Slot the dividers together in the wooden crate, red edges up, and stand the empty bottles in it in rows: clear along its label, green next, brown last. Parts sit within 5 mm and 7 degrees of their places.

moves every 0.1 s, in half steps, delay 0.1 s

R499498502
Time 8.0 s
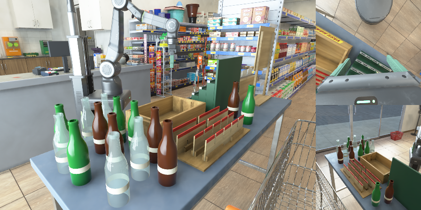C519 R520540554500600500509500600110e443443588

B502499496
B507495487
B513490475
R501502496 B519485463
B525480452
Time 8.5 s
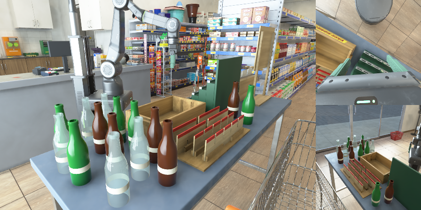C519 R521540544500600500514500599110e445443584

B529476442
B532474435
B535472430
B536470426
B536469425
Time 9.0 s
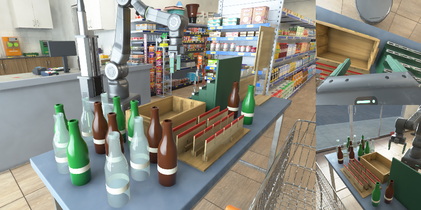C519 R519540494500600500541500591110e457443551

B536470427
B534471431
B531474437
B528478445
B523482454
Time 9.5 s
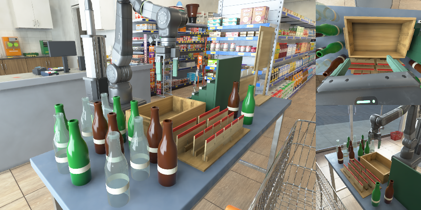C519 R507540453500600500561500579110e460443526

B518486465
R499498504 B512491477
B505496489
hold
hold
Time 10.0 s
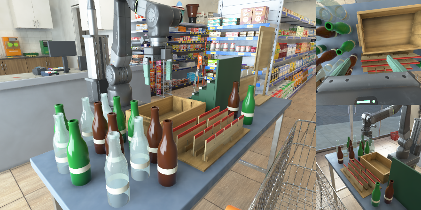C519 R499540437500600500568500573110e459443511

hold
hold
hold
hold
R523514498500482500500
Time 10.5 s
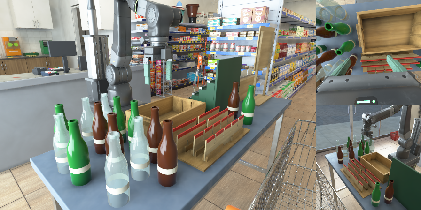C519 R499540437500600500568500573110e459443512

R548530495500462500460
R563538492500452500460
R569540492500448500460
R569542492498446499500
R569542492498446499460
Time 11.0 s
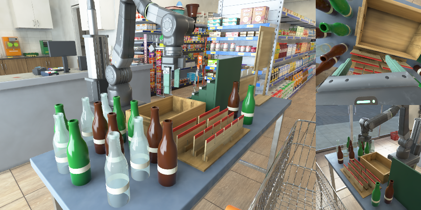C519 R514550435499600500534500594092e468447505

R568540493500446500460
R568540493501446498460
R568540493500446497466
R566542492498448499500
R568542493498448499500
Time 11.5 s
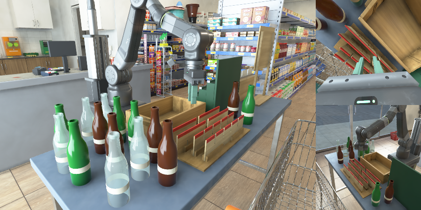C519 R533561433500600500482500598027e483455497

R569542492500446497500
R569540492501446498500
R566540492500448500500
R558534493498454499500
R543526494498464499500
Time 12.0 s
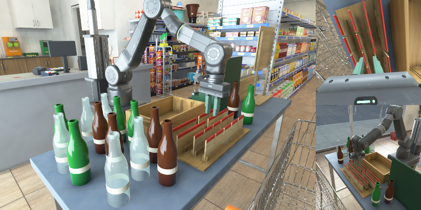C519 R552573430499600500437499577027e498467491

R523514498498480499500
hold
R499498502
hold
hold
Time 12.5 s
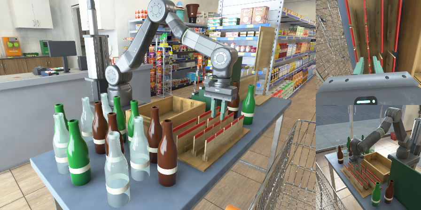C519 R557576430500600500427500569027e503471489

hold
R496498502
R496496502
hold
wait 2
R497522503
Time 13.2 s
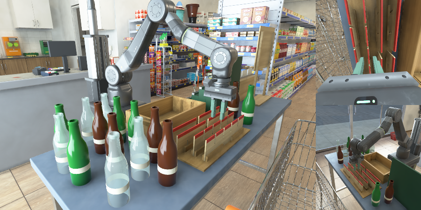C519 R557576430500600500427500569027e502471489

R496548505
R497560503
R499558502501500498474
R499552502
R499538502
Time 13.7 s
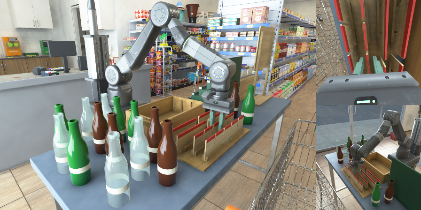C519 R556590430500600501427500569027e506475487

R499520502
hold
hold
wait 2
R499474502
R496442502
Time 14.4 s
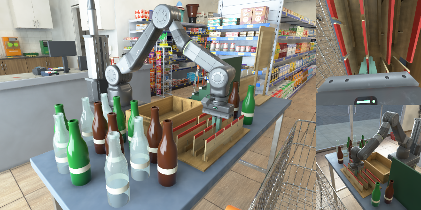C519 R557593430500600500427500569004e508478485

R493414505500500500500
R485406511
R470412527
R452428546
R438450560
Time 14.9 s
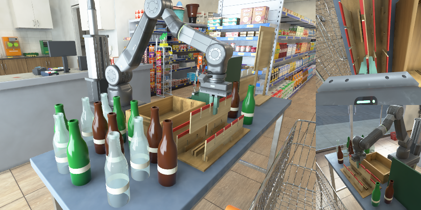C519 R552571435501600500427500569004e499466492

R428470565
R426480568502498501500
R424484570
R424484570
R426482571
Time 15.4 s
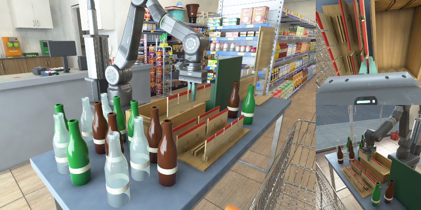C519 R532564453500600501427500568004e482452506

R426482571
R426484568500498500500
R426484568
R427484567
R439486556
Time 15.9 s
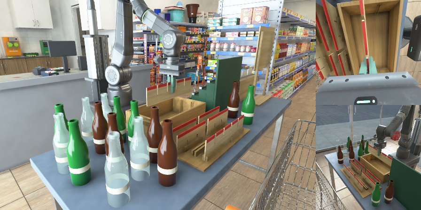C519 R512559472501600500426500568004e462443521

R457490540
R478494521
hold
R500500500
hold
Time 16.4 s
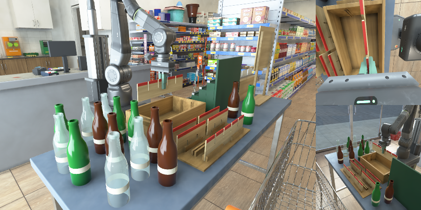C519 R504557479500600501426500567004e451440528

hold
hold
R502498501
R503498500
hold
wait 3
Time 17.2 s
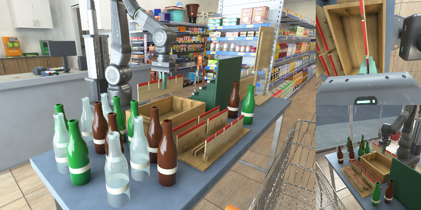C519 R504557479500600501426500568004e451440528

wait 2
R498514499505492504500
R500530497508484509500
R501540496507482511500
R501544498507484511500
R500542500506490508500
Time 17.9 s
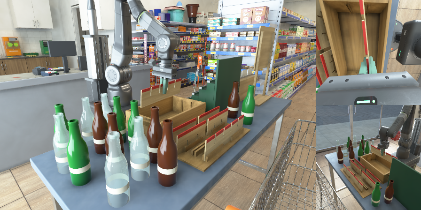C519 R504564479494600505419492559004e458442523

R500536500505498504500
R499522502502508501500
R499510502500514500500
R499504502500516500500
R497504500500516500500
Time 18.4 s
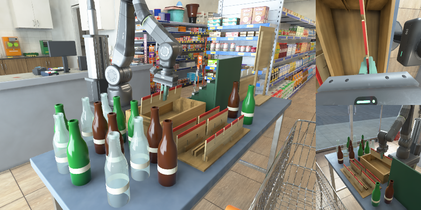C519 R504571479491599508422488562004e467444518

R498506499500510500500
R500508500
R500506500
R500502500
R501502498497500497500
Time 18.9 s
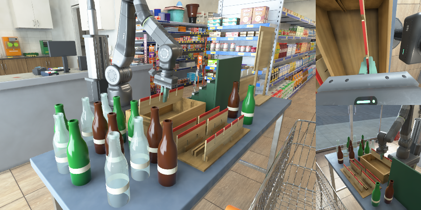C519 R504573478491599509426487566004e468445517

R501502498495500496500
R497506503492500491500
R496510505489500485500
R496506505492500491500
hold
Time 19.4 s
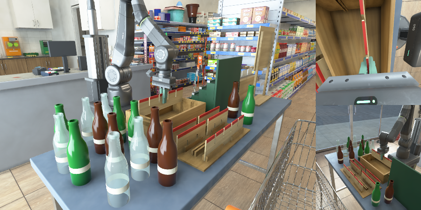C519 R504575479499600502426497567004e466444519

hold
R498520499
R497542500498500499500
R499554502
R499554502498500499500
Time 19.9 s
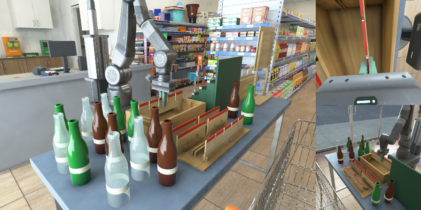C519 R504581479499600502426498567004e470445517

R499546502498500499500
R499534502
R499524502
R497518500498500499522
hold
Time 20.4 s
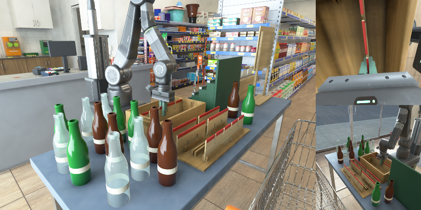C519 R504592479500600501426499567004e480450511

R499502502
hold
hold
hold
hold
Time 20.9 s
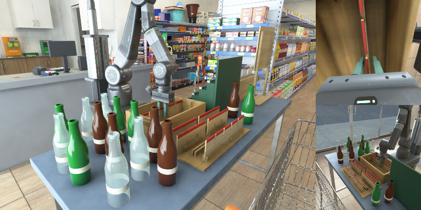C519 R504593479500600500426500567026e481450510

hold
R498468499
R501434498
R506414492
R521412481
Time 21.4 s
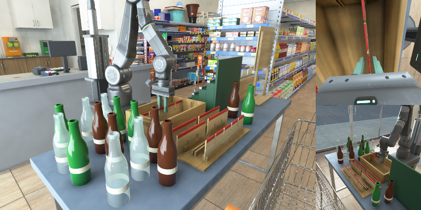C519 R504583479500600500426500567026e474447514

R546444457
R569480435
R581500424
R581504424
R578504427
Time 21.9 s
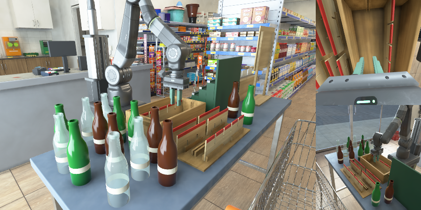C519 R520574464500600501426499567026e475447512

R578504427500502500500
R578504427
R578504427
R578502427
R578502427
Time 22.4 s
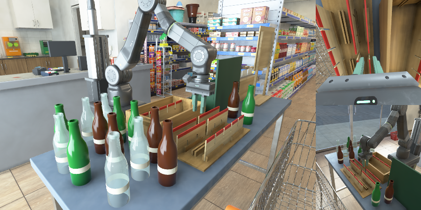C519 R543575443499600501427499568026e492459498

R578502427
R576504430498502499500
R563502443
R546500457
R523498478
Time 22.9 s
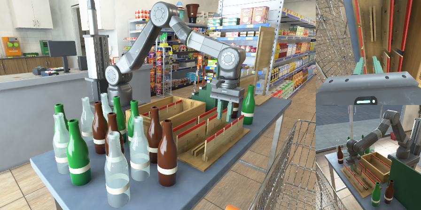C519 R563576424499600501427499568026e506475486

hold
R499500502
hold
hold
hold
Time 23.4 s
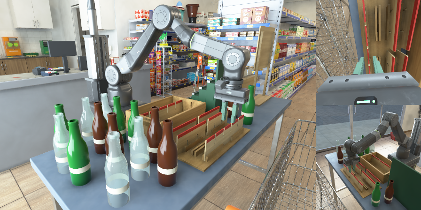C519 R565576423500600501427500568026e508478484

hold
R497496503
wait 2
R497500500
hold
R499512502
R499534502
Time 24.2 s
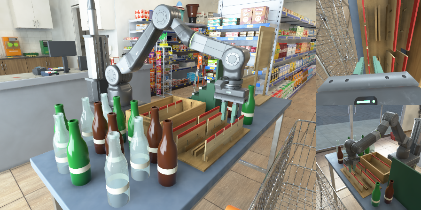C519 R565576423500600501427500568026e508478484

R499552502
R499560502
R499556502500500500474
R499546502
R499530502
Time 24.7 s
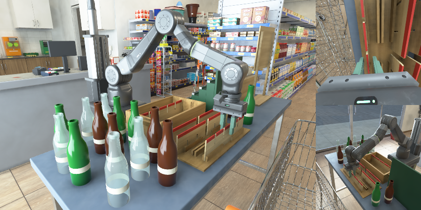C519 R565590423500600501427499568026e511484482

R499512502
hold
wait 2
R497498500500500500500
hold
hold
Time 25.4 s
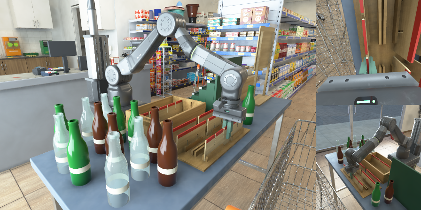C519 R565594423500600500427500569004e512486481

R497470503
R496438505
R486414514
R471410526
R452424543
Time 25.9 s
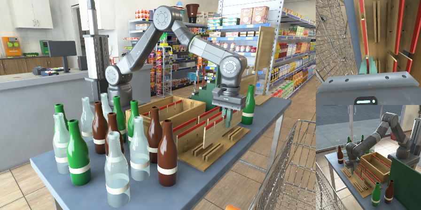C519 R563580425500600500427500569004e509479484

R437444557
R430460567500498500500
R426472571
R423476571
R424474570
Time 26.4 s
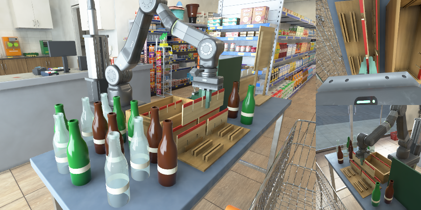C519 R545568442500600500427500568004e493460497

R424474570502498501500
R424476570
R424476570
R426476568
R440480557
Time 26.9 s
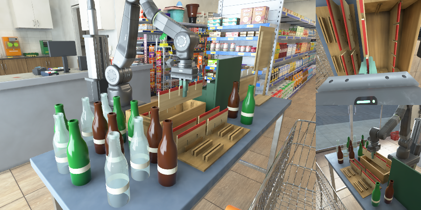C519 R524561461500600500426500567004e474447512

R456484541500498500500
R477492522
hold
R500500500
hold
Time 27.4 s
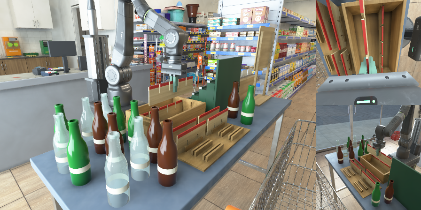C519 R516559468500600500426500567004e464443519

hold
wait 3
R500512500505494504500
R501526498508486509500
R503538497507484511500
R501542498507484511500
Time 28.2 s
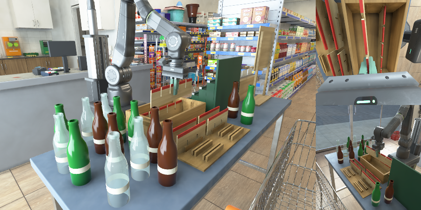C519 R516563468496600504421494562004e468444517

R500540500506490508500
R499534502
R497522500502506501500
R497510500500514500500
R499504502500518500500
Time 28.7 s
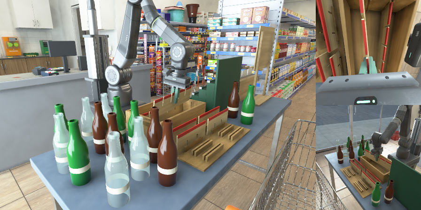C519 R516572468490599508420488559004e477448511

R499504502500516500500
R499506502500510500500
R499508502
R500506500
R501502498
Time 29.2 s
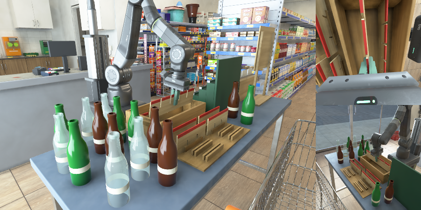C519 R516574468491599509427487567004e478449510

R501500498498500499500
R500502500495500496500
R496506502490500490500
R495508503487500487500
R496506505492500491500
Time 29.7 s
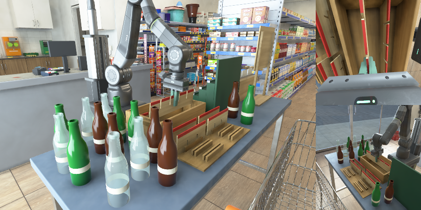C519 R516575468496600504426495567004e477448511

R497502503
hold
hold
R497520500
R499542502498500499500
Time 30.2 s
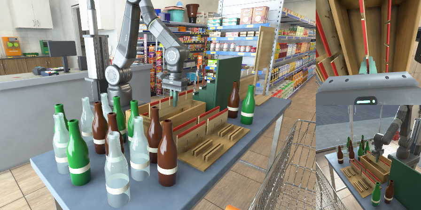C519 R516576468499600502426498567004e475448512

R499554502
R499554502498500499500
R496546502
R497534503498500499500
R499524502
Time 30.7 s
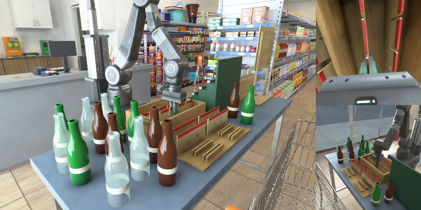C519 R516590468500600501426499567004e485453506

R497516500500500500522
R497508500
hold
hold
hold
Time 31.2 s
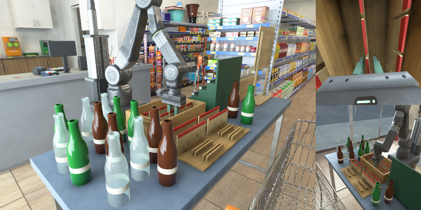C519 R516594468500600500426500567026e488455505

R499498502
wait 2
R499470502
R500436500
R506414499
R521408499
R552428496
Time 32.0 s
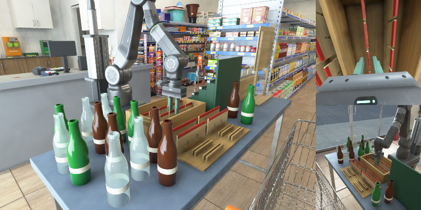C519 R517582468500600500426500567026e479449510

R583458493500502500500
R600488492
R603508491
R602518493
R599516493500502500500
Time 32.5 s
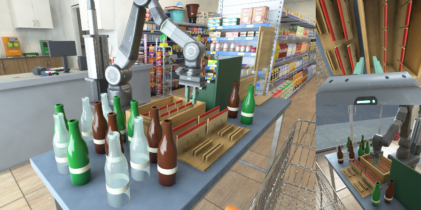C519 R539572466500600500427500568026e486452511

R582512495
R559510497
R530504499
hold
hold
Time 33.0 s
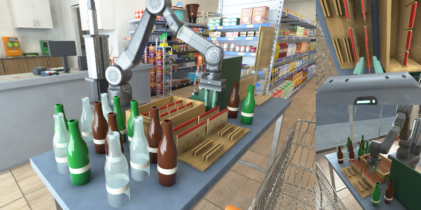C519 R559576465499600500427499569026e499460508

hold
hold
hold
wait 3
R497520500
R497542500501502498500
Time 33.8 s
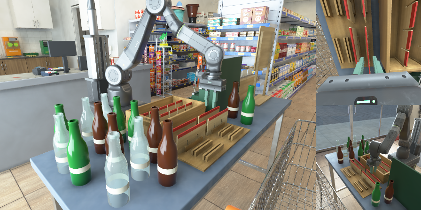C519 R559576465500600500427500569026e499460508

R500552500
R500552500500500500474
R499546502
R496534502
R497516500
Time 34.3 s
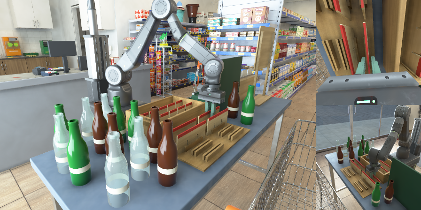C519 R559590465500600501428499569006e506466505

R497508500
hold
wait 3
R496478502
R495444503500504500500
R489412507500512500500
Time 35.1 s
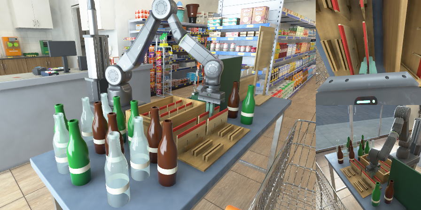C519 R559587465500600501428499569004e503464506

R481400513500520500500
R473404520500532500500
R466418526500544500500
R462440531502550501500
R459462534502554501500
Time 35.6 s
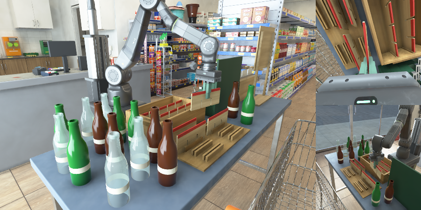C519 R553564469500600500447500585004e490454513

R459480534500556500500
R458490535500556500500
R458500535502556501500
R458504535502556501500
R459506534500554500500
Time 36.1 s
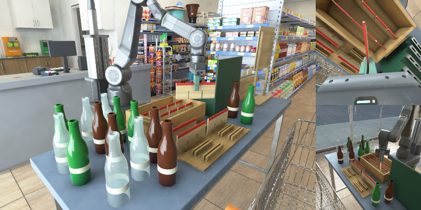C519 R542559479500600500498500600004e478447519

R459506534500554500500
R458506535500556500500
R458504533500556500500
R461504532500552500500
R466506529502544501500
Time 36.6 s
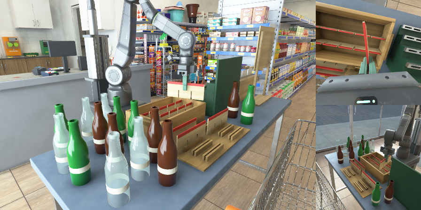C519 R531561488500600500550500587004e469444524

R479504516502526501500
hold
R500498500500502500500
hold
hold
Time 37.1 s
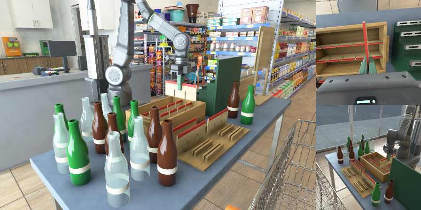C519 R526562492500600500567500574004e466443526

hold
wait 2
R498516499
R498532499
R500536500
R500532500
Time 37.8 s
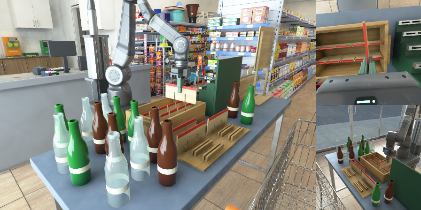C519 R527567492500600500567500574004e468444525

R499540502
R497546500
R499542502
R499536502
R497532500
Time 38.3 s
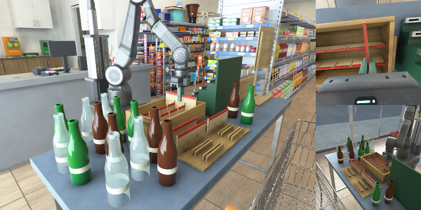C519 R527578492500600500567500574004e477447523

R498532499
R499536502
R499538502
R497530500
R497522500500500500523
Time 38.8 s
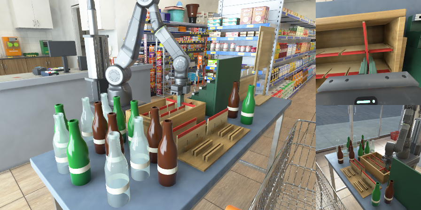C519 R527588492500600500567500574004e486450520

hold
hold
R500504500
R500502500
hold
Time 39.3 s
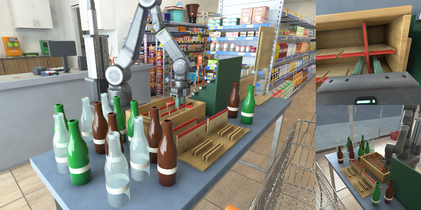C519 R527590492500600500567500574027e489452520

hold
hold
R498472499
R501442498498496499500
R510426490498484499500
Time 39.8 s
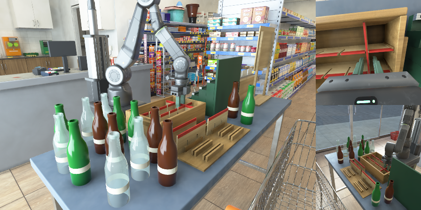C519 R527586491500600500567500574027e487451520

R523424478500472500500
R536444465502460501500
R543472460502450501500
R547492458500446500500
R548502457498446499500
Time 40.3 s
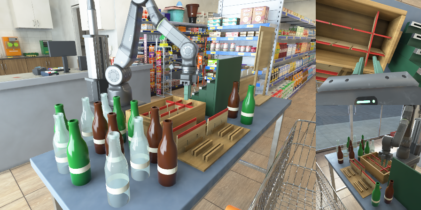C519 R537572482500600501532499595027e482449519

R547506458500446500500
R547506458500446500500
R547506458498446499500
R544506459498446499500
R547506458498446499500
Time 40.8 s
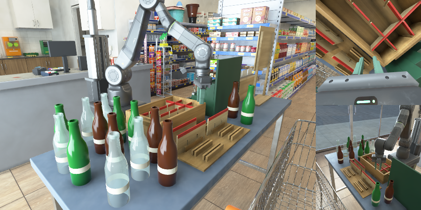C519 R550573472500600500485500599027e491454513

R547506458500446500500
R547506458500448500500
R544504459500448497500
R540504463500452497500
R534504468498460499500
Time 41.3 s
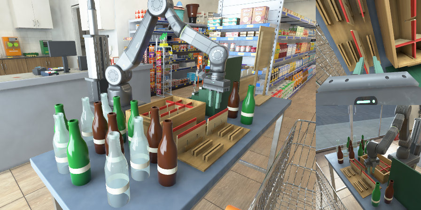C519 R563575460500600501439500579027e501462506

R520502482500476500500
R504498495500492500500
hold
hold
hold
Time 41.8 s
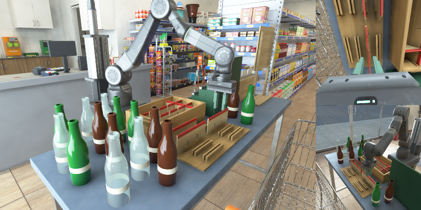C519 R567576457500600501427500569027e505466503

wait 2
R499520502
R499542502
R499552502
R497550500498500499474
R497544500
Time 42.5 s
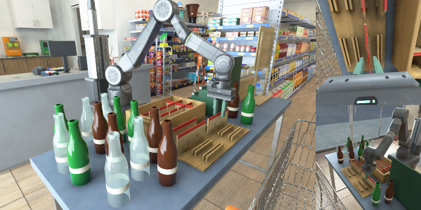C519 R567587457500600500427500569027e509470502

R499534502
R499518502
hold
hold
R497498500
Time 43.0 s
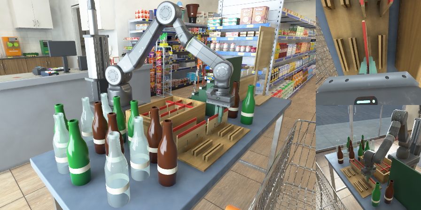C519 R567591457500600500427500569004e511472501

hold
hold
R497466500
R497434500500502500500
R489410504500508500500
R480404509500516500500
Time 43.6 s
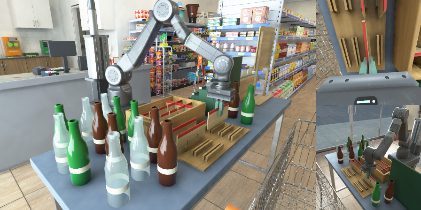C519 R567582457500600500428500570004e508469502

R459414518500532500500
R440436526502548501500
R433460528502556501500
R432478529502558501500
R432488529500558500500
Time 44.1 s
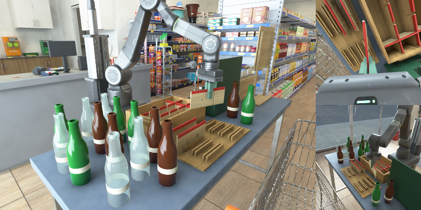C519 R553564463500600500462500592004e492456509

R432488529500558500500
R432488532502558501500
R433490531502556501500
R432492529500556500500
R432492529500558500500
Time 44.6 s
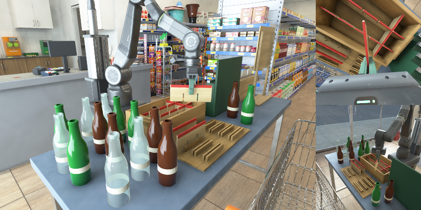C519 R533562472501600500522500598004e475446517

R431494531502558501500
R433500531502556501500
R443510525500548500500
R456516518500538500500
R477512509500522500500
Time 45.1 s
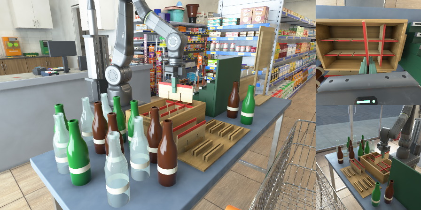C519 R517563479501600500563500578004e464443522

R492504504
hold
hold
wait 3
R501500498
hold
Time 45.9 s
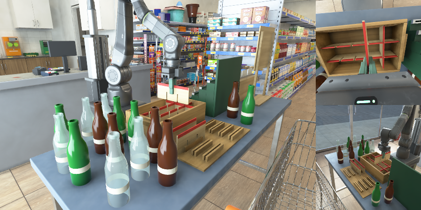C519 R515564480501600500567500574004e463442523

hold
R497498500
hold
hold
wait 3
R500514500
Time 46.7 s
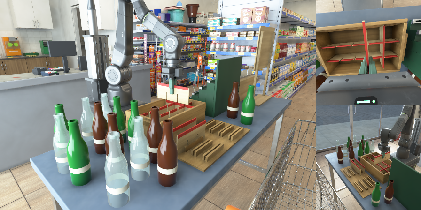C519 R516564479501600500567500574004e463442523

R502530501502500501500
R499536502
R499534502
R499540502
R499546502
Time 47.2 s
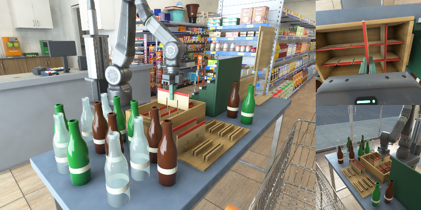C519 R516572480500600501567499574004e468444520

R497542500
R498534499
R500532500
R499532502
R499536502
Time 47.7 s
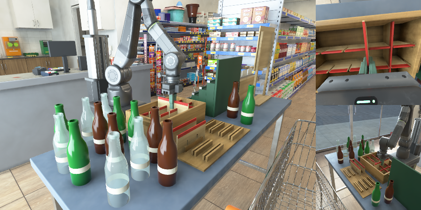C519 R516583479500600501567500574004e478448516

R499538502
R499530502
R497520500498500499522
R497510500
hold
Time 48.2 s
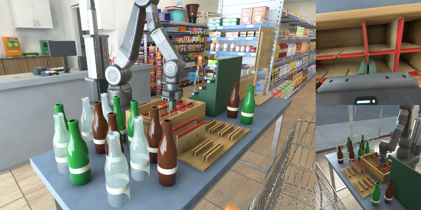C519 R516591479500600500567500574004e485451512

hold
hold
hold
hold
hold
R500470500
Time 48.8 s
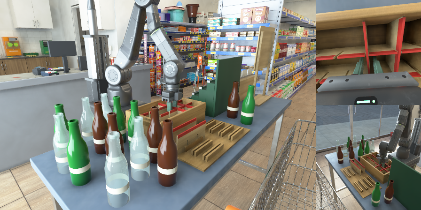C519 R516592480500600500567500574026e485452512

R500438500
R498414493500492500500
R501408480500484500500
R505428460502468501500
R506458443502452501500
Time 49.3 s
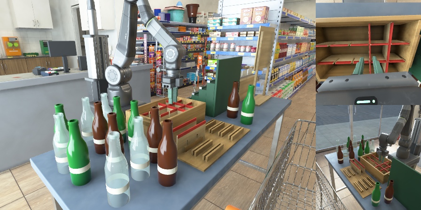C519 R516573476501600500560500580026e472445518

R508484434500444500500
R509500432499444502500
R509508432497444500500
R508512434498444499500
R507512435500444500500
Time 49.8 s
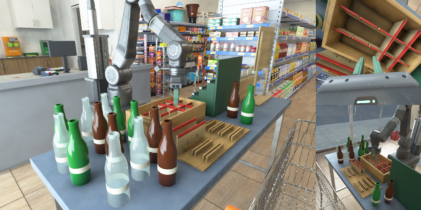C519 R519571456500600500506499600026e476449508

R508512434500444500500
R508510434498444499500
R507510435498442499500
R507510435498442499500
R507510435498444499500
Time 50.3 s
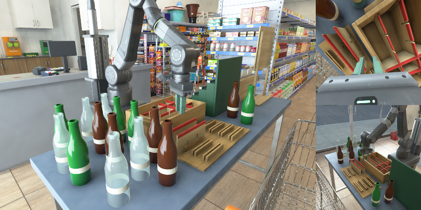C519 R521574439500600501457499590026e481454498

R506510440499450502500
R504508451499458502500
R503504474498476499500
R501500493498492499500
R499498502
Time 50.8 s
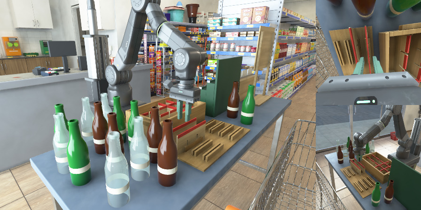C519 R523576427500600501428500569026e485460489

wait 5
R499498504
hold
R499498502
hold
R499510502
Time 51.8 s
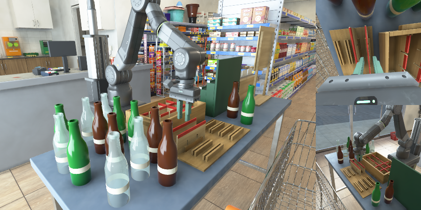C519 R523576427500600500428500569026e485460489

R497530503
R497546503
R497552503500498500500
R499550502500498500475
R499540502
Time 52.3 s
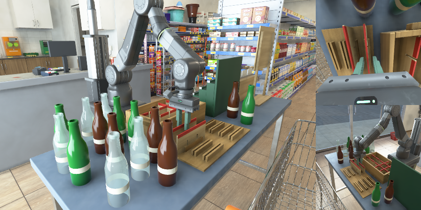C519 R522587427500600500427499569026e488463485

R499524502
R499508502
hold
hold
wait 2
R497470503500502500500
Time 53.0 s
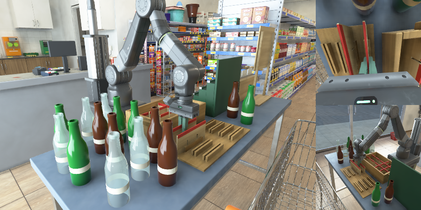C519 R522591427500600500427500569004e490466483

R496436507500506500500
R492408516500514500500
R487400525500526500500
R482406537500540500500
R480420546502550501500
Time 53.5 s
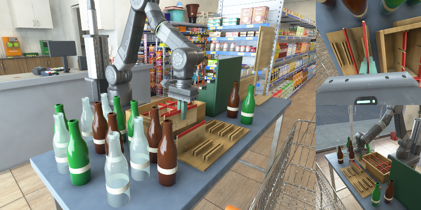C519 R521574430500600500436500577004e482457492

R478440552502554501500
R477458553502556501500
R477472553500558500500
R477480553500558500500
R475486552500558500500
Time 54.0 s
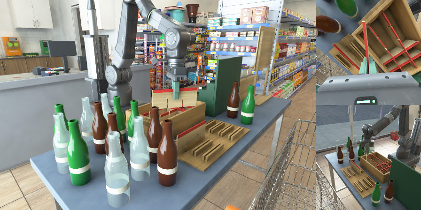C519 R515559444500600500483500599004e471447506

R475490552502556501500
R477494553503556500500
R477498553501558498500
R477504553500558500500
R477512551500554500500
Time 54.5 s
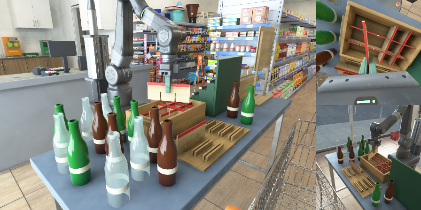C519 R509556458500600500538500593004e462443517

R481528539500542500500
R487536528502530501500
R494526513
R497508503500504500500
hold
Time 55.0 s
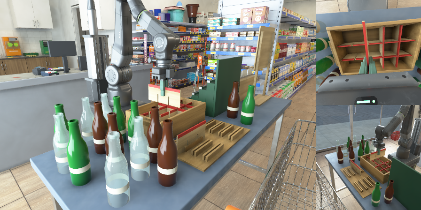C519 R504563468500600501567500574004e460442520

R499498502
hold
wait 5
R500500500
hold
R500500500
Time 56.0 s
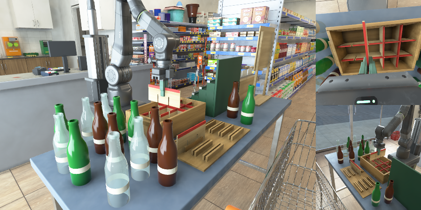C519 R504563467500600500567500574004e460442520

hold
hold
R501514498497500495500
R504530498494500492500
R501534498
R500534500
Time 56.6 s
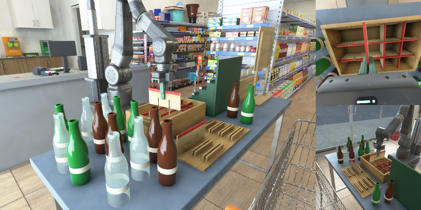C519 R505568467503600498567500574004e461443519

R499542502
R500546500
R505548497
R507544495
R505548497
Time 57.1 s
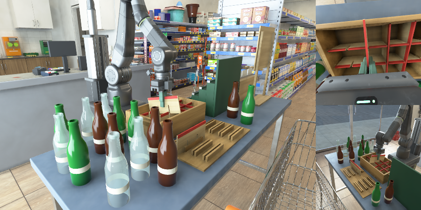C519 R504577468504600497567500574004e468445514

R503550497
R499548502
R499556502
R500556500
R501500498500500500500
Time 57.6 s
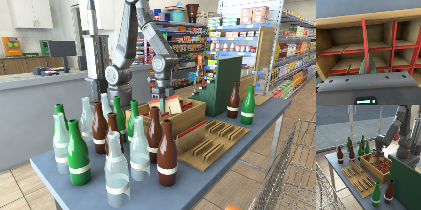C519 R505584467504600497567500574004e474448509

hold
hold
hold
hold
R499484502503500503500
R499470502505500507500
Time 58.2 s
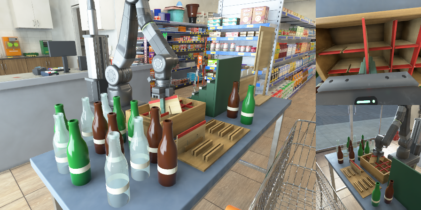C519 R505584467504600497567500574004e474448509

R495466503511500512500
R492470506518500520500
R495470506521500522500
R495472506521500522500
R492472506521500522500
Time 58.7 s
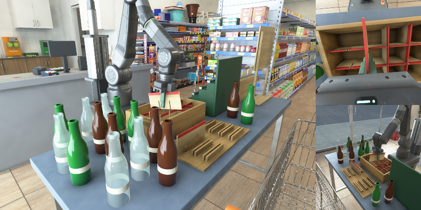C519 R504576468490599509567500574004e473447510

R492476506519500521500
R496486505
R499494502502500504500
hold
hold
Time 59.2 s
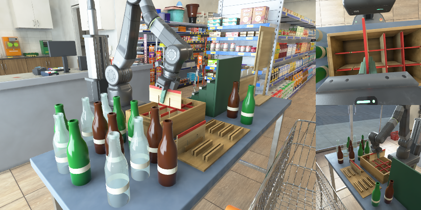C519 R503571469476595521567500574004e476449507

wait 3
R495508503501502498500
R493518505
R497522503
R499524502
R499530502
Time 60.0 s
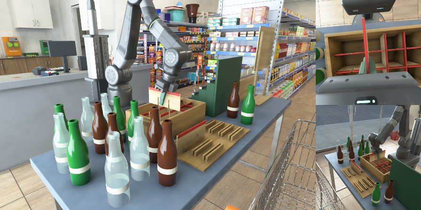C519 R503574469477595522568499573004e478450506

R499534502500500500500
R499540502
R499542502
R499536502
R499526502
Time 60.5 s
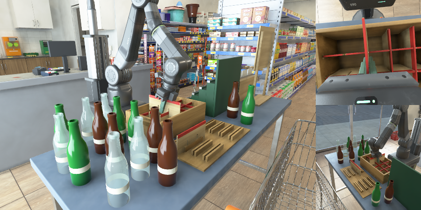C519 R502585469477595522568499573004e484454501

R499522502
R499526502
R499534502
R499536502
R499530502
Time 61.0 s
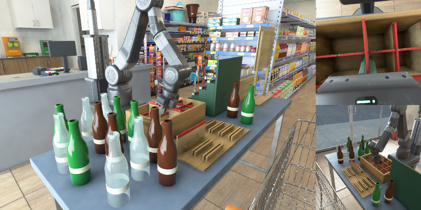C519 R502593469477595522568499574004e489458497

R499520502
R499510502
hold
hold
R499502502502500501522
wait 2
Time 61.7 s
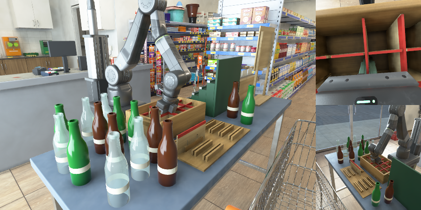C519 R502598469477595522568499574004e492461495

hold
hold
hold
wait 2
R499474502
R499442502
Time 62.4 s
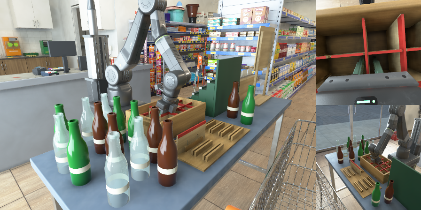C519 R503598469478595522568499574026e492461495

R499416502
R500406497500496500500
R508410478497482497500
R517424460497466495500
R525454448495456493500
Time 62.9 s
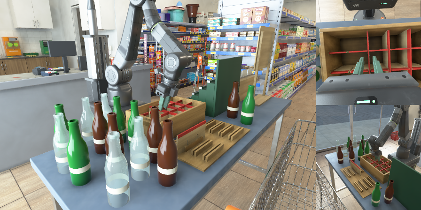C519 R503577467477595519563499577026e480451504

R530480442495450491500
R532498439496446489500
R531506437496446489500
R532510439496448489500
R533508441497448487500
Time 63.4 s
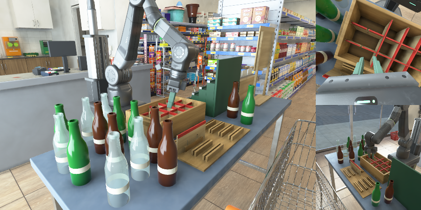C519 R512571451480598506520499598026e481452502

R533508441499446489500
R533508441499446489500
R531510443502448488500
R531508443502448488500
R533508444505446488500
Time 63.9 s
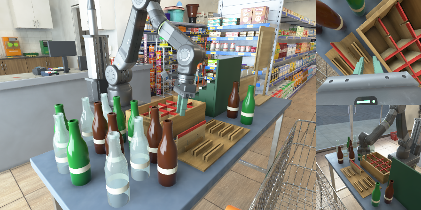C519 R521574434490599498470499595026e485457494

R532508446506448489500
R528506450505454491500
R523504459504460493500
R512502479501476496500
hold
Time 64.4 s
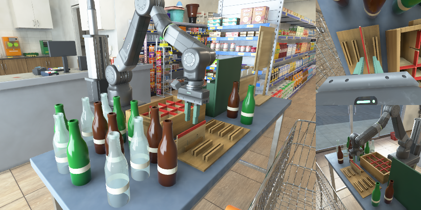C519 R530576420499600500430499571026e489465484

R499498502
hold
hold
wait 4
R500518503
R500540503
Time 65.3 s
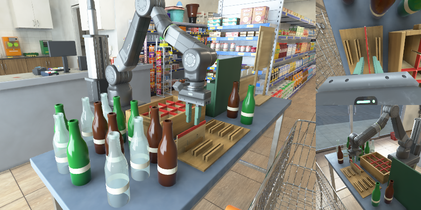C519 R530576419500600500428500569026e490465484

R500552500
R500552500500500500474
R499544502
R497534503
R499516502
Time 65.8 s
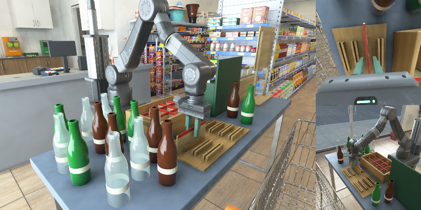C519 R530589419500600501428499569026e494471479

R499504502
hold
hold
hold
hold
R497468503
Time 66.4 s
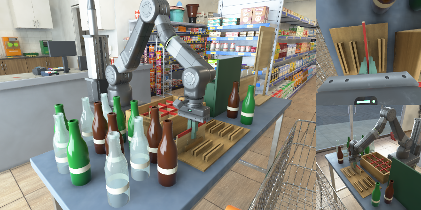C519 R530592419500600500428500569004e495472479

R496434505500504500500
R488410511500512500500
R483402517502520501500
R473406527500532500500
R461420538500544500500
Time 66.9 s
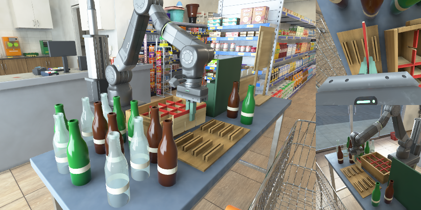C519 R528571422500600500437500577004e488463486

R456442544502552501500
R453464547502556501500
R452482546500556500500
R452492546500556500500
R453502547502556501500
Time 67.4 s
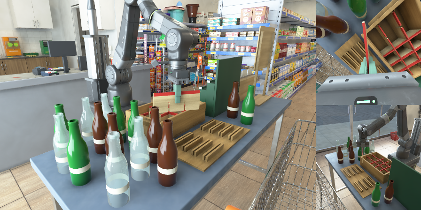C519 R515560434500600500483500599004e475451499

R453506547500556500500
R452506549500556500500
R452506549502556501500
R452508549502556501500
R452508546500554500500
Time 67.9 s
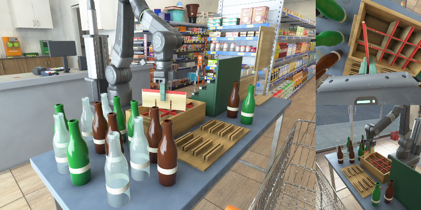C519 R502562447500600501537499593004e466446508

R457506543500550500500
R464506538500542500500
R479504522500524500500
R492500506502508501500
hold
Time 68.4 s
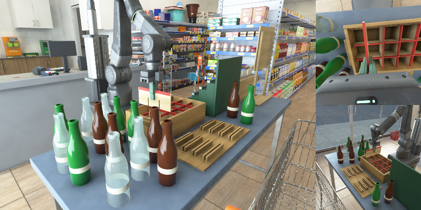C519 R493564456501600500567499574004e459443515

hold
hold
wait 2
R502514501498500499500
R502530501
R500534500
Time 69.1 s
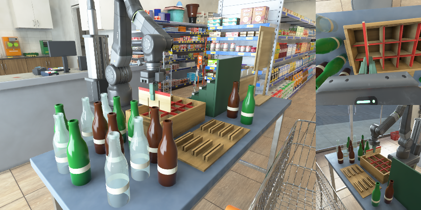C519 R493565455500600501568499574004e460443514

R500532500
R499540502
R499546502
R500544500
R499536502
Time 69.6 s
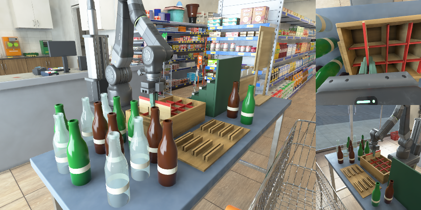C519 R493576455500600500568499574004e466446507

R499530502
R499530502
R499536502
R499538502
R502530501
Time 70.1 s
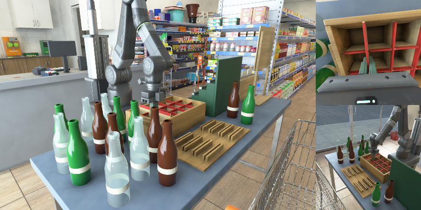C519 R493586455500600500568499574004e472450501

R500520503500500500522
R499510502
R499502502
hold
hold
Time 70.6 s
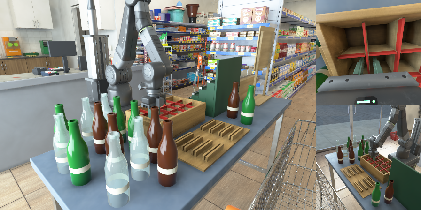C519 R493592455500600500567499574026e476452497

hold
R499474502
R499444502
R496422502
R488412498500500500520
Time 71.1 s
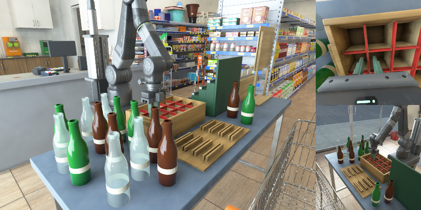C519 R493583455500600500568499574026e472449501

R464418494
R441432490
R426444486
R417452484
R415454484
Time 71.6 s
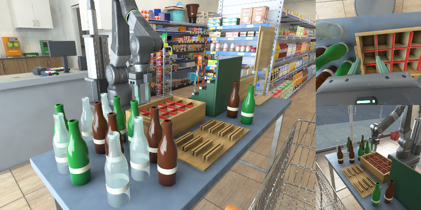C519 R479564453501600500568499574046e455442514

R415454484
R415456484
R413458483
R413462483
R416468483
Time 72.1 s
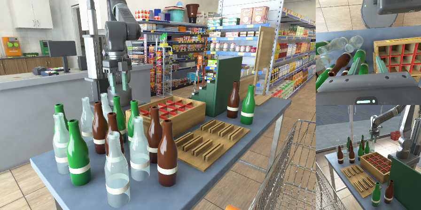C519 R455551448501600500568499574046e445440523

R433484487
R454500490
R475506495
hold
hold
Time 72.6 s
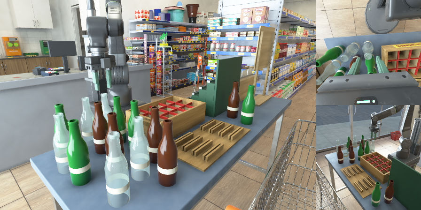C519 R442549445501600501568499574046e443440523

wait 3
R502500501
hold
hold
R502516501
R502536501
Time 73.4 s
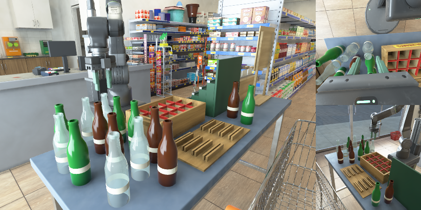C519 R442551445500600500568499574046e443440522

R500546500
R499546502499498502474
R500540503
R500530503
R502514501
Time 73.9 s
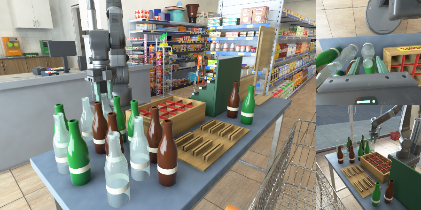C519 R442561445500600500567500574044e445441515

hold
hold
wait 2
R503470503
R506436505
R513410513
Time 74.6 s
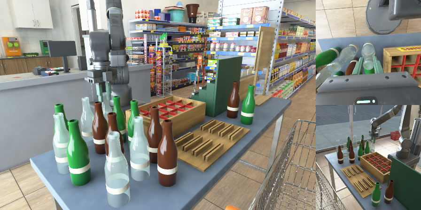C519 R442560445500600500567500574028e445441516

R523400522
R539406532
R551418542
R563434552
R573448560
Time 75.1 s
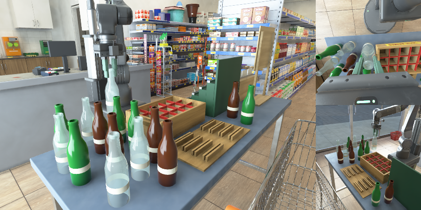C519 R451536452499600500567500574028e440440536

R580466563
R583480566
R583490569
R583498569
R583504569
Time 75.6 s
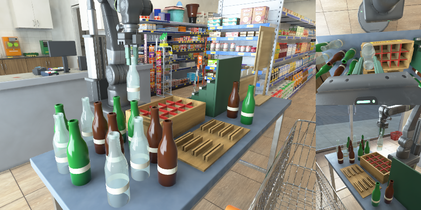C519 R472527470499600500567501574028e429441547

R585508567
R585510567
R585510567
R585510570
R585512570
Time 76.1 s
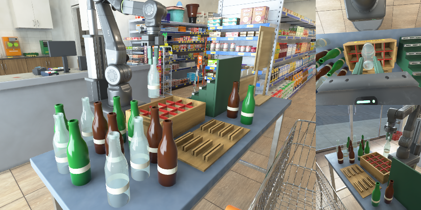C519 R495529489499600499567501574028e425441541

R585512567
R582510565
R568508556
R549506541
R528502520
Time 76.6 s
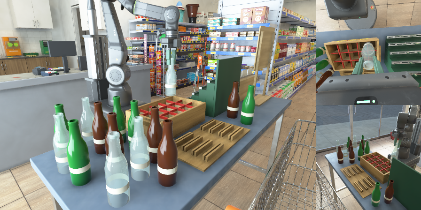C519 R518532508499600500567501574028e437440534

hold
R500500500
hold
hold
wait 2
R498498499
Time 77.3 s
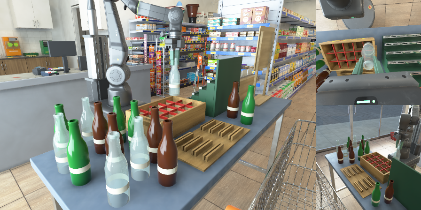C519 R520533509500600500567500574028e438440534

hold
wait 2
R498518499502500501500
R500538497
R501544498502500501500
R500546500
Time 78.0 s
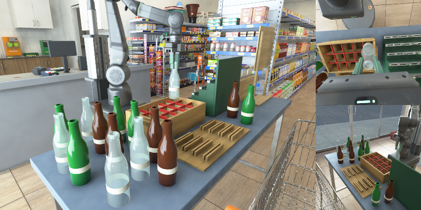C519 R520538509499600501567500574028e440440533

R498560499
R498570499
R500564500
R500550500
R498536499
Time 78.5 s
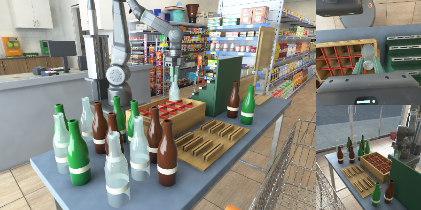C519 R520556509499600501567500574028e451440532

R497524500500500500518
R497510500
hold
R498502499
hold
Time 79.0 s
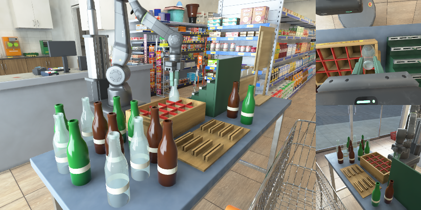C519 R520560509499600501567500574040e455441532

hold
hold
hold
R500470500
R497440497
R477432481
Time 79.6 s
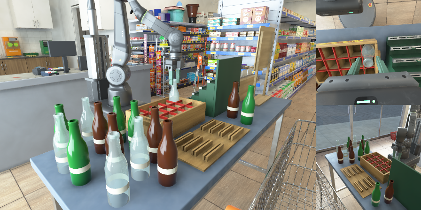C519 R520556509499600501567500574046e453440532

R454440462
R435466447
R423492436
R419502431
R418504430
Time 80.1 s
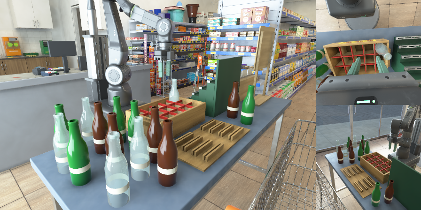C519 R502546494499600502567499574046e435440535

R418504430
R418504430
R418504430497500500500
R419506431
R419506431
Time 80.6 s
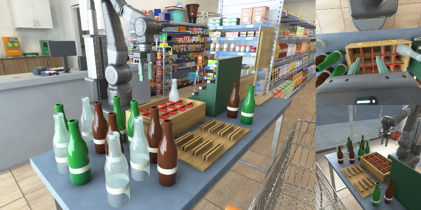C519 R480547475500600501567499574046e435440539

R419504428
R419504428
R418504430
R418504430
R418506430
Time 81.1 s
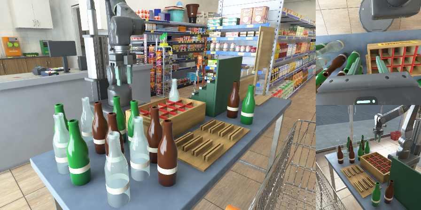C519 R459547457500600501567499574046e441440534

R418506430
R418504430
R419504431
R423504434497500500500
R435504444
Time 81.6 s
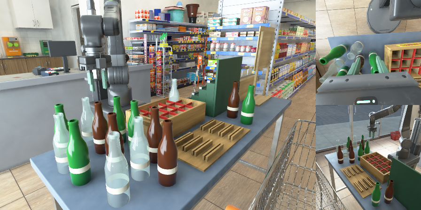C519 R435549436501600501567499574046e443441514

R452502458
R475502477
hold
hold
hold
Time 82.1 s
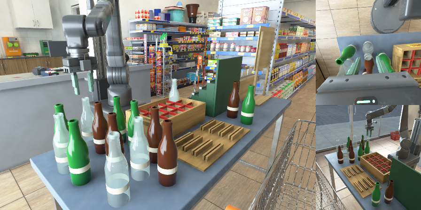C519 R428549430500600500567500574046e442443508

hold
hold
R502498504
hold
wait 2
R502516501
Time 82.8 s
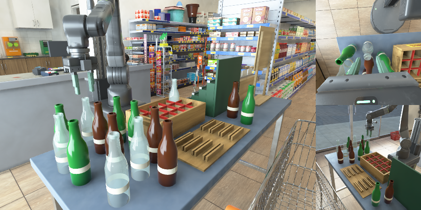C519 R428549430500600500567500574046e442443509

R502536501
R500546500
R500546500500500500473
R500540500
R502530501
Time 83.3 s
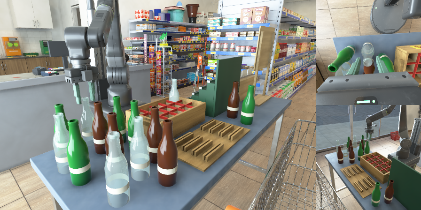C519 R428560430500600500567499574046e442444503

R502514501
hold
hold
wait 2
R505470507
R509438515
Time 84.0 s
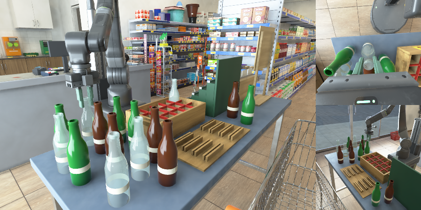C519 R429560430500600500567499574028e442444502

R520420532
R533418548
R546428561
R557442570
R565456572
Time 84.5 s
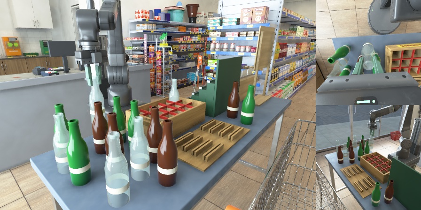C519 R437542442500600500567500574028e442440521

R571464571
R577472571
R581478569
R584482564
R585486560
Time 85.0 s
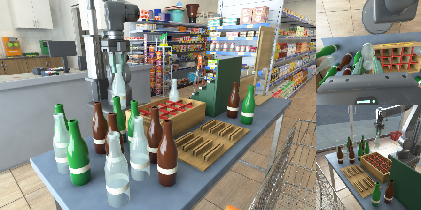C519 R457534461500600500567500574028e437440543

R588488560
R588490560
R589490558
R591492557
R591494557
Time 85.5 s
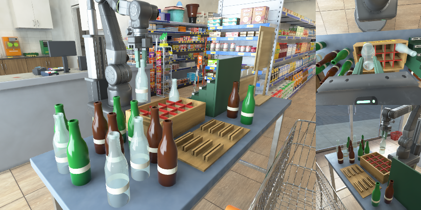C519 R481531477500600500567501574028e427441546

R589496558
R590498561
R587502558
R567510547
R546514535
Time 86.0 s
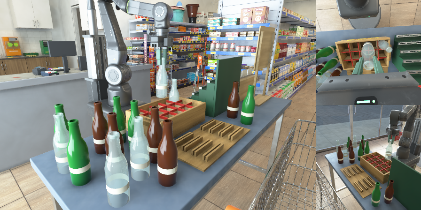C519 R505531493500600500567501574028e429440538

R523510519
hold
hold
hold
hold
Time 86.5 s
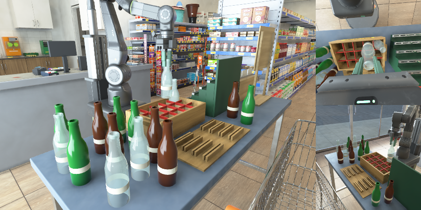C519 R509533497500600500567500574028e432440536

hold
R501498498
R500498497
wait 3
R498518499501500498500
R498538499503500500500
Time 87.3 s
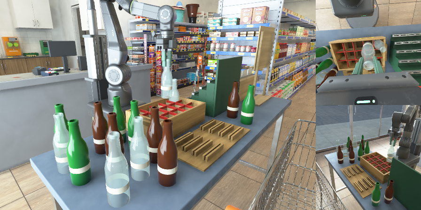C519 R509533496501600500567500574028e433440536

R498546499
R500548500
R500558500
R500568500
R498564499
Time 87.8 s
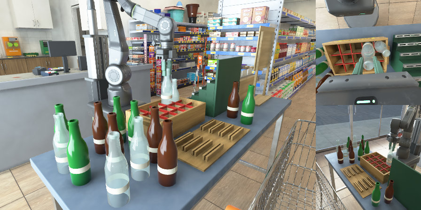C519 R509546496500600501567499574028e440440534

R497554500
R497538500
R499524502500500500518
R500510500
hold
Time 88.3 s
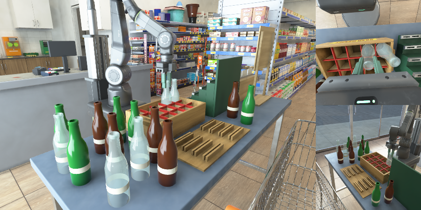C519 R509560496500600501567499574028e449440531

hold
hold
hold
hold
hold
R499470502
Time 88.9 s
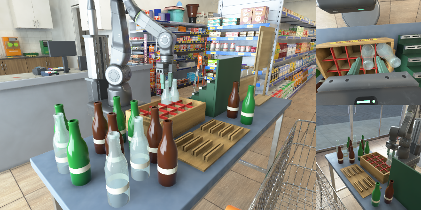C519 R509560496500600501567499574046e449440531

R498440496
R493432471
R487440443
R482466418
R478492401
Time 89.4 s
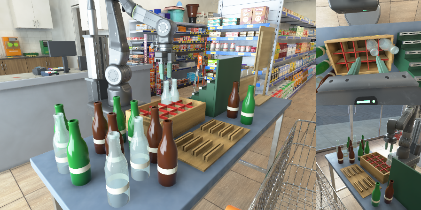C519 R507546488501600501567498574046e442440533

R478504394
R478504394
R477504396
R477506396
R477506396
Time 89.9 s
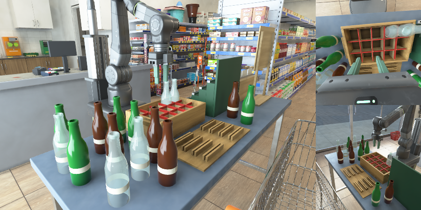C519 R501546459501600502567498574046e452441524

R477504396
R477504396
R477504396497500500500
R477504396
R476504397
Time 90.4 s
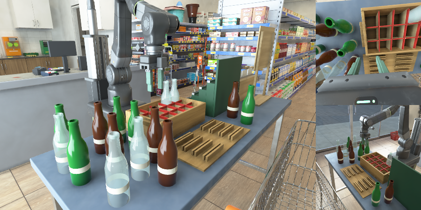C519 R495547429501600502567498574046e461445506

R476504397
R477504398
R477502398
R477502398
R477502398
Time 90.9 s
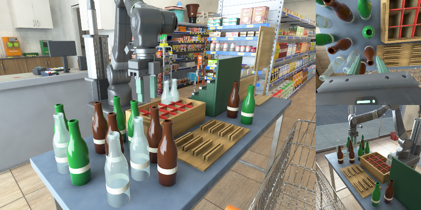C519 R488548400501600501567499574046e465454485

R478502401
R481502419
R486502442497500500500
R492498472
hold
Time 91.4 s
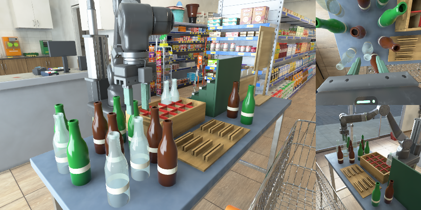C519 R483549378500600501567499574046e467467466

R500496503
hold
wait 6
R501496506
hold
hold
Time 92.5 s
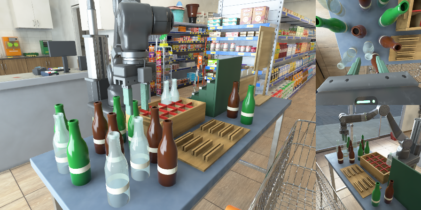C519 R483549378500600500567499574046e467467466

hold
R500516503
R502534504
R502546504
R502546504499502502473
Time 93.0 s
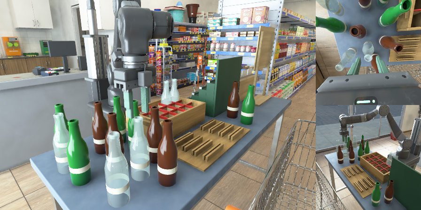C519 R484553378500600500567499574046e467468465

R499538504
R499528504500500500500
R500514503
hold
hold
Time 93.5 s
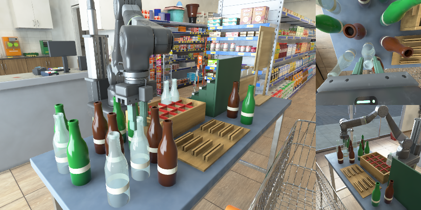C519 R484561378500600500567500574028e468470463

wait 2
R501476506
R501442506
R498408509
R497394516
R496392520
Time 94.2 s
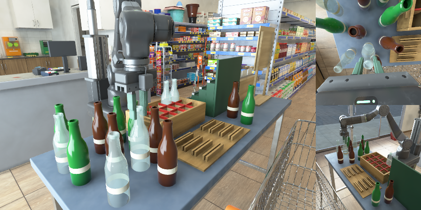C519 R484548379500600501567500574028e466465468

R497398526
R496402536
R493404546
R492412560
R491424573
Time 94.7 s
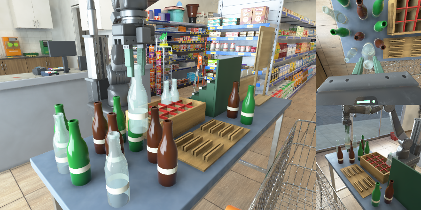C519 R482523387500600500567500574028e463458477

R491438586
R492454595
R497470601
R500484604
R504496605
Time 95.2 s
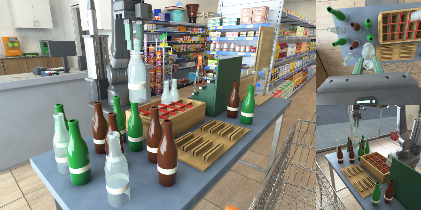C519 R480508410500600500567500574028e457446500

R507506604
R511512603
R514518602
R517520602
R521522600
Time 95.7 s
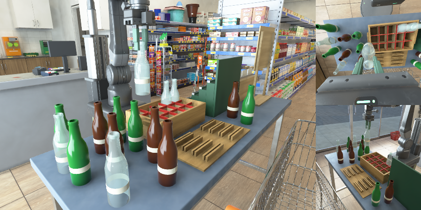C519 R483511439500600500567500574028e447440524

R525524598
R528526595
R532528594
R533532592
R537538587
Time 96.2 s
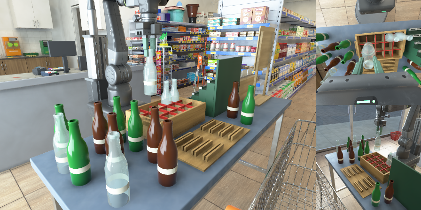C519 R490519466500600500567501574028e436440538

R536544579
R528544557
R516540534
R509524515
hold
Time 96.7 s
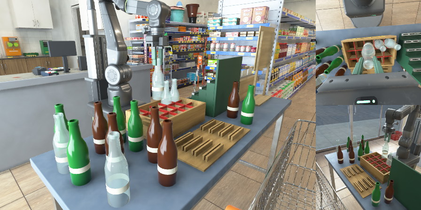C519 R498531484500600500567500574028e431440539

hold
hold
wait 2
R500500497
hold
hold
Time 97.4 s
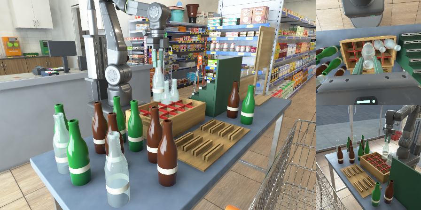C519 R498532484500600500567500574028e431440539

hold
R500518500
R500538500500500503500
R500546500
R500546500
R497558500
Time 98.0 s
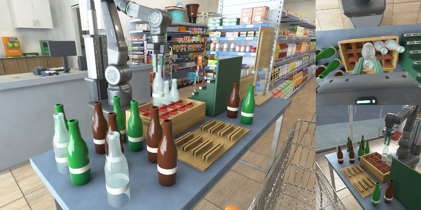C519 R498539484499600500567501574028e435440537

R499568502
R500564500
R500552500
R500536500
R499524502500500500518
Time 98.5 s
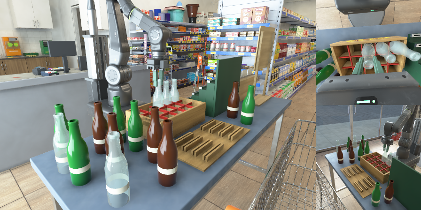C519 R498556484499600500567501574028e444440532

R499512502
hold
hold
hold
hold
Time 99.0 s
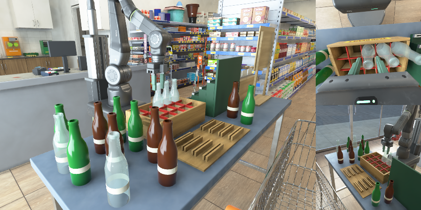C519 R498559484499600500567501574046e447440530

hold
hold
R498468499
R497438495
R481432476
R461442453
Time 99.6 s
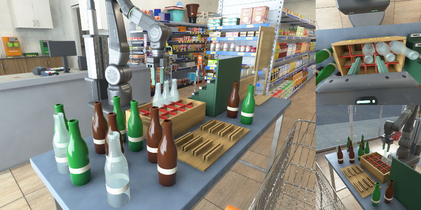C519 R497551483499600500567501574046e442440533

R448468431
R440492419
R435504413
R432506413
R433506414
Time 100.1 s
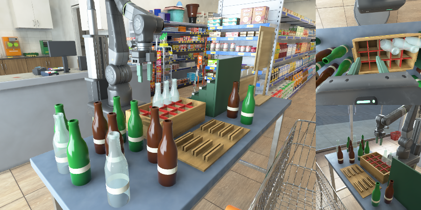C519 R482545463499600501567500574046e442440532

R433506414
R433504414
R432504413
R432506413
R433506414
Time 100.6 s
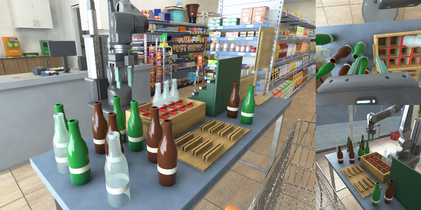C519 R463546439499600501567500574046e448441519

R433504414
R433504414498500499500
R433506414
R435506415
R435504415
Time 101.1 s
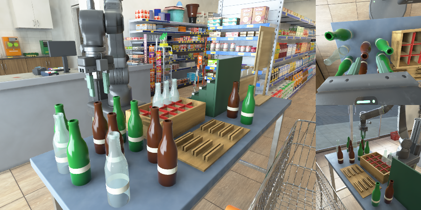C519 R445548415500600501567499574046e447446499

R435504415
R434504417
R437502419
R448502434
R461502453
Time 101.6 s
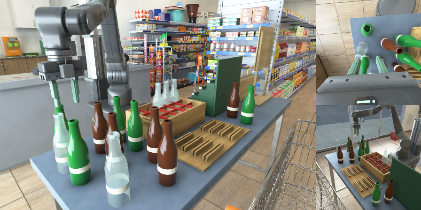C519 R427549391500600501567499574046e442455477

R481500476
hold
R500496503
hold
hold
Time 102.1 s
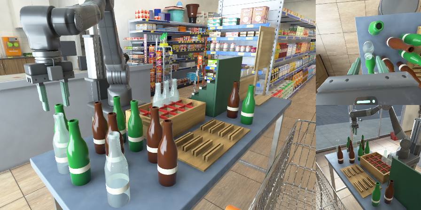C519 R423549386500600500567500574046e440459472

hold
hold
R501498506
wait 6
R500514503
R500534503
R500546503
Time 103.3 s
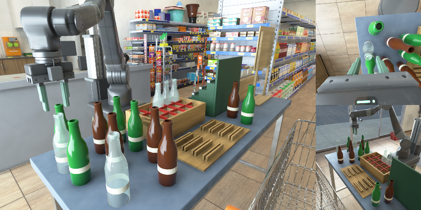C519 R423550386500600500567500574046e440459472

R500546503500500500473
R500538503
R500528503
R500514503
hold
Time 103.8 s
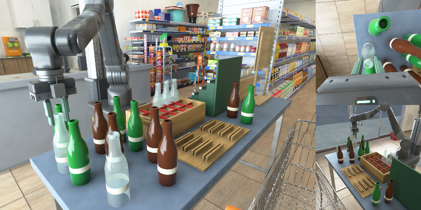C519 R423561386500600500567500574028e440462468

hold
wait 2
R502474504
R502440507
R505408509
R507394514
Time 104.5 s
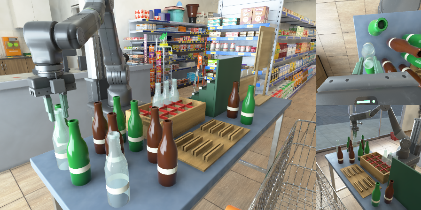C519 R423556387500600501567499574028e440460470

R513390519
R518394525
R525400533
R528406541
R536414553
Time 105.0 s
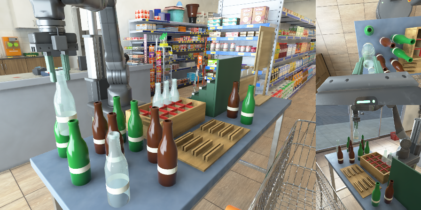C519 R428525393500600501567500574028e443451486

R546422561
R551436570
R556450577
R560462581
R561474584
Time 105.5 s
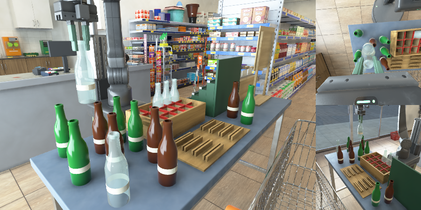C519 R440508409500600500567500574028e445444502

R562484585
R564492586
R565500587
R565506587
R564510586
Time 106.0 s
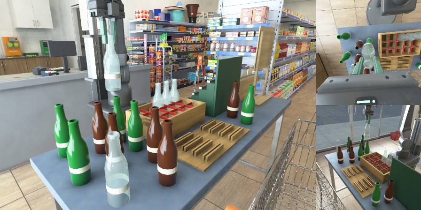C519 R457505433500600500567500574028e444440524

R564514586
R562520585
R562526582
R560538578
R557548575
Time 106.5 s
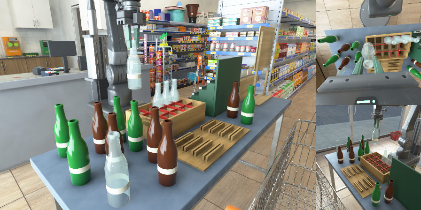C519 R475510456499600500567500574028e437440540

R548564565
R539576550
R524572530
R511558515
R503532505
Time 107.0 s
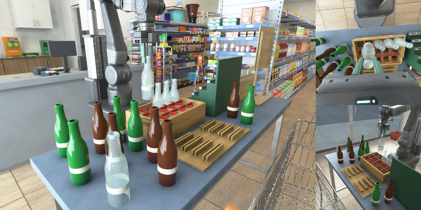C519 R486527472500600500567500574028e432440541

hold
hold
hold
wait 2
R501500498
R500500497
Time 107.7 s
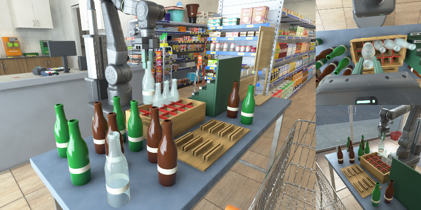C519 R487532472500600500567500574028e433440540

hold
R500498500
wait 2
R502518501
R500538503
R499544502
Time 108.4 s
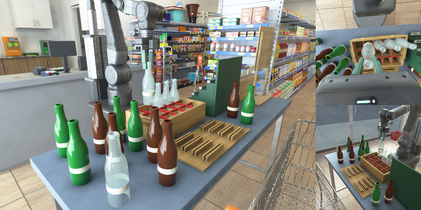C519 R487534472500600500567500574028e434440539

R500546500
R500558500
R500568500
R499564502
R499552502
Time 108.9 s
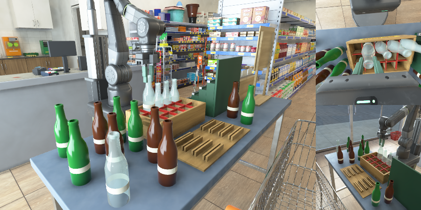C519 R487549472500600500567500574028e441440534

R500536500
R500524500502500501519
R499510502
R499502502
hold
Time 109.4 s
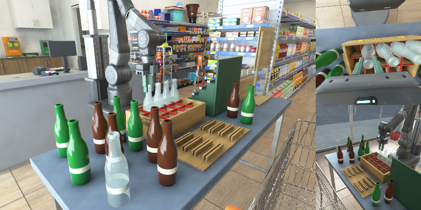C519 R487559472500600501567500574028e446440529

hold
hold
hold
hold
R500470500
R501440496
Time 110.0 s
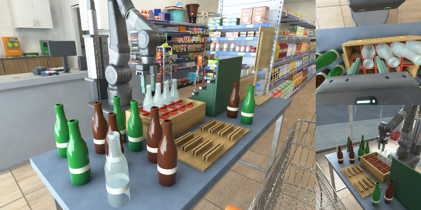C519 R487559472499600501567500574047e446440529

R496432473
R492442444
R489468416
R486492400499500502500
R487504396
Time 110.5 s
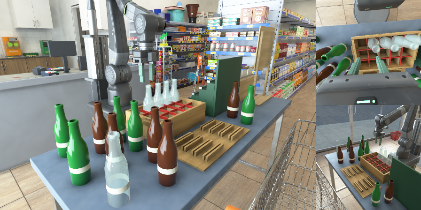C519 R485545461500600501567499574047e445440529

R487506396
R486506395
R486504395
R486504395
R487504396
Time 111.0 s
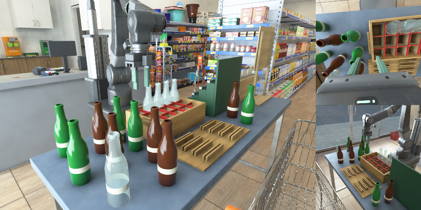C519 R482546431499600501567500574047e456444508

R487504396498500499500
R486504398
R486504398
R486502398
R486502398
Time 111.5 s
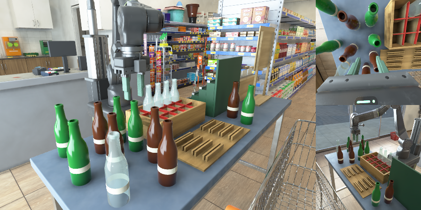C519 R478547402500600501567499574047e461453485

R486504398
R486504398
R487502399
R486502400
R486502403
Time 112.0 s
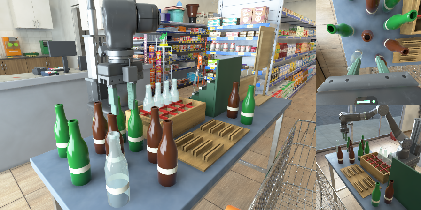C519 R474548372500600501567499574047e463470462

R489502419
R491502441
R496498471
hold
hold
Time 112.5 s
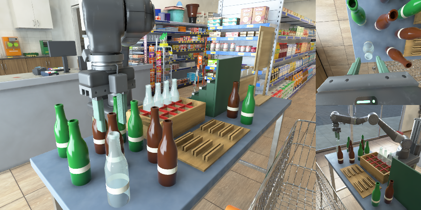C519 R471549352500600501567499574047e464490445

hold
hold
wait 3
R499496504
hold
hold
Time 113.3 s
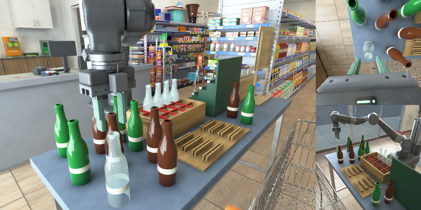C519 R472549353500600500567500574047e464490445

hold
R500516503
R501534506
R501546506
R499546504498500499473
R499540504
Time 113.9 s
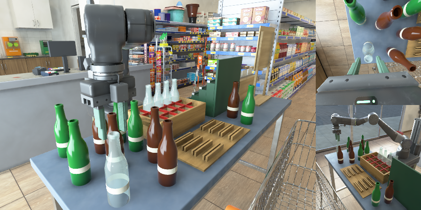C519 R472555353500600501567500574047e464490445

R499526504
R500512503
hold
hold
hold
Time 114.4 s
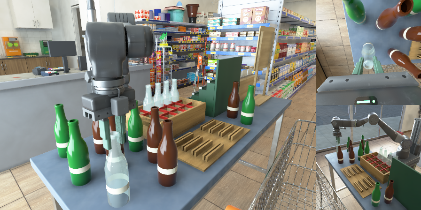C519 R471562353500600500567500574028e464490445

hold
R499472504
R499438507
R501404511
R502392517
R501388524
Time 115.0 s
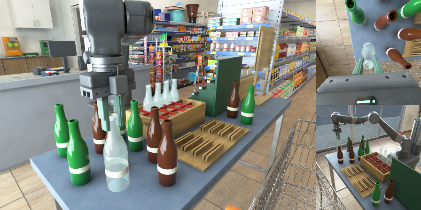C519 R472547354500600500567500574028e464487447

R500394531
R501398543
R502404554
R502414569
R502424579
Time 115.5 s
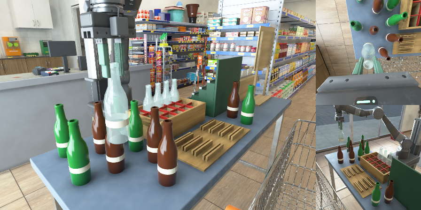C519 R472520365500600500567500574028e463476455

R504434589
R504448596
R504462602
R506472606
R505484608
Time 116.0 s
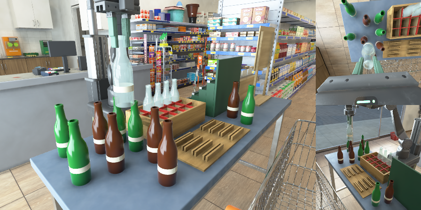C519 R473506391500600500567500574028e459456480

R504492609
R505498610
R505504610
R504508609
R505512608500500500500
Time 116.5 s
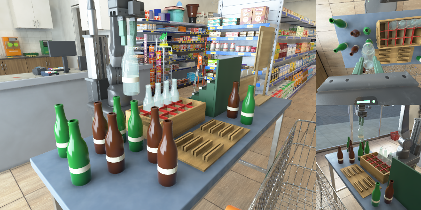C519 R474506421500600500567500574028e452443508

R504518605
R503526603
R504536599
R503548593
R503564578
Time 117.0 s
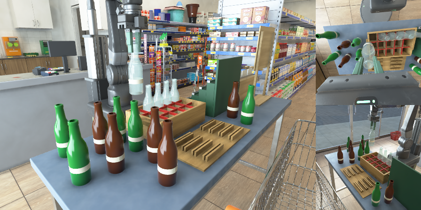C519 R475514449500600499567501574028e442440532

R503574559
R502568535
R500550516
R499526504
hold
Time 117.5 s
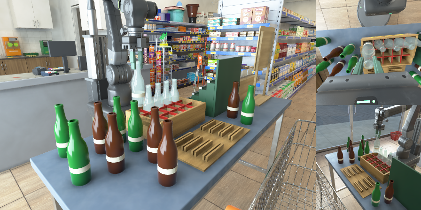C519 R476532460500600500567500574028e437440538

hold
hold
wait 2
R501500498
hold
hold
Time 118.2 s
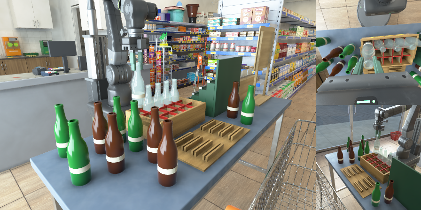C519 R476532460500600500567500574028e438440538

hold
R500518500
R500536500
R500544500
R499548502
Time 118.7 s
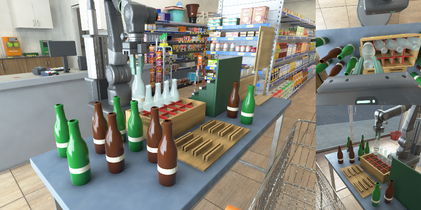C519 R476538460500600500567500574028e439440536

R499560502
R500570500
R500564500
R499550502
R499534502
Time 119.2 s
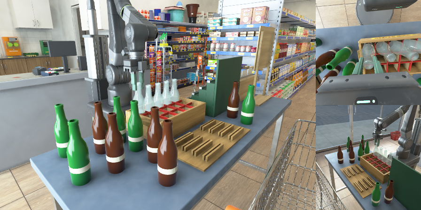C519 R476555460500600500567500574028e445440528

R500522503500500500518
R500512503
hold
hold
hold
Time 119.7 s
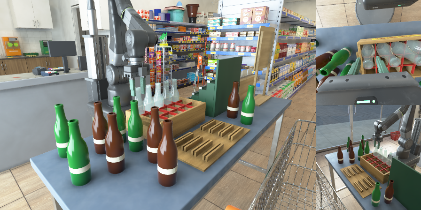C519 R476559460500600500567500574046e448440524

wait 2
R500468500
R504438501
R529432506
R559442510
R586468511
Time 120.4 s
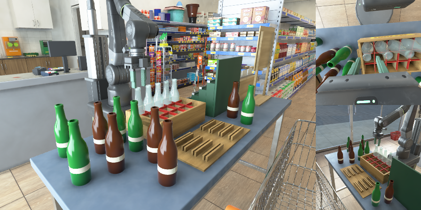C519 R478549460500600499567500574046e444440530

R601492513
R608504514
R609506515
R608504516
R607504515
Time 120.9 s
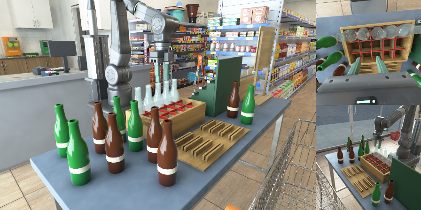C519 R506545464500600499567501574046e453441525

R607504515
R608506514
R608506514
R607504515
R607504515
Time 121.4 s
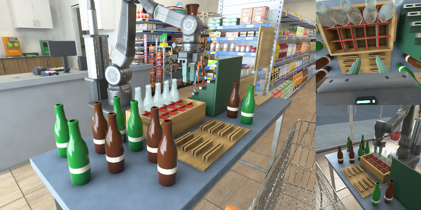C519 R536546468500600499567501574046e471445519

R607504515
R605504514
R605504514
R604504515
R604502515
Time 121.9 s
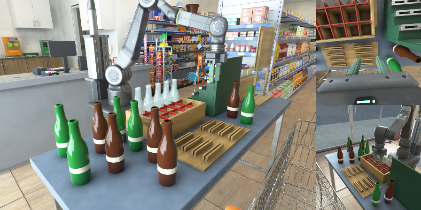C519 R566547472500600499567501574046e492454516

R604502515
R604502515
R604502515
R599502514
R582502510
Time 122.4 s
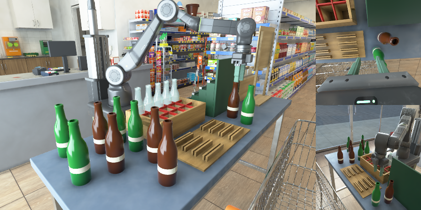C519 R596548477500600500567501574046e513470515

R559502507
R530500504501500498500
hold
hold
hold
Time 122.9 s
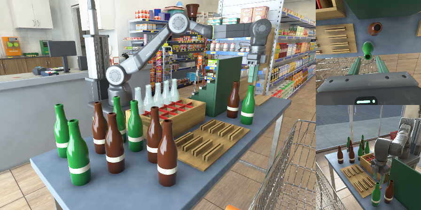C519 R610549479500600500567500574046e525482515

hold
hold
R496496499
hold
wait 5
R497516500
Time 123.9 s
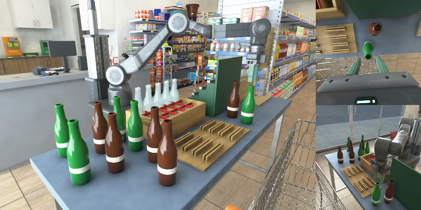C519 R610549479500600500567500574046e524482515

R497534500
R498544499
R498546499500500500474
R497540497
R497528500
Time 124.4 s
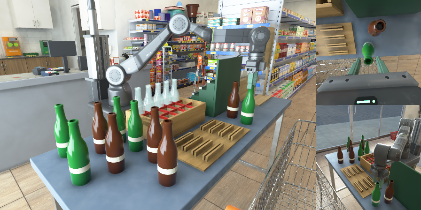C519 R610560478500600500567500574046e526484514

R497512500
R497502500
hold
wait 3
R487470497
R474442497
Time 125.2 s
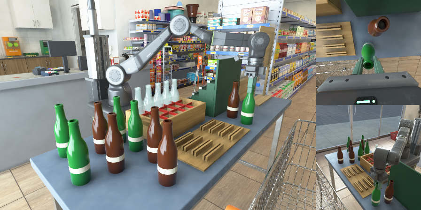C519 R610562478500600500567500574029e526484514

R450426495
R429426496
R415434500
R408444507
R405452515
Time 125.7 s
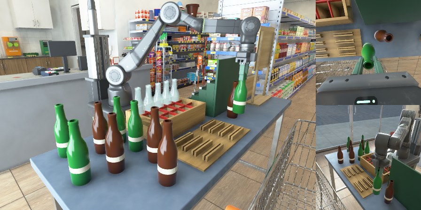C519 R595546477500600500567500574029e512469515

R405456521
R405462528
R404464532
R404466535
R404468538
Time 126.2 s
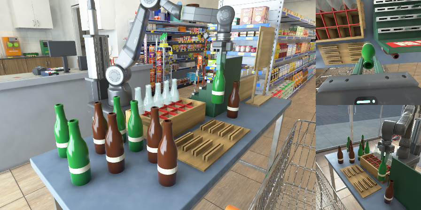C519 R569535484500600500567500574029e488451521

R406472539
R404476541
R404484538
R408494533
R428512524
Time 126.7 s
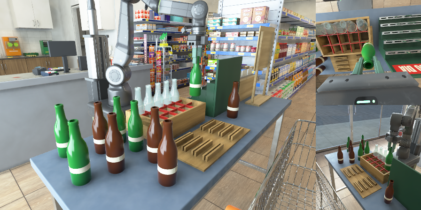C519 R543529494500600500567500574029e462442529

R456524513
R481518505
hold
hold
hold
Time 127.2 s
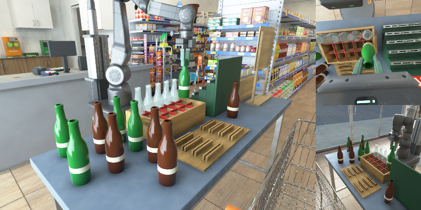C519 R532532498500600500567500574029e453440531

hold
hold
R500500500
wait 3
R500516500
R500536500
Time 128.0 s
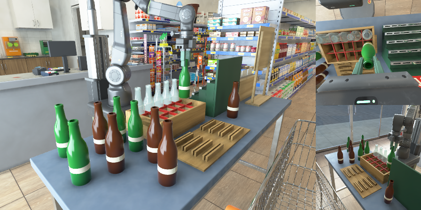C519 R533534498500600500567500574029e454440531

R500544500
R497546500
R497558500
R497570500
R500564500
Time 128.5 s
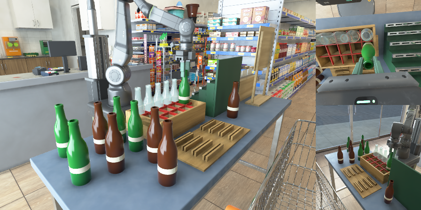C519 R533550498500600500567500574029e461442529

R500552500
R497536500
R497522500500500500518
R497510500
hold
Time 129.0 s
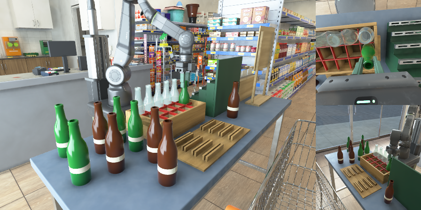C519 R533560498500600500567500574029e467443528

hold
hold
hold
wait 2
R500468500
R495440496
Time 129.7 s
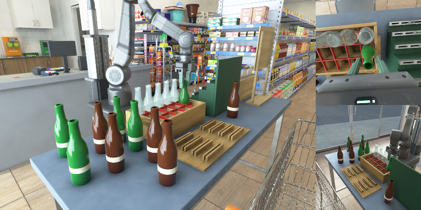C519 R533559498500600500567500574047e467443528

R481432476
R464440452
R451466431
R440492419
R438504415
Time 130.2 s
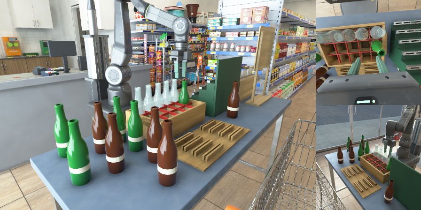C519 R524545486500600500567500574047e456441528

R437506412
R437506412
R437506412
R436506414
R437504412
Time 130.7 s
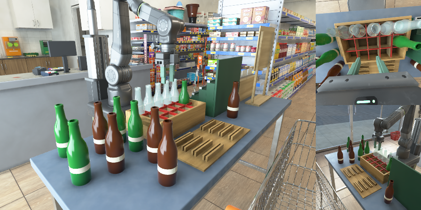C519 R505547459500600501567499574047e455441521

R437504412
R437506412
R437504412
R436504414
R436506414
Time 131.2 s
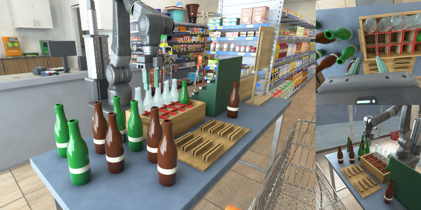C519 R490548437500600501567499574047e457443512

R439506416
R451504431
R464502450
R480502473
R492500494
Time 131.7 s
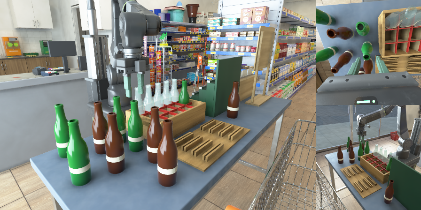C519 R476549418500600501568499574047e457447499

hold
hold
hold
hold
R502498504
hold
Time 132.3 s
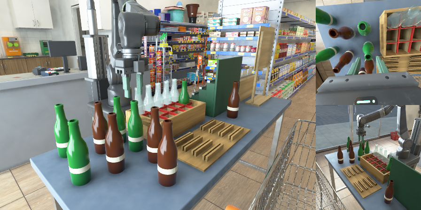C519 R476549418500600500567500574047e457447498

hold
hold
R500518503
R500536503
R502546501500498500500
R500546500500498500473
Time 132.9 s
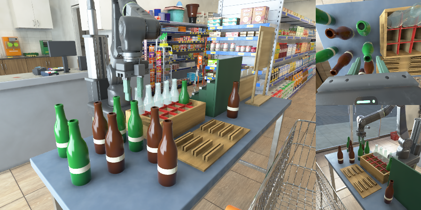C519 R476553419500600500567500574047e458448496

R500540500
R500528503
R500514503
hold
hold
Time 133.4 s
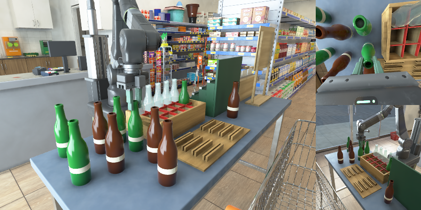C519 R476561418500600500567500574028e460450492

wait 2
R502476504
R503442505
R505408509
R509394520
R522396536
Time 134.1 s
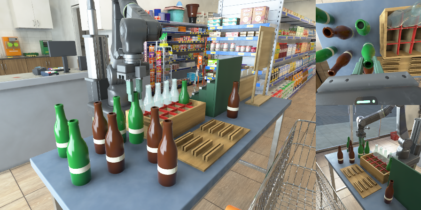C519 R477550419500600501567500574028e458447498

R533406551
R543426567
R550444580
R557464588
R559478592
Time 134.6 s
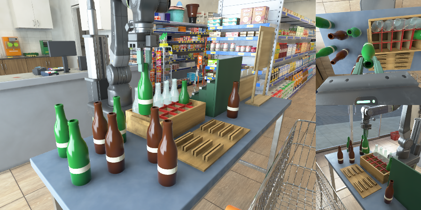C519 R487528434500600500567500574028e453442516

R560486594
R560490594
R562492592
R562492592
R562492595
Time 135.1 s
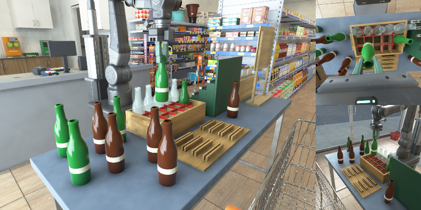C519 R504524459499600500567500574028e447440528

R560494594
R557508588
R550524578
R532538547
R512544517
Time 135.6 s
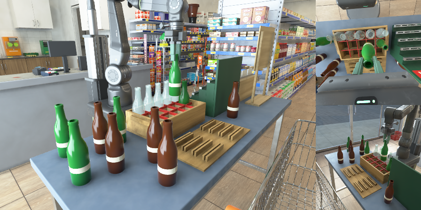C519 R520525484499600500567500574028e445440532

R502530501
hold
hold
R499498502
hold
hold
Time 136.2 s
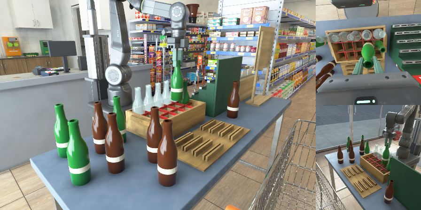C519 R521532486500600500567500574028e448440531

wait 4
R498498499
hold
R498498499
hold
hold
R498518499
R498536499502500501500
R498544499
R497548500
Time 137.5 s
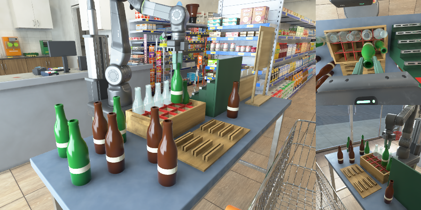C519 R521536485499600501567500574028e450440530

R497558500
R499568502
R500564500
R498552499
R497536500
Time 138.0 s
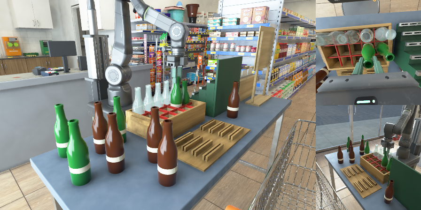C519 R521553485499600501567500574028e458441527

R499522502500500500519
R499510502
hold
hold
hold
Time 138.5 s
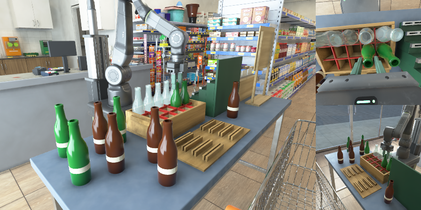C519 R521559485499600501567500574046e462442525

hold
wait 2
R500470500
R495442496
R477432484
R455440466
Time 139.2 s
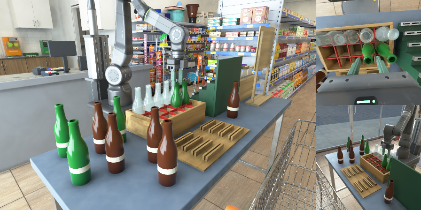C519 R521553485499600501567500574047e458441527

R438466449
R424494438
R420506434
R420506434497500500500
R418506433
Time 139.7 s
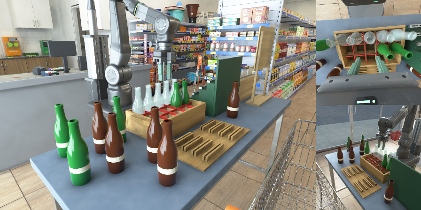C519 R504545471500600501567499574047e449440528

R418508433
R420508434
R420506434
R418506433
R418508433
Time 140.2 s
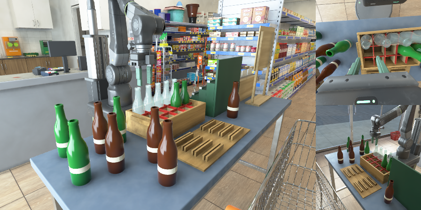C519 R479547451500600501567499574047e448441522

R420508434
R423506436
R437506448
R454506462
R475502480
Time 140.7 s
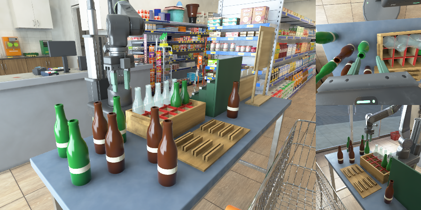C519 R461549435500600501567499574047e449442513

R492500494
hold
hold
hold
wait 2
R502498504
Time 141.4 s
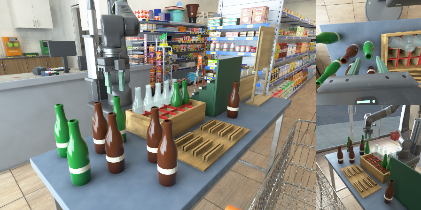C519 R457549432500600500567500574047e448442511

hold
hold
R500500500
R500502500
R500518503
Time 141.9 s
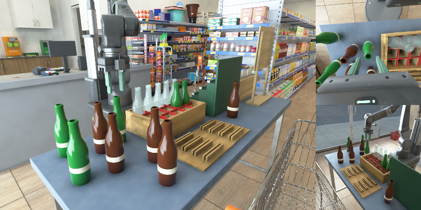C519 R458549432500600500567500574047e448442511

R500534503
R500544503498500499500
R500548503498500499473
R500540503
R500528503
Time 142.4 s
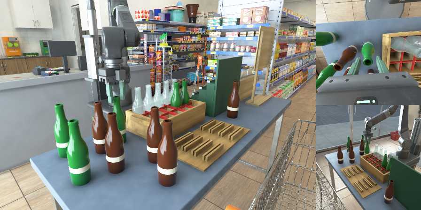C519 R458560433500600500567500574047e450444506

R500514503
R500504503
hold
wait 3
R502472504
R506438505
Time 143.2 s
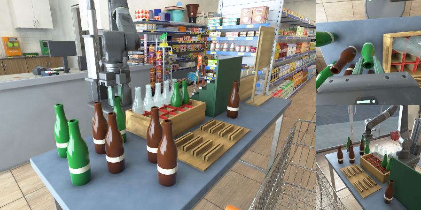C519 R458561433500600500567500574028e451444504

R516410503
R526400506
R544402510
R560412516
R573428524
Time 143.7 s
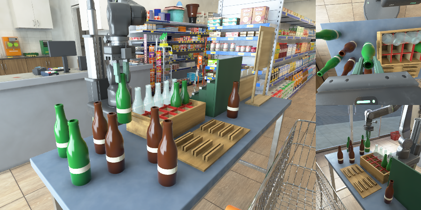C519 R465537434500600500567500574028e448441516

R583442532
R588458541
R589472550
R585482560
R581488569
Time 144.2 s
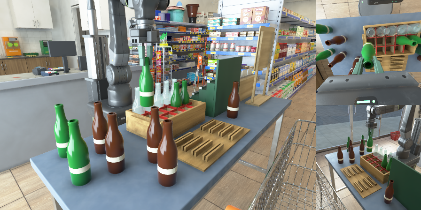C519 R491524447499600500567501574028e448440525

R574492577
R568494584
R557506588
R546522582
R530538558
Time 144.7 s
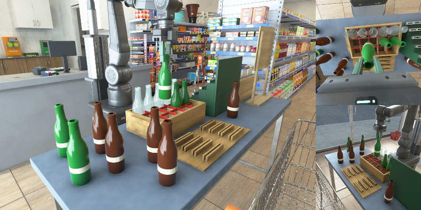C519 R507525467500600499567501574028e445440530

R514544530
R504530511500500500500
hold
hold
hold
hold
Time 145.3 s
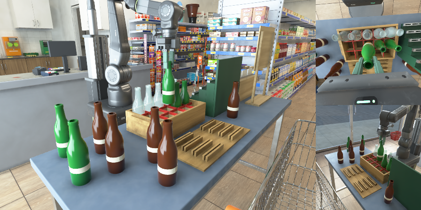C519 R510532473500600499567501574028e446440531

hold
R498500499
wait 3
R499516502
R497536500502500501500
R498544499
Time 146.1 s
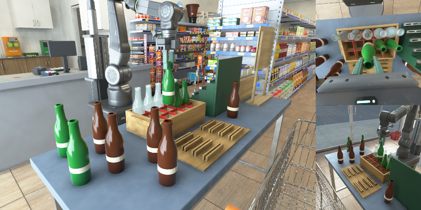C519 R510534473500600499567501574028e446440530

R500548500
R499558502
R499568502
R500564500
R500552500
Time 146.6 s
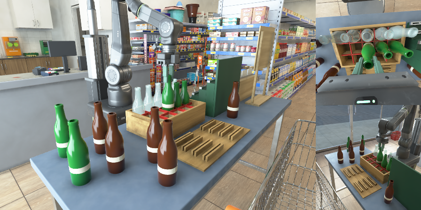C519 R510550473499600500567501574028e454441526

R499536502
R497524503500500500518
R499510502
hold
hold
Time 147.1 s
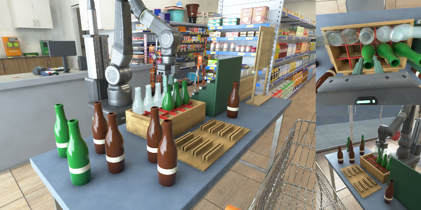C519 R510559473499600500567501574028e459442523

hold
hold
R497500500
hold
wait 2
R500470500
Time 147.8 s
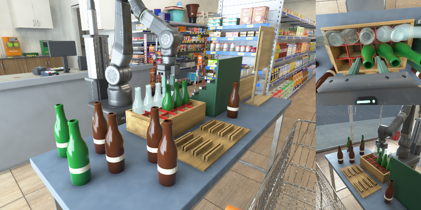C519 R510560473499600500567501574046e459442523

R496442499
R476432488
R456440472
R435464457
R418492448
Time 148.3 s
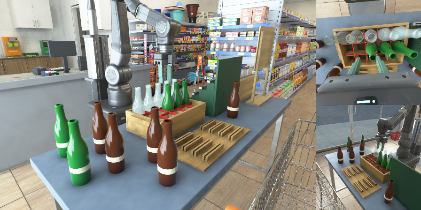C519 R505546470500600500567500574046e450440527

R414504444
R414506444
R412504443
R412504443
R415506443
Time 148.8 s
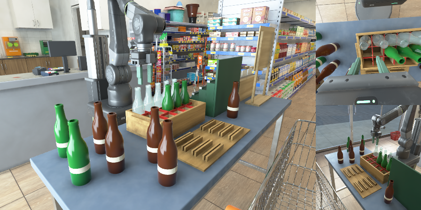C519 R482546455500600500567500574046e447440526

R415506443
R412504443
R412504443
R414504444
R415506443500500500500
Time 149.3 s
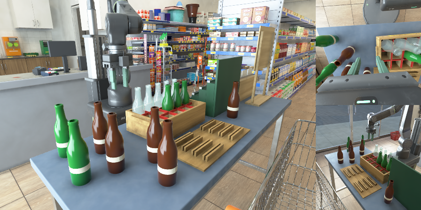C519 R458547439500600500567500574046e447441517

R415506443
R414504444
R414504444
R414504444499502502500
R414504444
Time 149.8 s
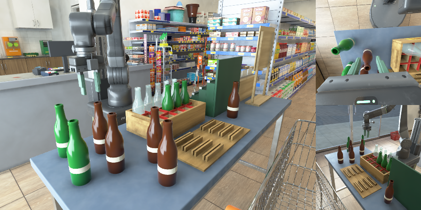C519 R434548423501600501567499574046e443444503

R417504447
R432504457
R453502469
R476500485
hold
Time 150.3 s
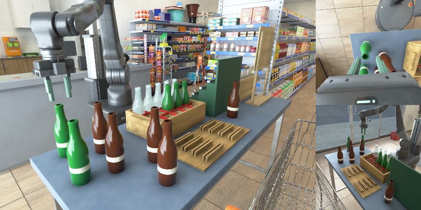C519 R414549410501600501567499574046e437449489

hold
hold
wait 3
R503498503
hold
hold
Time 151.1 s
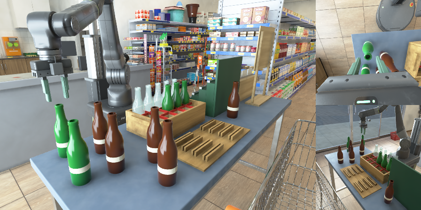C519 R413549409500600500567500574046e437449489

hold
R500516503
R502534501
R500546500
R500546500500500500473
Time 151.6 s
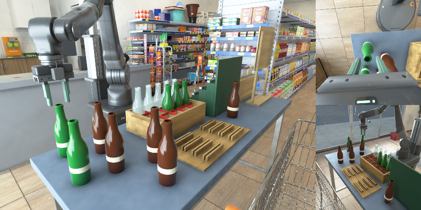C519 R413556409500600500567500574046e436451486

R502538501
R502528501
R502514501
hold
hold
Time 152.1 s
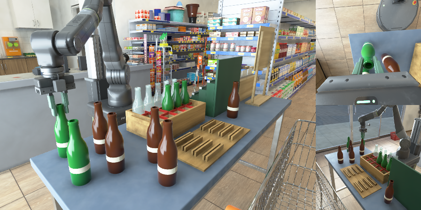C519 R413562409500600501567499574029e436453482

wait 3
R502468507
R505436512
R512416526
R519410539
R533414551
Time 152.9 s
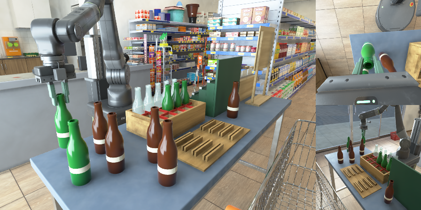C519 R414551412500600501567499574028e437449490

R547426559
R561440561
R574450555
R584460546
R592466539
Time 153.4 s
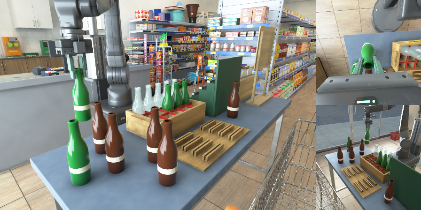C519 R429532426500600500567500574028e442442512

R598472532
R601476526
R603480523
R603484523
R603484523
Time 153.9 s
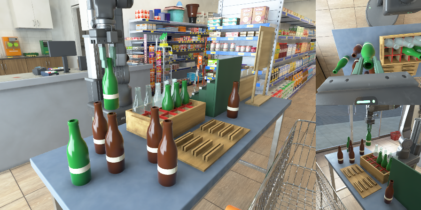C519 R455525435500600500567500574028e444440523

R602484524
R600484533
R598488542
R590494554
R582502565
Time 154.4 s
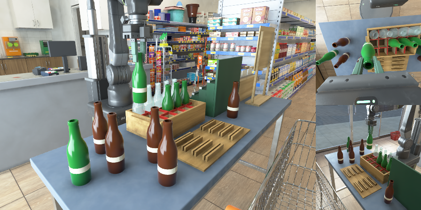C519 R483521443500600500567500574028e447440525

R565520572
R551540570
R529550550
R514548524
R504530508
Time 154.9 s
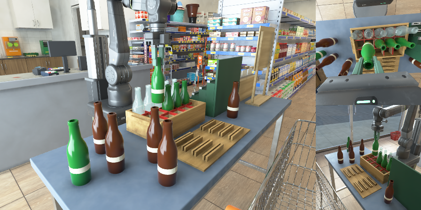C519 R499529460500600500567500574028e445440529

hold
hold
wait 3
R498498499
hold
hold
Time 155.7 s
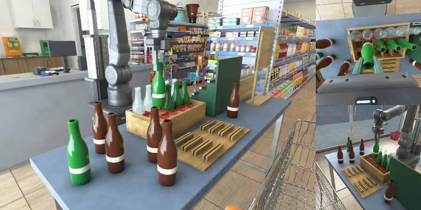C519 R499533461500600500567500574028e446440529

hold
R500518500
R500536500501500498500
R500544500
R499546502
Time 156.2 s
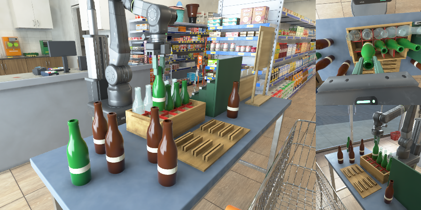C519 R499538461501600501567499574028e448440527

R499558502
R499568502
R500564500
R499552502
R499536502
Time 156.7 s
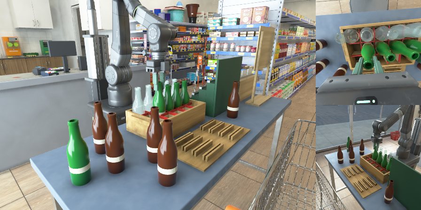C519 R499555461501600501567499574028e455441521

R499522502500500500518
R499510502
hold
hold
hold
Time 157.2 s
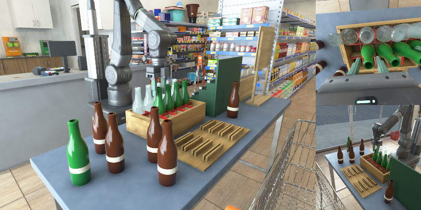C519 R499560461501600501567499574046e458442518

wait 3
R500470500
R497442497
R482432480
R469438456
R455466432
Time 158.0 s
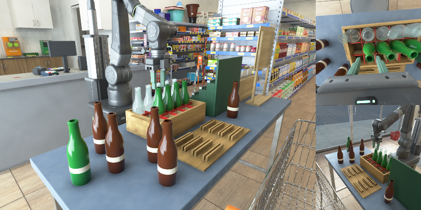C519 R498550459501600501567499574046e453441522

R445492419
R441504415
R441504415499500502500
R441504415
R442506413
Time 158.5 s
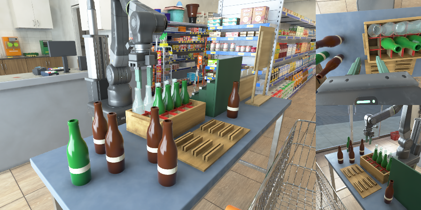C519 R481546435501600501567498574046e454443509

R442506413
R441504415
R441504415
R441504415
R442502416
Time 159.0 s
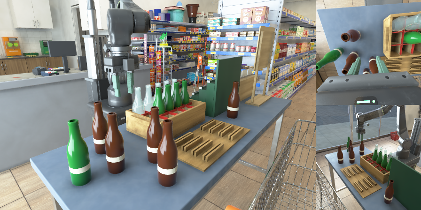C519 R467547413501600501567498574046e455448494

R442502416
R441504418
R441504418497500500500
R444502417
R445502421
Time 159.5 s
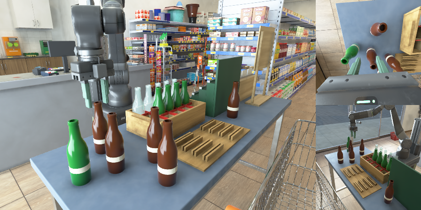C519 R450548388501600501567499574046e451457475

R452502435
R466500454499500502500
R482498478
R497498495
hold
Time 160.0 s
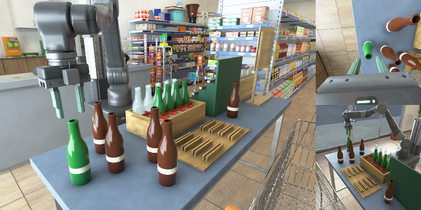C519 R439549372500600501567499574046e447467462

R500498503
hold
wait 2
R501496506
hold
hold
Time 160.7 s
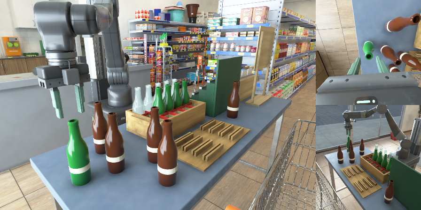C519 R439549372500600500567500574046e447467462

hold
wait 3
R500516503
R500534503
R501544506
R501544506500500500473
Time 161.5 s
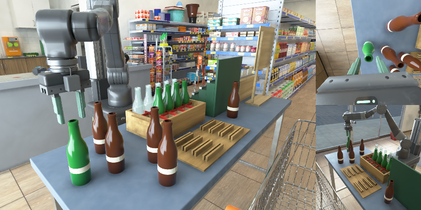C519 R439554372500600500567500574046e448468461

R501538506
R500528503
R500514503
hold
hold
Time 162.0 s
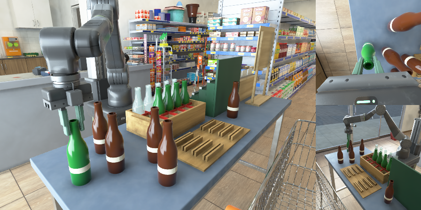C519 R440562373500600501567499574028e448470459

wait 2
R500468503
R502434507
R503408515
R504398524
R508398535
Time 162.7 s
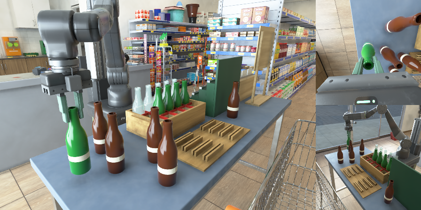C519 R440551374500600501567499574028e448466463

R515406548
R523418563
R533432574
R545448578
R555464581
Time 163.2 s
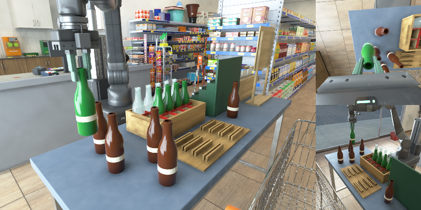C519 R445527388500600500567500574028e449454480

R565480582
R569490580
R570498578
R570504578
R570508578
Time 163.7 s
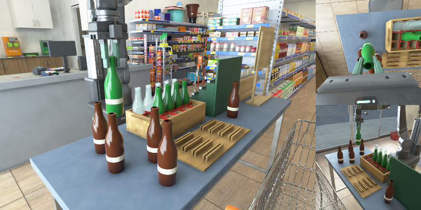C519 R463522410500600500567500574028e451445500

R569510580
R564512583
R558514587
R550516590
R541520588
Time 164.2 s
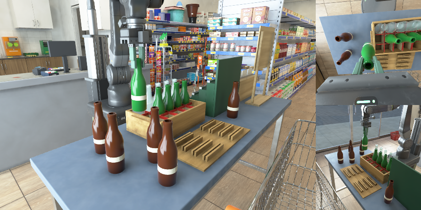C519 R481526432500600500567500574028e451442516

R526524573
R513524550
R505514525
hold
hold
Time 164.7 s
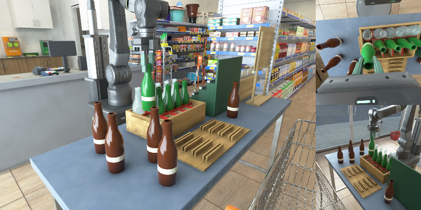C519 R488532449500600500567500574028e447440525

hold
hold
R499498502
hold
R498500499
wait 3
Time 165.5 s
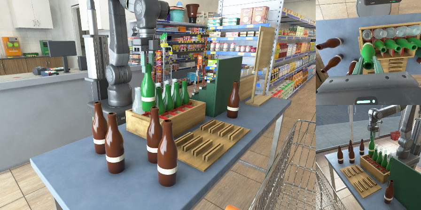C519 R488533449500600501567499574028e448440525

R500516503
R500536503
R499546502
R499548502
R499558502
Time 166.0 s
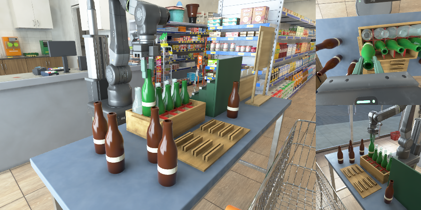C519 R488540449500600500567500574028e449441523

R500568500
R500564500
R499550502
R499534504
R500524503500500500518
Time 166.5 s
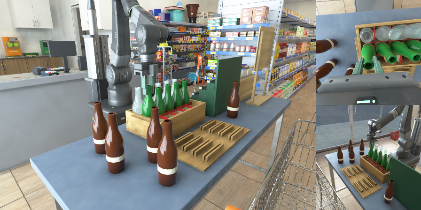C519 R488557449500600500567500574028e455442515

R499512502
hold
hold
hold
hold
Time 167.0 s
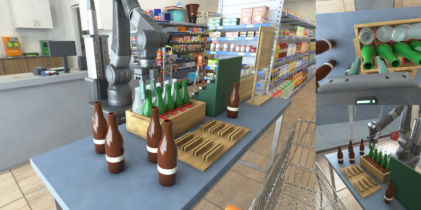C519 R488560449500600500567499574046e457443513

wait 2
R499468502
R505436504500496500500
R525428513500482500500
R551438523498464499500
R571462530498450496500
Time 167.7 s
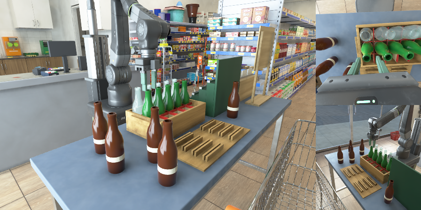C519 R492547451500600500560500580046e453441521

R581484533498444496500
R587494533498442496500
R587496533499442494500
R587496533501442496500
R588494531501442496500
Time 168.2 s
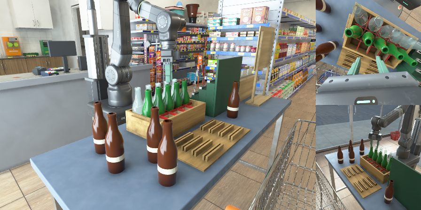C519 R512543459504600500515500599046e457442521

R588494531499442494500
R585496531501442493500
R585496531502442494500
R585494531504442495500
R586494534504440495500
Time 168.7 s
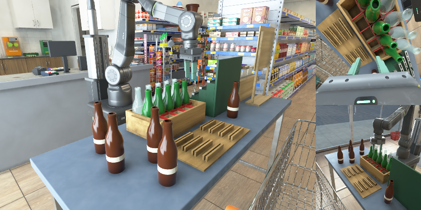C519 R537542467507600503459500591046e468444519

R583494535502440494500
R582496536502442494500
R580494538503442497500
R582494539504442498500
R581494540505442497500
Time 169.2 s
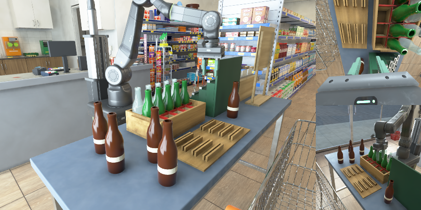C519 R561541477506599510416500554046e483450517

R578494544505442497500
R574494545504442498500
R573498550504442498500
R572504551504442498500
R570512553506442499500
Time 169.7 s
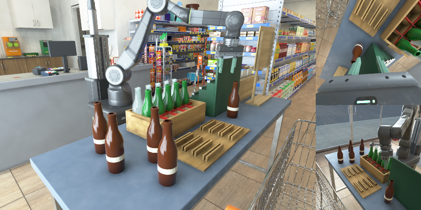C519 R583540490499599516400499500046e501459518

R563522552506446499500
R545534540503460500500
R525538526503476500500
R510524510501488498500
R500508503
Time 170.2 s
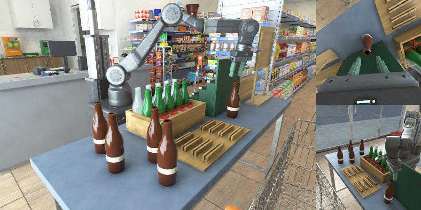C519 R598547501491598518409500458046e517472521

hold
hold
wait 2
R496496499
hold
R497496497
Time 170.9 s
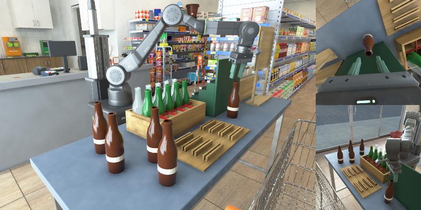C519 R599549502492598518410500457046e517472521

hold
hold
hold
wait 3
R497516500
R497536500
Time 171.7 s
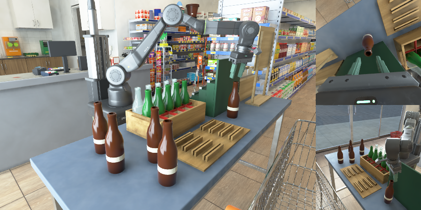C519 R599549502492598518410500457046e517472521

R497546500
R497546497500500500473
R497540497
R498528499
R497512500
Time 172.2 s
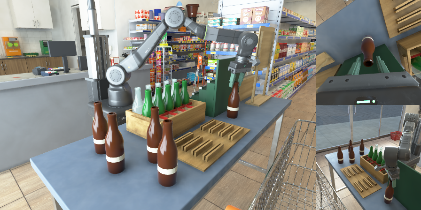C519 R599561501491598518410500457046e520475521

R497502500
R497498500
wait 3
R488470490
R475442480
R455426463
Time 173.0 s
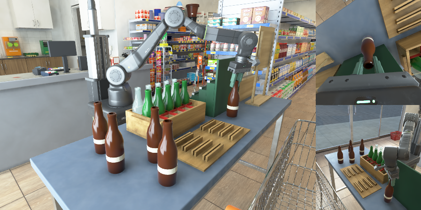C519 R597558500491598518410500457028e519474520

R438426452
R427432450
R419440454
R414444463
R408448473
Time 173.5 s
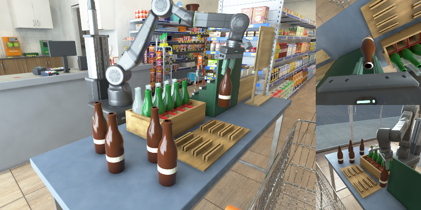C519 R579540488492598518410500457028e504462517

R402452484
R399454494
R398462507
R402476515
R425500516
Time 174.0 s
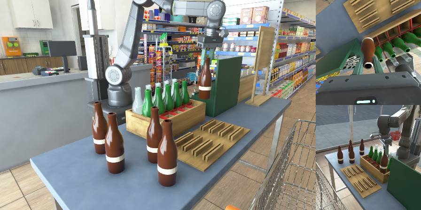C519 R552529486492598518410500457028e481449519

R453520513
R478518508
hold
R499498502
hold
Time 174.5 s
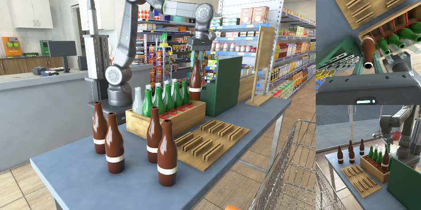C519 R543532488491598518410500457028e472445522

hold
hold
hold
R499498502
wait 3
R499516502
R499536504
R499544504
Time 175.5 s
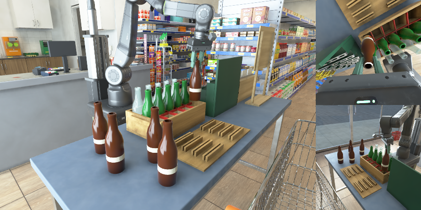C519 R544534488492598518410500457028e473445522

R499546502
R497558500
R497568500
R497564500
R499552502
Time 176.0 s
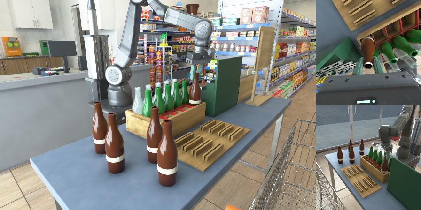C519 R544550489492598518410500457028e479447520

R499536502
R496524502498500499518
hold
R497500500501500498500
hold
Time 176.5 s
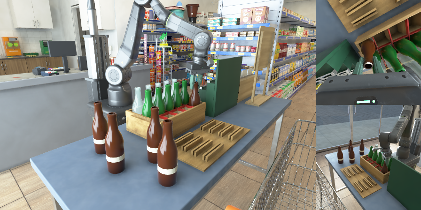C519 R544560489492598517410500457038e483449519

hold
R499498502
hold
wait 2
R497468500
R495440496500504500500
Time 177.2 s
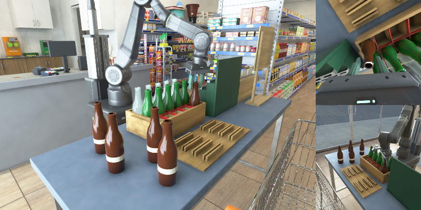C519 R544560489492598518410501457046e483449519

R487432481498518499500
R476440463497534500500
R471464447497546500500
R469490441497554500500
R466502438497556500500
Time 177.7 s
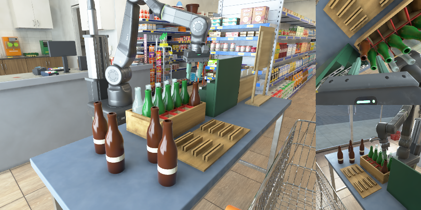C519 R540545481497598517402500479046e474446519

R466502438494556501500
R464502437494556501500
R464502437494556501500
R464502437496558502500
R466502438496556502500
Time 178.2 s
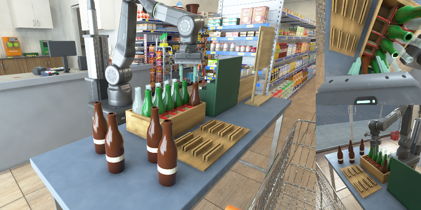C519 R531546463505599513406500533046e469445514

R464502437496556502500
R464502437496556505500
R463502438496556505500
R464502437497556503500
R464502437497556503500
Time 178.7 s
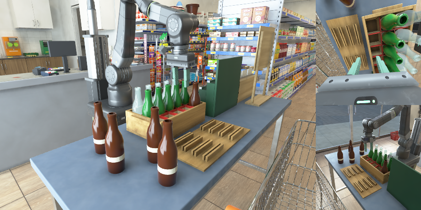C519 R521547445508599507437500578046e468446509

R463502438496556505500
R463502438496556505500
R463502438499556504500
R463502441499556504500
R464502440499556504500
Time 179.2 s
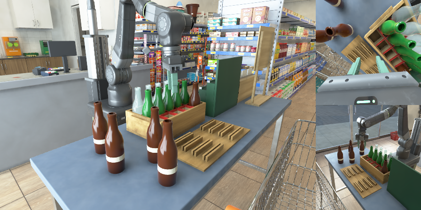C519 R511548427506600501487500599046e468448500

R463500438499556504500
R461502440502556504500
R463502441502556504500
R463502441500556503500
R465502448500550503500
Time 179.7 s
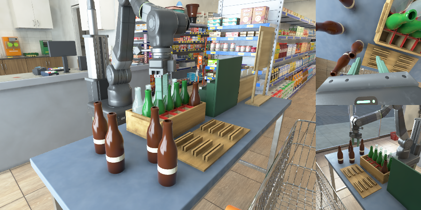C519 R501548410502600500541499591046e469453489

R472500456500542503500
R483500476500524503500
hold
hold
hold
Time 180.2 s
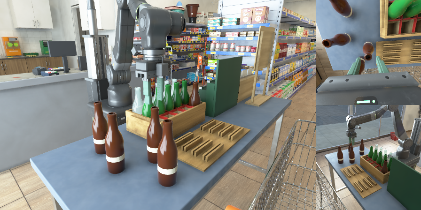C519 R495549400500600500567500574046e469457482

R502498501500500500500
hold
R500498503
hold
hold
hold
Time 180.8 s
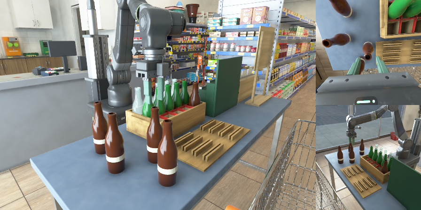C519 R495549400500600500567500574046e469457482

hold
hold
R502498504
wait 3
R499516502
R499534502
R500546500
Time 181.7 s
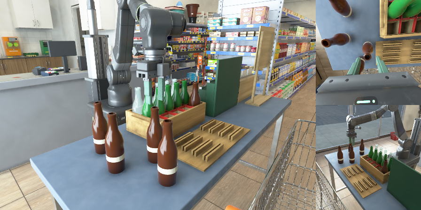C519 R495552400500600500567500574046e469458481

R500546500498500499473
R499540502
R500528503500500500500
R500512503
R500504503
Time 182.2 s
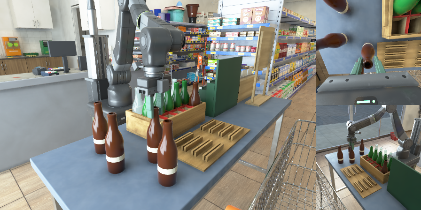C519 R495562400500600500567500574028e471460478

hold
hold
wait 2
R502474507
R504440511
R509410523
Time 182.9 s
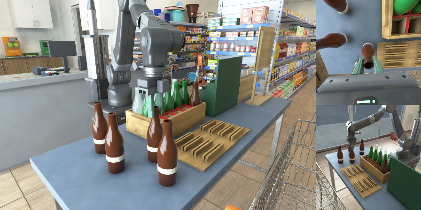C519 R496560400500600501567500574028e471459479

R518402538
R526408553
R532420565
R536434576
R541444583
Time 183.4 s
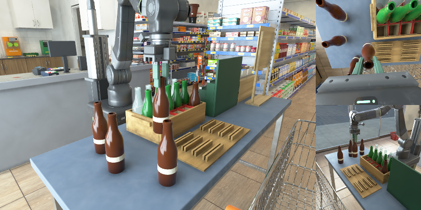C519 R501536411500600500567500574028e467451493

R544456588
R544464591
R545470594
R546476595
R546480595
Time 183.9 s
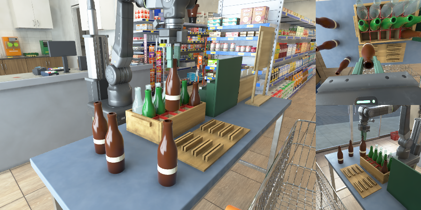C519 R515524438500600500567500574028e462444513

R546484595
R548490596
R548498596
R546514592
R542528584
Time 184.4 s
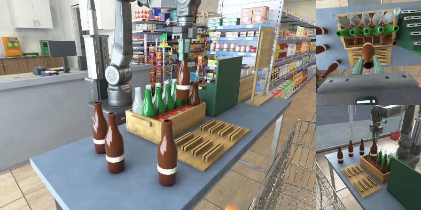C519 R527522462500600500567500574028e460442522

R528540557
R513544531
R504528511
hold
R497498500
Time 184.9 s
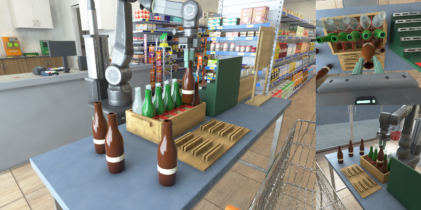C519 R534532475500600500567500574028e461442525

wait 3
R498498499
hold
hold
R497498500
hold
hold
R498518499
R497536497
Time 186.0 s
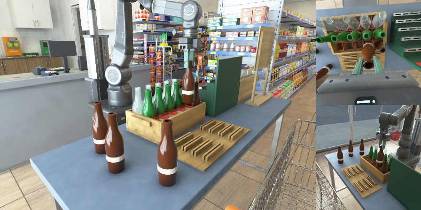C519 R533532475500600500567500574028e461442524

R497544497502500501500
R497546500
R498558499
R497570500
R499564502
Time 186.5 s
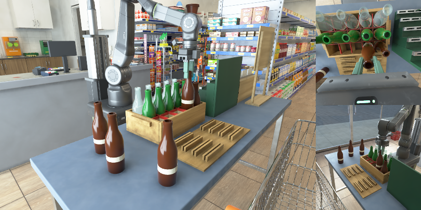C519 R533545475500600501567500574028e467443522

R499550502
R497534500
R497524500500500500518
hold
R499500502
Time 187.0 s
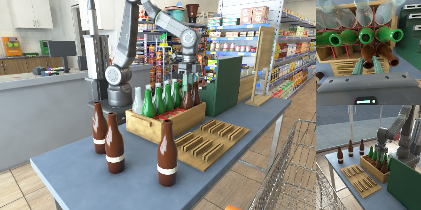C519 R533559474500600501567500574028e473446519

hold
hold
hold
hold
hold
R497470500
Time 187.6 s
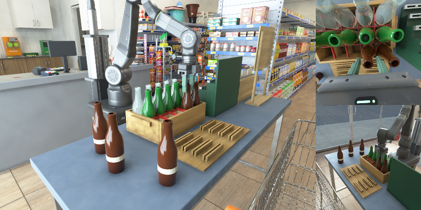C519 R533559475500600501567500574046e474446519

R494442498
R473432486
R452438471
R433464455
R418492445
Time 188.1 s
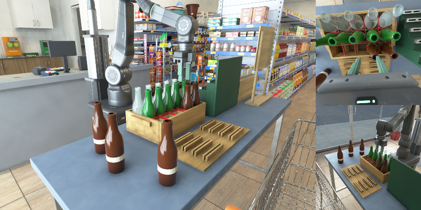C519 R524545468500600501567499574046e462442521

R412504443
R412504443
R412504443
R411504442
R411506442
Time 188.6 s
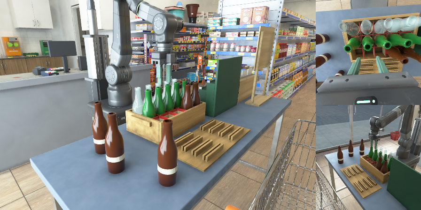C519 R502546454500600501567499574046e456442520

R412506443
R412504443
R413504442497500500500
R413504442
R412506443
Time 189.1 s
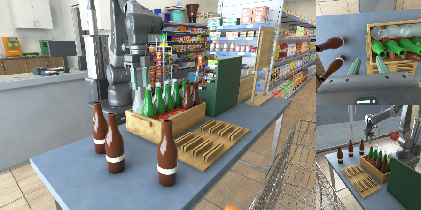C519 R478547438501600501567499574046e453442514

R411506442
R412504440
R413504442
R417504447
R430504456
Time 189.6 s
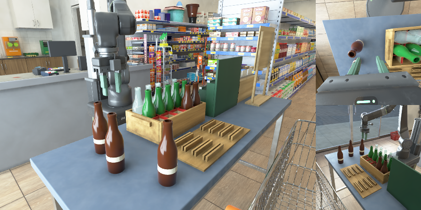C519 R454548421501600501567499574046e449444503

R450504467
R473500483
hold
hold
hold
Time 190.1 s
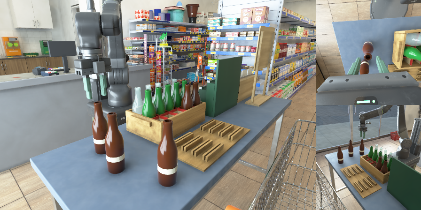C519 R444549415500600500567499574046e447446497

hold
hold
hold
R503498503
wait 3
R500518503
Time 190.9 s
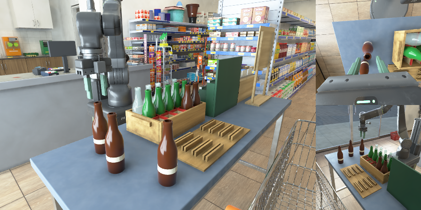C519 R445549415500600500567500574046e447446497

R502536501
R502546501
R502548501500502500473
R500538500
R500528500
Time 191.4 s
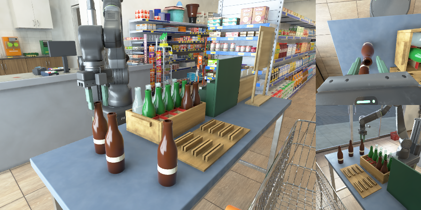C519 R445560415500600500568499574046e448448492

R500514503
hold
hold
hold
hold
R506468502
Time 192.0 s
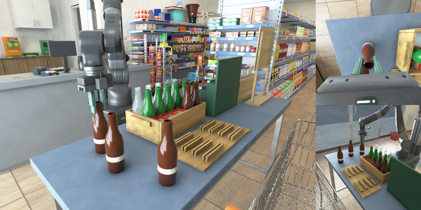C519 R445562415500600500568500574028e448449490

R515434504
R536416509
R558416511
R577426514
R588440518
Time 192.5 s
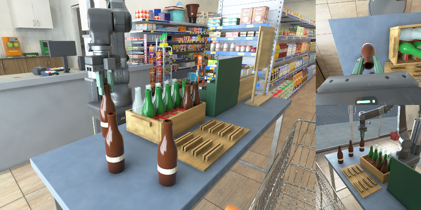C519 R455544416500600500568500574028e449446499

R596454522
R601464526
R602472530
R601478534
R598484542
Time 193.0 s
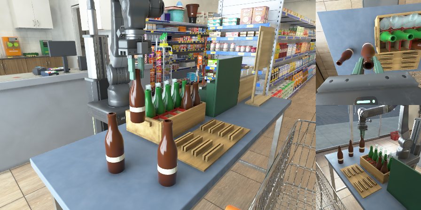C519 R482534423500600500568500574028e455444506

R597486549
R592488558
R586488566
R577490574
R570492581
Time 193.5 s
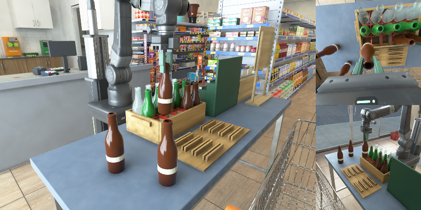C519 R508531438500600500568500574028e460444512

R561496589
R552500592
R536508576
R520514555
R508510528
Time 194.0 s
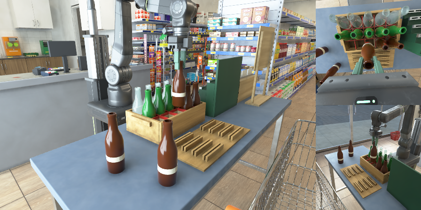C519 R522532460500600500568500574028e459442521

R501502508
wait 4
R497498500
hold
R497498500
hold
hold
R500516500
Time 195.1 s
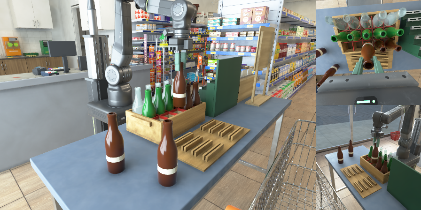C519 R522533462500600500568500574028e459442522

R500536500503500500500
R500546500
R498548499
R497558500
R499566502
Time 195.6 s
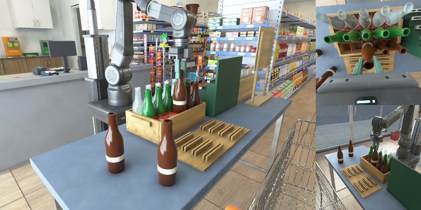C519 R522543462500600502568499574028e463443519

R499562502
R497552500
R497536500
R499524502500500500518
R499510502
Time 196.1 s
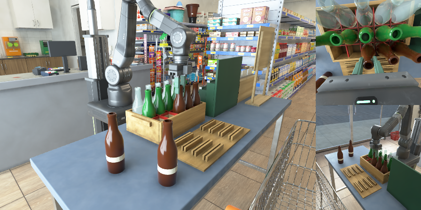C519 R522559462500600502568499574028e470445515

hold
hold
hold
hold
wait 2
R499470502
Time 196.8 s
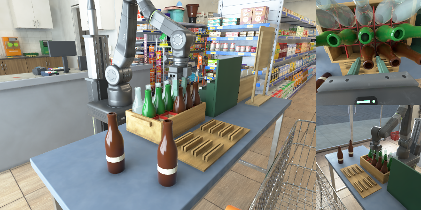C519 R522560462500600501568499574046e471446514

R497440497
R481430479
R462440455
R447466436
R439492424
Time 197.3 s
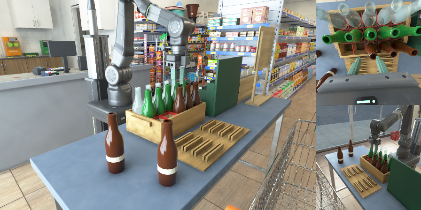C519 R517546455501600501568499574046e463444515

R434504417
R434504417
R434504417
R434504417497500500500
R434504420
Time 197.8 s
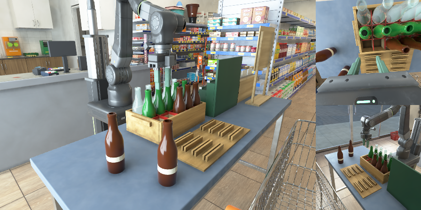C519 R501546434501600502568498574046e463445506

R434504420
R434504417
R434504417
R434502420
R435502421
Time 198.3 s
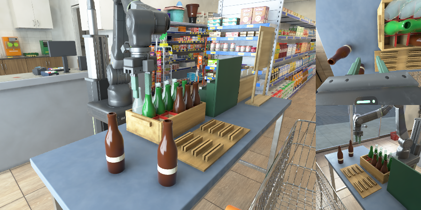C519 R482548411501600501567498574046e461450491

R435502421
R437504422
R447502436496500502500
R462500455
R481498479
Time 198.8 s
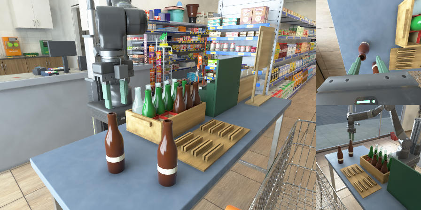C519 R464549388500600500567500574046e457459474

hold
R500498503500500500500
hold
hold
hold
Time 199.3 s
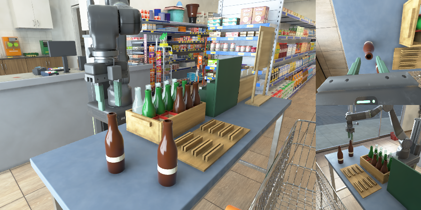C519 R463549386500600500567500574046e457460473

hold
R502498504
hold
R502496504
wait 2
R499498504
R499508504
R499524504
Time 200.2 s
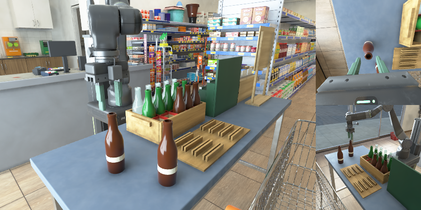C519 R463549386500600500567500574046e457459473

R502538504
R502546504
R502544504500500500473
R500534503
R501520506
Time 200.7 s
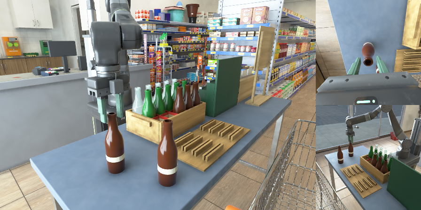C519 R463559386500600501567499574046e458462470

R499506504
hold
R500498503
hold
hold
hold
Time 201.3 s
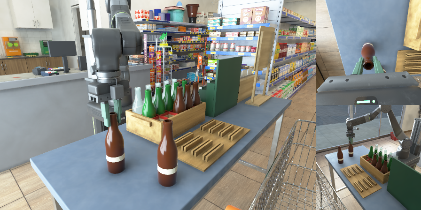C519 R463562387500600501567500574028e458462469

R512476517
R526452537
R540438556
R548436568
R551438573
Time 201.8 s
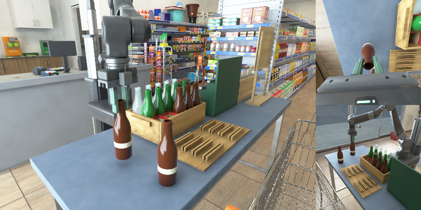C519 R470553395500600500567500574028e459457477

R553440574
R556442574
R554444576
R554446576
R556446577
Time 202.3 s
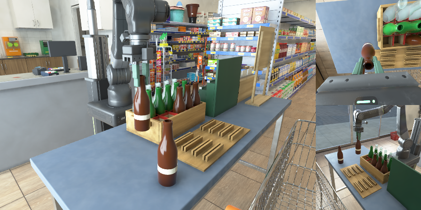C519 R485537416500600500567500574028e459448497

R557448578
R557452578
R558460581
R560470581
R559492580
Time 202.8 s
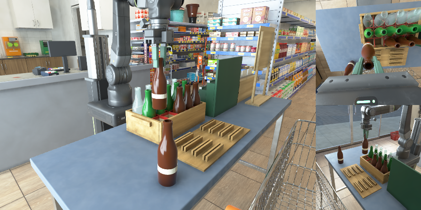C519 R501525437500600500567500574028e457443514

R553516574
R535536549
R516544521
R505530507
hold
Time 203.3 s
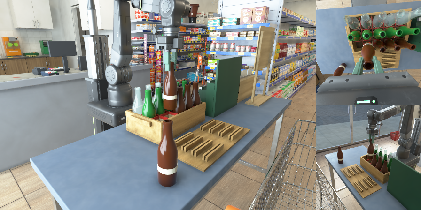C519 R511533451500600500567500574028e457442519

R499498502
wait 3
R497498500
R497498497
R498498499
hold
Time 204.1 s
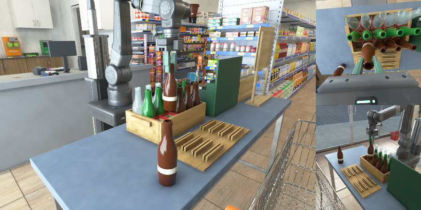C519 R511533450500600500567500574028e458442519

hold
R499516502
R498536499
R498544499
R500546500
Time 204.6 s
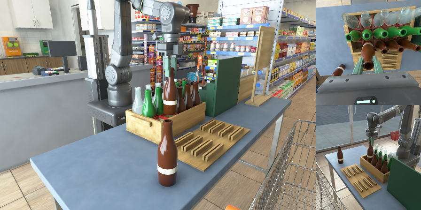C519 R511538450500600500567500574028e459442517

R499558502
R499568502
R499564502
R499552502
R499534502
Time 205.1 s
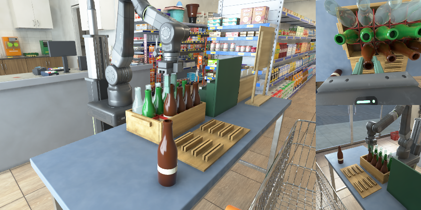C519 R511556450500600500567500574028e465445512

R497522503501500498518
R499510502
hold
hold
hold
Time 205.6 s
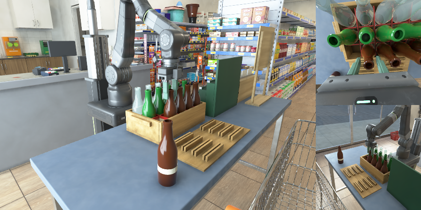C519 R511560450501600501567499574046e468446510

hold
R499472502
R497444497
R495432478
R494438454
R493464427
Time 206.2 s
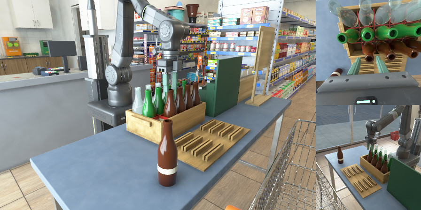C519 R511548446501600501567499574046e464445511

R491490407499500502500
R492504400
R490506401
R490504401
R489504403
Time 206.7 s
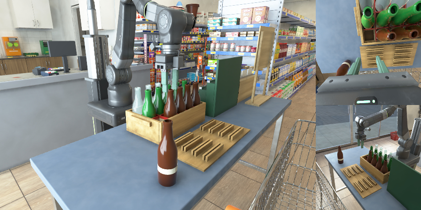C519 R509546423500600501567499574046e470450498

R489504403
R489504403
R491504404
R492504403
R492504403
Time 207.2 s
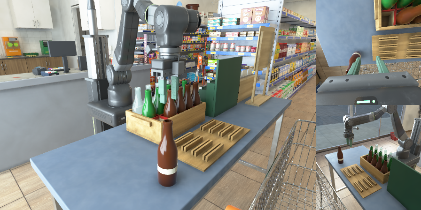C519 R506548395500600501567499574046e475462477

R491504407
R491502426
R494500448
R496498473
hold
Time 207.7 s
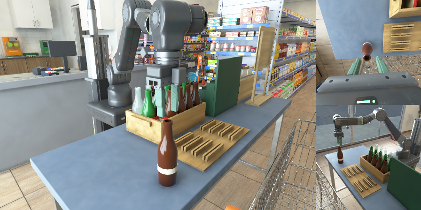C519 R504549372500600501567499574046e478478460

hold
hold
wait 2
R502498504
hold
hold
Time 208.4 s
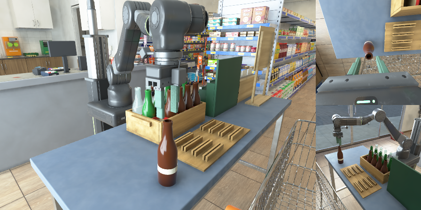C519 R504549371500600501567499574046e478479459

R500498503
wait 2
R500516503
R499534504
R501544506
R501544506499498502473
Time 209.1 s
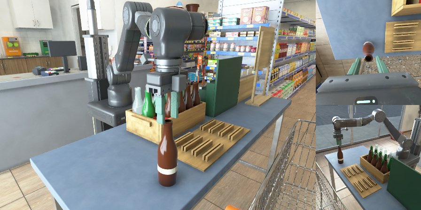C519 R504554371500600501567499574046e478479459

R499538504
R499528504
R500514503
hold
hold
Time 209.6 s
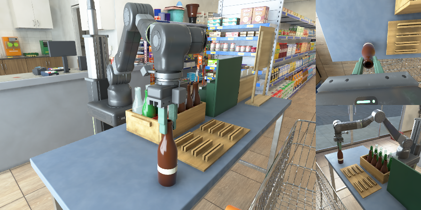C519 R504561371500600500567500574028e479480458

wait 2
R499482514
R499456530
R497432554
R494428573
R494434583
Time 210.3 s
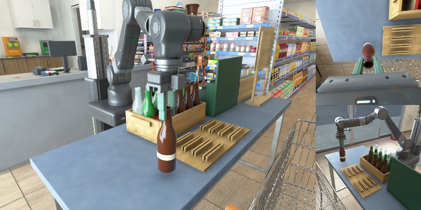C519 R504552380500600500567500574028e477473464

R496444587
R496448590
R495450591
R493452593
R493456593
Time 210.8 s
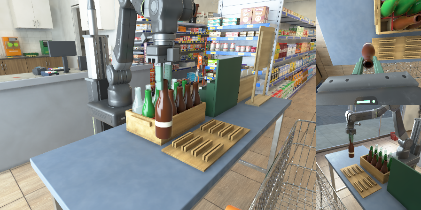C519 R502536406500600500567500574028e469453489

R495458594500500500500
R494462596
R492470597
R493482593
R495504569
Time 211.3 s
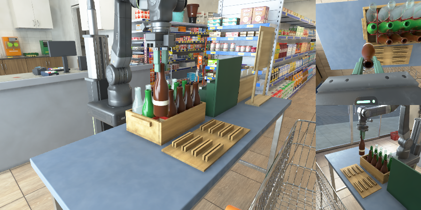C519 R500528430500600499567501574028e461445507

R497520542
R500516518
R501504506
hold
hold
R499498502
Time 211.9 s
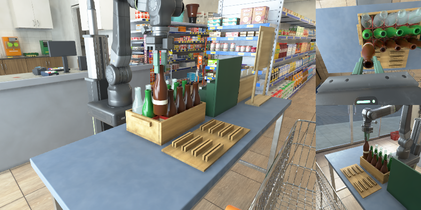C519 R500531438500600500567500574028e457443514

hold
R497498500
hold
R499498502
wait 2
R497518503
R496538505500500497500
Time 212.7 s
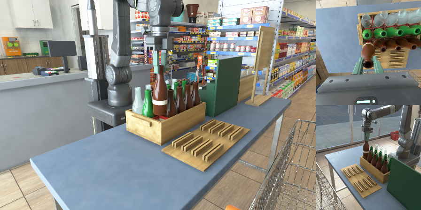C519 R500532437500600500567500574028e457443514

R497546503
R499546502
R499558502
R500568503
R500564503
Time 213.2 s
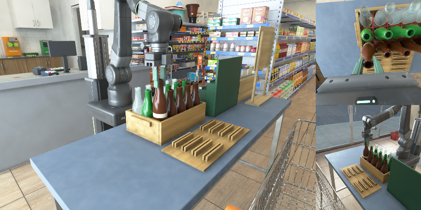C519 R500548438501600500567500574028e460444510

R499552502
R499536502
R499524502500500500518
R499510502
hold
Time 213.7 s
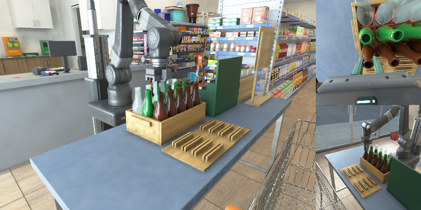C519 R500559438501600500567500574028e465446505

hold
hold
hold
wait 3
R499470502500500500505
R499438502500500500513
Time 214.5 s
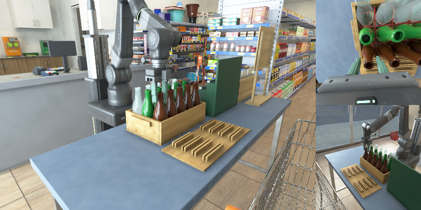C519 R500559438501600500567500574046e464446506

R500412503
R500400503500500500521
R499396502
R499402502500500500503
R499422502
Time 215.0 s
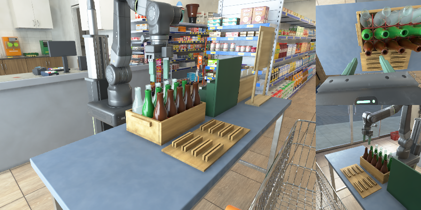C519 R500536438501600500567500574067e458443513

R499444502
R499472502
R500492500
hold
hold
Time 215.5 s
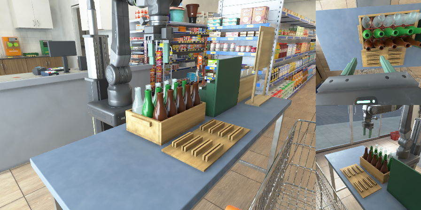C519 R500523438501600500567500574070e455442516

hold
hold
hold
hold
hold
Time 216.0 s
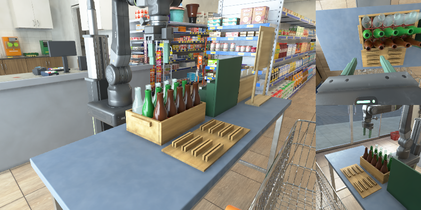C519 R500523438501600500567500574070e455442516

hold
hold
hold
hold
hold
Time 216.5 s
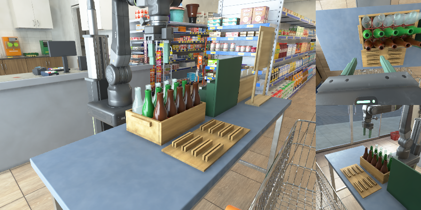C519 R500523438501600500567500574070e455442516

done
